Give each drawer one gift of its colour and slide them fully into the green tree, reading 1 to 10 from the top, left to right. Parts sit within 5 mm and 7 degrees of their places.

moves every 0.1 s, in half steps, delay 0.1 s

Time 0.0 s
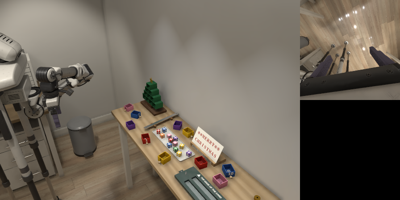C530 R382664490500600500528500404110e397639572

hold
R500496500
R500484500e500484500
R500466500e500466500
R500452500e500454500
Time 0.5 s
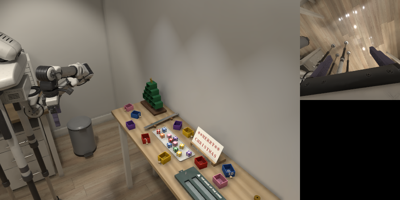C530 R382662490500600500528500404110e396638572

R500446500e498450498
R500448500e498452498
R500456500e500456500
R500456500e500456500
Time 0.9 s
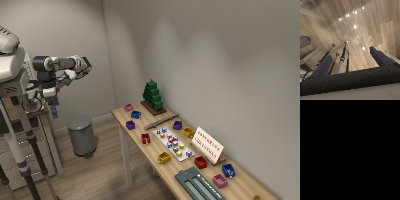C530 R382652490500600500528500404110e396628572

R500458500e500456500
R500458500e500458500
R500462500e500460500
R500470500e502464502
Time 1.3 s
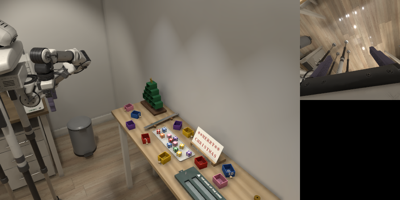C530 R382642490500600500528500404110e396619572

R500486500e504478503
hold
hold
hold
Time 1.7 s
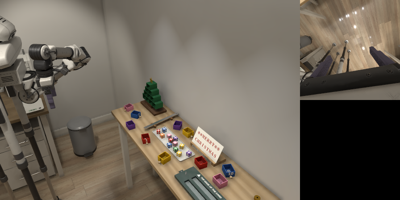C530 R382639490500600500528500404110e397614572

hold
hold
B501498500
B503496501
B505492502
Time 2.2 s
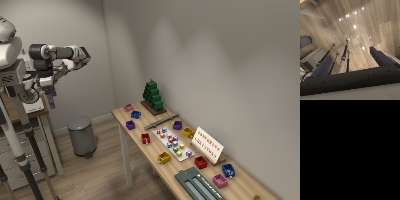C530 R382639490500600500528500404110e397614572

B507488503
B509484504
B512481505
B514478505
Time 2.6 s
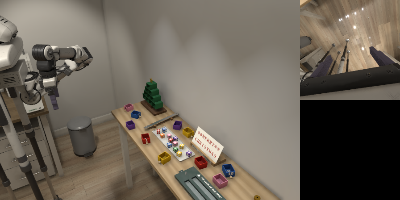C530 R387639487500600500529500404110e401614569

B516475506
B517472507
B519469507
R500500500 B521466508
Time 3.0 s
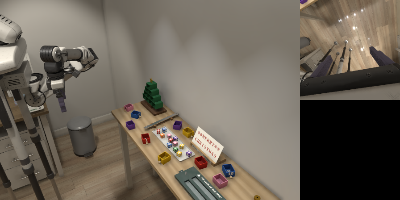C530 R398639481500600500531500405110e409614564

B523464509
B524462509
B525460509
B525458510
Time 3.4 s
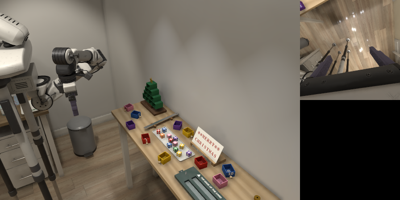C530 R413639472500600500533500406110e422614556

B526457511
B528456511
B529455511
B529454511
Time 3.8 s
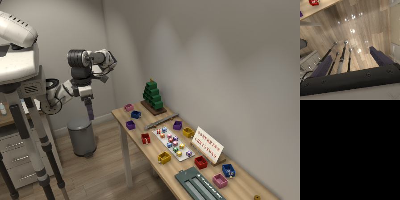C530 R431639463500600500536500407110e437614547

B528454511
B528454511
B528454511
B528454511
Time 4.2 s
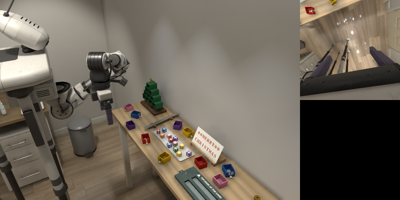C530 R451639453500600500539500408110e454614537

B528456510
B527457510
B526458510
B525460510
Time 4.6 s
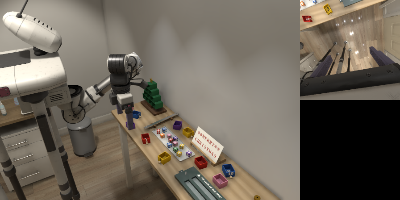C530 R470639445500600500542500409110e471614529

B524462509
B522464508
B520467508
B519469508
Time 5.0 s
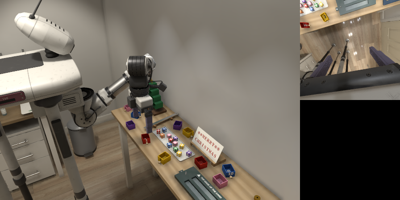C530 R487639438499600500545500410110e486614522

B517472507
B516475506
B514478505
B512481504
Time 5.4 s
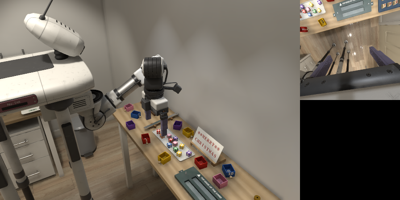C530 R499639433499600500546500411110e496614517

B509485504
B507488503
B505492502
B503496501
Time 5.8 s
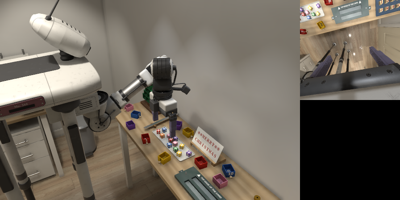C530 R505639431500600500547500412110e503614514

hold
hold
hold
hold
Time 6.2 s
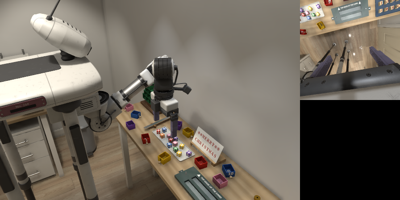C530 R506639431500600500547500412110e504614514

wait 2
E501501
E512515
E531540
E549562
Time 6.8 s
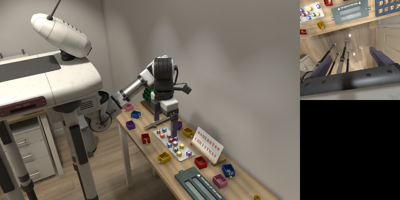C530 R506639431500600500547500412110e504614514

E553567
E539550
hold
hold
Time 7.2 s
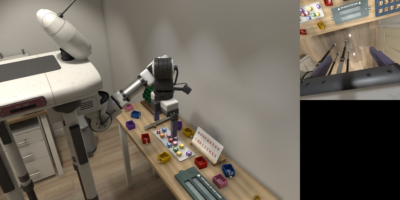C530 R506639431500600500547500412110e504614514

hold
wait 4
R498502499
R495504497498498503500
R492508494494494508500e499504509
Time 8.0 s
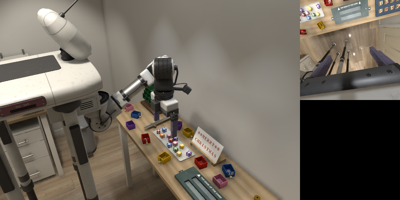C530 R506639431500600500547500412110e504614514

R487510491491492513500e495504514
R479514488487490518500e495504518
R473516483484486523500e494508523
R468514480481480528500e493510527
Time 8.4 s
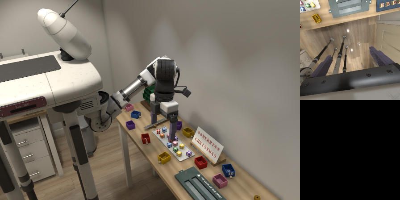C530 R503641429491599494552500415110e503615516

R465510476479476534500e491512530
R463506472478472538500e489512534
R461500468476466545500e485516539
R462490464473460549500e483518542
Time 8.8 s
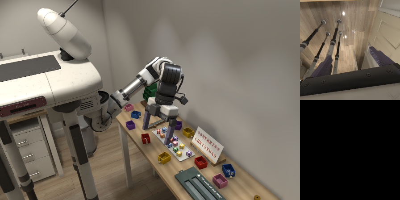C530 R495644424470593477566502425110e501617522

R467478463473454557500e480518547
R479466461474448562500e479520548
R495456462474442569500e475522551
R515446464473438574500e471524553
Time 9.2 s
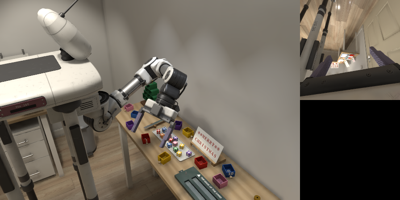C530 R488639416450569448583521448110e497620531

R538440470474434579500e468526553
R565438480477430586500e464526553
R592444493478428592500e458526554
R617458510477424596500e455528554
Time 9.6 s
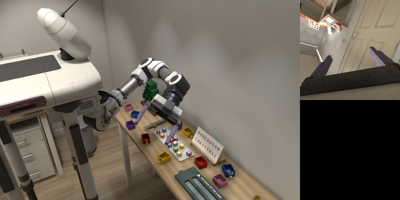C530 R495627409455529415576562481110e491625542

R636476531478422599500e451528553
R649502555478422602500e447528551
R655532578479422604500
R649562601479422607500
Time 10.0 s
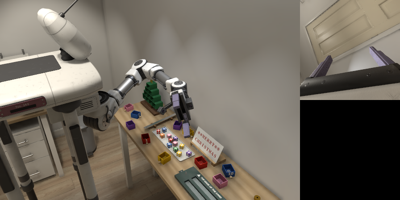C530 R523622415501497400520598497110e481630553

R634594620481422608500
R609622634482424607500e438520537
R578646644481426604500e437524534
R541664645484428603500e436524533
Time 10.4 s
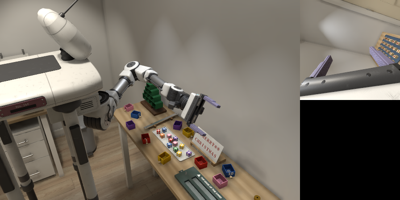C530 R551640439555507417450583474110e468636562

R507666644484428601500e437520527
R487648645484426593500e442512521
R482616648486424580500e449504513
R478592648488422570500
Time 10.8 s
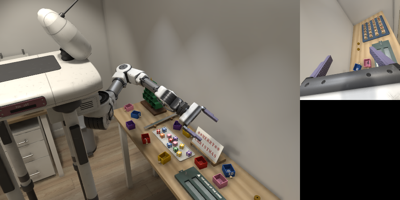C530 R555674469572547448432530433110e455641568

R465576641488422562500
R453564631490424554500e461490504
R444554619493428549500e466494503
R439544606495432543500e469494503
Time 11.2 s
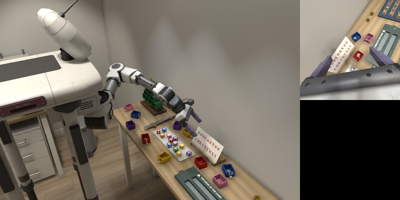C530 R548691498562576481472499404110e445640570

R437536590495438538500e472492502
R438528576497446532500e476492500
R441520564499454529500e477494501
R446514553501460523500e481494499
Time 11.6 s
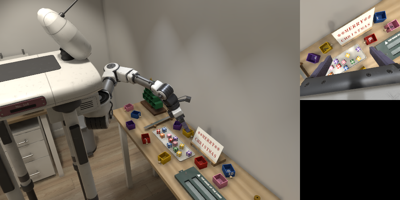C530 R534700518541591502519493402110e438639571

R454510541502466518500e486496500
R464506531501474516500e490496500
R475504522502482511500e496496499
R486502513501490506500
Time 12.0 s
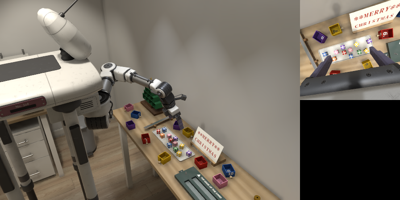C530 R524702527526596511543498410110e434639571

hold
R499500502
hold
hold
R495518504497500508460
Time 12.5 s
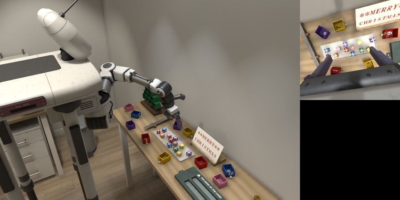C530 R522703529523597512547500412110e433639571

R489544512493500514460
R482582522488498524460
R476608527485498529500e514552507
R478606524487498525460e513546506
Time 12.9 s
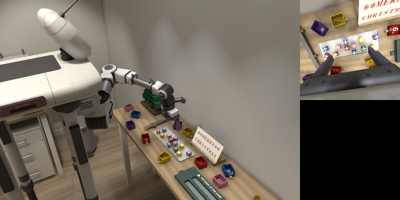C530 R520711531513599508548500412094e435643572

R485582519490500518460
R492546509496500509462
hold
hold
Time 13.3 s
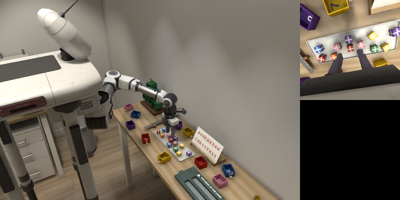C530 R517729535499600500548500412037e437652573

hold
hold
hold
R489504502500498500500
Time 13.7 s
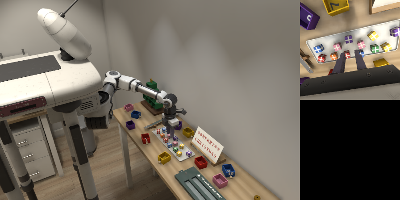C530 R517729535499600500548501412027e437652573

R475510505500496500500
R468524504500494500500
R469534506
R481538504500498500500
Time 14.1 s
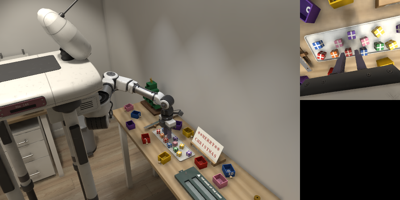C530 R512732536499600500551501414027e433653573

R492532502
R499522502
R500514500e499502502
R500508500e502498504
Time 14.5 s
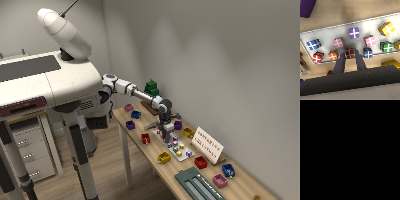C530 R510738536500600500551500414027e431657573

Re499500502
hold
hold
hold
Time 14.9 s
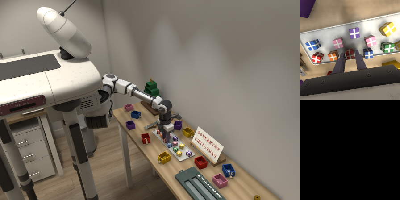C530 R510739536500600500551500414027e431657573

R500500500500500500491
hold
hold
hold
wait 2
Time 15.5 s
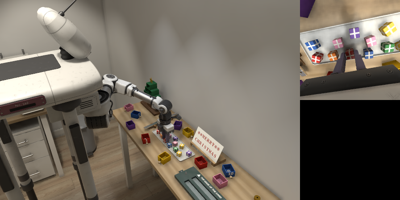C530 R510739536500600500551500414022e431657573

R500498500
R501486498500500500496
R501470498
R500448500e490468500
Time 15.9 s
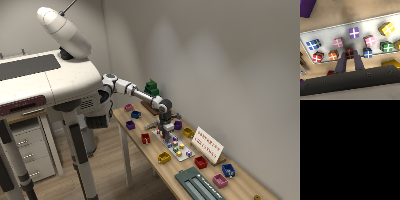C530 R510737536500600500551500414021e431656573

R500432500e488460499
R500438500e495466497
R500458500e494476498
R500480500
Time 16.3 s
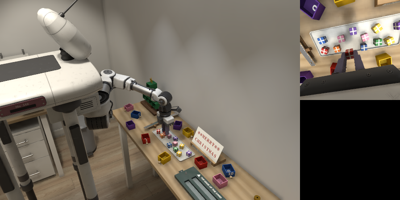C530 R510725536500600501551501414021e430650573

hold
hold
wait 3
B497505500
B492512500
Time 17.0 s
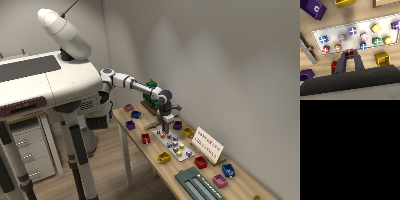C530 R510723536499600500551501414021e430648572

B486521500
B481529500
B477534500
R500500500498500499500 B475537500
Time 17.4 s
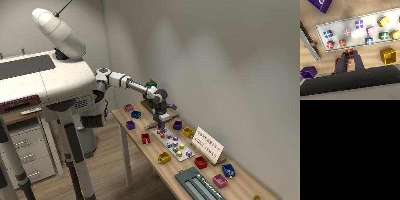C530 R502723540499600501551501414021e421648577

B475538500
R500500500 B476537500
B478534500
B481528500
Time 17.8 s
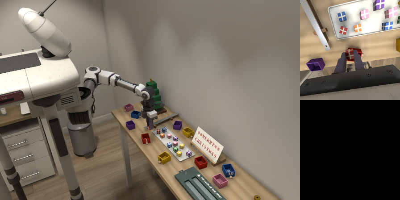C530 R485723549500600500551500414021e404648586

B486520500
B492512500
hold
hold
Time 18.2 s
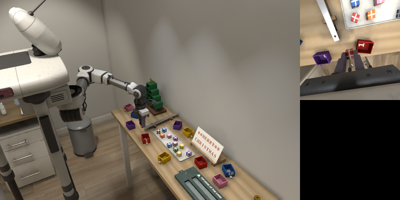C530 R475723555500600500551500414021e394648591

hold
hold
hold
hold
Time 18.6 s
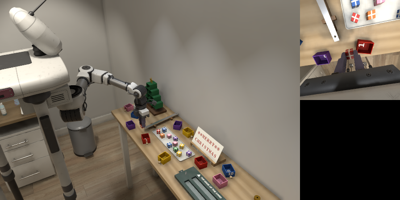C530 R475723555500600500551500414021e395648591

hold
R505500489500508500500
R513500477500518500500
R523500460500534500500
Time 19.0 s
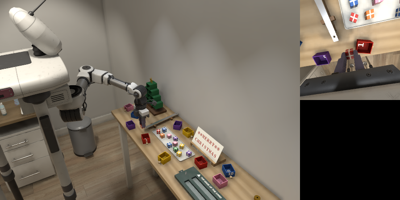C530 R476723553500600500548500412021e395648591

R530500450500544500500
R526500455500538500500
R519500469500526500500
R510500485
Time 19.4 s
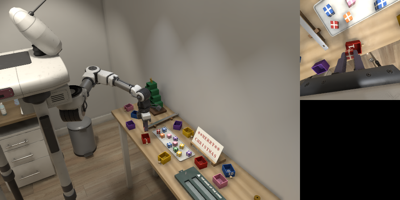C530 R480723545500600500525500403021e404650591

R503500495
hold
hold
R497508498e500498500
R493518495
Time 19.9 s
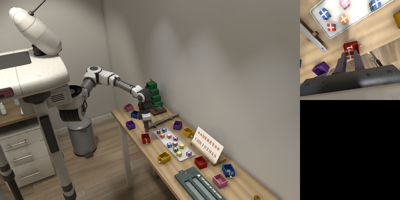C530 R482724543500600500520500402021e407650591

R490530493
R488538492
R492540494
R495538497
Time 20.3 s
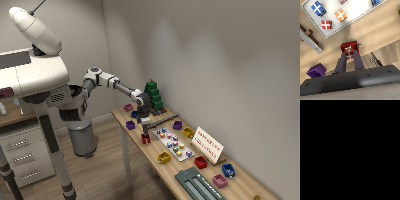C530 R480730542500600500520500402021e406653591

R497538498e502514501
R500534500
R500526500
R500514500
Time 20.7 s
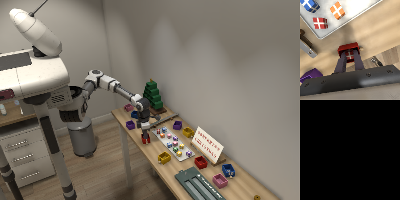C530 R479738541500600500520500402021e407656591

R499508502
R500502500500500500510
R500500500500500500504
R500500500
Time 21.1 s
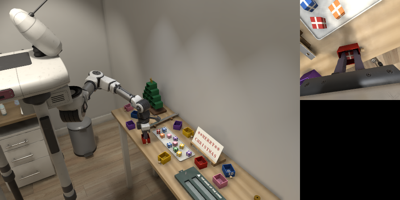C530 R479739541500600500520500402021e407658591

hold
R500498500
R500490500
R500480500
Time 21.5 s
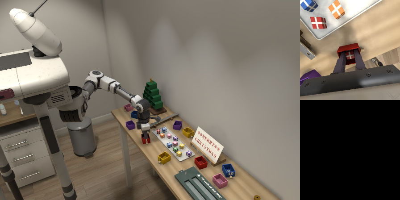C530 R479739541500600500520500402025e407658591

R500464500
R500452500
R501456498501494498500
R501470498501482496500e493480500
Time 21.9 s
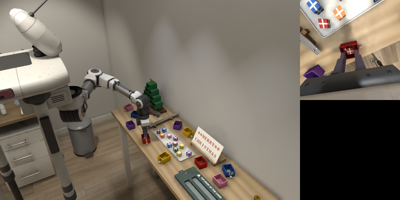C530 R479731541500600500521500402025e406654591

R502486497504462491500e492488502
R502496494506444487529e494498501
R501502491507430486500
R503502492511422484500
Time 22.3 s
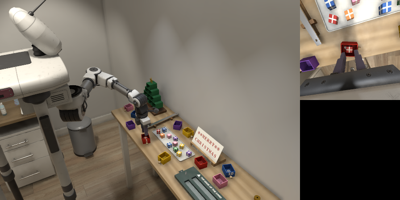C530 R479728541505600503544501410025e405652591

R501502491513418485500e528504498
R501502491515416486500e546506493
R504500491517416490500e563508490
R502502490519418494500e576512485
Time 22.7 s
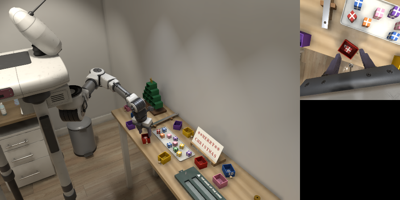C530 R480729539510598520590500457054e411653590

R501500491519422496500e580510480
R501500491518428498500e574512478
R502500494513446499500e550510484
R501502496508464498500
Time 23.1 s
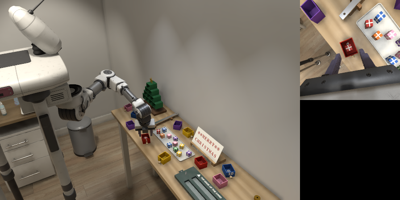C530 R480729537496594535600500509054e426655587

R500500500504482501500
hold
R500500500500500500500
hold
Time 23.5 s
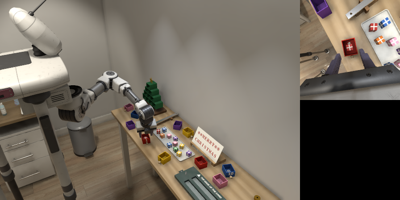C530 R480729537492593537598500521054e430657585

hold
R500508500
R499518502
R499526502
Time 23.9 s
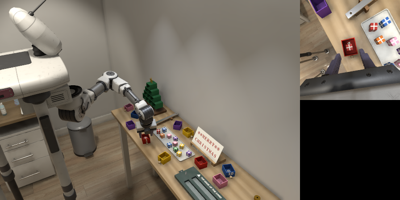C530 R480730537492593537598500520054e430657585

R501532503
R502534501
R500530500
R500522500
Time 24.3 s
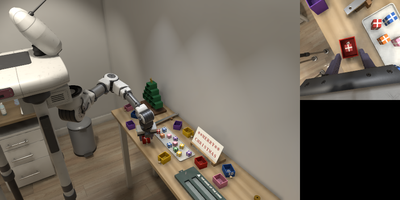C530 R480736537492593537598500520054e431661585

R500512500
R500506500
hold
hold
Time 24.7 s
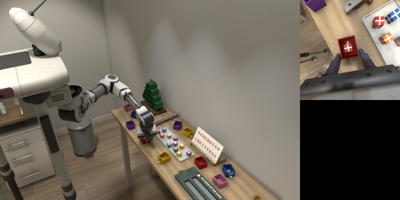C530 R480739537492593537598500520054e431663585

R500500500500500500486
hold
hold
hold
hold
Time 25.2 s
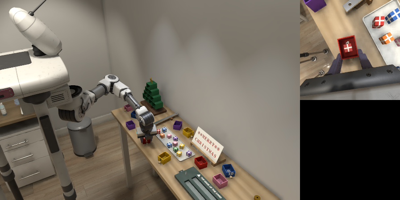C530 R480739537492593537598500520044e431663585

hold
R500498500500500500494
R500486500e499486502
R499468502500502500500e495474504
R496440512500506500500
R492422526500512500500
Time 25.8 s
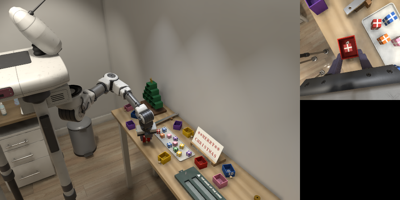C530 R480734537493593537598500519044e431660585

R488428542500518500500
R485448557500524500500e427452518
R484464562502526501500
R483472563502528501500
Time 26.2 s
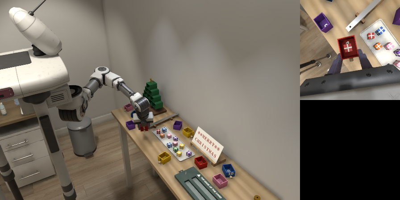C530 R478721547498593537600500505044e419651588

R482478561500528500500
R482480561500526500500
R485480557500524500500e421478501
R485482557502524501500e426478498
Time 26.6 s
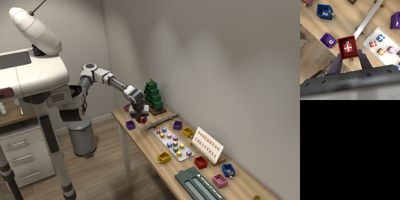C530 R474716560506593537599500485044e401646591

R485482557502524501500e429482494
R485482557500524500500e428488491
R484482555500524500500e429492490
R484482552500524500500e436494487
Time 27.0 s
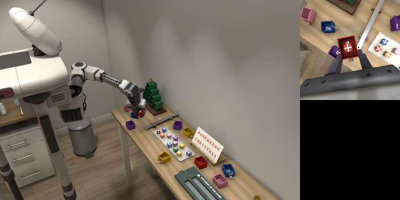C530 R471712572512593535595500468044e386642590

R485484553500524500500e437492486
R485484553500522500500
R485482553502522501500
R486482551502522501500
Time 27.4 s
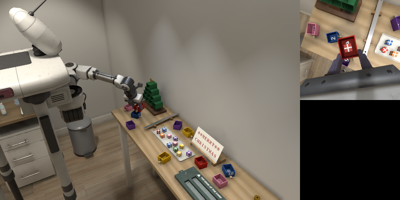C530 R468709583518593533588500452044e373641587

R487484550500522500500
R486484549501522498500
R486484549501522498500e460500484
R485484550500522500500
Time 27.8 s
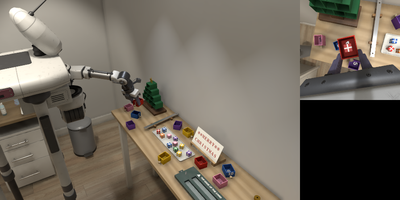C530 R466706592523593530580500440044e363642584

R485484550500522500500
R487484550500522500500
R487484547502522501500
R487484547502520501500
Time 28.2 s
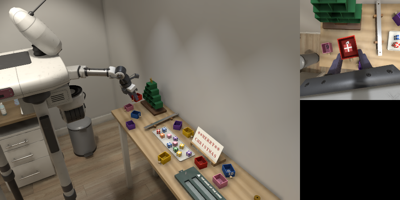C530 R463702604528593525568499427044e357643581

R489484551500520500500e491504496
R492484553500522500500e494506498
R495486553500520500500e503506502
R499488550500518500500
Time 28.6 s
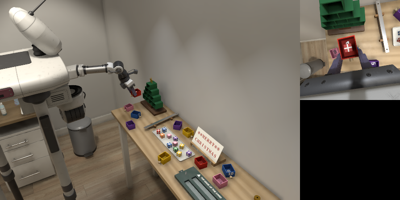C530 R461699614532593521556500417044e355644580

R509488543502516501500
R514492532502512501500
R512496518
R506498509
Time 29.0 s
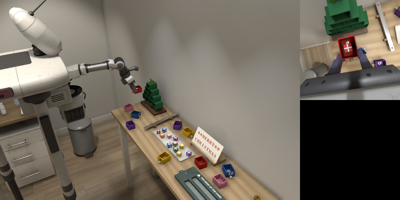C530 R462697623533593518547500412044e358646582

hold
hold
hold
R508500503
R519502508
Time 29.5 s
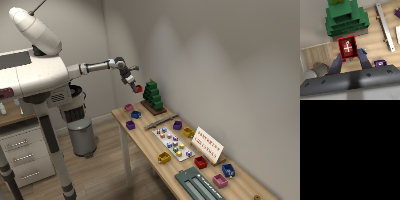C530 R463697623533593518547500412044e359646583

R533502516499498497500
R541502519e536502515
R535502517499498497500e531498512
R524502512
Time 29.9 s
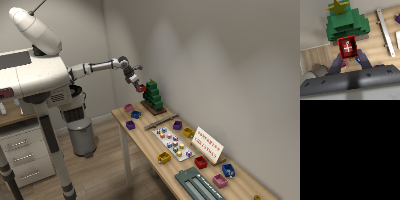C530 R470697626534592518548499412044e364647585

R513500506
hold
R500500500
hold
hold
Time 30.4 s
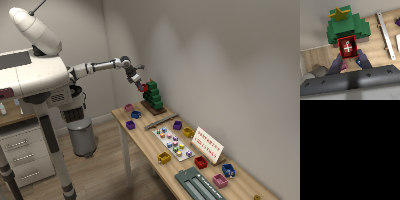C530 R472697628534592518548499412044e368646586

R505500503
R513500506501498498500
R520502509
R524502512
R525502513
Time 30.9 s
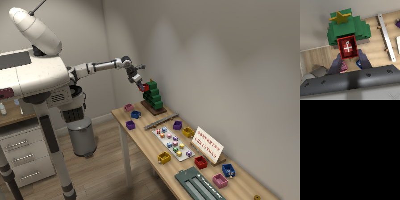C530 R474697628535592518549499413044e370647587

R524500514
R523500513
R521500512503500499500e521494505
R516500509
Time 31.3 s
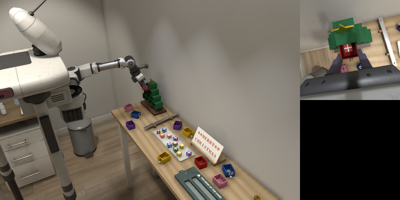C530 R480698632535592518549499413044e375648589

R509500504
R506500502
hold
hold
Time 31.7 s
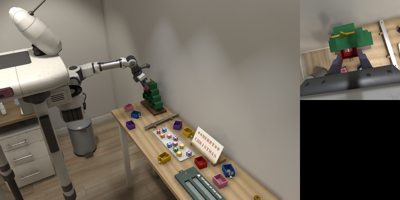C530 R482698633535592519549500413044e377647589

hold
R500500500500500500510
R500500500500500500508
R495502497501500498500
R489506495502502494500
R480514491504502491500
R474518489508502488500
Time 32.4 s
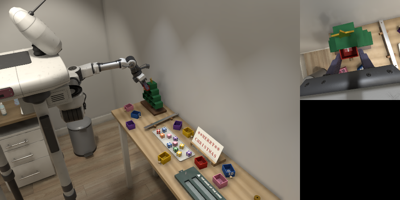C530 R481698632537591520549499413052e375648589

R479516488507502490500
R487508491503502492500
R493504495
R496502499501500498500
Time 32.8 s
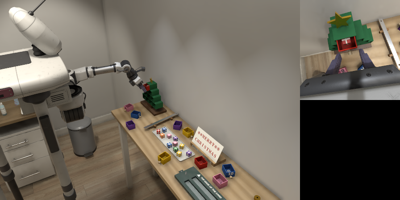C530 R477701630543587523547500412052e367652587

hold
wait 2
R500500500500500500478
hold
hold
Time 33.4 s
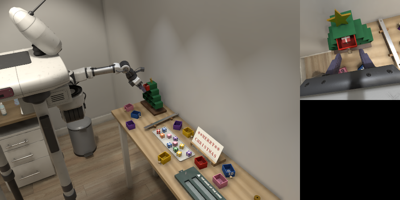C530 R476701630544587524547500412052e366653586

hold
hold
hold
R502500501
R505500503
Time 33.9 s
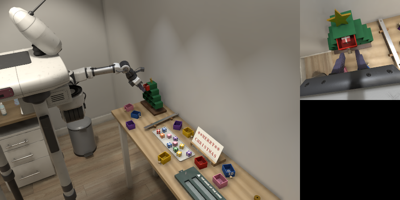C530 R476701630544587524547500412030e366653586

R513500506
R520498509e520496506
R523496513e524490507
R524496514
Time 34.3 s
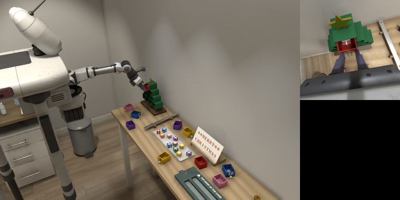C530 R479701631544587524547500412030e368652587

R521498512
R514498507
R507498505
hold
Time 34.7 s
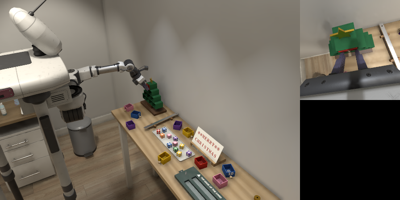C530 R483701634544587523547500412030e373652588

hold
hold
R488500492
R475500483
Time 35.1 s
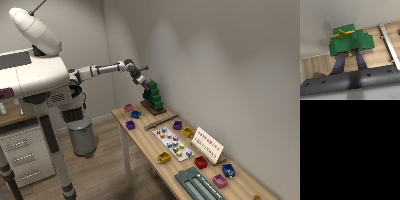C530 R483700634544587524547500412030e373652588

R466504464499504502500
R471508443498508503500e465494488
R499514421495516507500e491492496
R530518404495524511500e520494506
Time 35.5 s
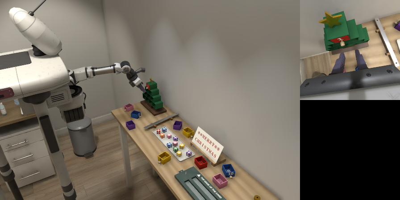C530 R478701627544587522545500411030e366652586

R551522394494528515500e546492515
R560524393494528515500e563488517
R561524391495528514500e573492517
R561524391497528515500e575496515
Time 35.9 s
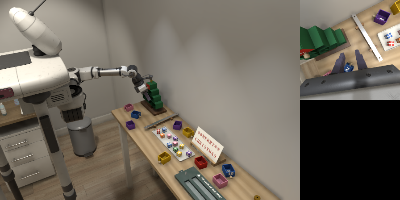C530 R488706602538592510525500403030e374650589

R560522393497528515500e589496513
R561522391497530515500e594496509
R561522391497530515500e600494503
R560524393500528514500
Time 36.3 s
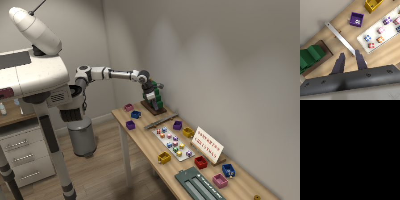C530 R500711579528596501504500400030e392649591

R560524393501528516500
R561522391501528516500e613502484
R561522391503528514500e618502474
R561522391503528514500e616502466
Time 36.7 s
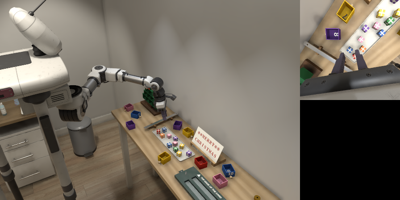C530 R512716557517599497484500401030e415649589

R561522391503528514500e618506456
R560522393504528512500e614508448
R557530396505528513500e610516440
R554536404506526512500e602516434
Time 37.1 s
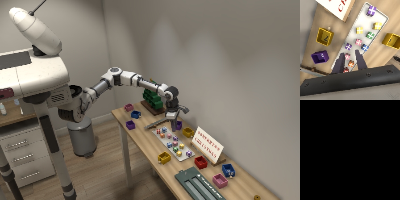C530 R525721534506600497464500407030e440650580

R540538428504518508500e578520444
R525534454502512504500e543520466
R511520481e521514483
R502508494500502500500e506502495
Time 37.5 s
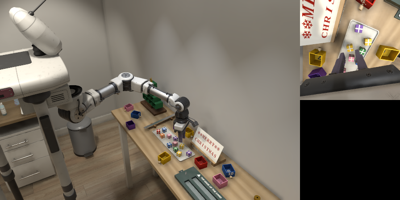C530 R532728521500600500452500412030e456654569

hold
hold
R500506500
R499516502
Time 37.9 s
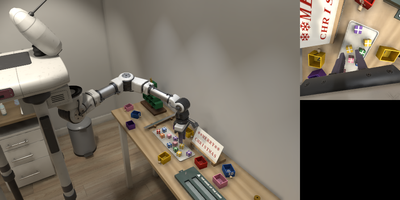C530 R532728520500600500452500412030e457654568

R499528504500502500500
R499536504
R499536504
R499530502
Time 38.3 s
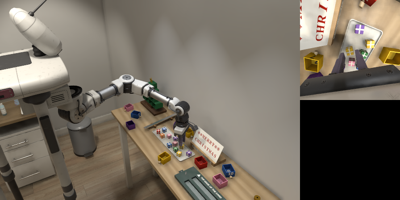C530 R532734521500600500451500413030e457657568

R500522500
R500512500
R500506500
hold
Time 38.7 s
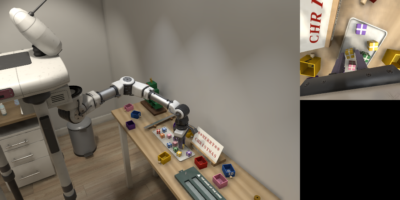C530 R532739521500600500451500413030e457660568

hold
R500500500500500500488
hold
hold
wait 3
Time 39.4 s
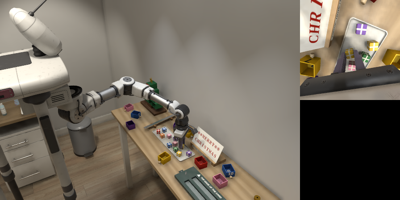C530 R532739521500600500451500413022e457660568

R500498500
R500488500500500500496
R500474500e501482503
R497450498500502500500
R493434493500504500500
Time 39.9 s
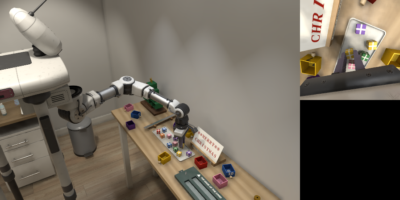C530 R532736521500600500451500413021e457659568

R477440477499510502500e491464506
R458456459499518502500e491470506
R437476439502528501500e491480506
R425492426500534500500e491486506
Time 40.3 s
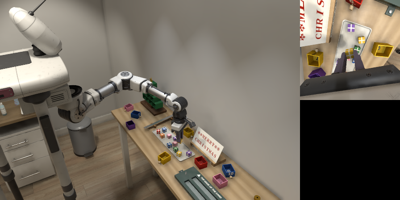C530 R527725517500600499445500417021e455652570

R420500423500534500500
R425502429499532502500
R444500447499524502500
R467502467499516502500
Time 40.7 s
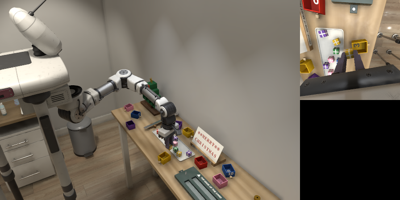C530 R511723502501600500427500432021e454650570

R484502484
hold
hold
hold
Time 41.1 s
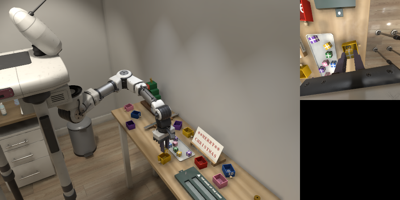C530 R506723497500600499422500438021e455650570

R499506502e501496498
R497516505
R495528507
R493538507
R495540507
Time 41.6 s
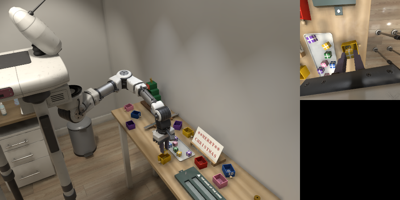C530 R506727498500600499422500437021e454651570

R498538503
R500536500e506514495
R500534500
R502524501501500498500
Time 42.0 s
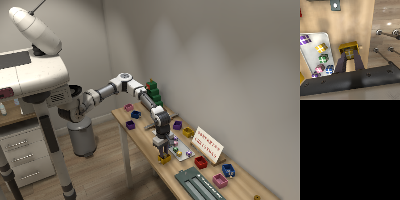C530 R505735498500600499422499437021e454656570

R499514502
R498506499
R500502500500500500510
R500500500500500500504
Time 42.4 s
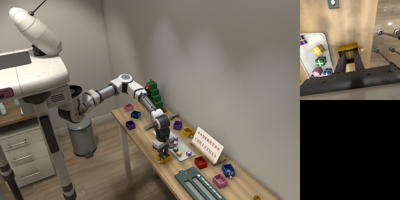C530 R505738499500600500422500437021e455657570

R500500500
hold
hold
hold
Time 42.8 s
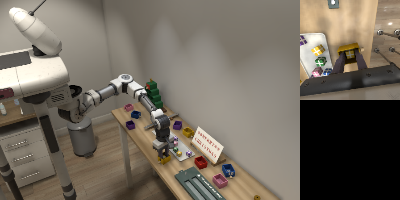C530 R505738499500600500422500437026e455657570

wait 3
R500490500
R500478500
R500462500
R500452500500498500500
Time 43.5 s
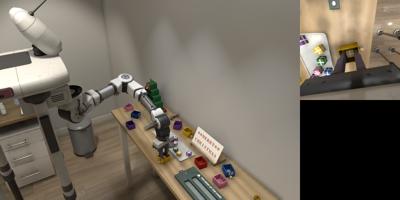C530 R505736499501600500422500437025e454656570

R500458500500492500500e497476501
R498472499497484498500e491480506
R498486496493464493500
R495498497490444490529
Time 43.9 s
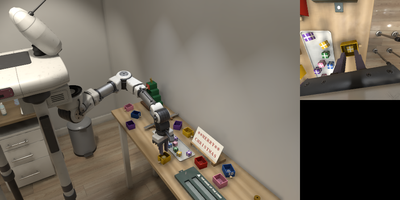C530 R505728499501600499426500433025e453652571

R493504495490428486500
R495502494491422482500e480506515
R493502493492418480500e486502510
R493502495496418481500
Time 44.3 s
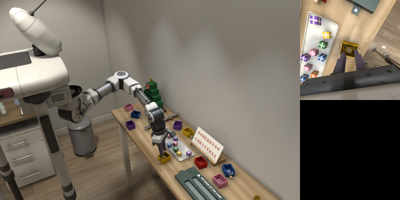C530 R504728497513599496465501406029e449654575

R495502494499418480500
R495502494502418480500
R493504493504420481500
R495502494504426483500e543512466
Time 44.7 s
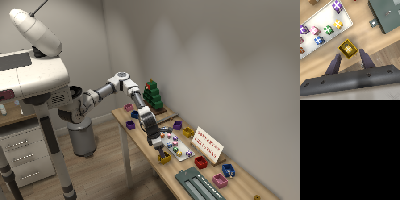C530 R503728496527596507524501403054e451656573

R496500495505446489500
R497500498505466493500
R497504498502482497500
R500500500
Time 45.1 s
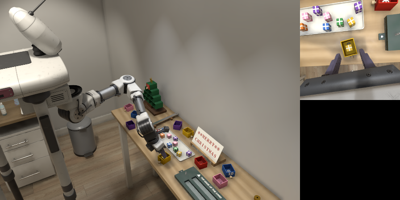C530 R502729495529593522561500420054e458658567

hold
hold
R500508500
R500518500
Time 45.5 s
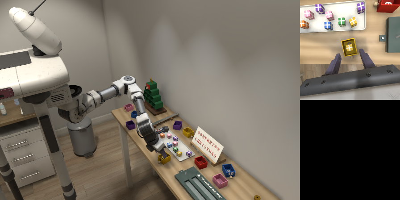C530 R502729495529593524563500422054e459658566

R500526500
R502530501
R499532502e500514500
R500530500e503510495
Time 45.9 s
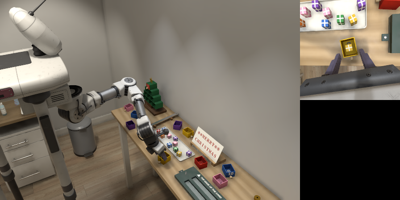C530 R502733495529593524563500422054e459661566

R500522500
R500512500
R500506500
R500502500500500500486
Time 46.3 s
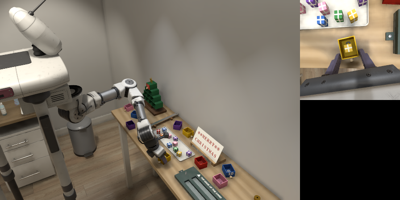C530 R502738496529593524563500422054e459663566

hold
hold
hold
R500498500
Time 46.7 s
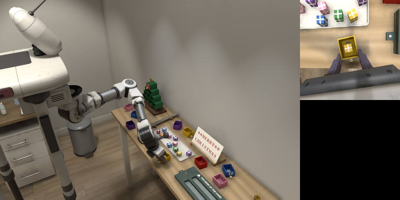C530 R502738496529593524563500422044e459663566

R500486500500500500494
R499470502
R496444512500502500500
R493428527
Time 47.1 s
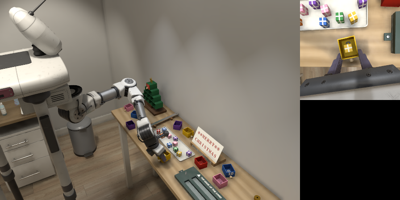C530 R501734496529593523563500422044e459662566

R486434551500502500500e450452541
R479452573e428454555
R473470595500504500500e398466566
R471480612500504500500e377476568
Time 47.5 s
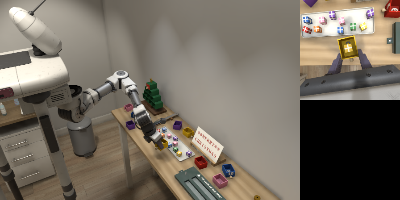C530 R498722508530593523561500421044e449653575

R469484622502504501500e365480562
R468482624502506501500e358478550
R466484623e358478536
R466484623500504500500e360482522
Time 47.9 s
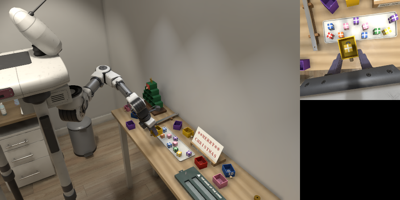C530 R492718533530593522558500419044e421648588

R466484623500504500500e367484510
R465482624502506501500e374486500
R466484623e385488493
R468484624500504500500e397492487
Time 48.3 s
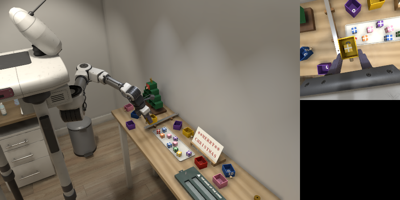C530 R485715559531593521555500417044e392645591

R466482623500506500500e409496483
R466482623e422498482
R466484623503504499500e437500483
R467484621503506499500e450504485
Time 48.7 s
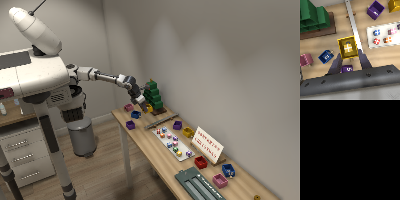C530 R478711585532593519553500415044e373644588

R467482618500506500500e460504487
R470484613500504500500
R482486600502504501500
R493490583
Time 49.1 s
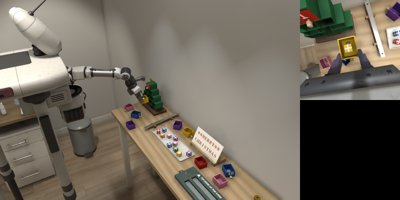C530 R472708609533593518549500413044e364645585

R507492561500502500500
R515496542e521500508
R512498521
R506498509
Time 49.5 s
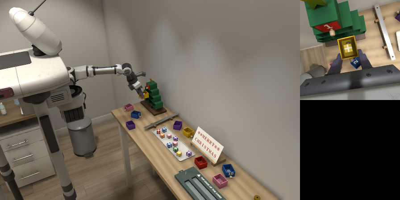C530 R474707621533593518548500412044e367647586

R502500501
hold
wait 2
R505500503
R511498505
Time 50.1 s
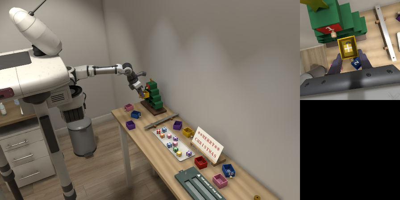C530 R474707621533593518548500412044e368647587

R520498509
R524500512501502498500
R524500514
R525500513
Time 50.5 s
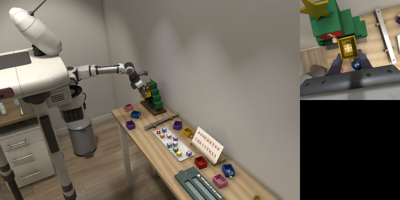C530 R478707623533593518548500412044e372647588

R523500513
R522500510
R516500509
R511498505
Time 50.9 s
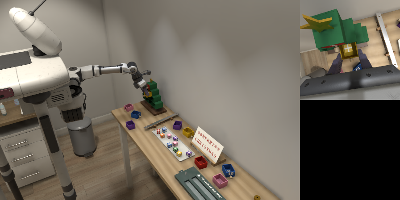C530 R482707626534592518547500412044e377649589

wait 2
R500500500
hold
R500500500500500500510
R500500500500500500508
hold
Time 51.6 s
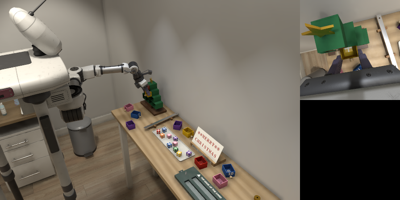C530 R484707627534592518547500412044e378649589

R495504497502500497500
R489508495505500493500e475502495
R481516492505500489500e458508490
R476520488507500486500
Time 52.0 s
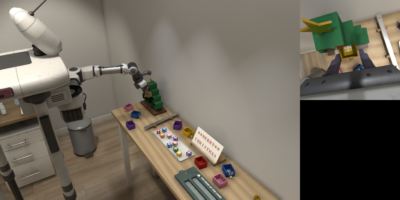C530 R483707626536591519547500412052e376649589

R479520488506500487500
R487512491506500492500
R493506495
R497504498501500498500
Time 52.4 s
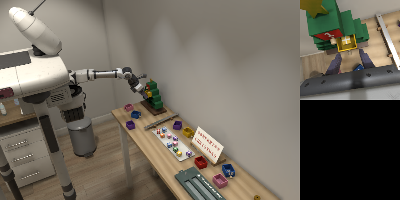C530 R479711624543587524548500412052e367652587

hold
hold
R500500500500500500478
hold
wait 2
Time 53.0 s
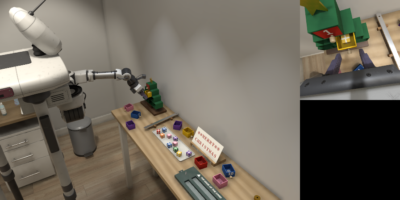C530 R478711624544586524548500412052e366653586

hold
hold
hold
R503498502
R508498506
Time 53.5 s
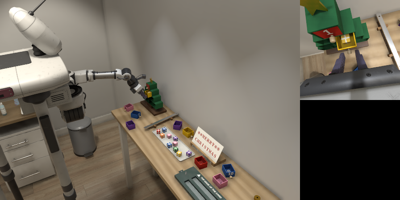C530 R478711624544586524548500412030e366653586

R518498510
R525498513
R529496515
R529496515
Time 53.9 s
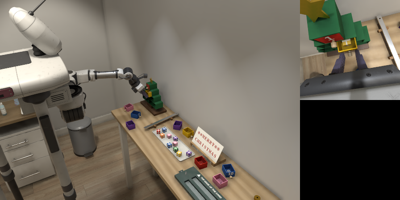C530 R482711625544587524548500412030e369653588

R521496512
R514498507e517496504
Re504494501
hold
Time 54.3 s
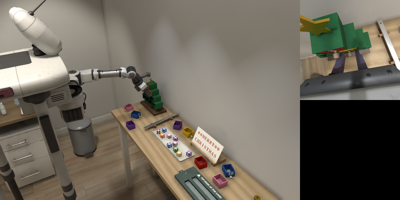C530 R486710628544587524548500412030e374654589

hold
hold
R487500494
R475500483500502500500
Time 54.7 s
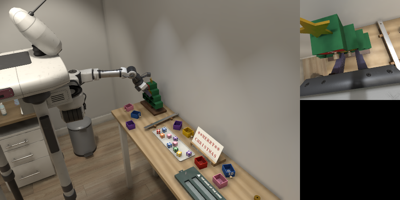C530 R486710628544586524548500412030e374653589

R467502460498510503500
R470506438495520507500e466492489
R498512416495536511500e497488498
R530518401495550518500
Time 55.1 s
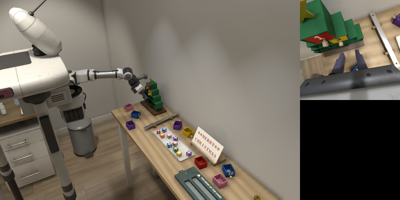C530 R480711618544588518539500408030e368653587

R551520392495558521500
R559520387497560522500e581498520
R557518386498562523500e595492517
R557518386501562523500e603492513
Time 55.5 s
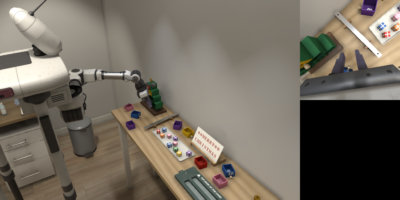C530 R490715595533594499497500400030e379652590

R557520386504562522500e608492506
R558520385507562522500e618490499
R557520386511562520500e623492491
R559520387512562518500e627494481
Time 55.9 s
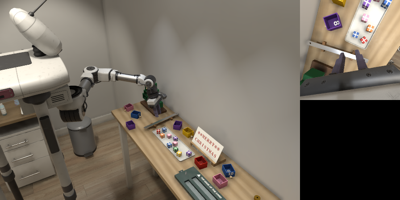C530 R502719571515598492453500412030e402650591

R555526392513558516500e623500473
R550532400513554514500e616506466
R537536426510540510500e587510470
R523534453507524505500e556514478
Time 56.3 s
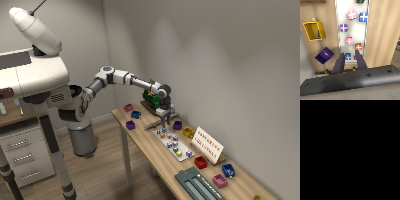C530 R513725549502600498421500439030e427650586

R511522481503512502500e524506490
R503508495e511502495
hold
hold
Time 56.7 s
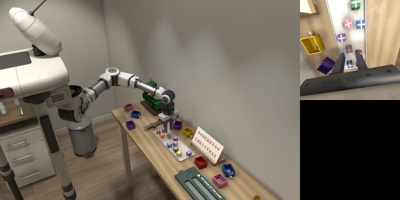C530 R515729545500600500416500445030e435651583

R500506500
R502514501500504500500
R502526504500506500500
R502534504500506500500
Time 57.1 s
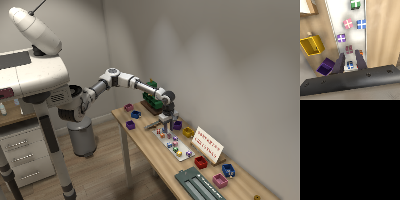C530 R515731545500600500416500446030e435652583

R502536504
R501530503
R499522502
R500512500
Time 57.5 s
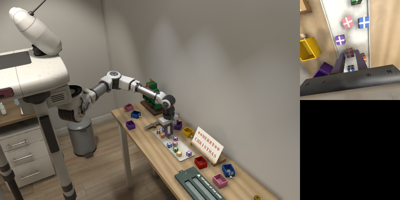C530 R515738546500600500415500448030e436656582

R500506500
R500502500500500500488
hold
hold
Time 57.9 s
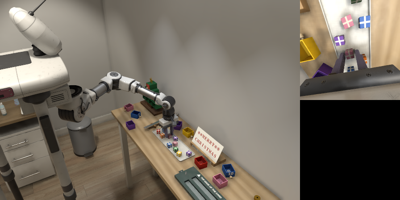C530 R515739546500600500415500448030e436657582

hold
R500498500
R500486500
R500468500500500500496e493478503
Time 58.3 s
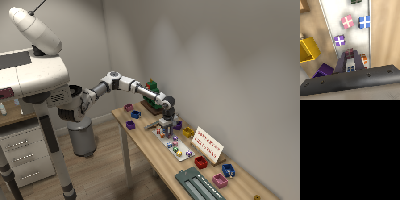C530 R515739546500600500415500448021e436657582

R495444504e491466503
R488430514e481458506
R471440538500498500500e454466517
R450462565500496500500e432474524
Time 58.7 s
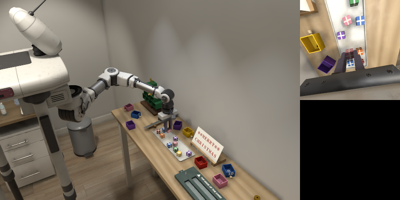C530 R514727548500600500415500448021e434651583

R432484587500494500500e413484527
R424496598500494500500e401494526
R419500602500494500500e400498521
R419500602499494502500e405496514
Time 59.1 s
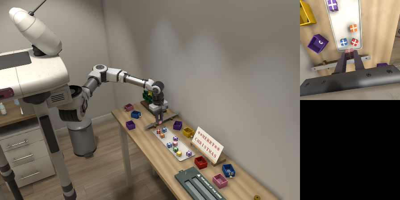C530 R499723567501600500417501444021e416648589

R419500602501494503500e409494508
R420500605502494501500e417498503
R420502605502494501500e415500500
R421500603500494500500e425502496
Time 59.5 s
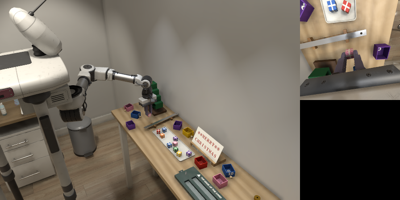C530 R483723588500600500419500441021e397647591

R420500601500494500500e431504494
R419500602500494500500e440504492
R419500602502494501500e444502490
R419500602502494501500e457504492
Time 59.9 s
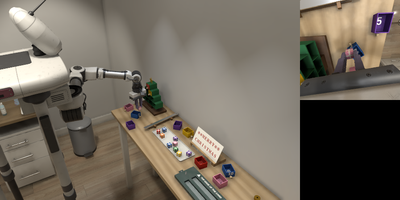C530 R468723607500600499422500438021e381648590

R424500598502494501500e464504492
R429500592500494500500e473504493
R445500569500496500500
R465500544
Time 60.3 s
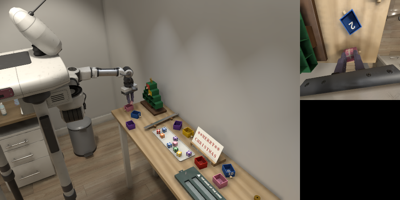C530 R451724630500600499425500434021e373649588

R485500521502498501500
hold
hold
hold
hold
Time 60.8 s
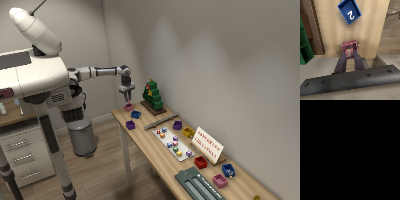C530 R448724634500600500425500434021e372649588

R499508502
R498518503
R498534503
R497542505500502500500
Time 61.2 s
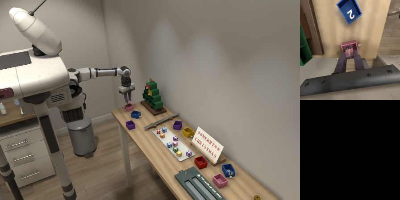C530 R448726635500600500425500434021e372651588

R498544503
R499538502e500518500
R500536500e502512504
R499534502
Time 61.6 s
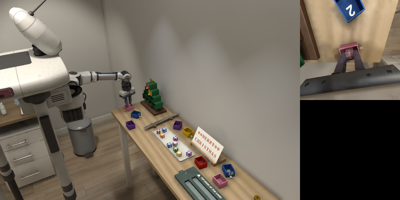C530 R447735635500600500425500434021e373655589

R500526500
R500516500
R500508500
R500504500500500500510
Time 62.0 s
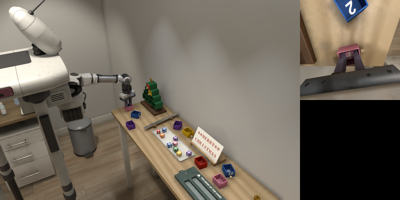C530 R447739635500600500425500434021e373658589

R500502500500500500505
hold
hold
hold
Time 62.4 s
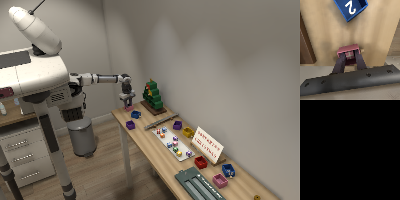C530 R447740635500600500425500434030e373658589

R500492500500500500494
R500480500
R500460500
R500448500501498498500
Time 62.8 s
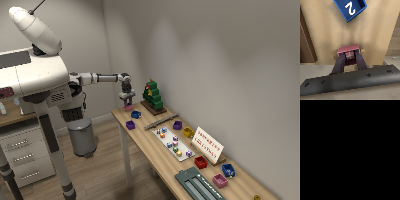C530 R447738635500600500425500434030e373657589

R498456499498492499500e491476496
R498472499495482497500e493484495
R497488498491462489500e486496495
R493498495487442484530
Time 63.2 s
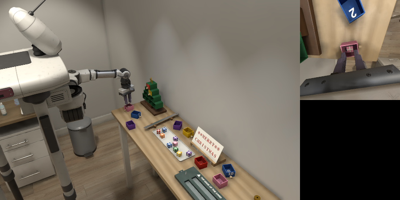C530 R447729635502600498431500427024e372653588

R493498495488430479500
R493504493490422476500
R493504493492420473500e432518472
R490502493496418471500e430510468
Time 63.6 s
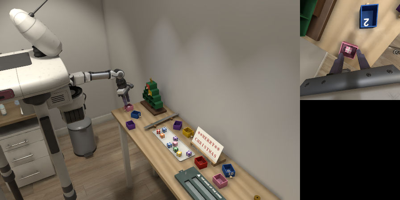C530 R446729634520598496477500403045e363656585

R492502494501418471500e429506465
R492504494504420473500e435504464
R493502495507424476500
R493500495510428478500
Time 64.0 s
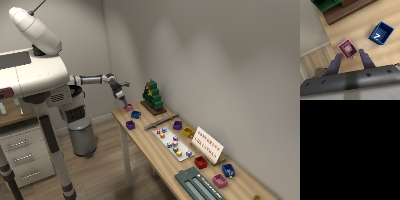C530 R444729632537592514535500406054e349658578

R495500494510446482500
R498500496507466490500
R500500500503482495500
hold
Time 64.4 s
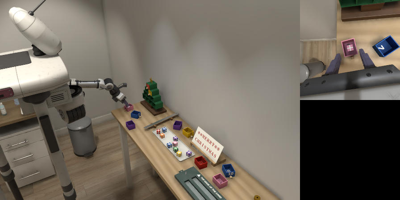C530 R443729631538587533565500424054e342658574

hold
hold
R498514499e502500501
R498528499
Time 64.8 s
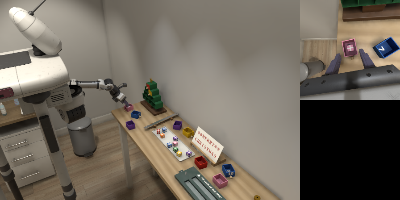C530 R443729632538586533566500425054e342659574

R498536499
R500536500
R500532500
R501522498
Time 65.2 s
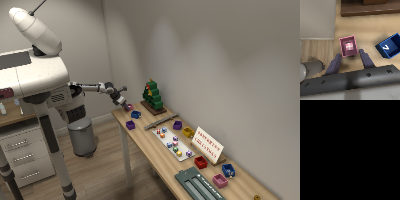C530 R443737631538586533566500425054e342662574

R501510498
R500504500
hold
R500500500499500502486
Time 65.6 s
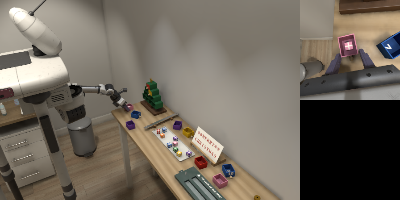C530 R443739631538586533566500425054e343664574

hold
R500500500500500500500
hold
hold
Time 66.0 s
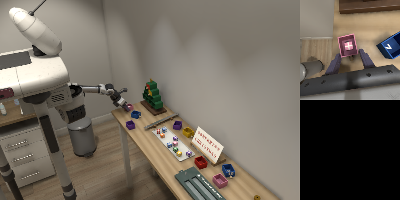C530 R443739631537587533566500425050e343664574

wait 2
R500500500500500500494
R500492500
R500480500
R505462496e497470501
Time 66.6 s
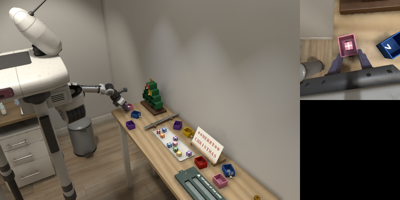C530 R443738631537587533566500425044e343664574

R515440493500504500500
R532434486500508500500
R550446477500512500500
R566470465500516500500
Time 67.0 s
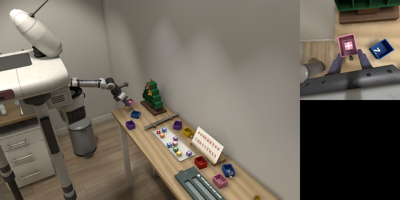C530 R446728630538587532564500423044e343657575

R579488460498520499500e546494529
R584500463498520499500e553498532
R581508474500516500500
R568512486501512498500
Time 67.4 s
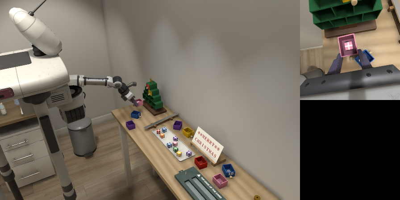C530 R463724621542587525552499415044e352655580

R551510497501508498500
R529508503
R515504503
hold
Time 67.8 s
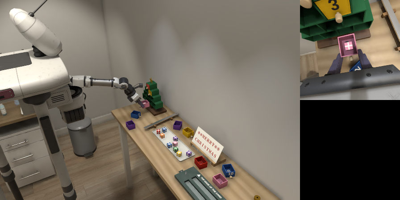C530 R473726621544587524548500412044e361658585

hold
hold
R506500502
R514500507
R522500510500498500500
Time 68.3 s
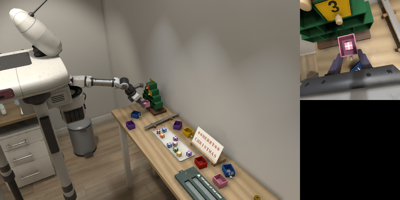C530 R474726621544586524548500412044e362658585

R527500514
R529500515502498501500e532494513
R529500515
R527498514
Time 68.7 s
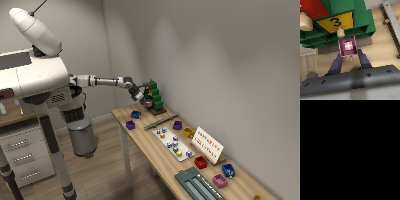C530 R480726624543587525549500413044e368659587

R524500514
R519498511
R513500506
hold
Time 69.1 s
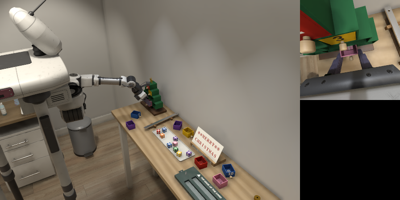C530 R484726626543587525549500413044e373659589

R502500501
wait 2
R500500500500500500510
R498500499500500500508
R495504497
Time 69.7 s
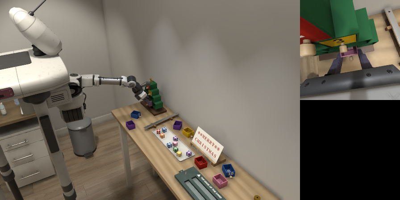C530 R485726627543587525549500413044e374659589

R491508496
R486514493
R481518489498502499500
R482516490
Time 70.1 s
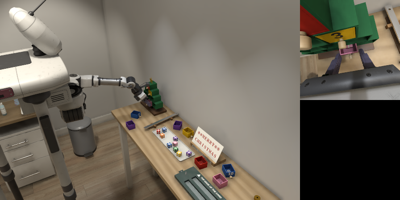C530 R483728626543587525549500413052e372660588

R487510494
hold
R498502499
hold
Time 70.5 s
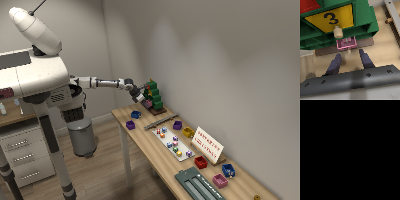C530 R480730624544587524549500413052e369662587

R500500500500500500478
hold
hold
hold
hold
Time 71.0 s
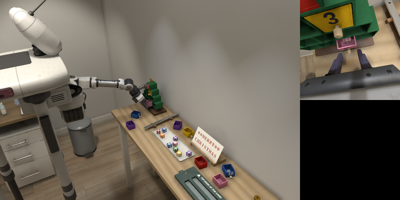C530 R480730624544586524548500413035e369662587

hold
R502500501
R507500505
R516498509e520492506
R527496514
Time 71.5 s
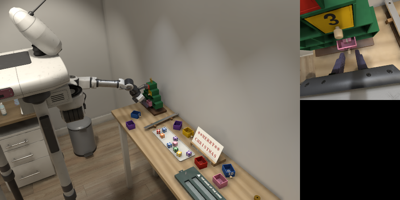C530 R481730625544586524548500413030e370662588

R529496515
R522498510
R513500506
hold
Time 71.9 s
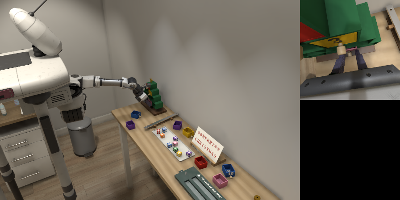C530 R486730627544587524548499413030e375661589

hold
hold
R489494495
R477486487
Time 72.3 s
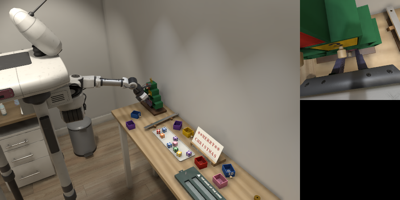C530 R486730627544587524548500413030e376661589

R467476470499500502500
R468472451497500505500
R491478428492498512500e498460499
R521488410490498518500e539458510
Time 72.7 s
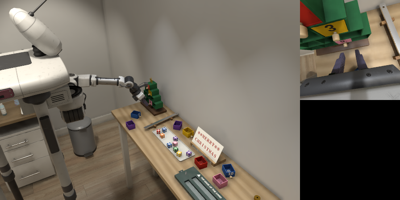C530 R480725620542588523549499413030e369658588

R546496395488498521500e573466517
R558500392486498524500e597476518
R561500391486498524500e609482515
R559500390486496524500e611488509
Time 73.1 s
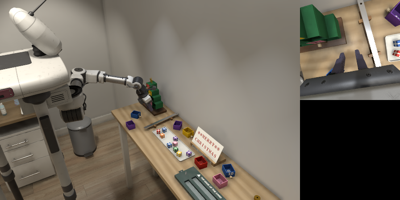C530 R489724598527595515550500413030e382651590

R559500390486496524500e614490501
R559502390485498521500e614496494
R557508393485498521500e611502487
R552516404486498520500
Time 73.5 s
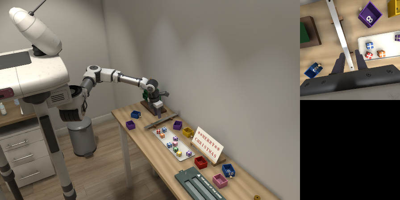C530 R501724575510599506552500415030e406649591

R539524430490498515500
R524526455493498510500
R509518480
hold
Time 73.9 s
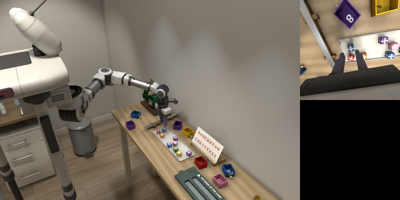C530 R508729562500600500553500415030e423652587

hold
hold
R502512501
R502526501
R500538500e506516499
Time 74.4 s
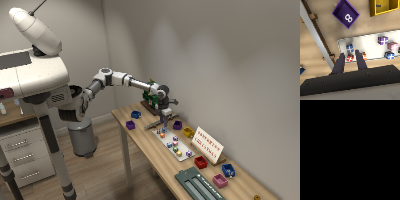C530 R508730562500600500553500415030e424654587

R500542500e506514502
R500534500
R500522500
R500510500
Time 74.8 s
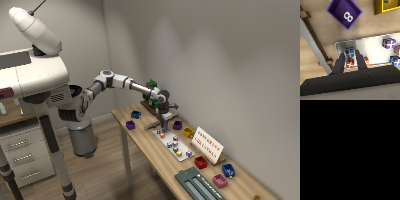C530 R509738562500600500553500415030e425657587

R500504500500500500488
hold
hold
hold
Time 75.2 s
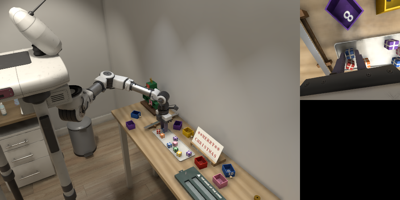C530 R509739562500600500553500415022e425658587

R500498500
R500486500500500500496
R500470500
R497446505
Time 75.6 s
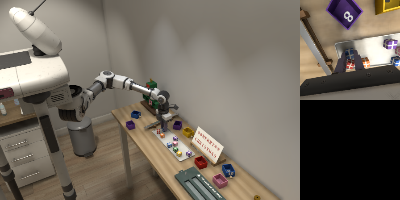C530 R509737562500600500553500415021e425657587

R488432514500496500500
R469440534500490500500e457460509
R447460556500482500500
R428482576500476500500
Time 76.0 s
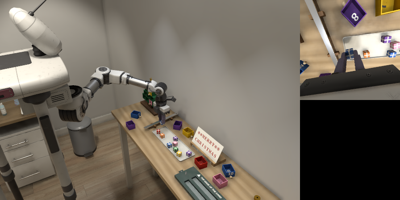C530 R504725567500600500557500418021e420651588

R417494588500472500500e408492514
R413500590499472502500e404492509
R412500592500472500500e413492503
R412502592500472500500e413496498
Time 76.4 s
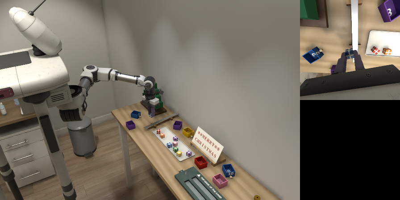C530 R487724585500600500572500431021e401648591

R412500592500470500500e419498495
R414500589502472501500e428496491
R421500582502474501500e441496491
R442500562500480500500
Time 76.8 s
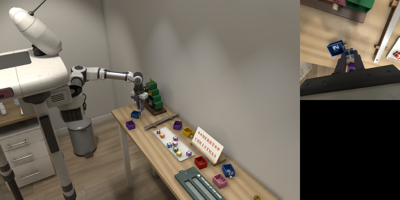C530 R469724604500600500585500447021e383648590

R462500541500488500500
R482500519
hold
hold
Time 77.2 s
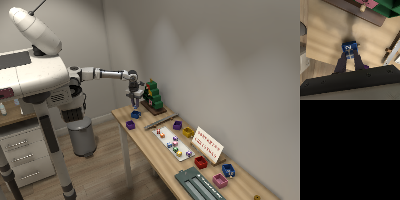C530 R462724611500600500589500454021e376648589

hold
R500500500500498500500
R500504500
R499512497500502500500
R496526495
R494536491
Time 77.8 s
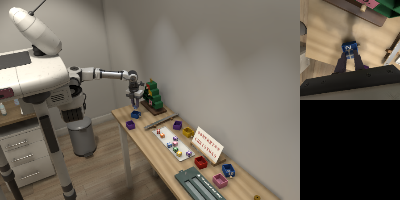C530 R462725611500600500589500454021e377648589

R495542494
R498540496500502500500e502512501
R498538499
R500534500
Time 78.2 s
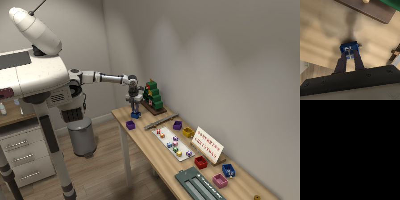C530 R461732610500600500589500454021e376652589

R500530500
R500522500
R500512500
R500504500
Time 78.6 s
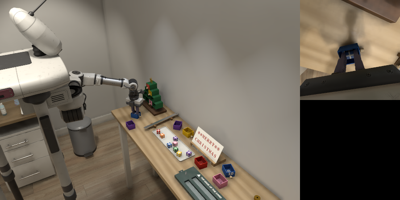C530 R461739610500600500588500453021e377656590

R500502500500500500510
R500502500500500500505
hold
hold
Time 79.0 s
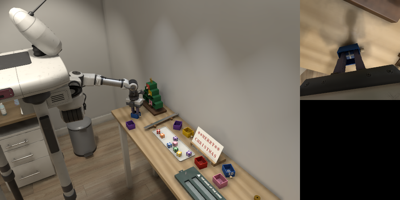C530 R461740610500600500588500453030e377656590

R500500500500500500494
hold
hold
hold
R499494502
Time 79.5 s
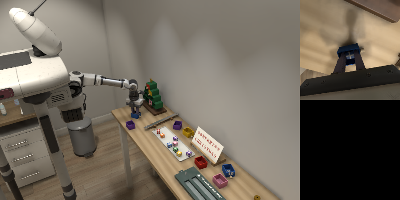C530 R461740610500600500588500453024e377656590

R500486500
R500472500500500500503
R500456500
R500452500500496500500
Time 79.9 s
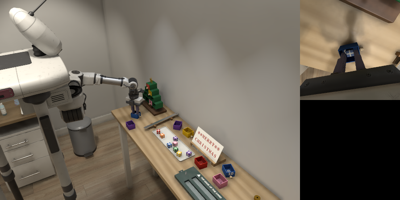C530 R461735610500600500588500453024e376655589

R501462498503488499500e497476498
R504480498507474497500e497478498
R505492496511454495500e497484498
R507500497515436496527e501482498
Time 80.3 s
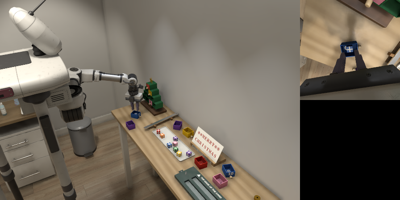C530 R462729610501600503594500466027e375650589

R507500497518424498500
R508500496520418499500
R508500496520418502500e540484506
R508502496518418505500e553486508
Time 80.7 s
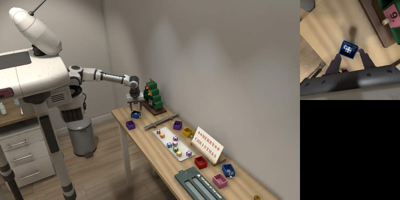C530 R463729609496599517598500520054e378647589

R509500497517416507500e560492508
R509500497516418509500e566500507
R508500496514422512500e570504505
R506500495511436512500
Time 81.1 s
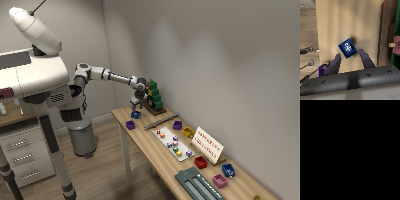C530 R465729608478595521570500571054e390645591

R504500498506456509500
R503500499504476505500
R500500500502490501500
hold
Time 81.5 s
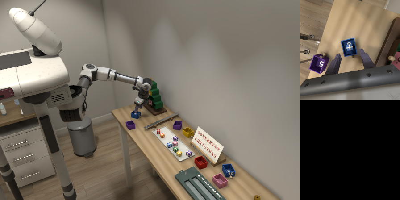C530 R465729608467593518547500588054e399646591

hold
hold
R500508500
R500518500
R500528500
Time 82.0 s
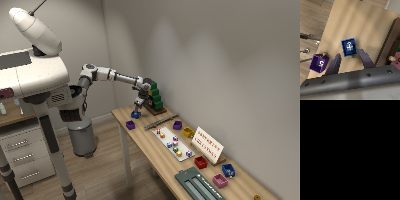C530 R465729608467593517547500588054e399647591

R500532500
R499532502
R500530500e504510501
R500522500
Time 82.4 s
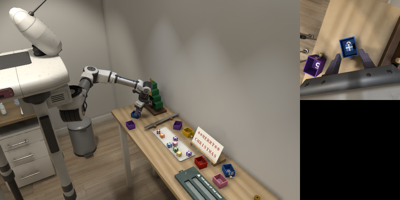C530 R465736608467593517547500588054e400651591

R500514500
hold
R500502500500500500486
hold
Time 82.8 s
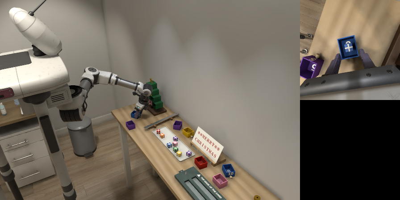C530 R465739608467593517547500588054e401652591

hold
hold
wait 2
R500498500500500500494
R500486500
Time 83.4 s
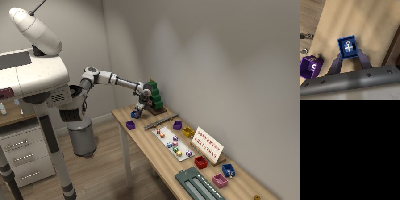C530 R465739608467593517547500588044e401652591

R500468500500502500500
R501444503500510500500
R498426506500520500500e482452495
R496430512500534500500e480450494
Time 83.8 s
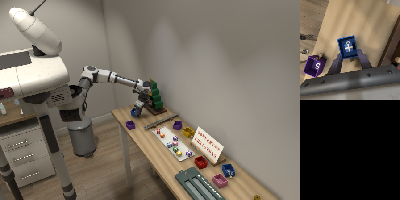C530 R465733608468593518549500587044e399648591

R499448516499546502500e476458493
R499468519501552503500
R499480519502554501500
R498484520500554500500
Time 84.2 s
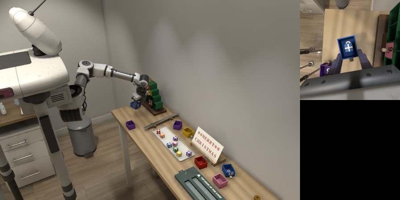C530 R465721611474593527573501568044e394640590

R496484519500552500500e463484494
R497486518500550500500e466486493
R497488518500550500500e464488492
R499488516500548500500e464490492
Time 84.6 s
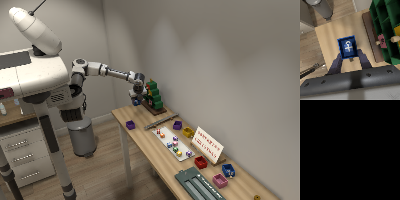C530 R464718615487593535593500536044e387637589

R497486518500546500500
R499486516500544500500
R499488516500544500500
R500488514500542500500e467496492
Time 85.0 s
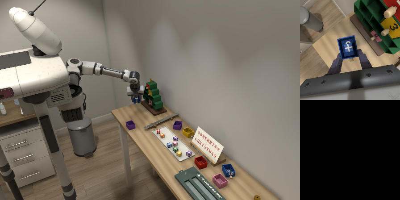C530 R464715618499593537600500502044e379635587

R497488515500542500500e470496491
R497488515502540501500e474498492
R498490513500538500500e476504493
R498490513500538500500e476504493
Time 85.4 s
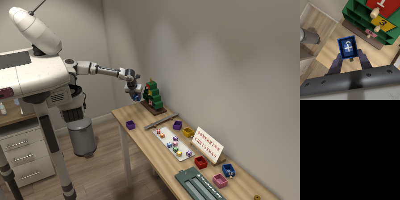C530 R464713622511593536596500472044e372635585

R498490513500538500500
R498490513500536500500
R498490513500534500500
R499492512500534500500
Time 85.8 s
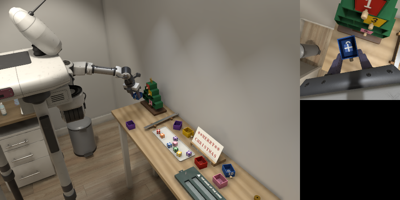C530 R464711624520593532585500447044e367636584

R499492512500534500500
R501490513502532501500e491510499
R504490515502532501500e497506501
R509492516500532500500e501512503
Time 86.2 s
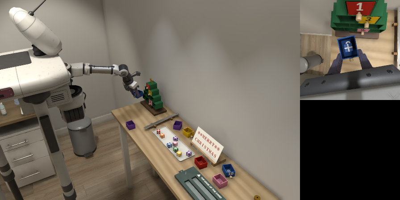C530 R464709627527593526569500428044e363639583

R510492517500530500500e504518505
R516494519500524500500e516512509
R519494518500518500500e522510510
R515498510500510500500
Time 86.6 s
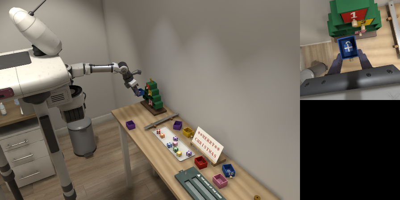C530 R466707631532593520552500415044e365642584

R507500505
hold
hold
hold
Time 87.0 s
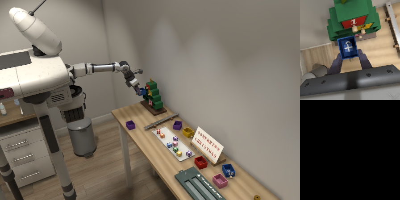C530 R468707632533593518548500413044e367643585

R506500502
R513502506499498497500
R520502509501498496500
R525502513501498496500
R527500514501498498500
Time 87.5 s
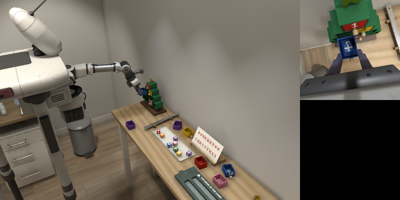C530 R470707633534592518549499413044e368644586

R527500514
R525500513
R524500512e523500506
R518500510e517500504
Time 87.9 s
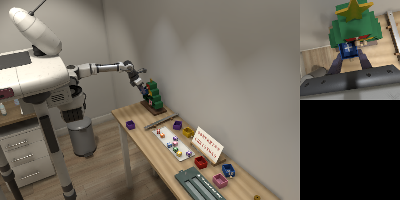C530 R476707636534592519550499413044e374645588

R513500506e515498503
hold
hold
hold
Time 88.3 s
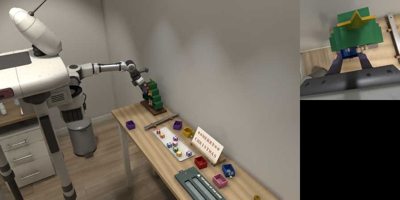C530 R479707638535592519550499413044e377645589

R500500500500500500510
R500500500500500500508
R495504497501500498500
R490508493503502495500
R480514491507502490500
R474518489509502487500
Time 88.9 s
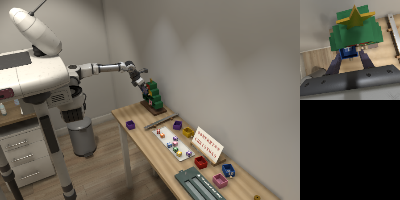C530 R478708637536591520550499413052e375645588

R476516488507502490500
R484508491505502493500
R493504495
hold
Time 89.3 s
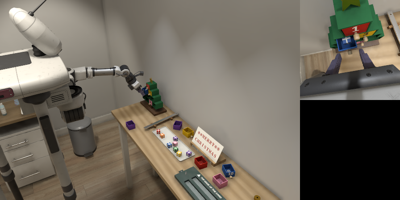C530 R473711635543587524549500413052e366648586

R500502500
R500500500500500500478
R500500500
hold
hold
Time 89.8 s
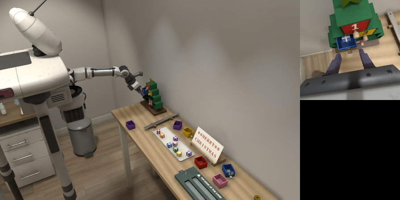C530 R473711635543587524549500413052e365649586

hold
hold
R502500501
R505500503
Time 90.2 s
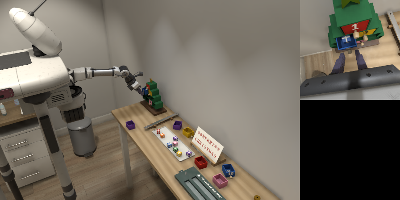C530 R473711635543587524549500413030e365649586

R513498506
R519496511
R524496514e526494508
R526498515
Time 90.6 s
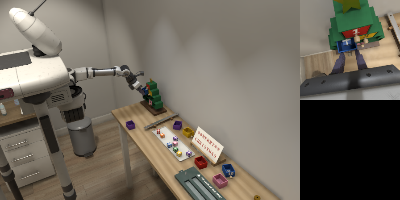C530 R475711636543587524548500413030e368649587

R524496512
R516498509
R509498504
hold
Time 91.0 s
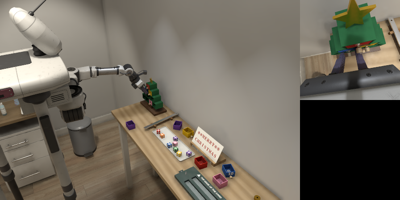C530 R480710638543587524548500413030e373649588

hold
hold
R489500495
R477500484
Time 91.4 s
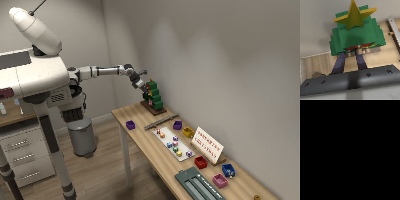C530 R480710638543587524548500413030e373649588

R466502464499494502500
R471504443498486503500e470472487
R499510421494472508500e503458495
R531512407490462510500e546458508
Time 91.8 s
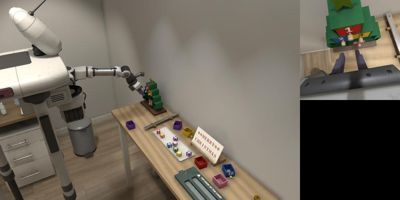C530 R474711630540588526555500416030e367646586

R553516396488454511500e579466516
R561516394488450511500e600476518
R562516392486450510500e609484515
R562516392484450509500e612494510
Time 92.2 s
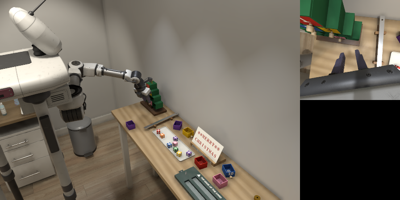C530 R485714608523593530579500439030e381639588

R562514392485450507500e611502504
R562514392484448506500e613510498
R561516394482448505500e608514492
R561516394482450502500e601520487
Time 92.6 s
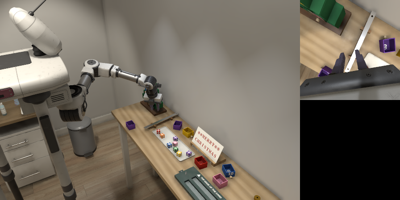C530 R496717588509596526594500467030e405639589

R561516394483450500500e597524482
R561514391483450500500e590526479
R561514391481450499500e582528477
R561518394482450497500e577528473
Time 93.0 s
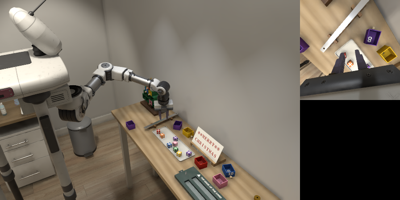C530 R510720563499599514600500508030e426644586

R558524399483452496500e571532471
R553530406485456494500e561530472
R539534430489466495500e545528478
R525530457493478495500e526524487
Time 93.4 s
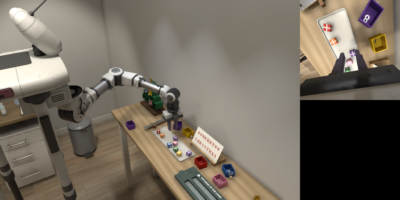C530 R521725544498600503593501537030e441650579

R512520479
hold
hold
hold
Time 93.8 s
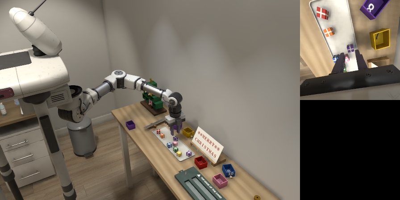C530 R524729538500600500589500546030e445653577

R502512501
R502526501
R502538501
R502540501
R500534500
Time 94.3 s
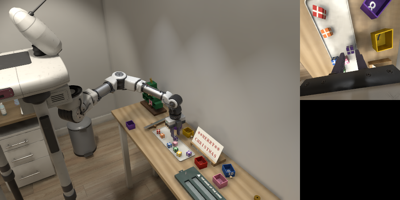C530 R524734538500600500589500546030e445656577

R500522500
R499510502
R499504502500500500488
hold
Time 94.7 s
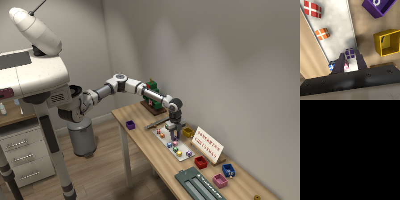C530 R524739538500600500589500546030e446659577

R500500500
hold
hold
hold
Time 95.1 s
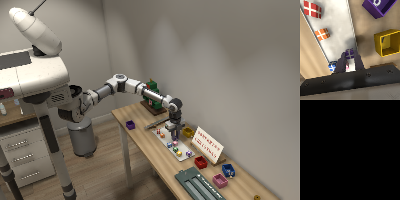C530 R524739538500600500589500546021e446659577

R500498500500500500496
R500486500
R500470500
R496448502500504500500e492468504
R485432507500510500500e480458511
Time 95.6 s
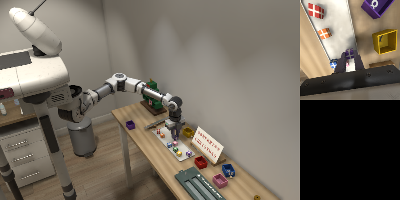C530 R524736538500600500589500546021e445658577

R461440521500524500500e458460522
R435462538500542500500e433472534
R412484553500558500500e407488543
R399494561502566501500e393494542
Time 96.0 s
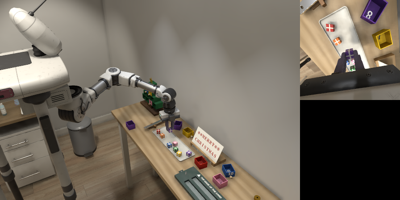C530 R514724544501600500597499525021e437650582

R392500564501570503500e388492535
R392502564501572503500e384492527
R392502564501572503500e380490519
R391502566501570503500e378492511
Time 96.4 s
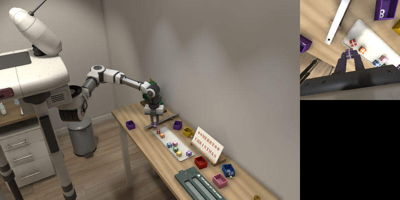C530 R495724556501600500598499480021e413649590

R391500566501570503500e377496502
R392500564502572501500e376494492
R396502562502570501500e379494484
R404502558501564503500e393494479
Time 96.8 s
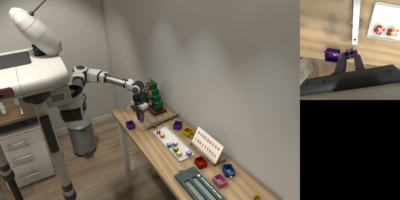C530 R469724571501600500571500430021e386647591

R427500542501548503500e423498481
R455500527499532502500e451496486
R479500512500516500500
hold
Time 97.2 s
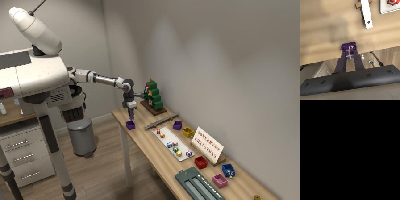C530 R456724579500600500546499411021e369647587

hold
hold
hold
R498508499
R495518497
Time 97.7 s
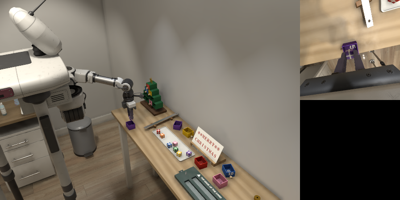C530 R456724579501600500546500411021e368646586

R492530494
R491538496
R494540498
R496536499
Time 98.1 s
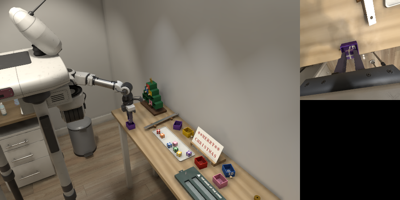C530 R454731578501600500546500411021e367650586

R498534499
R500534500
R502526501
R500516500e506498502
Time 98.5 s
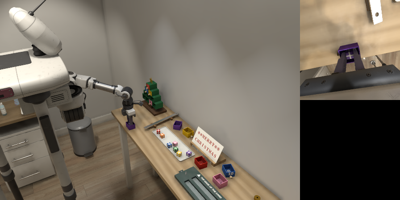C530 R454738578501600500546500411021e367654587

Re504496501
R500502500502500501510
R500502500499500502505
hold
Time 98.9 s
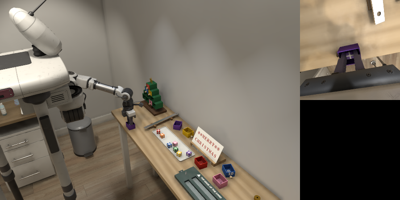C530 R454739578500600500546500411021e368654587

R500502500500500500500
hold
hold
R500498500
R500490500
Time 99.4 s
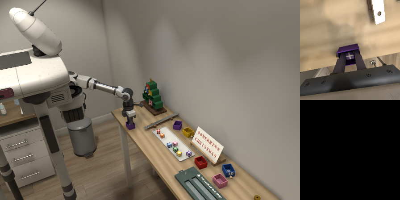C530 R454739578500600500546500411026e368655587

R500478500
R501462498
R501450498500502500500
R500458500501508498500
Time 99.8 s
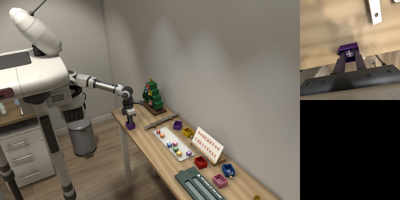C530 R454735578500600500546500411026e368652587

R498472503502516497500
R497486505503536492500e477494491
R497496505504556488528e468500487
R497502505501572484500
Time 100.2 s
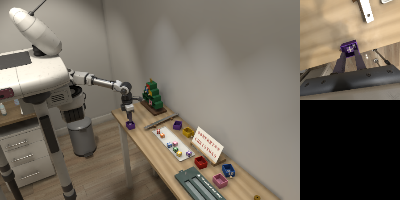C530 R454728579503600501533500406026e365649586

R496504509501580481500
R496502509499582480500e453520480
R494502508496582481500
R494502508493582483500
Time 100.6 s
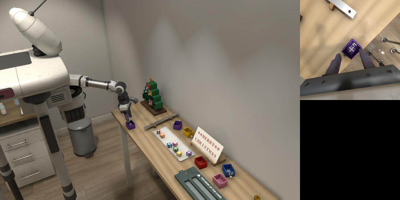C530 R453729580516599496478500402054e355653582

R497502508490582483500
R497502508489580485500
R495502507486574488500
R498500503488554492500e516518509
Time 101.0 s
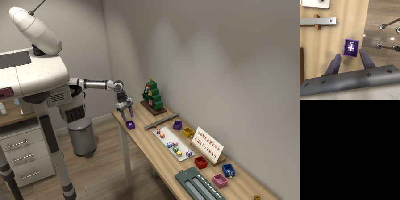C530 R452729582521595478428500431054e352661580

R501500503493534495500
R499500502498518499500
hold
hold
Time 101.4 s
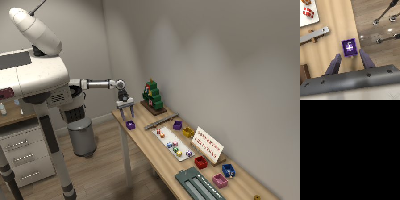C530 R452729583517593467411500454054e355664582

R499514502500500500500
R499528502500502500500
R499536502
R500538500
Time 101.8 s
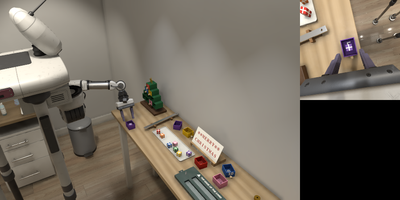C530 R452732583517593466411500455054e355665582

R500532500
R499520502
R500510500
R500504500500500500486
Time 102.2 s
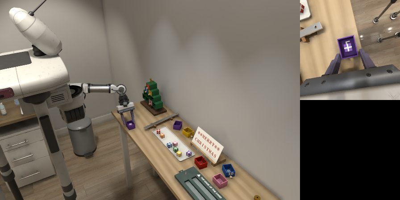C530 R452738583517593466410500456054e356669581

Re503492502
hold
hold
hold
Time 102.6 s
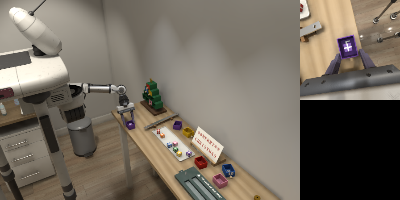C530 R452738583517593466410500456048e356668582

hold
R500498500
R500488500500500500494
R500474500500498500500
R503450507500492500500
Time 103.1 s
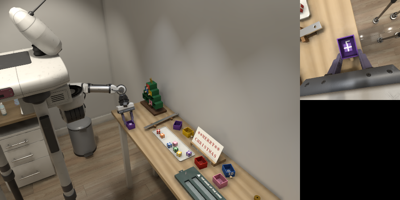C530 R452738583517593466410500456044e356668582

R504432515500484500500
R509436526500470500500e490462498
R514452536500456500500
R518468551498442499500
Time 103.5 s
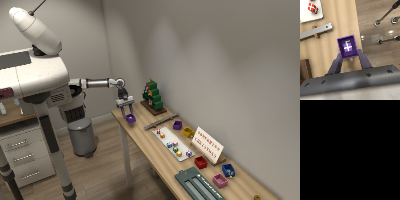C530 R453726586520593469416500445044e354662581

R521482561499434497500e491488499
R522488564501430498500e496484499
R519490560500432500500e500476500
R519490557500436500500
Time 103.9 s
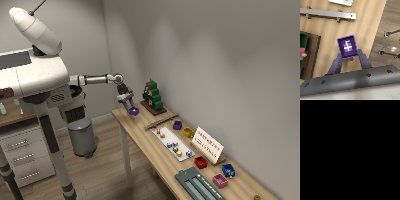C530 R457721597532593481449500414044e353658581

R518490554501438498500
R518490551501440498500
R516492550500440500500
R517492549500442500500e520472509
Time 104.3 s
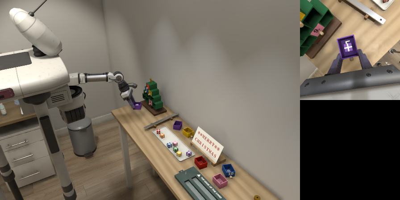C530 R461719609538593497493500400044e354654581

R519492550500444500500e526470511
R523490550500450500500e534476514
R532492549501456498500e540486516
R531494539503466499500e543484515
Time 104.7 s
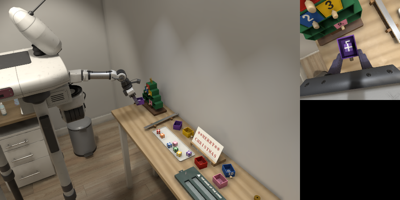C530 R465718620535593512533499405044e360649584

R527496528500478500500
R516498516500490500500
R507498507
hold
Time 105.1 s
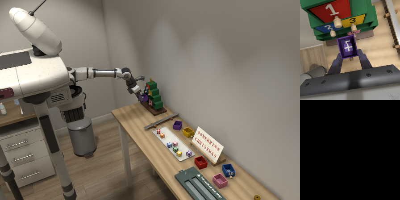C530 R471717626533593518549500413044e368648586

hold
hold
R506500502
R513500506499502502500
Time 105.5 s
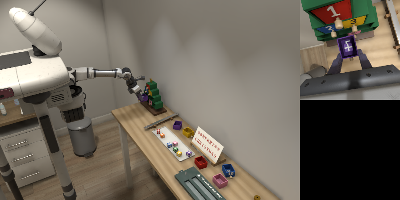C530 R471717626533593518549500413044e368648586

R519500511
R523500513499502502500
R525500513
R525500513
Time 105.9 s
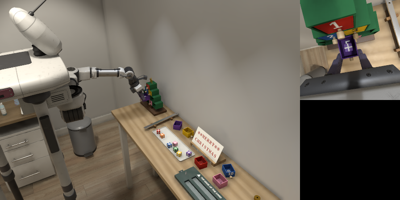C530 R475717629532593517547500412044e372648588

R524500514
R523500513
R518500510
R511500505e509496501
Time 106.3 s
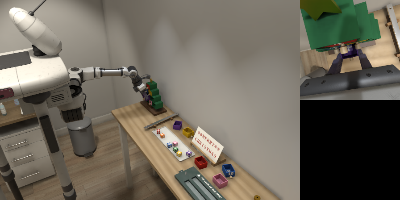C530 R480717631532593517547500412044e378650589

Re504496501
hold
R500500500
hold
R500500500500500500510
R500500500500500500508
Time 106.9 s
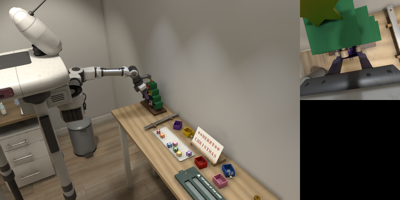C530 R481717632532593517548500412044e379650590

hold
R496504499502500497500
R491510496505500493500
R482516490506498487500
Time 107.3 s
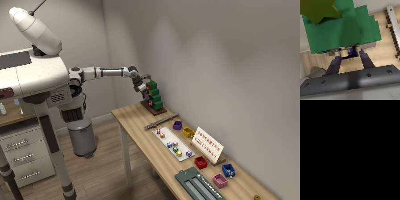C530 R481717632533593518548500412052e378650590

R476518488510498482500
R479516488509498484500
R486510493505500489500e468506490
R495506497e486500495
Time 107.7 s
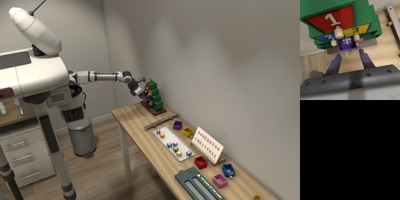C530 R477720629542587524549500413052e368653587

R498502499
hold
R500500500500500500478
hold
hold
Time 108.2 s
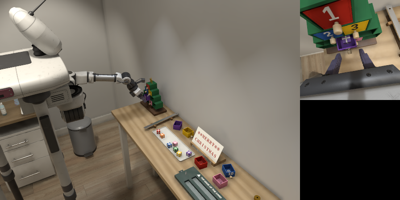C530 R476721629544587524548500413052e367653587

hold
hold
hold
hold
R503500502
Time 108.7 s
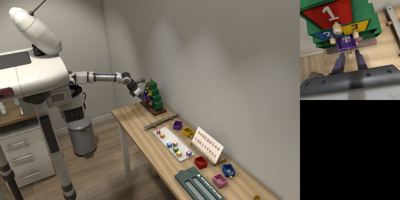C530 R476721629544587524548500413030e367653587

R507500505
R516498509
R522496510
R525496513
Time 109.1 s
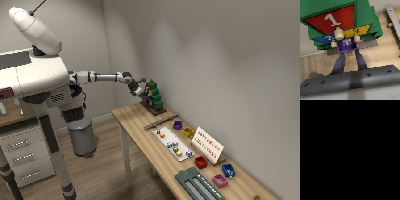C530 R478721630544587524548500413030e368654587

R524498514
R519498511
R513498506
hold
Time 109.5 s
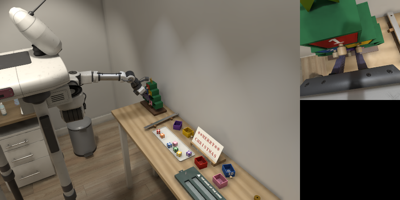C530 R483720633544587524548500413030e373655589

hold
hold
R487500494
R475500483e476492493
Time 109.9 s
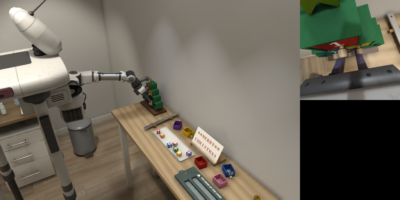C530 R483720633544587524548500413030e374655589

R464500461498492503500e466478489
R467502436495484507500e475470490
R492506409491470513500e512466501
R522506394486458517500e554470513
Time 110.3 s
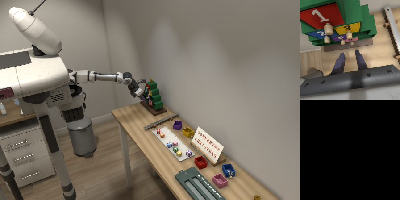C530 R476720623539589526555500417030e368651587

R542506383483452517500e587472519
R547506379481448516500e602480517
R547506379478448514500e606488512
R548506378476448513500e606502508
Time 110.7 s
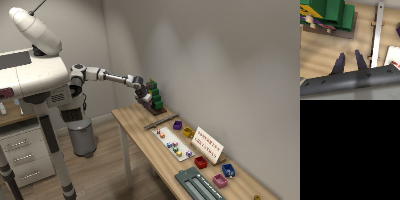C530 R484722598518595524581500441030e383645590

R547506379475448512500e603510503
R547508379474448509500e596518498
R544516384474450506500e584524495
R539524395476454503500
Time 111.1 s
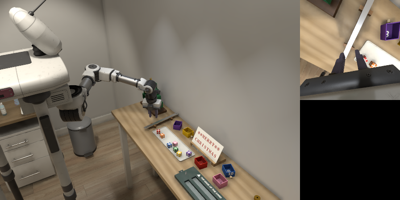C530 R494723573503599511597500475030e405647591

R529530423482466502500
R519530452489480502500
R509520480494490501500
hold
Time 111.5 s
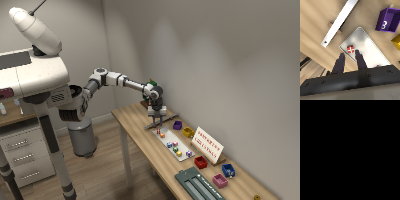C530 R499729558500600500600500497030e416653589

hold
hold
R500512500
R500526500
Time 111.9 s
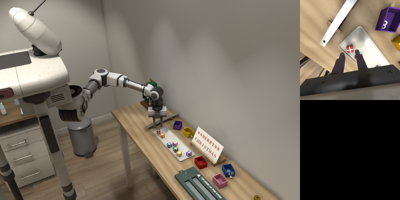C530 R499729558500600500600500497030e416654589

R500538500
R500540500e504518501
R500534500e504508501
R500522500e503504499
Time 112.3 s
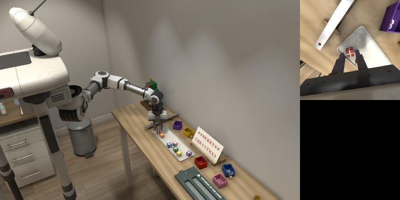C530 R499737558500600500600500497030e417658589

R502510501e497506501
R500504500501500498488
hold
R500500500500500500500
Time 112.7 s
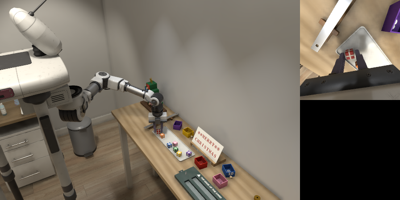C530 R499739558501600500600499497030e417659589

hold
hold
hold
R499498502
R500488500500500500496
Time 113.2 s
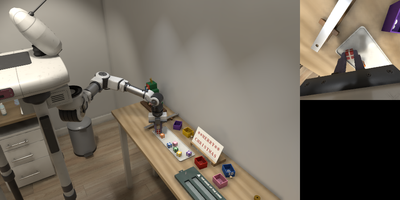C530 R499739558500600500600500497021e417659589

R500472500
R502448497500502500500
R508432488500504500500e504460498
R523438467500514500500
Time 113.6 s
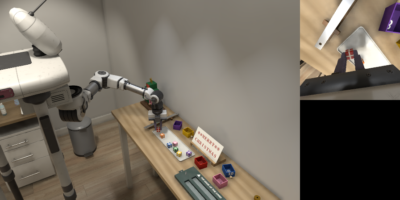C530 R499735558500600500600500497021e417656589

R543456445500526500500
R561478423500536500500
R571494408500542500500e594504466
R577500403500546500500e601502456
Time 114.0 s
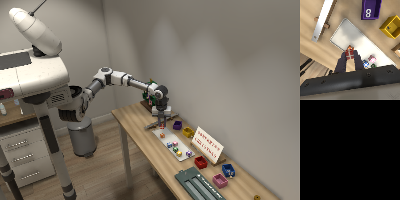C530 R507723548500600500598500480021e427652586

R577500403500546500500e599504449
R574500403500546500500e597506441
R574500403500546500500e590506436
R576500402501546498500e588512429
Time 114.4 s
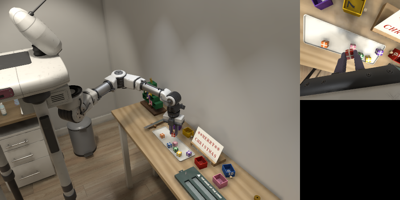C530 R523724527500600500586500449021e448653575

R576498402501546498500e582508423
R576500402500546500500e578508415
R576500404500544500500e573510409
R572498406498544499500e564508408
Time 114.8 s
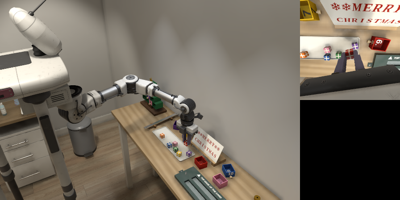C530 R539724507500600500564501423021e466655558

R565498416499540497500e554504411
R549500437501530498500
R533498460501520498500
R515502481
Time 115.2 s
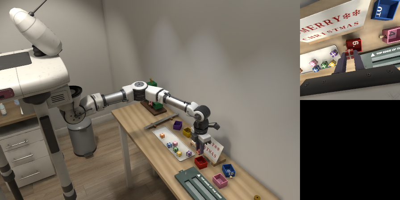C530 R552723489500600500540500408021e478656540

hold
hold
hold
R499508502
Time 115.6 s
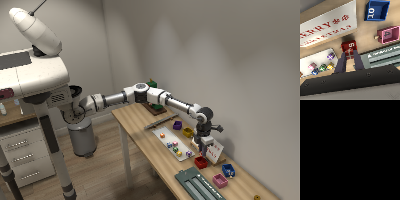C530 R554724487500600500536500407021e479657537

R497518501
R494532501500502500500
R494542501
R496544502
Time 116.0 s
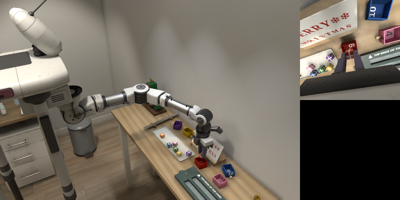C530 R554727487500600500536500407021e479659537

R499540502
R500536500
R500536500e501512496
R500526500
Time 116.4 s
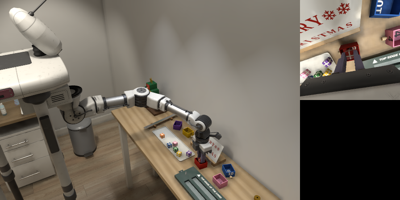C530 R553736487500600500535500407021e479664537

R500516500
hold
R500502500500500500510
R500500500500500500504
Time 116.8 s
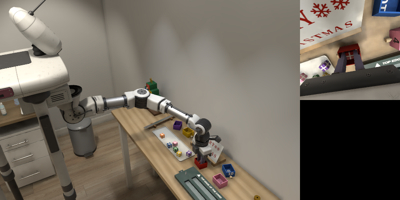C530 R553740487500600500535500407021e479665536

hold
hold
hold
hold
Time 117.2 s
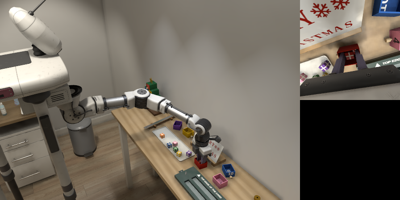C530 R553740487500600500535500407026e479665536

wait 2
R500498500
R500490500
R500478500
R500460500
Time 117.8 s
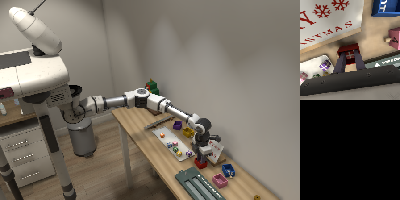C530 R553738487500600500535500406025e479665537

R500448500
R500456500
R498474499
hold
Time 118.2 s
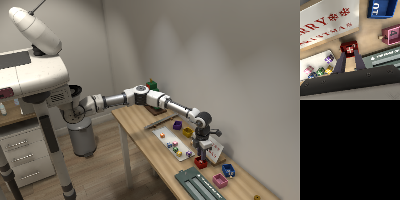C530 R553730487500600500535500406025e479661538

R500498500500500500538
hold
hold
hold
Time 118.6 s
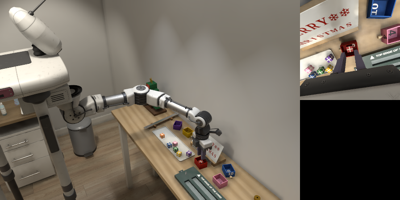C530 R553729487501600500535500406031e479660538

hold
hold
hold
hold
R500510500
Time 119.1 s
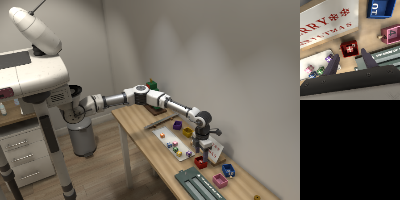C530 R553729487500600500535500406063e479660538

R500522500e502506497
R500534500e503510495
R500536500
R500530500
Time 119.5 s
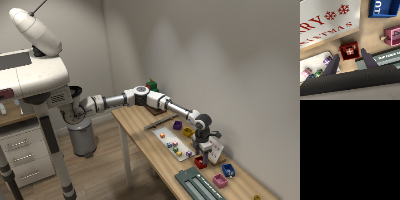C530 R553734487500600500535500407063e479662537

R500518500
R500510500
R500504500500500500487
hold
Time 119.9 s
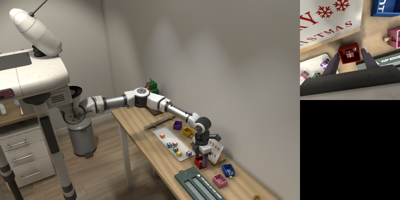C530 R553738487500600500535500406063e479664537

hold
hold
hold
hold
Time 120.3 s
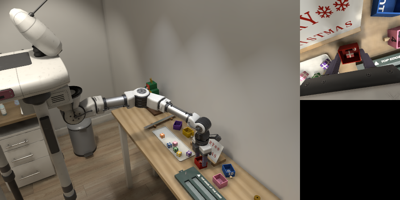C530 R553738487500600500535500406054e479664537

R500498500
R500486500500500500494
R499472502
R494450505
R483438510e491462523
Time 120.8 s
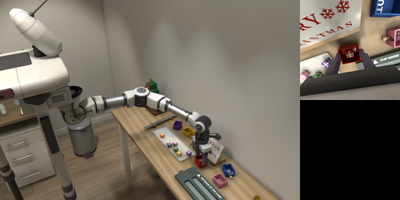C530 R553735487500600500535500406054e479663537

R461446529499498502500
R438466547499496502500
R418486562e441482593
R406496569500494500500
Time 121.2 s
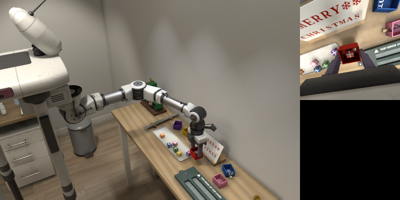C530 R545724493500600500537500407054e474657548

R401502573501494503500
R400502574501494503500e415490587
R400502574501494503500e410486581
R400502574500494500500e404492575
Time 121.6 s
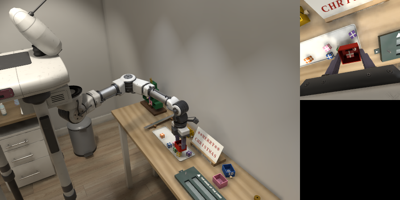C530 R525724508500600500540500408054e458654567

R400502574499494502500e400492567
R400504574501494503500
R400502574501494503500
R401500573500494500500e383494546
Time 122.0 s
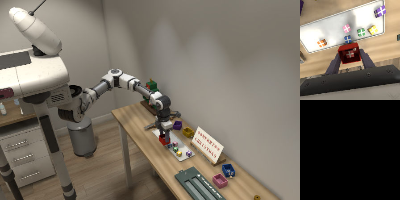C530 R505724523500600500544500410054e437652582

R405500570500494500500e383486536
R411502565
R433506548501496503500
R458510532
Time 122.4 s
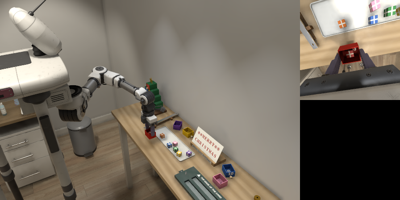C530 R485724538501600500547499412054e412650590

R481508514
R495504504
hold
hold
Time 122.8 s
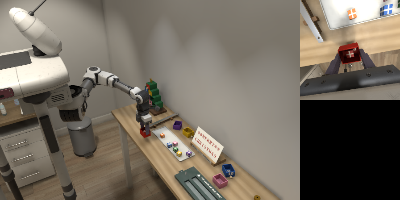C530 R479725542500600500548500413054e405651591

R500510500
R500520500
R500530500
R500534500
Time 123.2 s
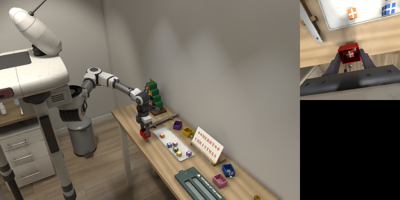C530 R479728542500600500549500413054e406652591

R500536500501500498500
R500534500e502512501
R500526500
R500516500
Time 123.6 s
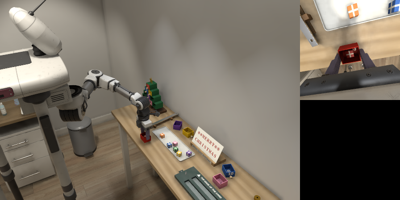C530 R479735542500600500549500413054e406656591

R500508500
R500502500500500500510
R500500500500500500508
hold
hold
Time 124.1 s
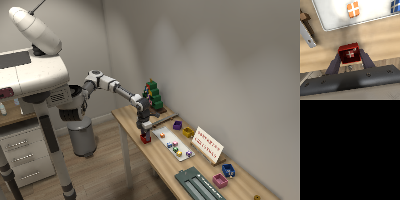C530 R479737542501600500549500413054e407657591

hold
hold
R500498500
R500490500
R500478500
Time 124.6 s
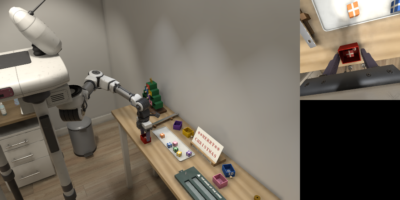C530 R479737542501600500549500413062e407657591

R500464500
R500458500498506499500
R499470502501522496500
R497486505504540491492e481484499
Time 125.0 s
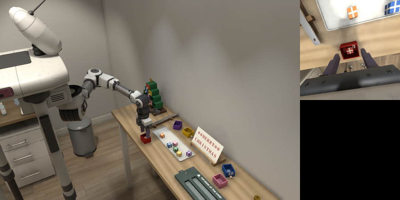C530 R479730542501600500547500412062e406654591

R497496508505562486500e464488502
R496500509505580482500e450496502
R494500508502588480500e436504502
R494500508498588479500e431512498
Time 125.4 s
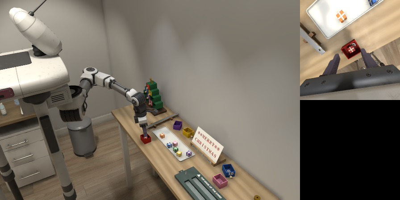C530 R479728543511599500507500400056e399652591

R494500508495588479500e433520495
R496500509491588482500
R496500509490588483500
R494502508489582485500
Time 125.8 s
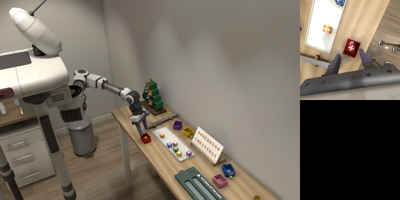C530 R478728545522596485446499416054e385655591

R497500505490562490500e487522498
R498500503492540494500
R499500502495520497500
hold
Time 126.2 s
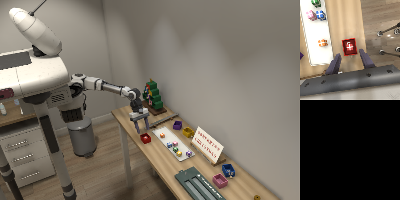C530 R477728546519593468414500449054e381661590

R500500500
hold
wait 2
R500508500
R500518500
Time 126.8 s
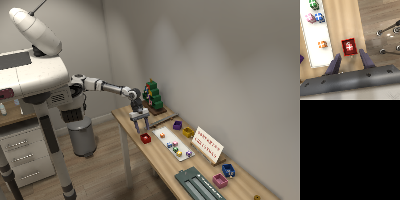C530 R477728546519592467413500451054e380662590

R500526500
R502532501502502501500
R500534500
R500530500
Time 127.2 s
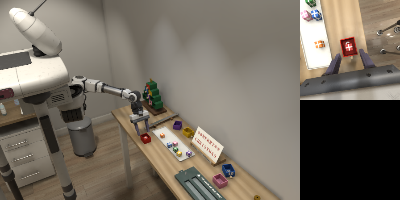C530 R477733546518593467413500451054e381664590

R500520500e503506499
R500512500e503502499
R500506500e500500500
R500504500500500500486
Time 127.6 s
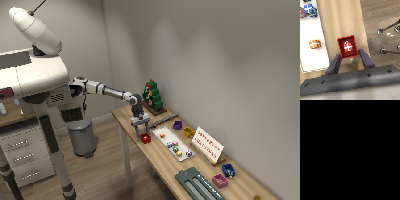C530 R477738546518593467412500452054e382666590

hold
hold
hold
hold
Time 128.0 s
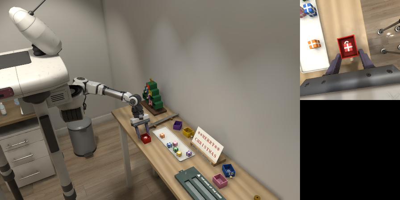C530 R477738546518593467412500452045e382666590

hold
R500498500500500500494
R500488500
R500472500500498500500
R499450509500492500500
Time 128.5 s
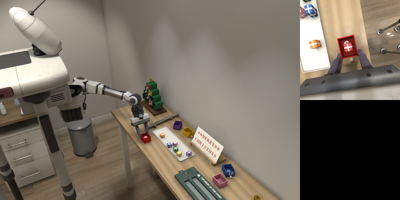C530 R477737546518593467413500452044e382666590

R498432523500484500500e474462499
R496436544498470499500e465460495
R494452564498458499500
R494470586500442500500
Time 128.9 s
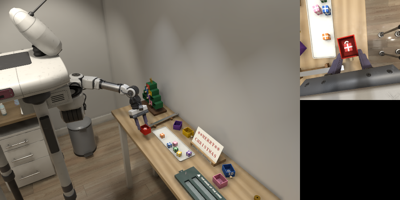C530 R477725553523593471422500438044e377659590

R491480604500430500500e450476485
R492486614500424500500e454478485
R490488617501422498500e461476485
R490490620501420498500e476478488
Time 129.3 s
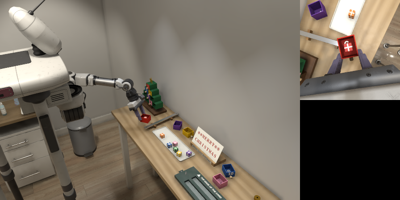C530 R475720571533593483455499411044e367654587

R491486618501420498500e486476493
R490486612500422500500e495476497
R493486605500428500500
R501490593500440500500
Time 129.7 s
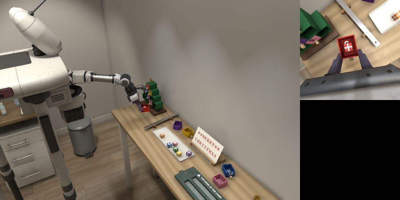C530 R473718599537593506518499402044e363650585

R511490578503452499500
R519494557503468499500
R519498535500482500500
R514500519e518496505
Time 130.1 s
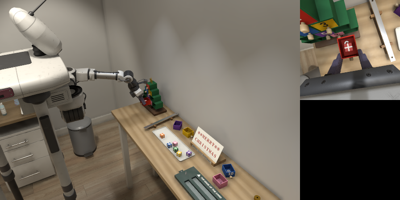C530 R476716614533593518547500412044e368648587

R506500509500498500500
hold
hold
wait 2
R506500502
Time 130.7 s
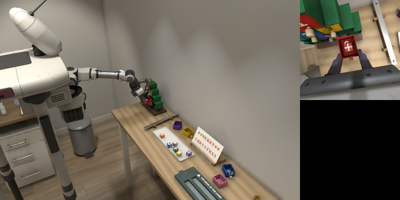C530 R477717615532593518549500413044e371648587

R513500506
R519500511499500502500
R523500513
R525500513
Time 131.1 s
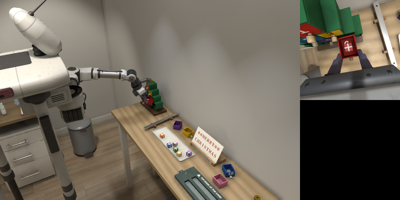C530 R480717617532593518549500413044e374648588

R526500515
R524500514
R521500512
R516500509
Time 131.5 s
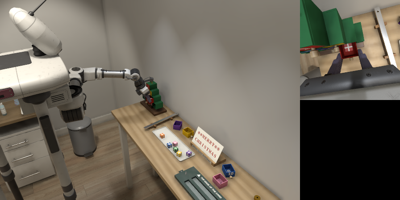C530 R485717620532593517549500413044e379650590

R511498505e513494502
R505498503
R502500501
hold
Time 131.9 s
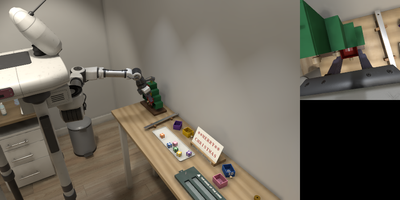C530 R487717621532593517549500413044e382649590

hold
R500500500500500500510
R500500500500500500508
hold
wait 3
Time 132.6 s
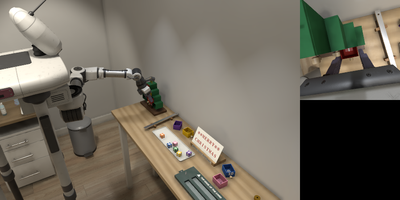C530 R487717621532593518549500413052e382649590

hold
R497504498502500497500
R491508496505500493500
R481514492506500487500
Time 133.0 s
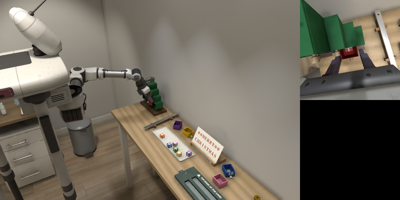C530 R487717621533593519549500413052e381649590

R476518488510500482500
R481518489509500484500
R488512492507500490500
R495506497
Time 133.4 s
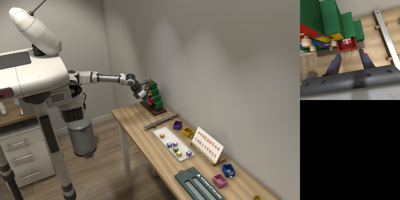C530 R483720619543587524549500413052e372653588

R497502498
hold
R500500500498500499478
hold
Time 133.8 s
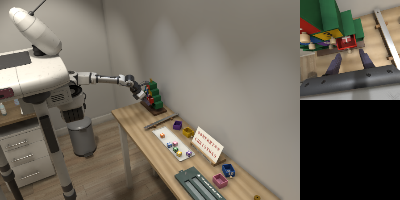C530 R482721618543587525549500413052e370654588

hold
hold
hold
hold
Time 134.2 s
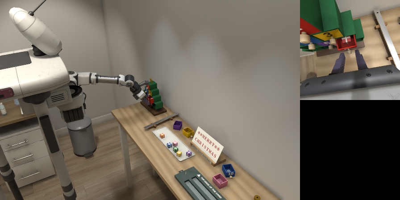C530 R483721618544587524549500413030e370654588

R502500501
R505500503
R510498507
R518498510e518496505
R524496512e529496508
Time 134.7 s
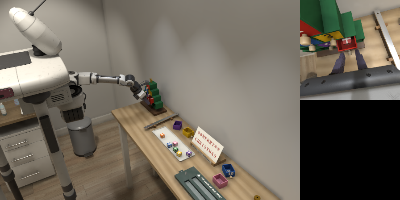C530 R484721619544587524549500413030e371655588

R525496513e527494507
R521498512e521498505
R516498509e517504504
Re506500502
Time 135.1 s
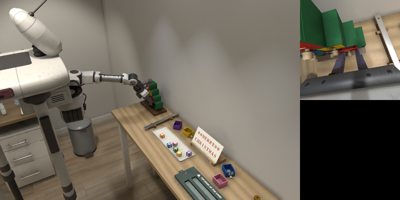C530 R488720621544587524549500413030e376654589

R503500502
hold
R500500500
hold
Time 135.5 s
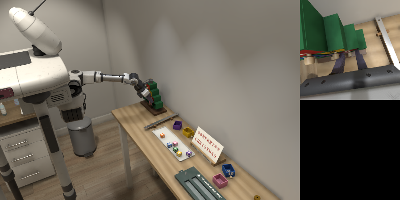C530 R489720622544587524549500413030e377654590

R493500495
R482500490
R471500475499502502500
R467500450498508503500
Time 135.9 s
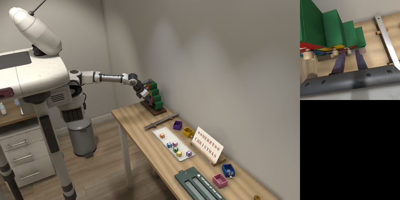C530 R488720621544587524549500413030e375654589

R485502426498518506500
R518504408496528509500e515484503
R546504395494534513500e552482512
R559504390494538515500e572488516
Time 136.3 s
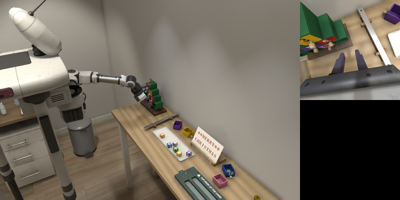C530 R487720604542589516535500406030e372652588

R563504388497538515500e585492515
R563504388497538515500e590490511
R563504388499540516500e598492507
R563504388499540516500e604494501
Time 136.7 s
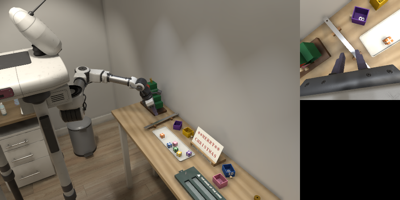C530 R499721581534594503508500400030e389650591

R563502388500538514500e608496495
R563504388501538516500e617498486
R563504388503538514500e617498479
R561504387503538514500e618502470
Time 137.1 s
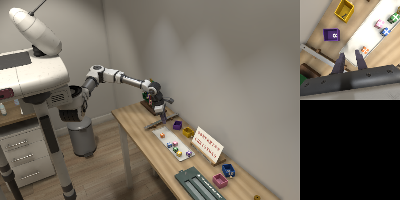C530 R512722557523597495479500402030e412649590

R561502387505538513500e621502459
R563502388505540513500e620504450
R563504388508540513500e618502438
R561504387508538513500e617500426
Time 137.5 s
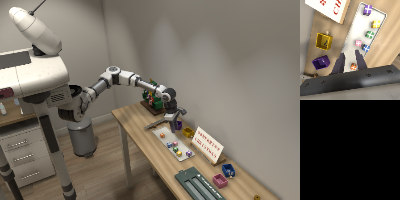C530 R525723534511599494452500412030e437649581

R559508390509536511500e610506418
R557516396508536510500e598510415
R546524415507530507500
R532528444507520505500
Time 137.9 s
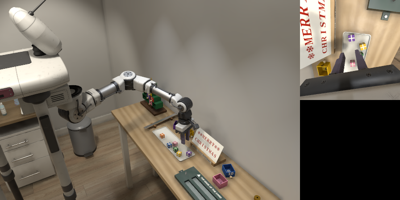C530 R537725511502600498430500428030e461650564

R517524473503510502500
R507512490
hold
R500500500
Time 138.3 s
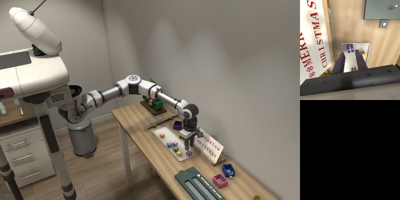C530 R540729506500600500426500433030e468653556

hold
R500508500
R498518499500502500500
R498532499
R497540501500502500500
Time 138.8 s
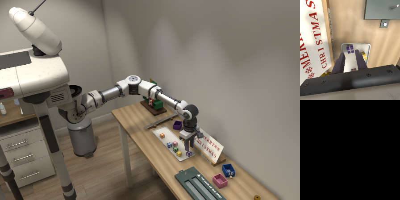C530 R540731506500600500425500433030e468654556

R499538502500502500500
R500526500e503510499
R500516500e504502498
hold
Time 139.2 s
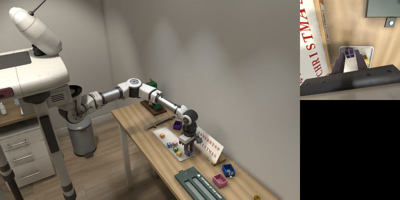C530 R540738505500600500425500434030e468658556

R500502500500500500488
hold
hold
hold
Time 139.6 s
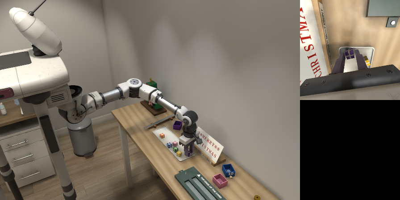C530 R540739506500600500425500434026e468658556

hold
hold
R500492500500500500496
R500480500
R501458503
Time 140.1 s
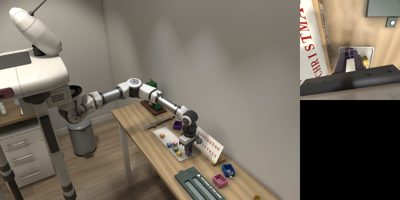C530 R540738506500600500425500434021e468658556

R500436507500498500500
R497432529500494500500e482460519
R492448558500488500500e471466531
R490470588500482500500e462480541
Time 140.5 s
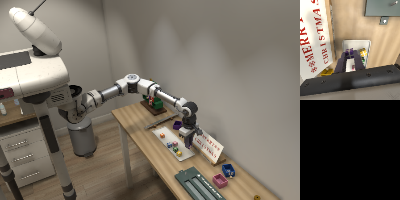C530 R539726510500600500427500432021e466652558

R489488611500478500500e455492547
R488498623500476500500e450494548
R485500626500474500500e449498545
R485500626500474500500e453504540
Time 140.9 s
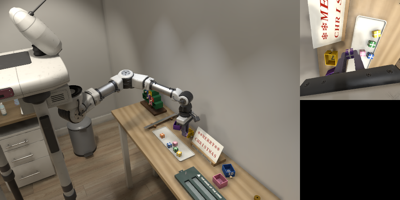C530 R537724533500600500439500421021e457649567

R485500626500474500500e453504536
R486500622500474500500e461504529
R487500617500476500500e468500522
R488500599502480501500
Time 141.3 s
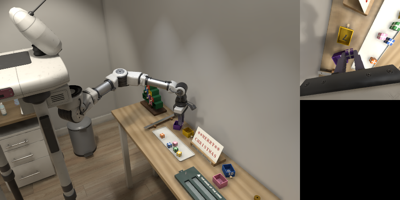C530 R534723559500600500455500411021e448650575

R491500569502486501500
R495500538500492500500
hold
hold
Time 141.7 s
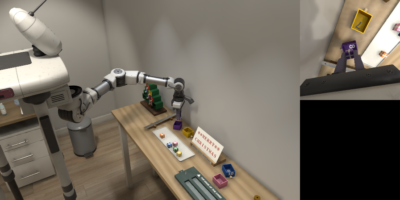C530 R533724572500600500463500407021e444651578

R501500498
hold
R499504502
R496514502
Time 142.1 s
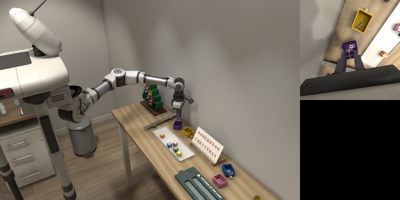C530 R533724572500600500463500407021e444651578

R494526501
R492538502
R493544503
R496542502e499518502
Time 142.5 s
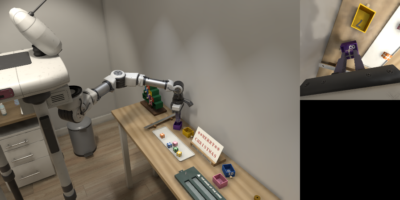C530 R532730572500600500463500407021e444654578

R499538502e501512498
R499536502
R500532500
R502520501
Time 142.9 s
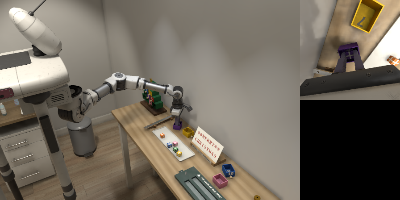C530 R531738572500600500463500407021e444658578

R500512500
hold
R500502500500500500510
R500502500500500500504
hold
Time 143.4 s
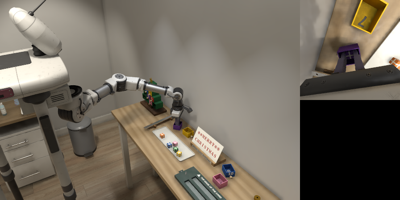C530 R531740572500600500463500407021e444659578

hold
hold
hold
R500492500
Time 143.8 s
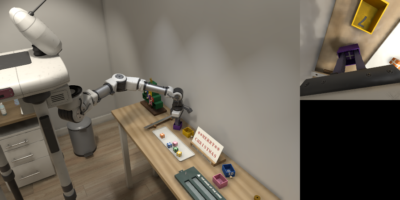C530 R531740572500600500463500407025e444659578

R500482500
R500466500
R500450500
R498452499
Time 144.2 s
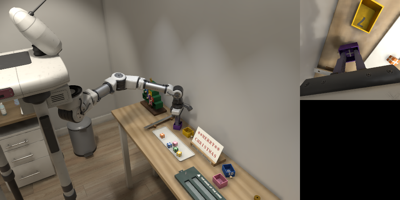C530 R531735572500600500463500407025e444658578

R500470500e497480501
R501486498e504486498
hold
R500500500500500500538
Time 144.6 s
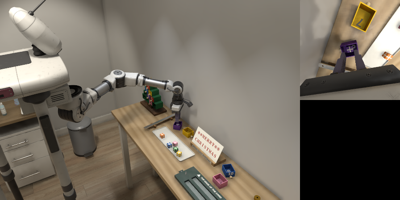C530 R531729572500600500463500407025e443653578

hold
hold
hold
hold
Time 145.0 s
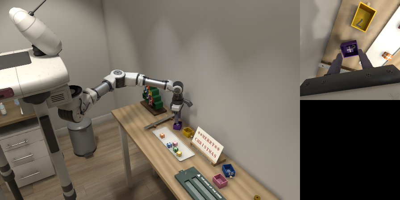C530 R531729572500600500463500407054e443653578

hold
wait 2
R500512500
R500524500
R499534502
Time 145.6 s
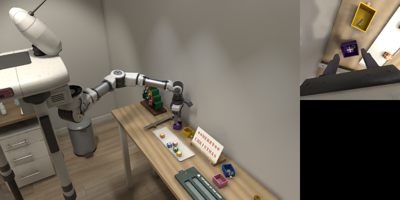C530 R531730572500600500463500407063e443654578

R500536500
R500528500
R500518500
R500510500
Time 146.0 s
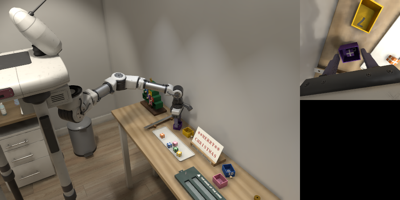C530 R531737572500600500463500407063e444658578

R500504500500500500487
hold
hold
hold
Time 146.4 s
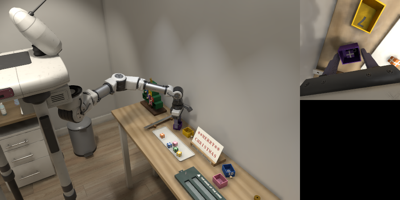C530 R531738572500600500463500407063e444659578

hold
hold
R500498500
R500486500500500500494
R498472499
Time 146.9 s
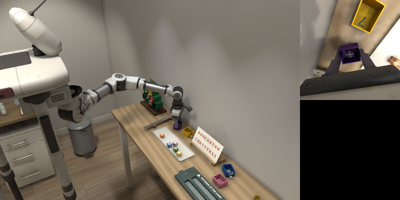C530 R531738573500600500463500407054e444659578

R493450503500496500500e489464505
R482438509500488500500
R457446524500470500500
R429468536500452500500
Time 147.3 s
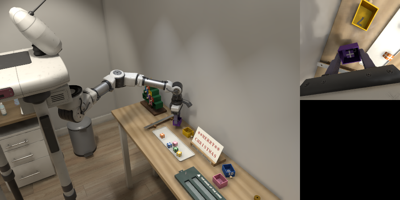C530 R530728573500600500467500406054e441652580

R407484550500438500500e409474537
R395494556498430499500e401472534
R391500558497426501500
R391500558497424501500
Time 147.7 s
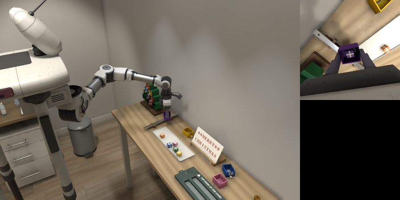C530 R512724583501600501508501400054e423647587

R390502557499424502500e398482514
R390500557500426500500e401476506
R390500557500426500500e402478500
R391500558500426500500e406482495
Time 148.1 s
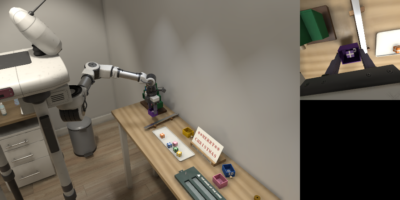C530 R489724595500600500559500419054e401643590

R395500556500428500500e414484491
R403502549500434500500e423486488
R428506538500452500500
R454508524500470500500
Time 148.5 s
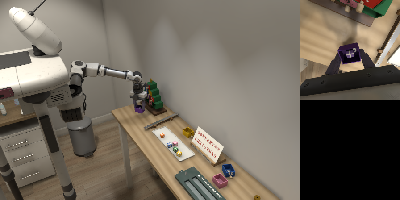C530 R467724606500600500591500459054e382639589

R479506512499484502500
hold
R500500500500500500500
hold
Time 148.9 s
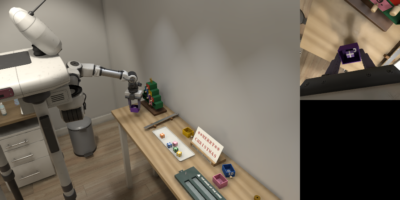C530 R461725610500600500596500474054e378639588

R500502500
R500510500
R500520500
R500532500
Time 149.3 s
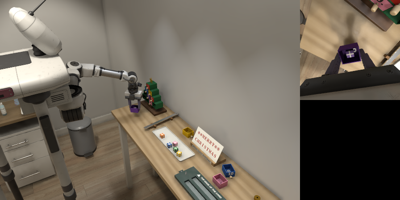C530 R461726610500600500596500473054e378640588

R500542500499502502500
R500544500e507520505
R500538500e505516503
R500528500e503512502
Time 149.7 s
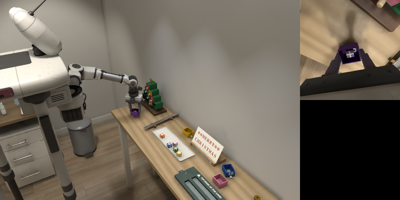C530 R461734610499600499596500472054e379644589

R500516500e502506501
R500508500
R500504500500500500510
R499504502498500499508
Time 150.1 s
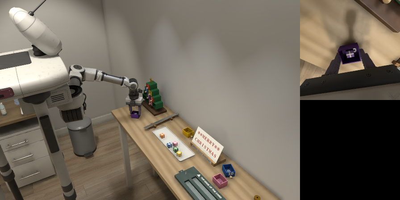C530 R461738610499600500596501472054e380646589

hold
hold
R501498498
R501488498
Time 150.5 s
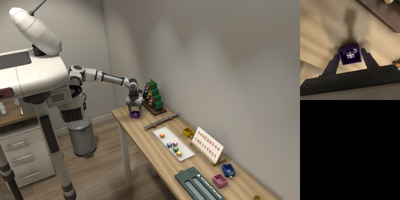C530 R461738610500600499596500472064e380646589

R500476500
R500464500
R500458500503506499500
R497470501509522497500
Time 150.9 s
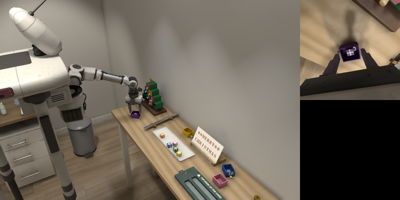C530 R461734610500600499596500472062e379644589

R494486501513542495492e477480491
R492496504518564491500e462488488
R491498503522580486500e447502485
R489500502521586480500e429512480
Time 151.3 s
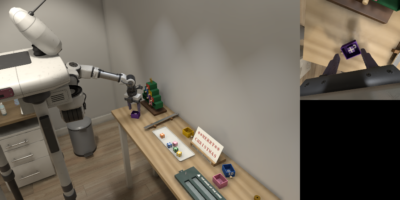C530 R460730610503600506588500452062e374641587

R489500502519586476500e422522475
R489502505515588474500e423540474
R488502504511588474500e423556471
R488500504507586473500e438570474
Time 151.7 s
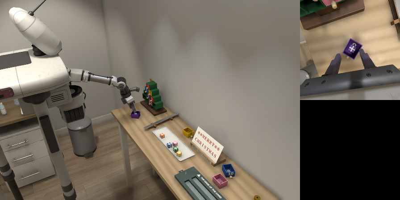C530 R458730611528595510536500407054e358645583

R491502503501580474500e458580480
R494502501499562480500e481570489
R496502499499540487500
R497500501500520493500
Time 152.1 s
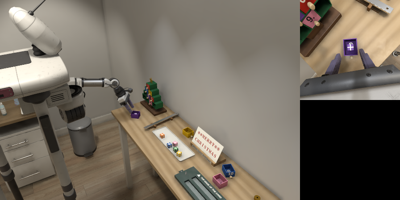C530 R456729611547588491482500402054e349660578

hold
R500500500500502500500
hold
hold
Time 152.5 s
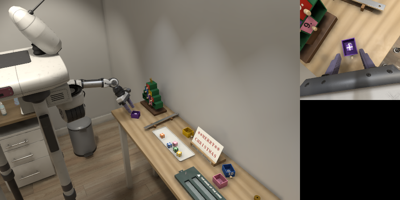C530 R456729611548586487473500404054e349664578

R500512500
R501526498500502500500
R503536499
R502536501
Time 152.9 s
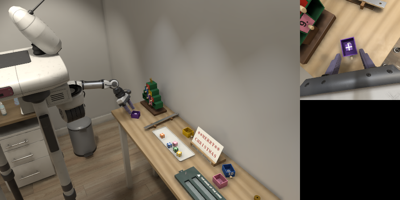C530 R456733611548586486472500404054e349665578

R500528500
R498520499
hold
R500504500499500502486
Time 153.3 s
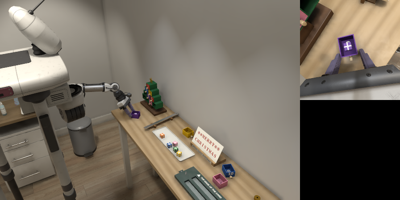C530 R456738611548586486472500404054e350669578

hold
R500500500500500500500
hold
hold
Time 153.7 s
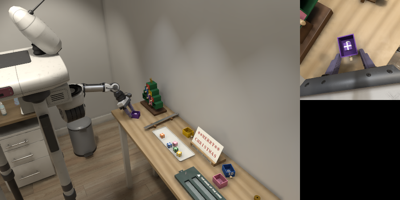C530 R456739611548587486472500404054e350669578

hold
hold
hold
R500498500
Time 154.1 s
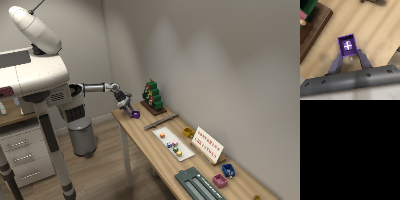C530 R456739611548587486472500404044e350669578

R500486500e501484503
R502470501500498500494
R503446507500490500500
R507432515500480500500
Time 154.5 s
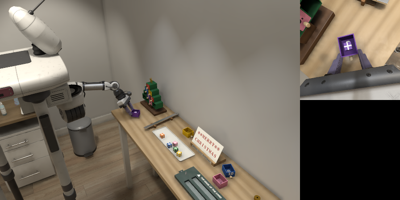C530 R456734611548587486473500404044e350667578

R509442528500464500500e499456502
R514462539501450498500e502452504
R519482550501436498500e510454507
R522496556501428498500e527456514
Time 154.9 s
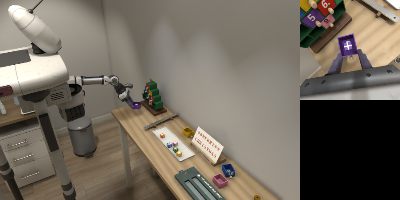C530 R458724617550587498496500400044e349658579

R530502555501434498500
R533508547501448498500
R531510536498466499500
R523512526498480499500
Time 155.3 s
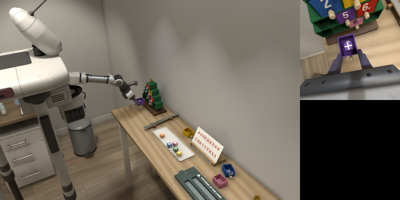C530 R465725629545587522544500410044e356651582

R514508515
R508504506
hold
R500500500
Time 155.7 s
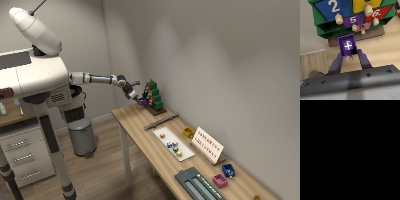C530 R468727631544587524549500413044e361652584

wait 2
R508498503502500501500
R515498506
R522498510
R525500513499498502500
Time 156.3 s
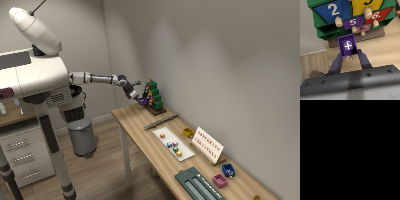C530 R469726632543587525549501413044e363652585

R527500514
R527498517
R526498515
R525500513e524498507
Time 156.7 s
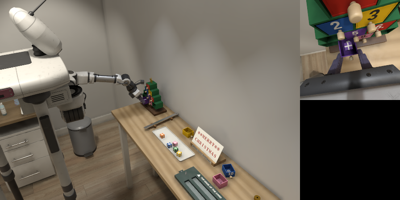C530 R474726635542587525549500413044e369653587

R518500510
R512498508
hold
R502500501
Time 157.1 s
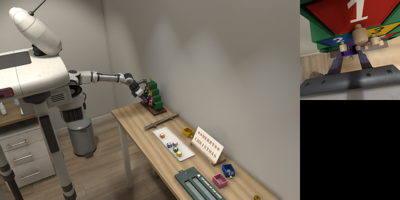C530 R478726637542587525549500413044e373653589

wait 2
R500500500500500500510
R500500500500500500508
R497502498
R492508494
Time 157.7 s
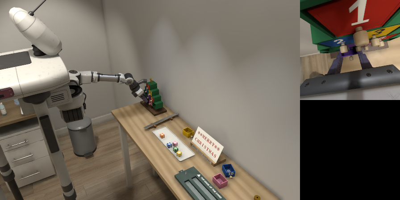C530 R479726637542587525549501413044e373653589

R484514491501500498500
R479518488
R482516490
R488512492
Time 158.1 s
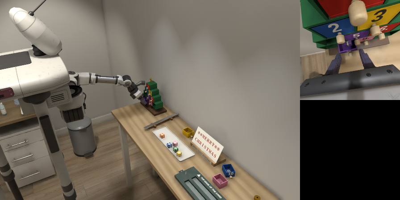C530 R475729635543587525549501413052e370655588

hold
hold
R500500500
R500500500500500500478
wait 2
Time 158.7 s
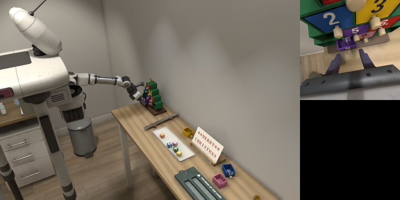C530 R474730635543587525549501413052e368655587

hold
hold
hold
R502500501
R507500505
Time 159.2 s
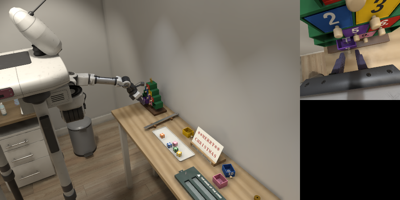C530 R474730635543587525549501413030e368655587

R516498509
R527496514
R526496515e530498509
R521498512
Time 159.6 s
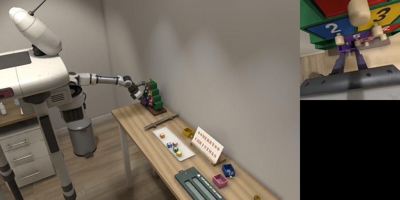C530 R477730636543587525549501413030e371656588

R512498508
hold
hold
hold
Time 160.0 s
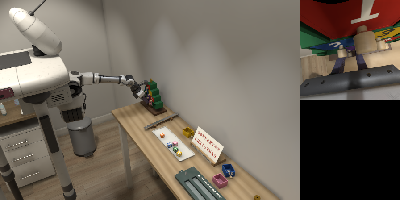C530 R480730638543587525549501413030e375656589

R489494495
R477486484
R467476467499504502500
R467472446498508503500e455468484
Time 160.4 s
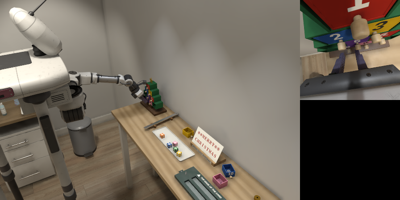C530 R477728636543587525549501413030e372655588

R490478423497516505500e474470489
R520490402496522509500e501474498
R542498390494528513500e529480508
R551500384495530514500e545482512
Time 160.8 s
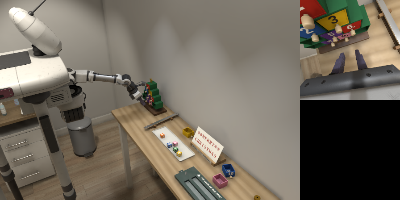C530 R477724619542589518538501407030e367649586

R554500384495532514500e554484513
R555500382495532514500e561484513
R555502382495532514500e571488513
R554502384498532513500e578488510
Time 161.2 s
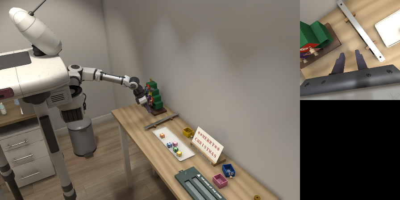C530 R486724597536593507518501402030e378645589

R554500384498530513500e588490507
R554500384500530514500e595490503
R555500382500532514500e600494499
R553500381501532513500e602496493
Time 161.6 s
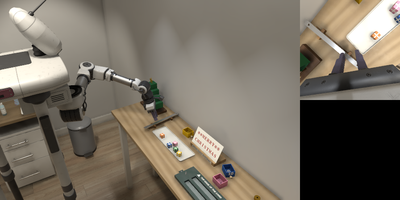C530 R498724570526597499493501400030e396643590

R554498384501530513500e611496484
R554500384503530514500e614496477
R555500382504532512500e618500467
R553500381504532512500e616502459
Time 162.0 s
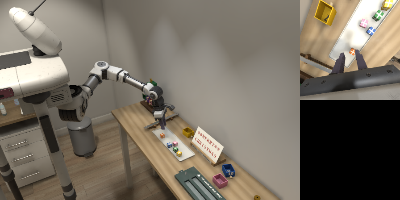C530 R509724545515599496470501405030e419642587

R552498383505530513500e620504447
R551500384506530512500e617506437
R550508386505530511500e608512432
R547518397505528511500e598516429
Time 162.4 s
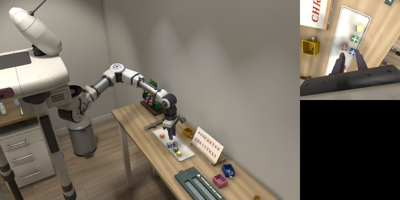C530 R520724520505600498449501414030e444643576

R534524424504520508500
R520526453505512503500
R509518480
hold
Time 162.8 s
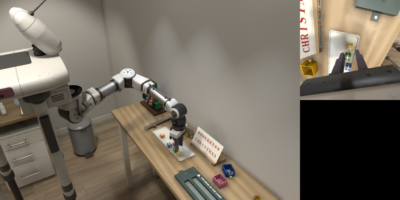C530 R526729506500600501438501421030e460646564

hold
hold
R500512500500502500500
R500528500500504500500
R499540502499506502500
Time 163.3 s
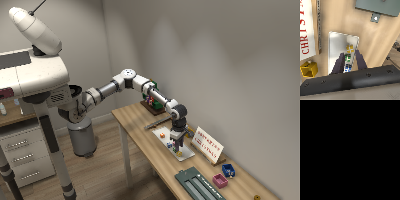C530 R526730506500600501438501422030e461647563

R499542502
R500532500e505514496
R500520500e501502498
R500510500
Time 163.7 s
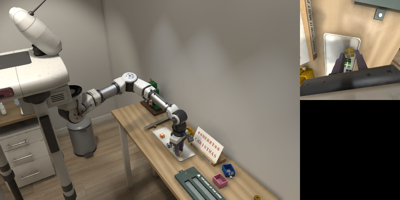C530 R526738506500600500436500423030e462652563

R500504500500500500488
hold
hold
hold
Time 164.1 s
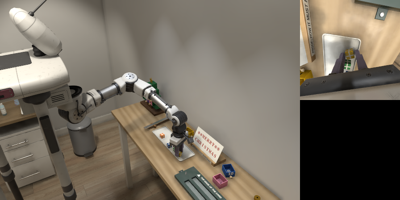C530 R526739506500600500436500423030e462652563

hold
hold
R500498500
R500488500500500500496
R502472501
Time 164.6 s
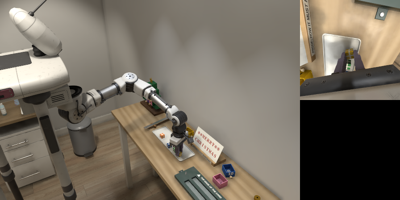C530 R526739506500600500436500423021e462652563

R502448504498498499500
R504432512500492500500
R514438536500472500500e482464512
R526456564500452500500e481472514
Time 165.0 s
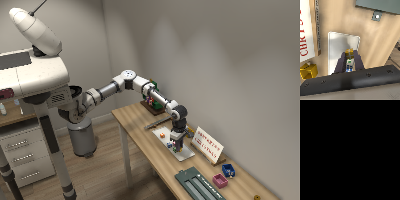C530 R527729507500600500438500422021e460648564

R537478591500432500500e483488515
R544494606500420500500e486500513
R547500615500414500500e492504509
R545500614498414499500e495510507
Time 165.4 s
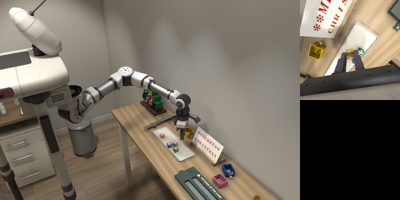C530 R533724521500600500471500404021e457645567

R545500611501416498500e503510499
R540500601501424498500e509508494
R531500575501444498500
R519500547500464500500
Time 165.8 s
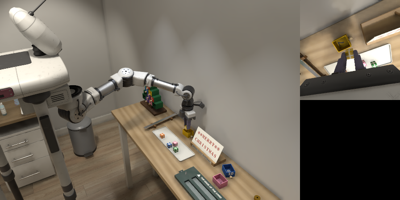C530 R543724547500600500538500408021e457646567

R510500521500482500500
hold
hold
hold
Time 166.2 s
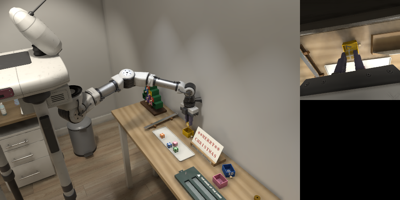C530 R546724554500600500553500416021e459648566

R498508499
R497520498
R496534495
R496542495
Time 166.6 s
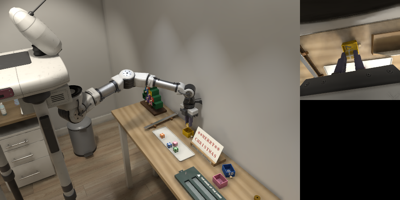C530 R546726553500600500553500415021e459649566

R495542497
R498538499e504514498
R500536500
R500534500
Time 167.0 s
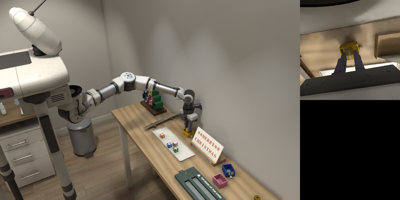C530 R545734553500600500553500415021e459653566

R500526500
R500516500
R500508500
R500504500500502500510
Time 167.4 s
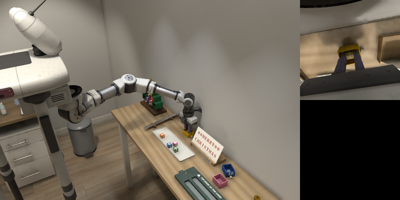C530 R545740553500600500553500415021e459656566

R501500498500502500504
hold
hold
hold
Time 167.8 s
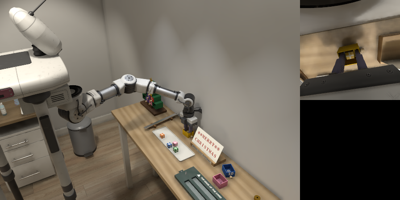C530 R545740552500600500552500415026e460656566

hold
R500498500
R500488500
R500474500
R500458500
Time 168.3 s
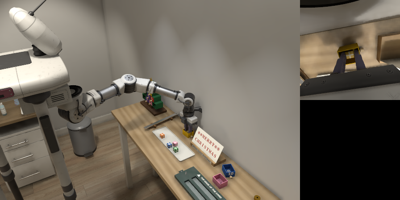C530 R545738552500600500552500415025e459656566

R499450502e493466503
R499460502e497472501
R500478500
R500492500
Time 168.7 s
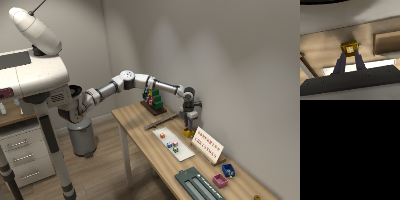C530 R545730553500600500552500415025e459650566

R502498501500500500538
R500500500
hold
hold
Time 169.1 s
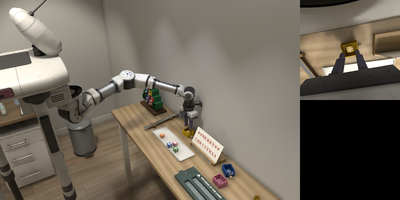C530 R545729553500600500552500415038e459650566

hold
hold
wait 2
R500512500
R500524500
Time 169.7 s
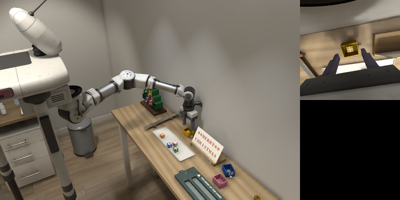C530 R545729553500600500552500415063e458650566

R500534500
R502536501
R500530500
R500520500
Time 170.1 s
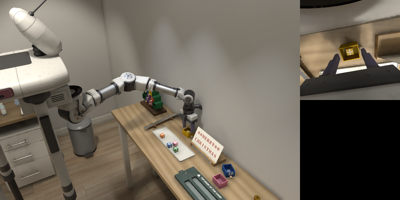C530 R545735553500600500552500415063e459654566

R500510500
R500504500500500500487
hold
hold
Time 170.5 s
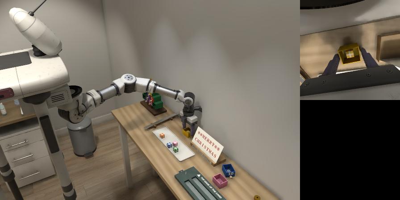C530 R545738553500600500552500415063e459656566

hold
R500498500
R500488500500500500494
R500474500
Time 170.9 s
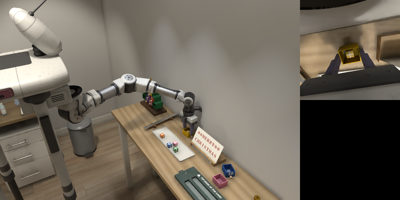C530 R545738553500600500552500415054e459656566

R495452504500502500500e488466506
R486436510500506500500e478456514
R463444525500520500500e460460530
R438464540500534500500e439470545
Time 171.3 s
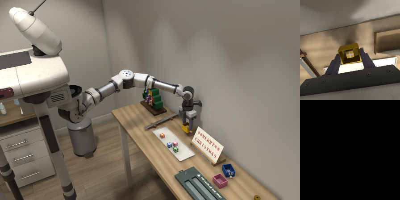C530 R543727554500600500549500413054e457650567

R417484557500544500500e420478556
R407494564502552501500e410486557
R402500568501554503500e406490552
R400502567501554503500e403492545
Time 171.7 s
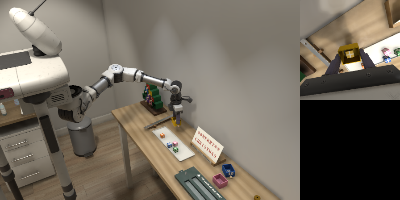C530 R526724566501600500517500402054e441644578

R400502567501554503500e401492538
R400500567502556501500e400494533
R400500567499554502500e401498526
R400502567499554502500e401498519
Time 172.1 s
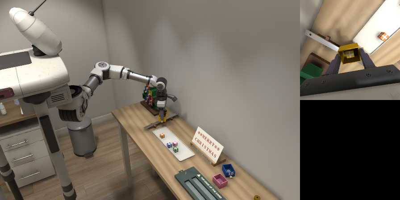C530 R505724580501600500478501403054e420643587

R400502567501556503500e403500513
R400500567502556501500e401496506
R400500567502554501500e404498502
R400500567502554501500e407500497
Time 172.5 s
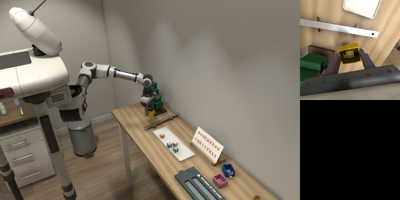C530 R484724594500600500442500419054e399642590

R405500563499552502500e415502492
R413502559499548502500e426504490
R433506544501536503500e445506491
R459508528502524501500e467506494
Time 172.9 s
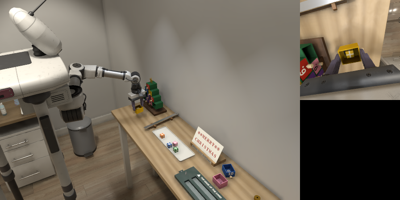C530 R465724607500600500417500445054e381643589

R482508512500512500500e487506498
R494504505e496500499
hold
hold
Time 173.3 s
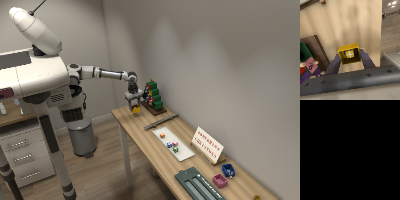C530 R461726610500600500413500451054e376644588

hold
hold
hold
R503498499
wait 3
R500510500
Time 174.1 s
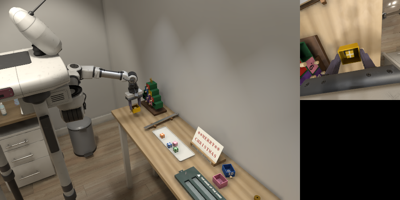C530 R461726609500600500413500451054e377644588

R500522500501502503500
R500532500
R500534500
R498536499
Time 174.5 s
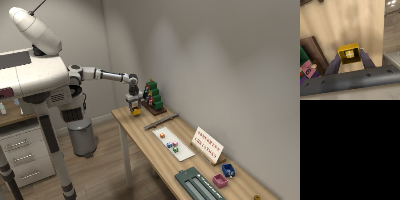C530 R462730609499600500412499452054e378646589

R498534499
R500526500
R500518500
R500508500
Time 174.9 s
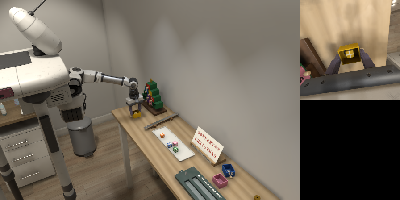C530 R461737609499600500412499452054e378650590

R500502500500500500510
R500500500500500500508
hold
hold
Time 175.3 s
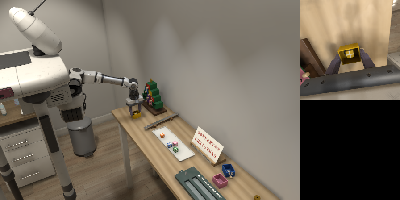C530 R461737609499600500412499452056e378651590

R500498500
R500488500e503488499
R500476500e501480498
R500464500e499476497
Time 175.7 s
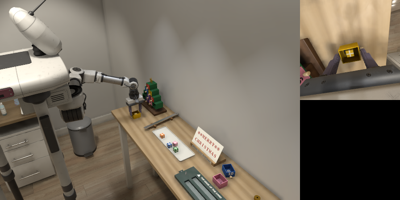C530 R461736609499600500412499452062e378650590

R500460500498494499500
R498470499495478497500
R494486498492458494492
R492496497488436489500e469506493
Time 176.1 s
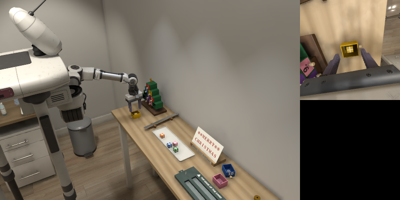C530 R461729609501600498418499443062e377646589

R493500495487420484500e456508489
R491500496489414480500e447506485
R491500496490412479500e440504481
R491500496494412477500e444500478
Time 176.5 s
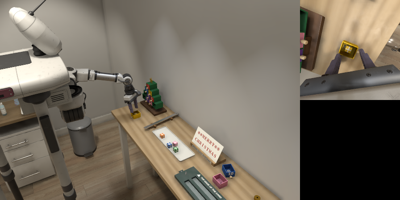C530 R459729608515599494462500407054e369648587

R491500496499412477500e444494476
R492498497502414477500e453488477
R493498495502420480500
R495500497503438485500
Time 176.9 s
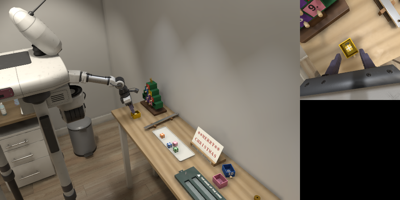C530 R458729608531595508525500403054e357646582

R497500498504458491500
R498500499502480494500
hold
hold
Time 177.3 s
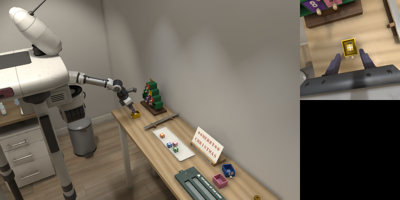C530 R457729607533593518549500413054e354646580

hold
R500508500
R501518498
R501528498
R498534499502500501500e507510505
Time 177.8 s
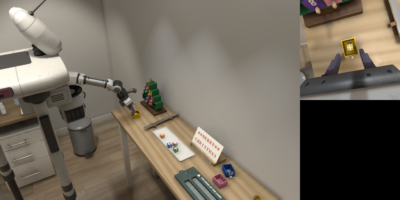C530 R457730607533593518549500413054e354647580

R498534499e507510505
R500530500
R500522500
R500514500
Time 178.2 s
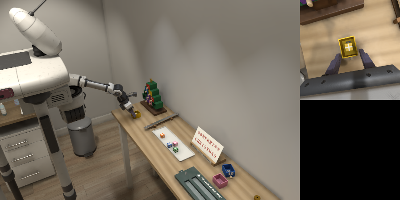C530 R457737607533593519549500413054e355650581

R500508500
hold
hold
R500500500499500502486
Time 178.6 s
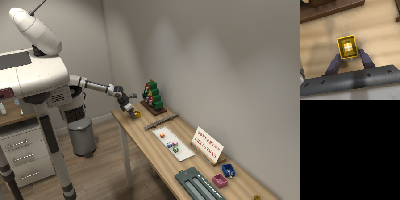C530 R457739607533593519549500413054e355652582

hold
R500498500500500500500
hold
hold
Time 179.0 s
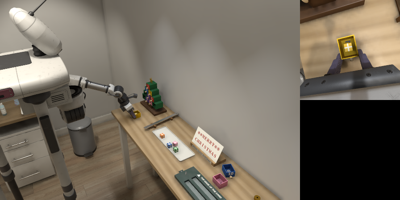C530 R457739607532593518548500413045e355651582

hold
R500498500500500500494
R500486500
R501470503
R501448513
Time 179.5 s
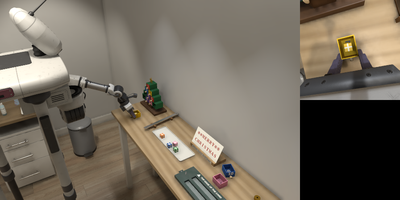C530 R457738607533593518549500413044e355651582

R501432527
R501440552e504470498
R499462575e514486505
R498482594e519506511
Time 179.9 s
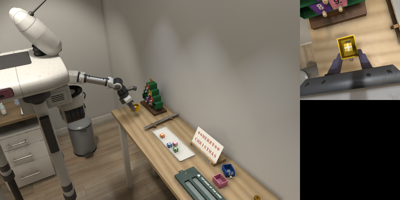C530 R457726613532593518548500413044e355645581

R501494603e526520515
R508504598e537526521
R516510582e541526521
R519512560
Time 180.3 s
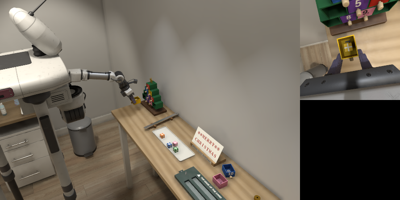C530 R458724633533593518548500412044e360648584

R520512538
R514508519
R507502507500498500500
hold
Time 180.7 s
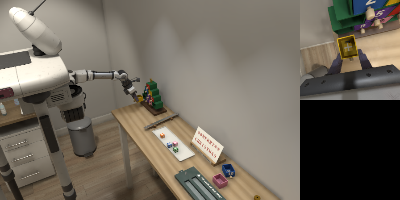C530 R462727642533593518548500412044e367652587

hold
hold
R506502502
R514502505
R522502510501500498500
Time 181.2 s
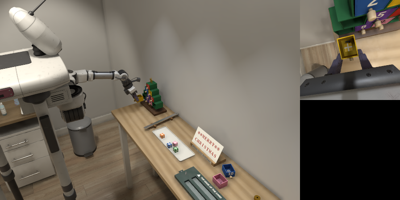C530 R462727643532593518549500413044e368652587

R527502514
R526500515
R526498515e529500508
R527498514e533496508
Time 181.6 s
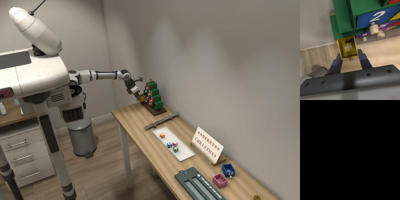C530 R467727645533593519549500413044e373654589

R525500513e527502507
R519500511
R513500506
hold
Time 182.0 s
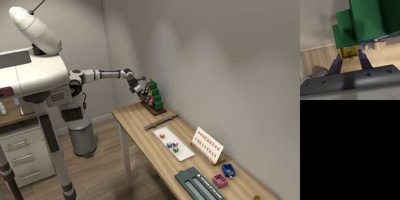C530 R472727648533593519549500413044e378654590

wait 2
R500500500500500500510
R500500500500500500508
R497504498502500497500
R490506493505500493500
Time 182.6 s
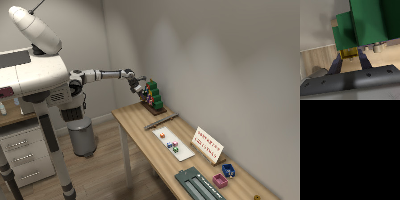C530 R473727648533592519549500413044e379654590

R479514488505500489500
R473518486507500486500
R476518488506500487500
R486510493505502493500
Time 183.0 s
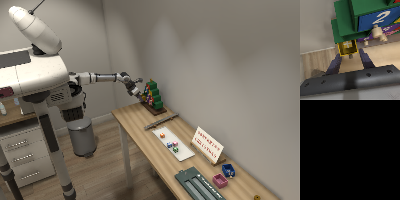C530 R469730646541588524550500413052e371657588

R493506495502502497500
hold
hold
hold
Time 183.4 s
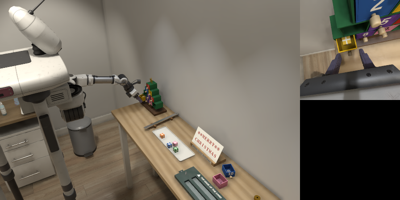C530 R468730645544587525549500413052e366658587

R500500500500500500478
hold
hold
hold
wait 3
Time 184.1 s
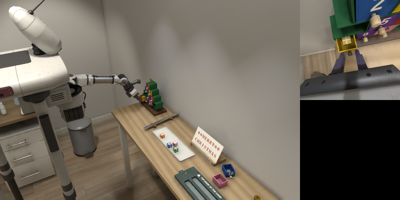C530 R468730645544586525549500413030e366658587

R503498502
R510498507
R519498511
R525498513e526498508
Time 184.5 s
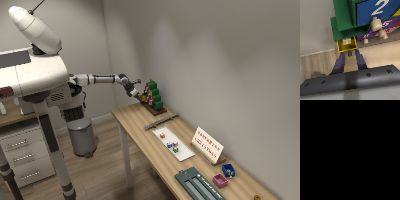C530 R469730646544587525549500413030e367659587

R527496514e528494509
R521496512
R514498507
R507498505
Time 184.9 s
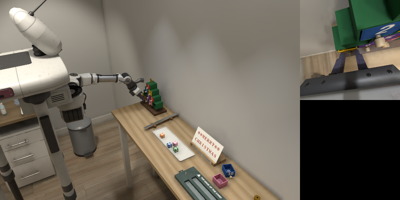C530 R474730649544587525549500413030e373658589

R503500502
hold
hold
hold
R490494493
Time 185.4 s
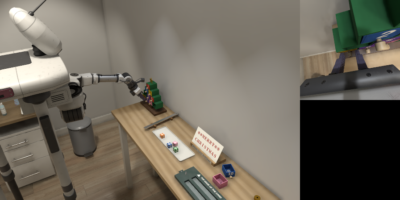C530 R475730649544587525549500413030e374659589

R477486484
R466474469499506502500
R464468453499516502500
R486470436498532506500e469478488
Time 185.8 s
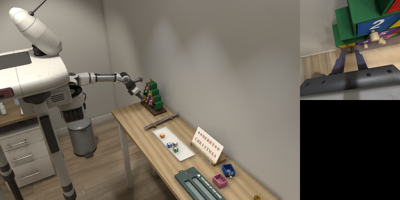C530 R470727646544587524548500412030e369657587

R515474423496548509500e497486498
R541476406496566512500e521492508
R554476394497576515500e535498512
R558474389500582514500e552490516
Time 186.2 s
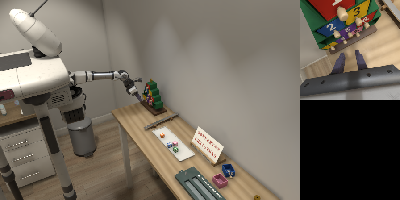C530 R472721630544589508516501401030e366654586

R559476387501582516500
R559474387504582515500
R559474387505582513500e580486514
R559478387508582513500e585480510
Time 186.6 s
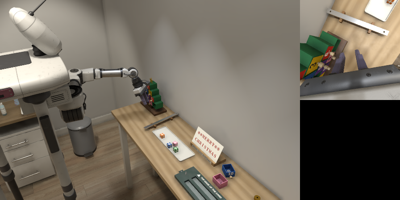C530 R483715606532594486458501409030e379652590

R558486389511582512500e595484507
R559498387510582510500e598490502
R558508389512582508500e600492496
R556518388513582506500e602496490
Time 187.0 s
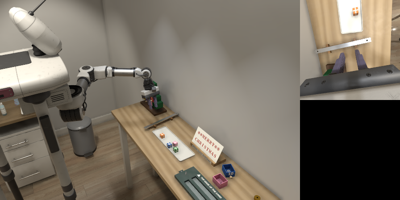C530 R495712583513597479414501449030e398648591

R556524388515580503500e606500484
R559526387514580500500e605506478
R559526387516582499500e608508470
R556526388514582497500e606508464
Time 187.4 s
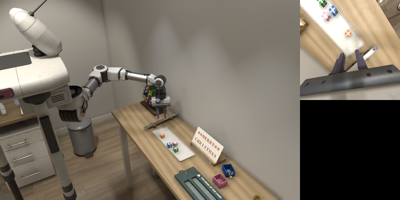C530 R507717559499599486400500507030e420648588

R555528389513580495500e596506460
R551530402512572494500e585510459
R544534416509560494500e569520463
R531538441506542495500e548522473
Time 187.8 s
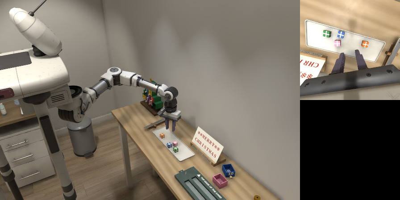C530 R517722539497600496417500555030e441650579

R518536464503526495500e530516482
R509522484499512497500
hold
hold
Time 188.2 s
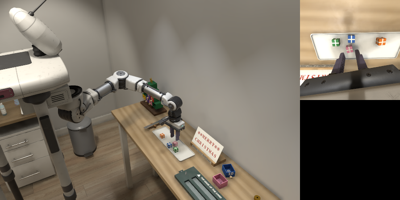C530 R523730528500600500436500577030e448654575

hold
R500514500
R502528501
R502538501
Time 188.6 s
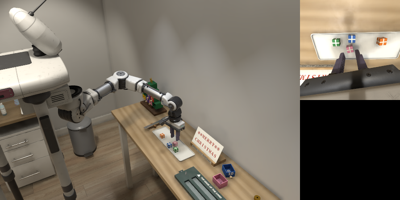C530 R523730527500600500436500577030e448654575

R500540500
R498532499
R500520500
R500510500
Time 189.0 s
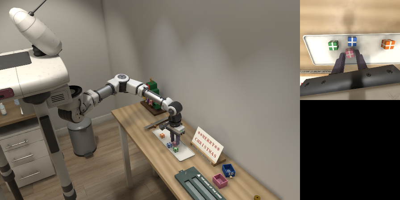C530 R523738527500600500436500577030e449659575

hold
R500502500
R500500500503500499488
R500500500
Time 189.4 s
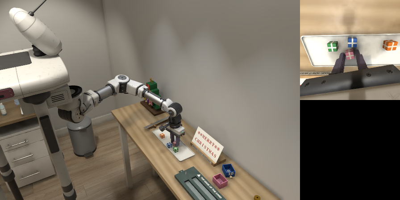C530 R523739527500600500436500577030e449660575

R500500500500500500500
hold
hold
hold
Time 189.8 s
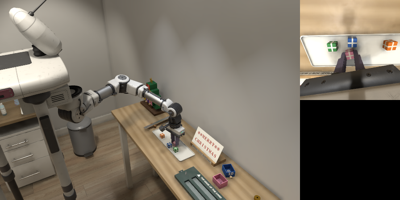C530 R523739528500600500436500576021e449660575

R500498500
R500488500500500500496e503488499
R498474499e496478502
R497452498e496468502
R492436494
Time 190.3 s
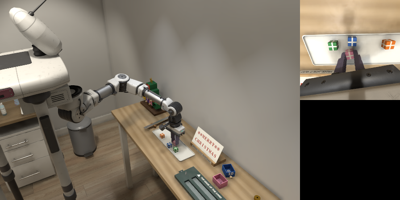C530 R523737528500600500436500577021e449657575

R473438483
R449456472
R429476463e467478519
R420492457e473486515
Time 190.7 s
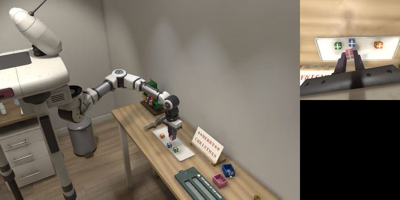C530 R517725524500600501436500576021e445651577

R435500464e480492511
R460502477e488496506
R481502489
hold
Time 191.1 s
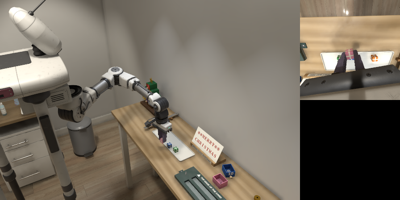C530 R504724517500600501436500576021e441649579

hold
hold
B503497500
B512490500
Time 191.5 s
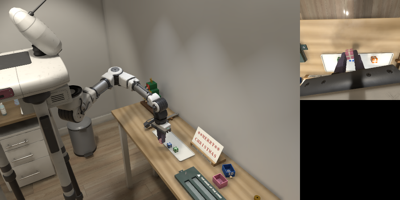C530 R503724517500600500436500576021e440649580

B525481500
B536472500
B542467500
B543467500
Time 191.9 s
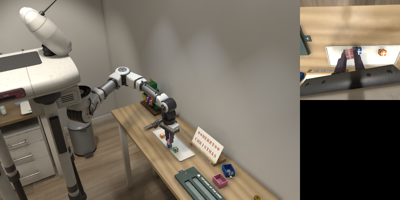C530 R517724515500600500436500576021e452649578

B538471500
B529478500
B516487500
hold
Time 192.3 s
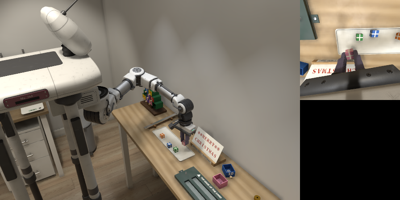C530 R536725511500600500436500576021e472649574

hold
hold
hold
hold
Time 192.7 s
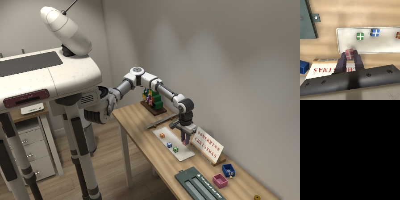C530 R535724511500600500436500576021e473649574

hold
hold
R508500488500502500500
R518500471500504500500
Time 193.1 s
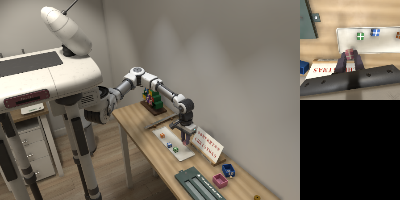C530 R536724511500600500436500577021e473649574

R532500444500508500500
R545500421500510500500e574506449
R555500407500512500500e582504438
R558498402500512500500e586508426
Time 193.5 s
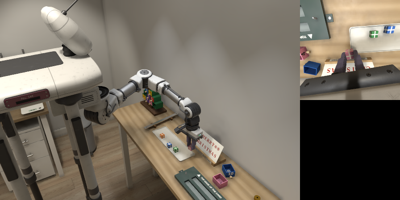C530 R543724498500600500440499580021e483650567

R558498399498512499500e579508421
R558498399498514499500e571506418
R558500399499514497500e570512410
R560498400499514497500e562508407
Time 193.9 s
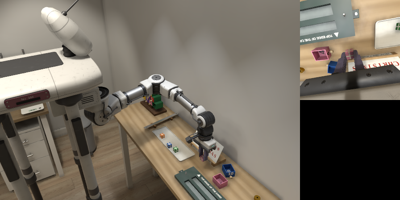C530 R555724477499600500449500586021e500651551

R556500405500512500500e555508407
R550498413500512500500e545510410
R538496434
R523502460498506499500
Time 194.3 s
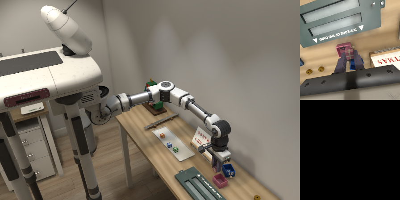C530 R567724458499600501456499590021e512653531

R511498484
hold
R501500498
hold
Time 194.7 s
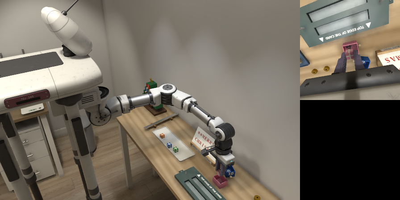C530 R569724454500600500458500591021e514655525

R500502500
R501508503
R504518505
R508530506
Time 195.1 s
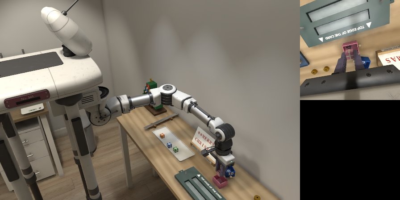C530 R569725455500600500458500591021e514655525

R508540506
R505542503e502514497
R503538502501500498500
R502534501
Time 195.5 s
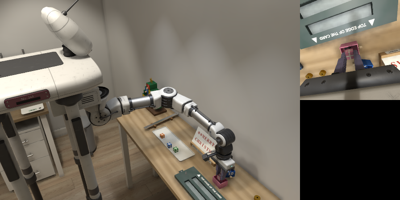C530 R570733455500600500458500591021e515659525

R500536500
R500528500
R500516500
R500506500
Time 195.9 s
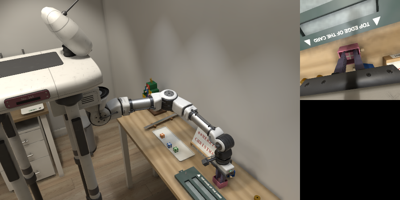C530 R570739455500600500458500591021e515662524

R500502500500500500510
R500502500500500500505
hold
R500500500
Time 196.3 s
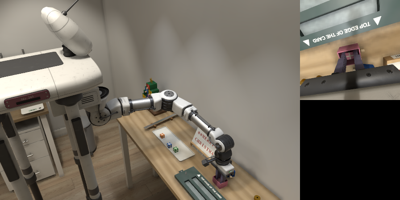C530 R570740455500600500458500591022e515663524

R500498500
R500488500
R500474500
R500458500
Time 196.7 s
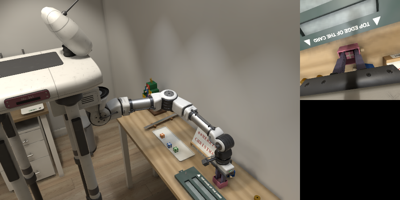C530 R570738455500600500458500591026e515662524

R500448500e499470504
R500458500e499472502
R498476499
R498490499
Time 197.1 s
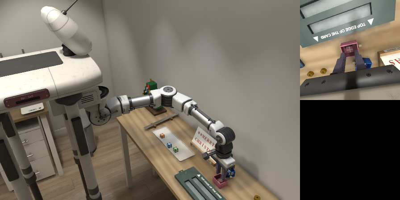C530 R570730456500600500458500591026e514657525

R500496500500500500537
hold
hold
hold
hold
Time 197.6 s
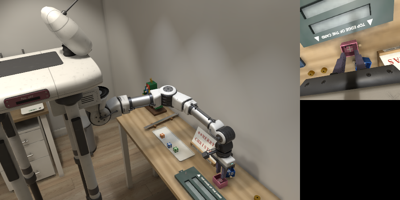C530 R570729455500600500458500591026e514657525

hold
hold
hold
hold
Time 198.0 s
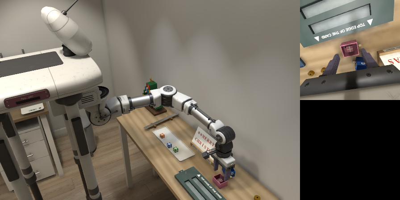C530 R570729455500600500458500591063e514657525

hold
hold
hold
R497500501
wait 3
R500512500
R500524500
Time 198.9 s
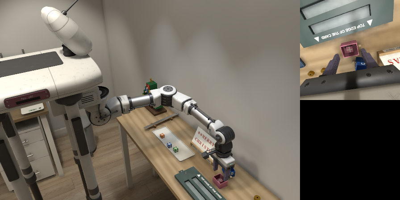C530 R570729456500600500458500591063e514657525

R500534500
R502536501
R500530500
R500520500
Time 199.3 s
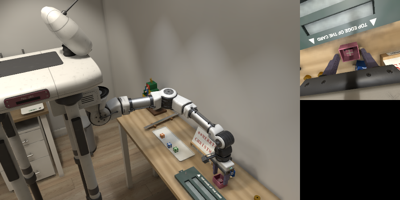C530 R570736456500600500458500591063e514660525

R500510500
R500504500500500500487
hold
hold
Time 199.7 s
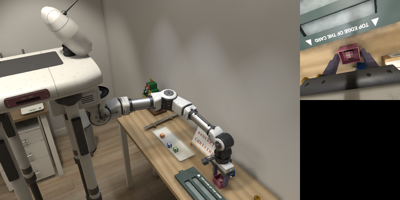C530 R570738456500600500458500591063e514662525

hold
hold
hold
R500498500
R500486500500500500494
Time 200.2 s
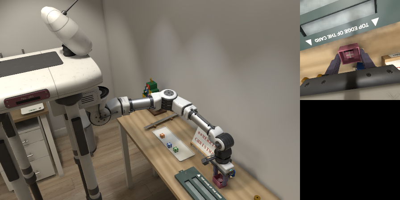C530 R570738456500600500458500591054e514662525

R499470502e501478503
R495448507500498500500e498468510
R488436514499494502500
R473446532499484502500
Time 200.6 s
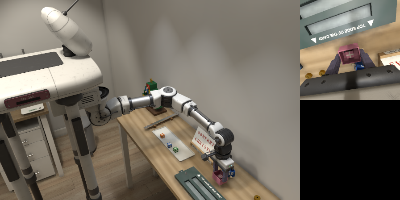C530 R569730456500600500457500590054e514658526

R456470552500474500500e471472563
R439488577500462500500e456474584
R425496591499456502500e443480597
R420500598499452502500
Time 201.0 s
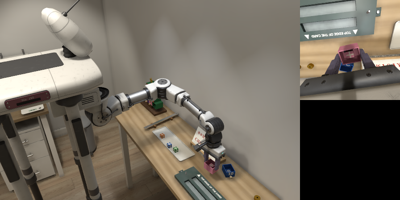C530 R559724469501600500438501579054e508652539

R419502599501452503500
R419502599502450501500e417486591
R420502601502450501500e409480585
R428500604499452502500e406488576
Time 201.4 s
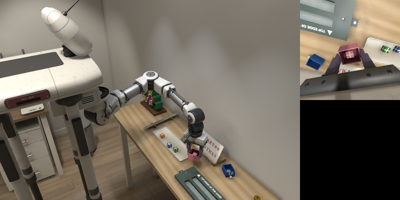C530 R542724490501600500415501552054e492650559

R440502607499454502500e401492570
R460500614500454500500e404492558
R477502621502454501500e408492548
R490500627502456501500e415492538
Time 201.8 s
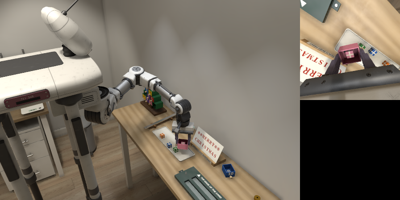C530 R531724512501600500402501521054e472647575

R496500629500456500500e423498530
R499498628500456500500e430500524
R500500629500456500500e439502518
R500500629502456501500e446500514
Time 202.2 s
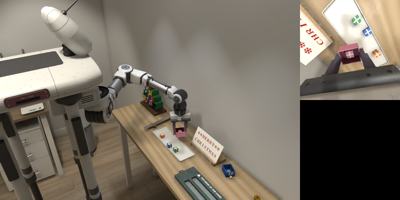C530 R531724539500600500401500488054e455647582

R500500626502458501500e457498509
R499498614500462500500e467498506
R499500597501468498500
R500504570501476498500
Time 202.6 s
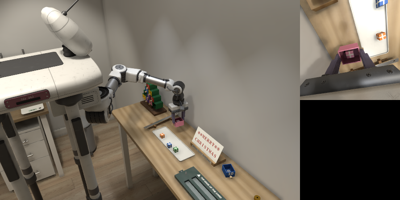C530 R531724564500600499409499460054e446647584

R499510543502484501500
R501506520
hold
R500500500
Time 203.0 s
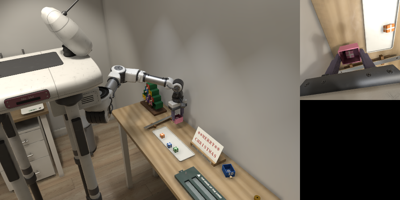C530 R531725572499600500413499451054e444648584

hold
R500502500
R501510498
R501520498502500501500
R501532498503500502500
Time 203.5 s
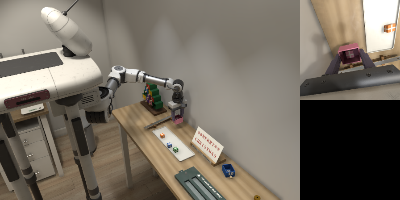C530 R531727572499600500413500451054e444649584

R501540498503500502500
R501542498e510514500
R500538500
R500528500
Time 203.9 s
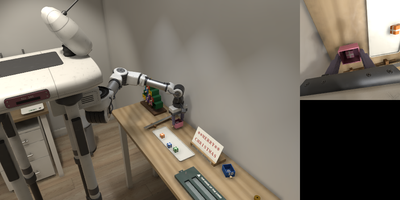C530 R531735572498600502413499451054e446652584

R500518500
R500508500
R500504500502500501510
R500506500502500501508
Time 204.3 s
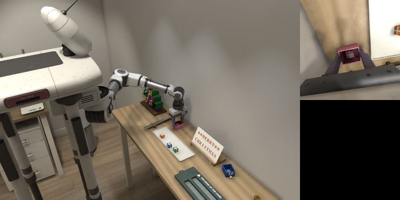C530 R531738572498600502413499451054e447654584

hold
hold
hold
hold
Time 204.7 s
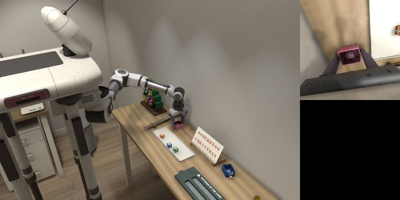C530 R531738572498600502413499451062e447655584

R500496500
R500486500
R500476500
R500464500
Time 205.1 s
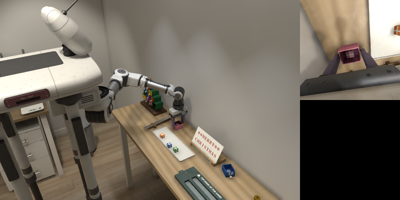C530 R531737572498600503413499451062e447654584

R499458502498494499500
R497470501495478497500e484484501
R495488497490458493492e478498504
R493496495487436486500e467508506
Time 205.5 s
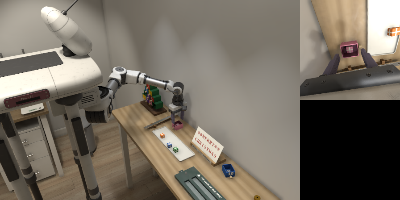C530 R531730572499600500419500442062e445651584

R492498497485422483500e447512507
R491502496488414479500e445512506
R492500497490412479500e439506504
R492498497494412477500e440502502
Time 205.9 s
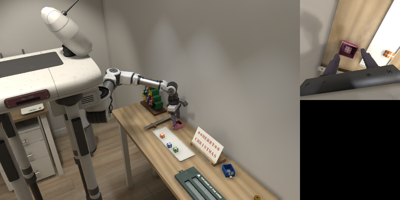C530 R529729571514599495463500407056e435653586

R491502496497412476500e451506500
R491500496500414476500e460500499
R491502496503420478500e477506498
R495500497504438483500e490512500
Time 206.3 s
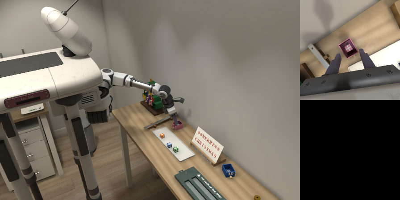C530 R528730571529596506518501402054e425653586

R498498499502460490500
R498500499501480496500
hold
hold
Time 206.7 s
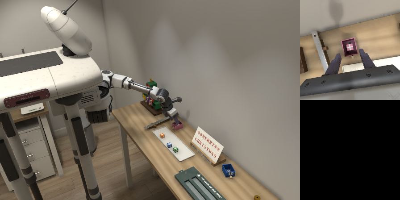C530 R527729570533593518549500413054e424655586

R500500500500500500500
hold
R500502500
R500514500
R500526500
R498534499e507516500
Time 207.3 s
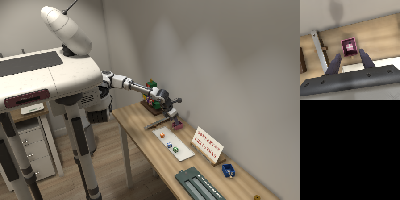C530 R527731570533593518549500413054e424656586

R498538499e509514501
R500530500
R500520500
R500508500
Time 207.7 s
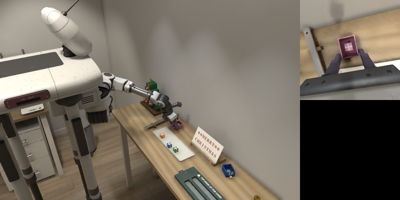C530 R527738570533593518549500413054e425659586

R500504500500500500486
R500502500
hold
hold
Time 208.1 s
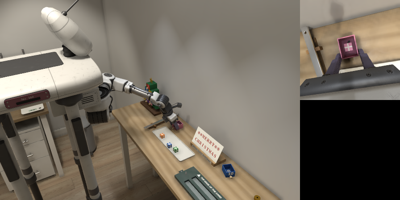C530 R527739570533593518549500413045e425660586

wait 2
R500498500500500500494
R500486500
R500470500
R497448501
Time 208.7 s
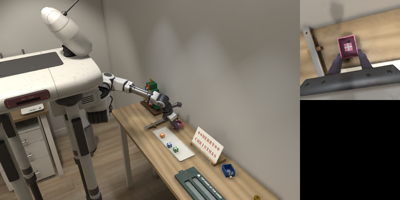C530 R527737570533593518549500413044e425660586

R491432503e482458497
R470438511e462456495
R449456521
R421476533
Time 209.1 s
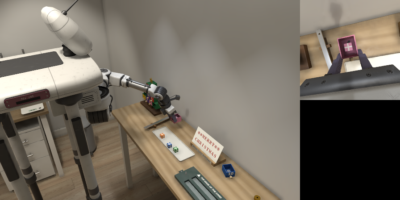C530 R523725571533593518549500413044e421652586

R402490539
R389494545e384482461
R386494545
R385492547
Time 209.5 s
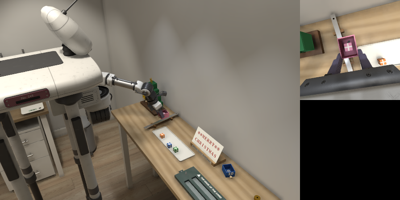C530 R502722580533593518549500413044e398649580

R387492548
R396494552e410484437
R409492558501500503500e433482446
R428492569e454492461
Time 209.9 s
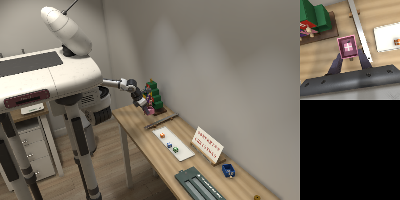C530 R480720590533593518549499413044e375646567

R443492579e471502475
R454492595e487508491
R460490606e501510503
R465490610e508514510
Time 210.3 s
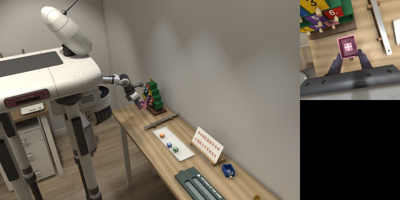C530 R469719605533593518549500413044e368646562

R469490605e516514516
R481492594e521510519
R494494579
R506496558
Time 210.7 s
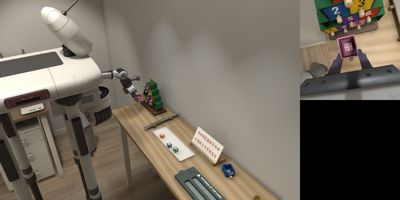C530 R463717629533593518549499413044e372649565

R513498538
R511498520
R506498509
hold
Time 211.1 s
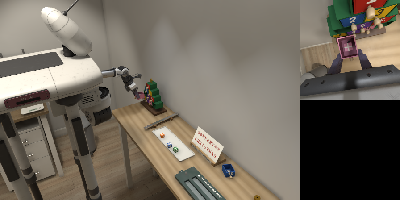C530 R465717637532593518549500413044e377650569

hold
hold
R506500502
R513500506499500497500
R519500511
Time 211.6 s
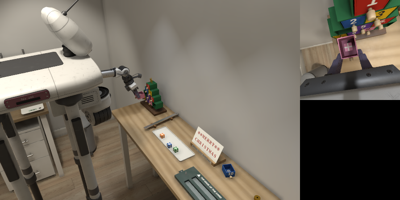C530 R466717637533593518549500413044e377650570

R524502514501498498500
R529502515501498498500e525500517
R527500514e523494513
R527498514
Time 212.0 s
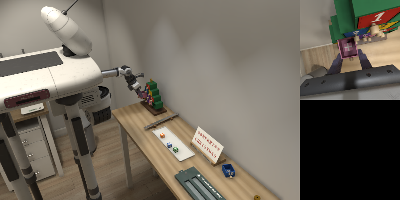C530 R471717640534592518550499413044e381652572

R524500514
R519498511
R510500507
R505500503
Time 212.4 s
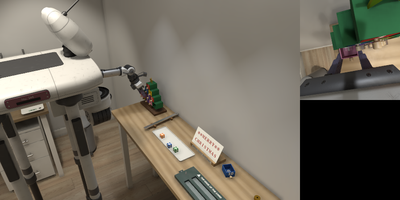C530 R475717642534592519550499413044e386651575

hold
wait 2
R498500499500500500510
R498500499500500500508
R494504498502500497500
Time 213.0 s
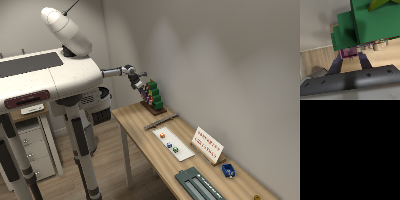C530 R476717643534592519550499413044e386652575

R491508496505500493500
R482514490507500490500
R477518487508502488500
R479516488508502488500
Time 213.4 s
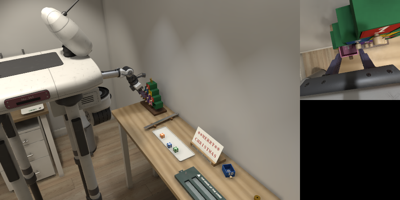C530 R474718642538590521550500413052e382654573

R487510491506502492500
R493504495
hold
R500502500
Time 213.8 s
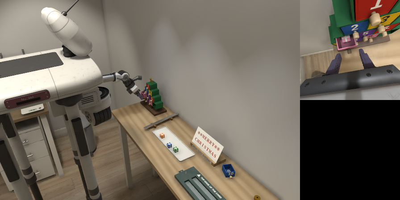C530 R470721640543587525548501413052e376658569

R500502500498500499478
hold
hold
hold
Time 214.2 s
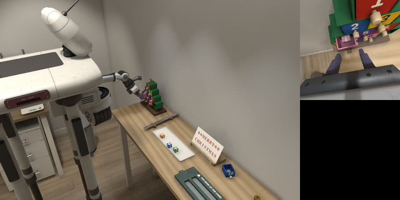C530 R470721640544587524548500413052e376658569

hold
hold
hold
R503498502
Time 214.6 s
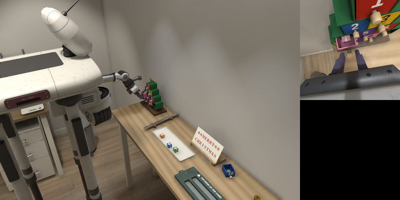C530 R470721640544587524548500413030e376658569

R508498506
R516498509
R523498513e521494515
R524496514
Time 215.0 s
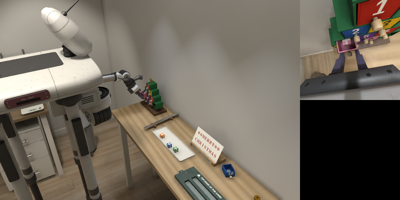C530 R473721641544587524548500412030e377658570

R525496513
R519498511
R513498506
hold
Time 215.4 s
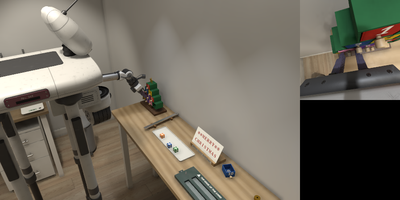C530 R477720644544587524548500412030e382658573

R502500501
hold
hold
R486500493
R473496483
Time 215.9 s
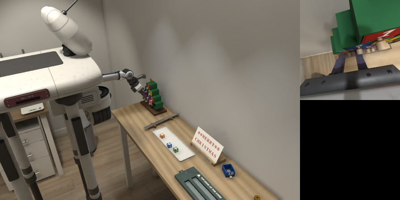C530 R478720644544587524548500413030e383658573

R464480468500498500500e459476472
R467462453499496502524e457460468
R494456438498492503500
R530456428497488505500
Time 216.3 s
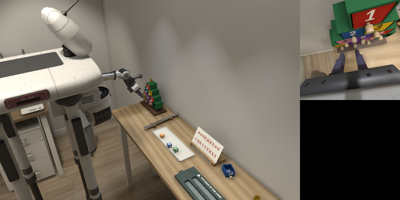C530 R471716637543587525550500413030e375654568

R556462415495484507500e518440505
R568464406495482507500e537434513
R572464399494480505500e546438517
R575464399493480507500e556444522
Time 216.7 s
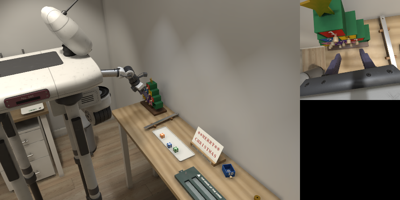C530 R480707620536589527559500419054e378641568

R575464399493480507500e564444523
R575464399494480505500e573468529
R572464399492478504500e575488532
R572464399491478506500e586490533
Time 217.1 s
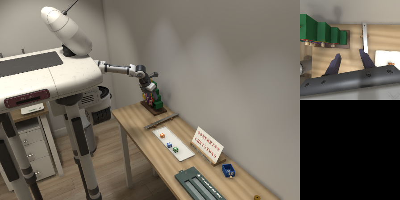C530 R496700599528592528570500429054e391631573

R573464398491480506500e598500534
R575464396492480504500
R573466398492480504500e612502524
R572466399492480504500e618500516
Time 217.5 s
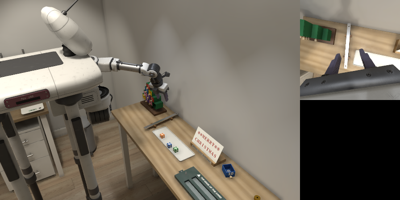C530 R511692577520594526580500441054e411630580

R572474399491480503500e621494504
R572482399491480503500e622480489
R572500399491480503500e622484482
R572516399491480503500e625494475
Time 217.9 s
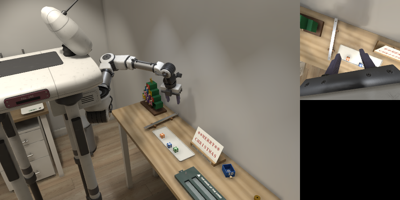C530 R525686556513596523588500453054e437628581

R572528399491480503500e623508471
R572534399491480503500e617514464
R572536399492480502500e612516458
R572536399492480502500e609522452
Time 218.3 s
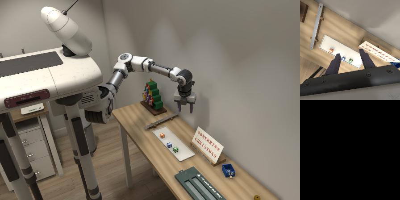C530 R541691535506598519594500467054e462628574

R571536398490480500500e602526447
R571538398490480500500e597532441
R572536399490480500500e592532435
R572536399490480500500e585536430
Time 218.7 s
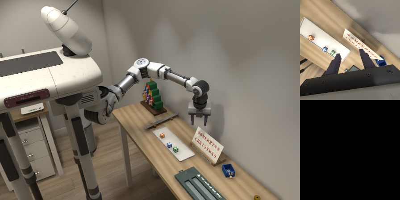C530 R555699513502599513598500482054e485633562

R572536399491482499500e580536424
R571536401491482499500e572538421
R571534401490480498500e565534416
R569536404490480498500e558532413
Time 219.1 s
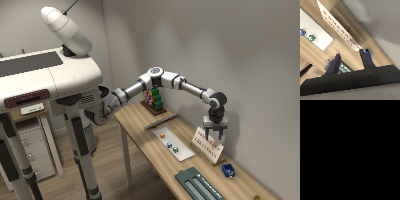C530 R570707492500600507600501496054e502641546

R560544420491484499500
R548554438494488498500
R531570463497492498500
R517576483
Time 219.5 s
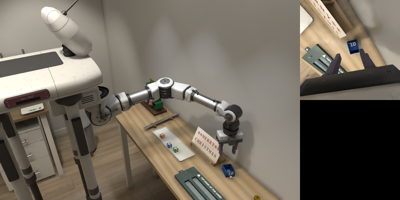C530 R582715476499600502600501507054e512649529

R508562496e502530494
R503542499498500499500e501518498
R499518502
R499506502
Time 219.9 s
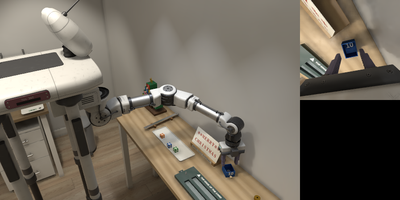C530 R585729472500600501600500510054e514656526

hold
hold
R502512501
R503526499
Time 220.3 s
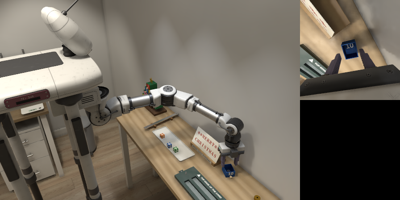C530 R585730472500600500599500510054e514657526

R501538498
R500538500
R500530500
R500520500
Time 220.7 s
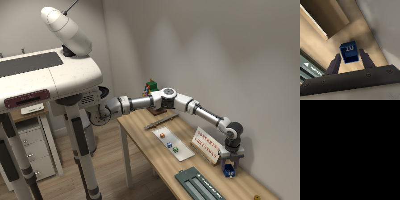C530 R585736472500600500600500510054e514661525

R500510500
R500504500500500500486
hold
hold
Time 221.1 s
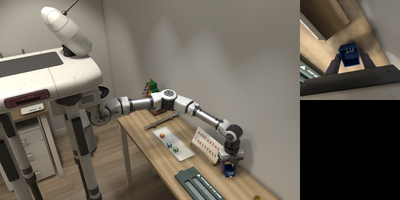C530 R585740472500600500600500510054e514662525

R500500500
hold
hold
R500498500
R500488500500500500494
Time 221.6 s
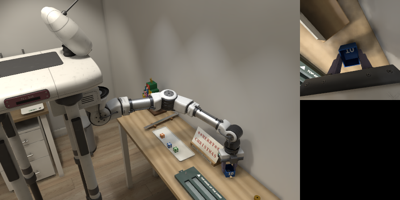C530 R585740472500600500600500510044e514662525

R500474500e500478507
R497452498500502500500e498468506
R493436493500506500500e498464506
R480438476500522500500e497462505
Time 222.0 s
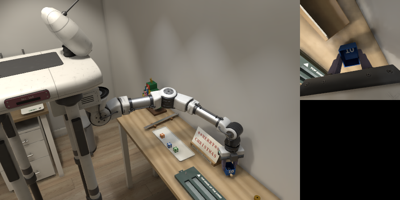C530 R585734472500600500600500509044e514659525

R464456458500538500500e498470503
R449478440502554501500
R442492433500560500500
R451512444500550500500
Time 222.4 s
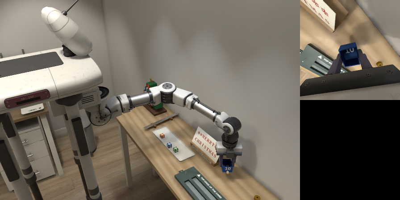C530 R578724464500600500599500484044e514653526

R470516467500532500500
R485514483499516502500
hold
hold
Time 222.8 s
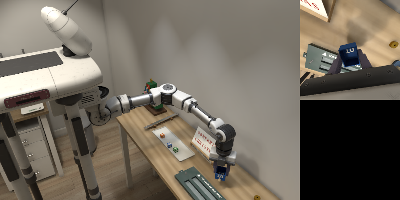C530 R570727456500600500591500459044e514654525

hold
R502510501
R502522501
R499534502e502514497
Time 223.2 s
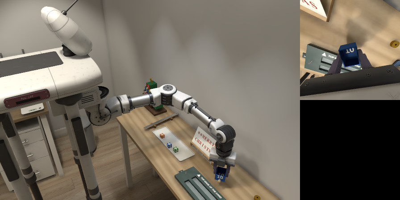C530 R570728456500600500591500459044e514655525

R499540502e502514497
R499540502e502514497
R500536500
R502528501
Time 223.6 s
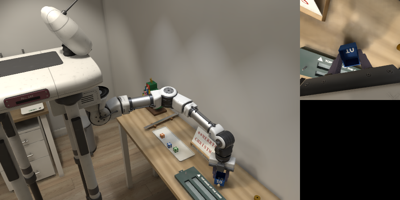C530 R570736456500600500591500459044e515658524

R503516499
R500508500
R498504499500500500510
R500502500500500500509
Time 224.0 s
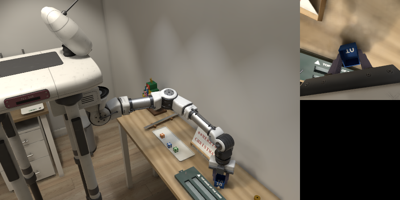C530 R570739456500600500591500459044e515660524

hold
R500500500
R500498500
R500490500
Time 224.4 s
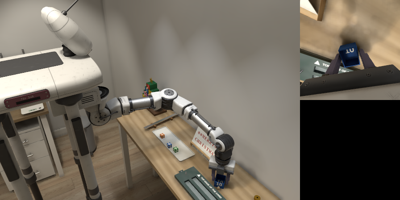C530 R570740456500600500591500459053e515661524

R500478500
R500462500
R500450500
R500456500
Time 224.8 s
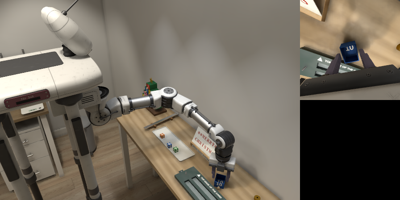C530 R570734456500600499591500459053e515659525

R498470499
R498486499
hold
hold
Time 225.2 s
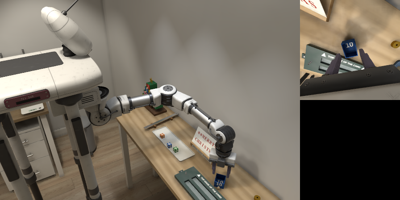C530 R570728456500600500591500459053e514656525

hold
R490488515500504500500e494484515
R476476532500508500476
R455476559500516500500
R433488580502522501500e453482592
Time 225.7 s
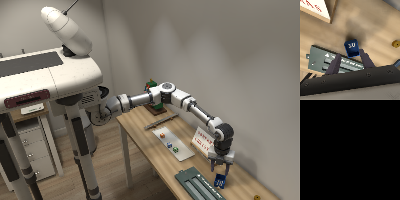C530 R568726459500600500590500456053e513653529

R422496595502526501500e441482603
R419498599502528501500e431486603
R418500601502530501500e422486599
R415502602501530503500e413488593
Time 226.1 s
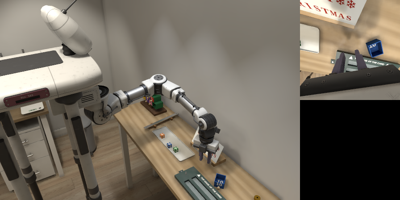C530 R555724474501600500582500443029e501650549

R417502603501530503500e404488589
R417500603502528501500e396488584
R415500602502528501500e390488575
R417502603501528503500e384488566
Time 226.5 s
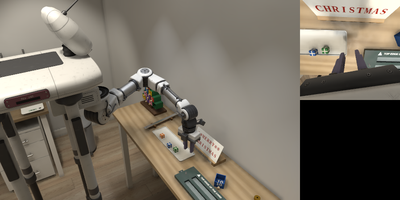C530 R535724498501600500566500425029e481647568

R419508599501528503500e381492556
R425516591502526501500e387496543
R442524569502520501500
R464528545500514500500
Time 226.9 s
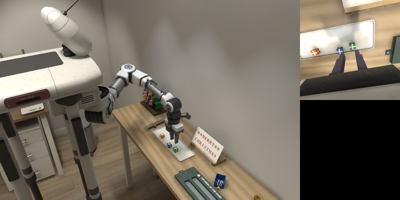C530 R519725519500600500550500413029e457645581

R484520520
hold
hold
hold
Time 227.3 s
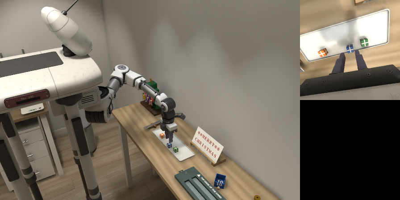C530 R514729525501600500544499410029e449647583

R502512501
R502526501
R500538500
R500540500502500501500
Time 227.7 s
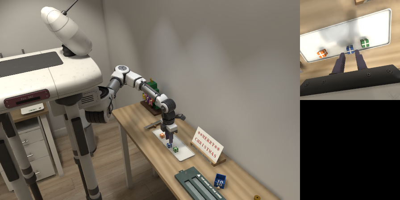C530 R514732525501600500545500411029e450649583

R500532500e510510500
R501522498
R500512500
R500504500500500500489
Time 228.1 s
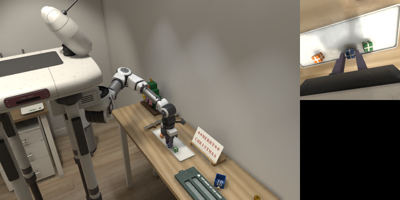C530 R514739525500600501545500410029e452652583

hold
R500500500
hold
R500498500
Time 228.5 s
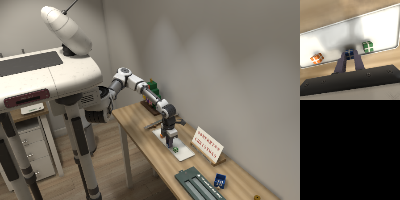C530 R514739525500600501545501410021e452652583

R500488500
R501472498500500500496
R503448495
R508432488500504500500
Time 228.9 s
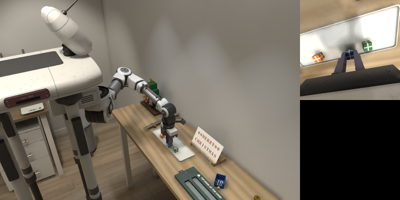C530 R514736525500600501545500410021e451651583

R527440468500512500500e534468487
R546460444499520502500e566478478
R565480424499528502500e597498465
R574494410500532500500e613510452
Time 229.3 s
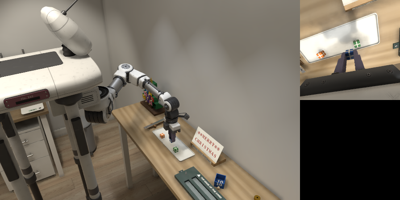C530 R519725518500600500537500407021e458645580

R578500405500534500500e616516442
R579502404498534499500e609516434
R581500405499534497500e601514429
R579500407499534497500e592512423
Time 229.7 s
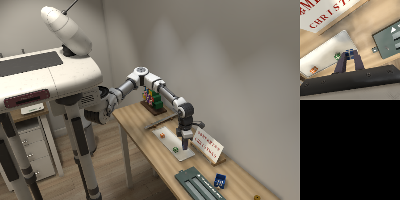C530 R535724499499600500514500401021e481648569

R579500407498534499500e587516417
R579498407498534499500e576512414
R578498405501534498500e572510406
R578500405501534498500e566514402
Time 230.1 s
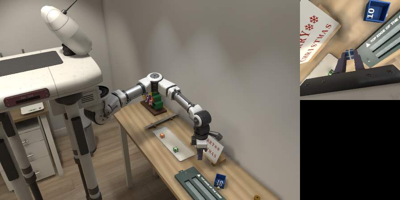C530 R552724479499600500489500401021e500650551

R577498410498534499500e557516403
R569500419498530499500e547516408
R552500439501522498500e531508427
R533502462501514498500
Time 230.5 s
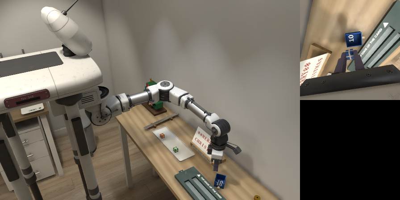C530 R567724460499600500465500406021e512653530

R516502484499508497500
R507500497
hold
hold
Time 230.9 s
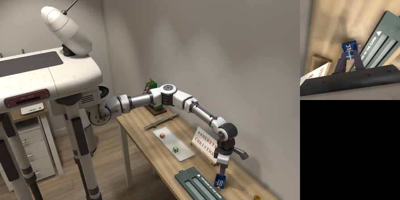C530 R572724455500600500459500409021e515654524

R499508502
R496520502
R495532504
R495540504
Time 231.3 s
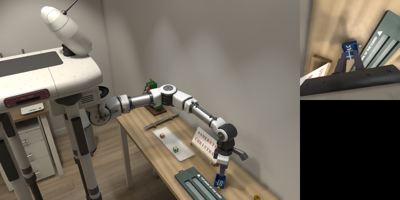C530 R572726455500600500459500409021e515655524

R496542502
R497538501e502512497
R499536502
R500534500
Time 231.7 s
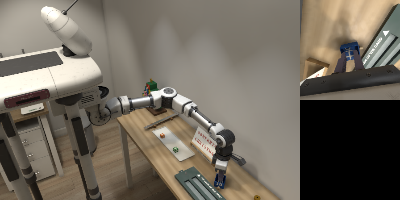C530 R571734456500600500459500409021e515659524

R502524501
R500516500
R500508500
R500504500500500500510
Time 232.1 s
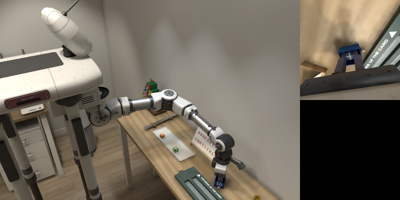C530 R571740456500600500459500409021e515662524

R500500500500500500504
hold
hold
hold
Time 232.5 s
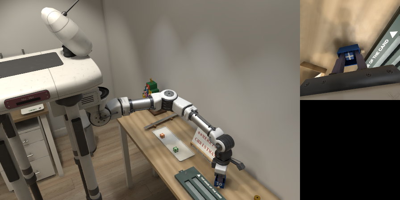C530 R571740456500600500459500409029e515662524

hold
hold
R500490500
R500476500
R500456500
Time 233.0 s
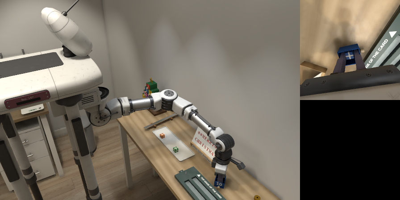C530 R571739456500600500459500409025e515662524

R500448500
R498458499e502476501
R500476500
R500490500
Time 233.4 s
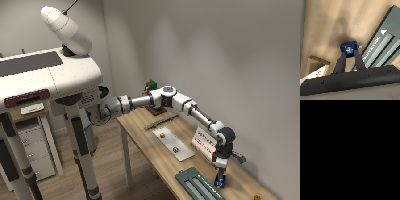C530 R571730456500600500459500409025e514658525

R500500500499500502538
hold
hold
hold
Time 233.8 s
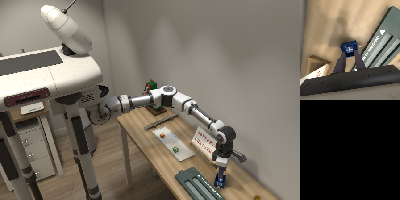C530 R571729456500600500459500409025e514657525

hold
hold
hold
hold
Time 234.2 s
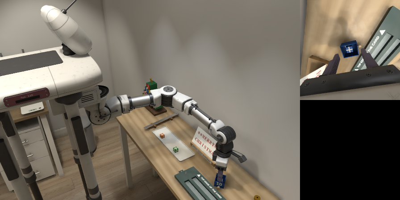C530 R571729456500600500459500409063e514657525

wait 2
R499510502
R499524502
R499534502
R500538500
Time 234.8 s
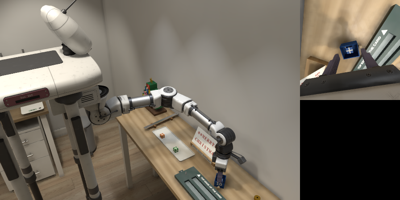C530 R571732456500600500459500409063e514658525

R500530500
R502520501501500498500
hold
R498504499500500500487
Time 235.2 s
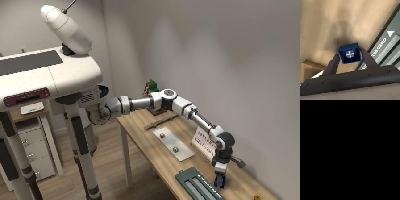C530 R571738456500600500459500409063e514662525

hold
hold
hold
R500498500
R500486500500500500494
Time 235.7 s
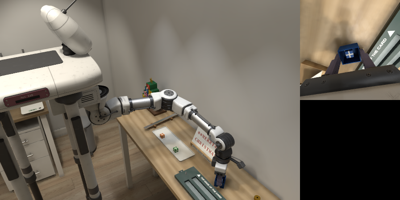C530 R571738456500600500459500409054e514662524

R500468500e501474503
R500438500
R500414500
R500398500
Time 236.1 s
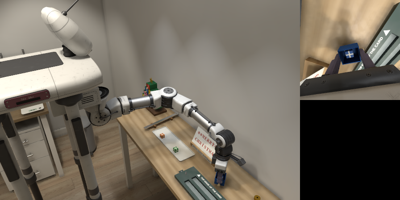C530 R571732456500600500459500409054e514658525

R499400502e496446502
R495406511500502500500
R492420526500506500500
R485448560501512503500
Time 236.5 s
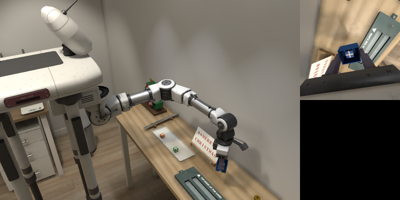C530 R570710457500600500459500409054e513647527

R477472593502518501500e461482578
R470490613500520500500e449490594
R467498621500522500500e441496595
R467502625501522503500e433500593
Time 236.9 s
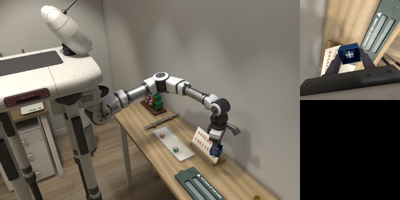C530 R566703474501600500448501414054e506643541

R467502625501524503500e432502584
R465500624502524501500e429506577
R465500624502524501500e427506571
R467500625502522501500e424502564
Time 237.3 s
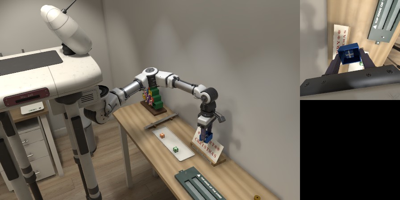C530 R559703500500600500434500425054e491644560

R468500624500522500500e420502559
R468500624500524500500e419506553
R467500625502524501500e422506546
R467506621502522501500e431508537
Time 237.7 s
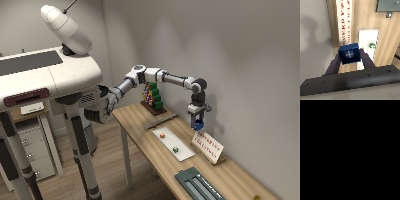C530 R552703526500600500423500437054e475645573

R469518612502520501500e434514532
R477542586500516500500e452526523
R486564556500510500500e474532513
R493580527502506501500e491538506
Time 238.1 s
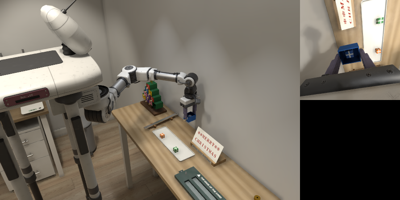C530 R546707549500600500414500449054e461648580

R498580510
R500564500
R501540498
R500520500
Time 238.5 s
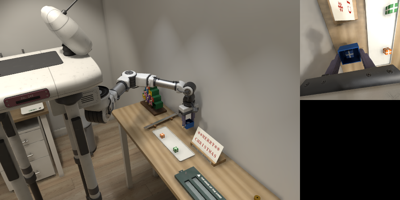C530 R545723553499600500413500451054e460656581

hold
hold
hold
R500508500
R500520500
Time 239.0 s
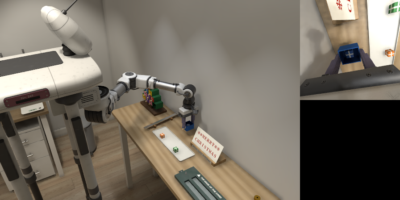C530 R545725553500600500413500451054e460658581

R500534500e503512502
R500540500e504516498
R500542500e504516498
R500538500
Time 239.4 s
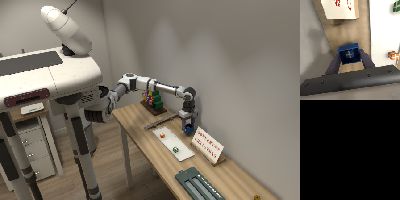C530 R545731553499600500413500451054e461661580

R500528500
R500516500
R500508500
R500504500500500500510
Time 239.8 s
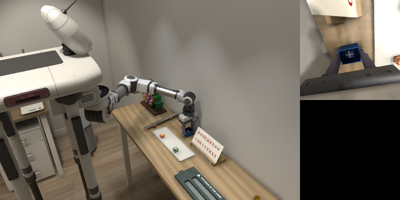C530 R545737552500600500413500451054e461663580

R500502500499500502508
hold
R500502500500500500500
hold
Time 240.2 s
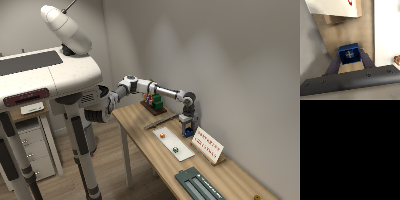C530 R545738552499600500413499451054e461664580

hold
R500498500
R500488500
R500476500
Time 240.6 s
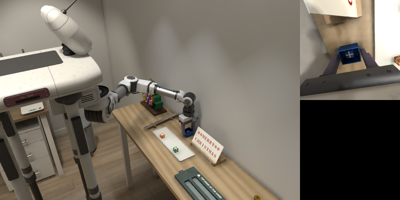C530 R545738552499600500413499451062e461664580

R500464500500498500500
R498458499498494499500
R498470499495478497500
R497486498492460494492e481500506
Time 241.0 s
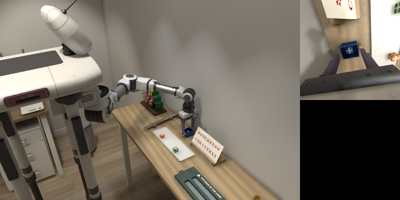C530 R545730552500600499415500448062e460661580

R495498497488438489500e466508510
R492500497487420484500
R491500496489412480500
R491498496490412479500e449516511
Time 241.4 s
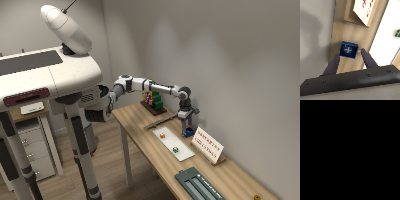C530 R544730552509599494442500418062e453663583

R492500494493412478500
R491500496498412479500
R493500495502414480500
R493500495504420481500
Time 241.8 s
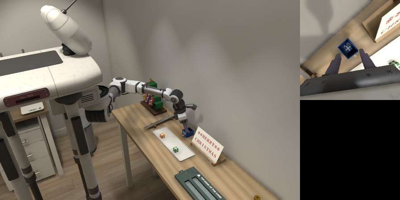C530 R542729551528596504511501401054e444667584

R495500497504438483500e501512498
R497500498502460490500
R498500499501480496500
hold
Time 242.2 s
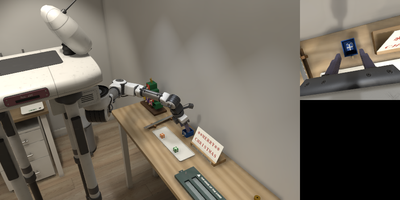C530 R541729550533593518548500412054e443670584

hold
R500512500502500501500
R500526500502498501500
R500538500
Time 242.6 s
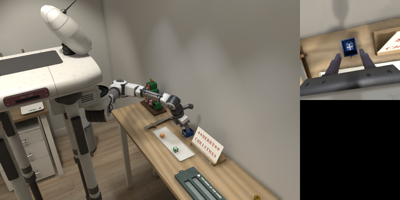C530 R541731550533593519550500413054e444671584

R499538502
R497532501
R500520500
R500510500
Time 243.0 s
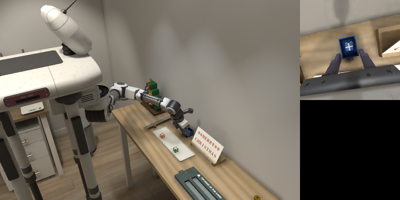C530 R541738550532593519550501414054e444675583

R500504500500500500486
R500502500
hold
hold
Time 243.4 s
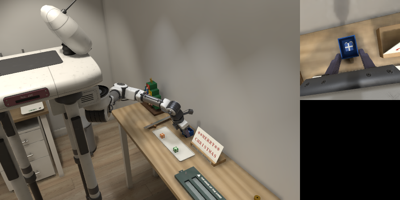C530 R541739550532593519550501414054e444676583

hold
hold
R500498500
R500486500500500500494e501486503
R497468501e497480505
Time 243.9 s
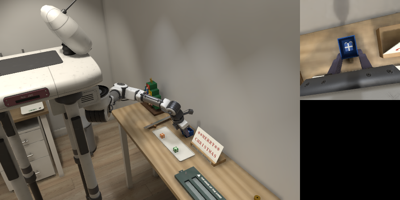C530 R541738550532593519550501414044e444676583

R490446508e487468508
R477432518e470462511
R462442534e445464513
R444462549
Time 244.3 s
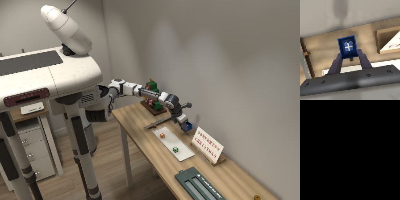C530 R538727553532593519550501413044e441669584

R426484565
R412496575e381494496
R405500580e373492487
R403500584e377490478
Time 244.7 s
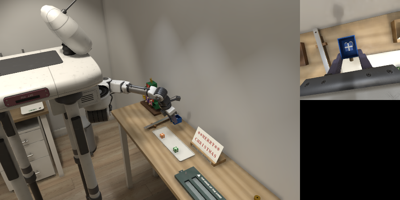C530 R522724567533593519550500413044e421666585

R403502584e380490470
R403500584e387490463
R403498584e398488458
R401500583499500502500e407488455
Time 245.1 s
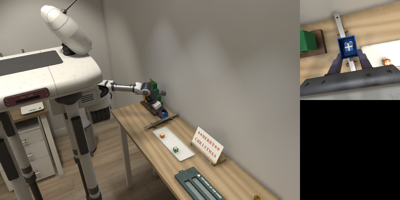C530 R502723584533593519550500413044e395664579

R405500580
R414500574
R436504568
R459508559502500501500e479498485
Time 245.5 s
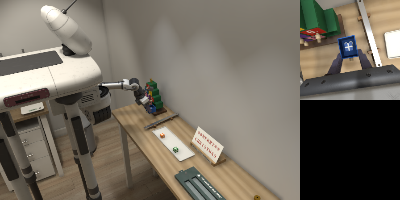C530 R485723599533593518550500413044e378663570

R485512543
R499512529
R507508515
R505502506
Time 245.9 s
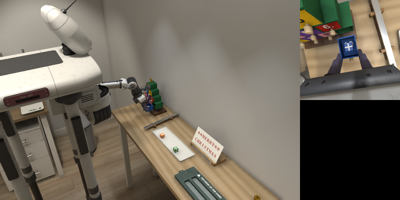C530 R480726609532593519550500413044e376664569

hold
hold
R505500503
R513498506501498498500
R519498511
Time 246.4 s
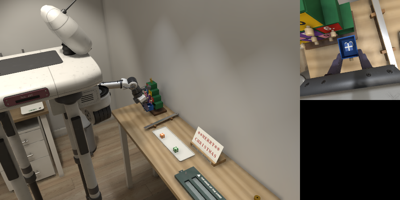C530 R481726610532593519550501413044e377664570

R524500514501498498500
R529500515
R527500514
R527498514
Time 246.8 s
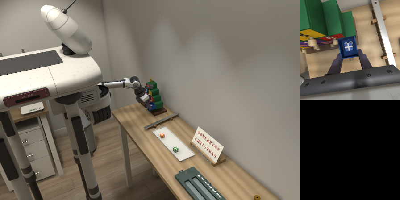C530 R485726612533592520551500414044e381665572

R524498514
R518500510
R510500507e507494505
R505498503
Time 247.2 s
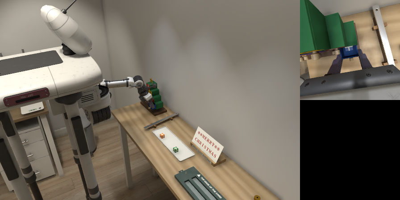C530 R491726615533592520551500414044e386665575

hold
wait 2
R500498500500500500510
R498498499500500500508
R495502497502500497500
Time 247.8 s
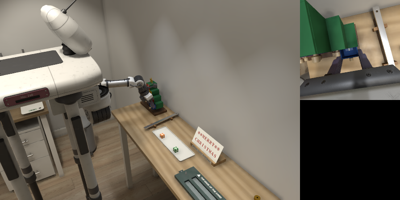C530 R491726615533592520551500414044e387664575

R489508495505502493500
R480516491507502490500
R476520486507502486500
R480518486506502487500
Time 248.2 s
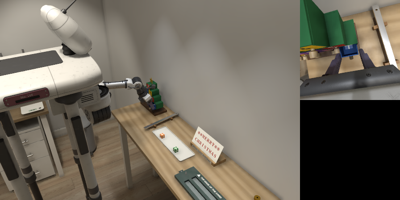C530 R489727614537590522550501414052e383667573

R487510491504502491500
R493506495
R496504499501500498500
hold
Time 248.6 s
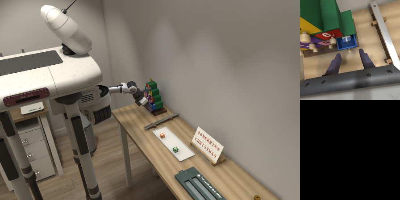C530 R486730612543587525549500413052e376672568

hold
R500500500500500500478
hold
hold
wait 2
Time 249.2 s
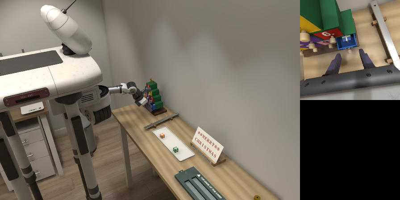C530 R486730612543587525549500413052e376672567

hold
R502500501
R505498503
R509498504
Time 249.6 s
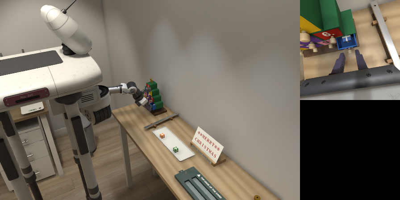C530 R486730613543587525550500413030e376672567

R516498509
R521498512
R525496513
R525496513e525496517
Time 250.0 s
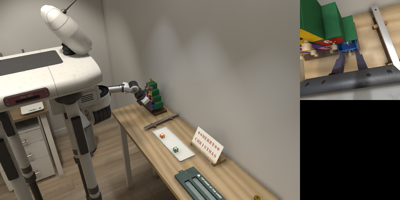C530 R490730615543587525549500413030e379672569

R519496511e520494514
R512498508e512496508
Re503498502
hold
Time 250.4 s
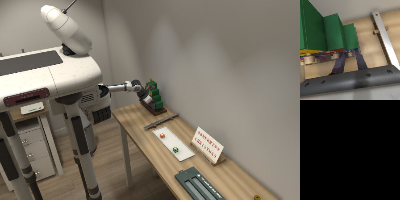C530 R493729616543587525550500413030e383671572

hold
hold
R489500495
R477498487
R458492480
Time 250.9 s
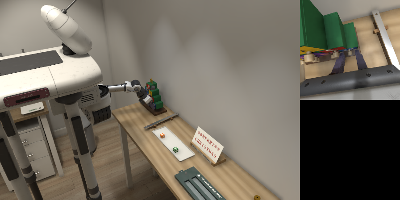C530 R492729616543587525550500413030e382671572

R442484479499500502500
R435462492498500503500e451468469
R439438507497500505540e464452478
R444420522495500507540e476444486
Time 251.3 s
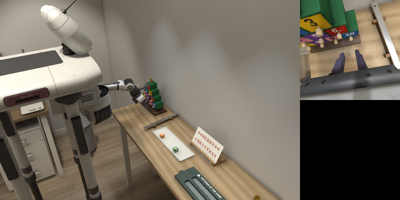C530 R480723613542587524550500413030e373668566

R447410531494500508540e482440490
R450410533495500507540
R455418530495500507540
R467440523497500505540
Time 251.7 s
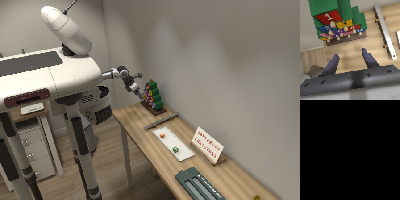C530 R469705619538590522549500413070e368657563

R480462515498500503540e499472497
R491484506e500484500
R496494502
hold
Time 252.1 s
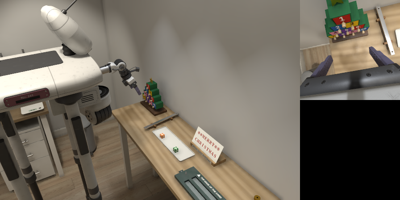C530 R465698622536591520549500413110e368651562

hold
hold
hold
hold
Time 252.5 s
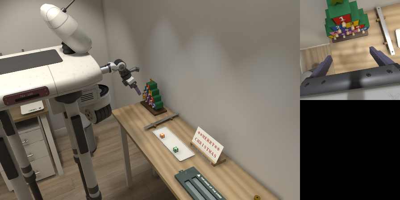C530 R465698622536591520550500413110e368651562

hold
hold
hold
hold
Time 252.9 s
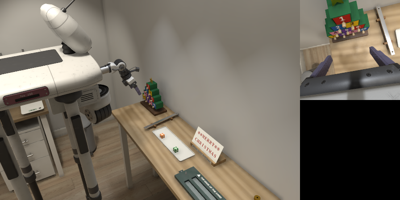C530 R465698622536591520550500413110e368651562

hold
hold
hold
hold
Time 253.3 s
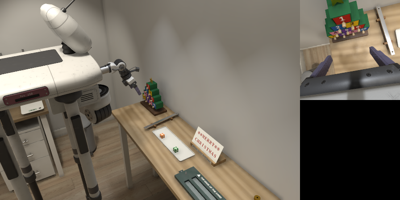C530 R465698622536591520550500413110e368651562

done
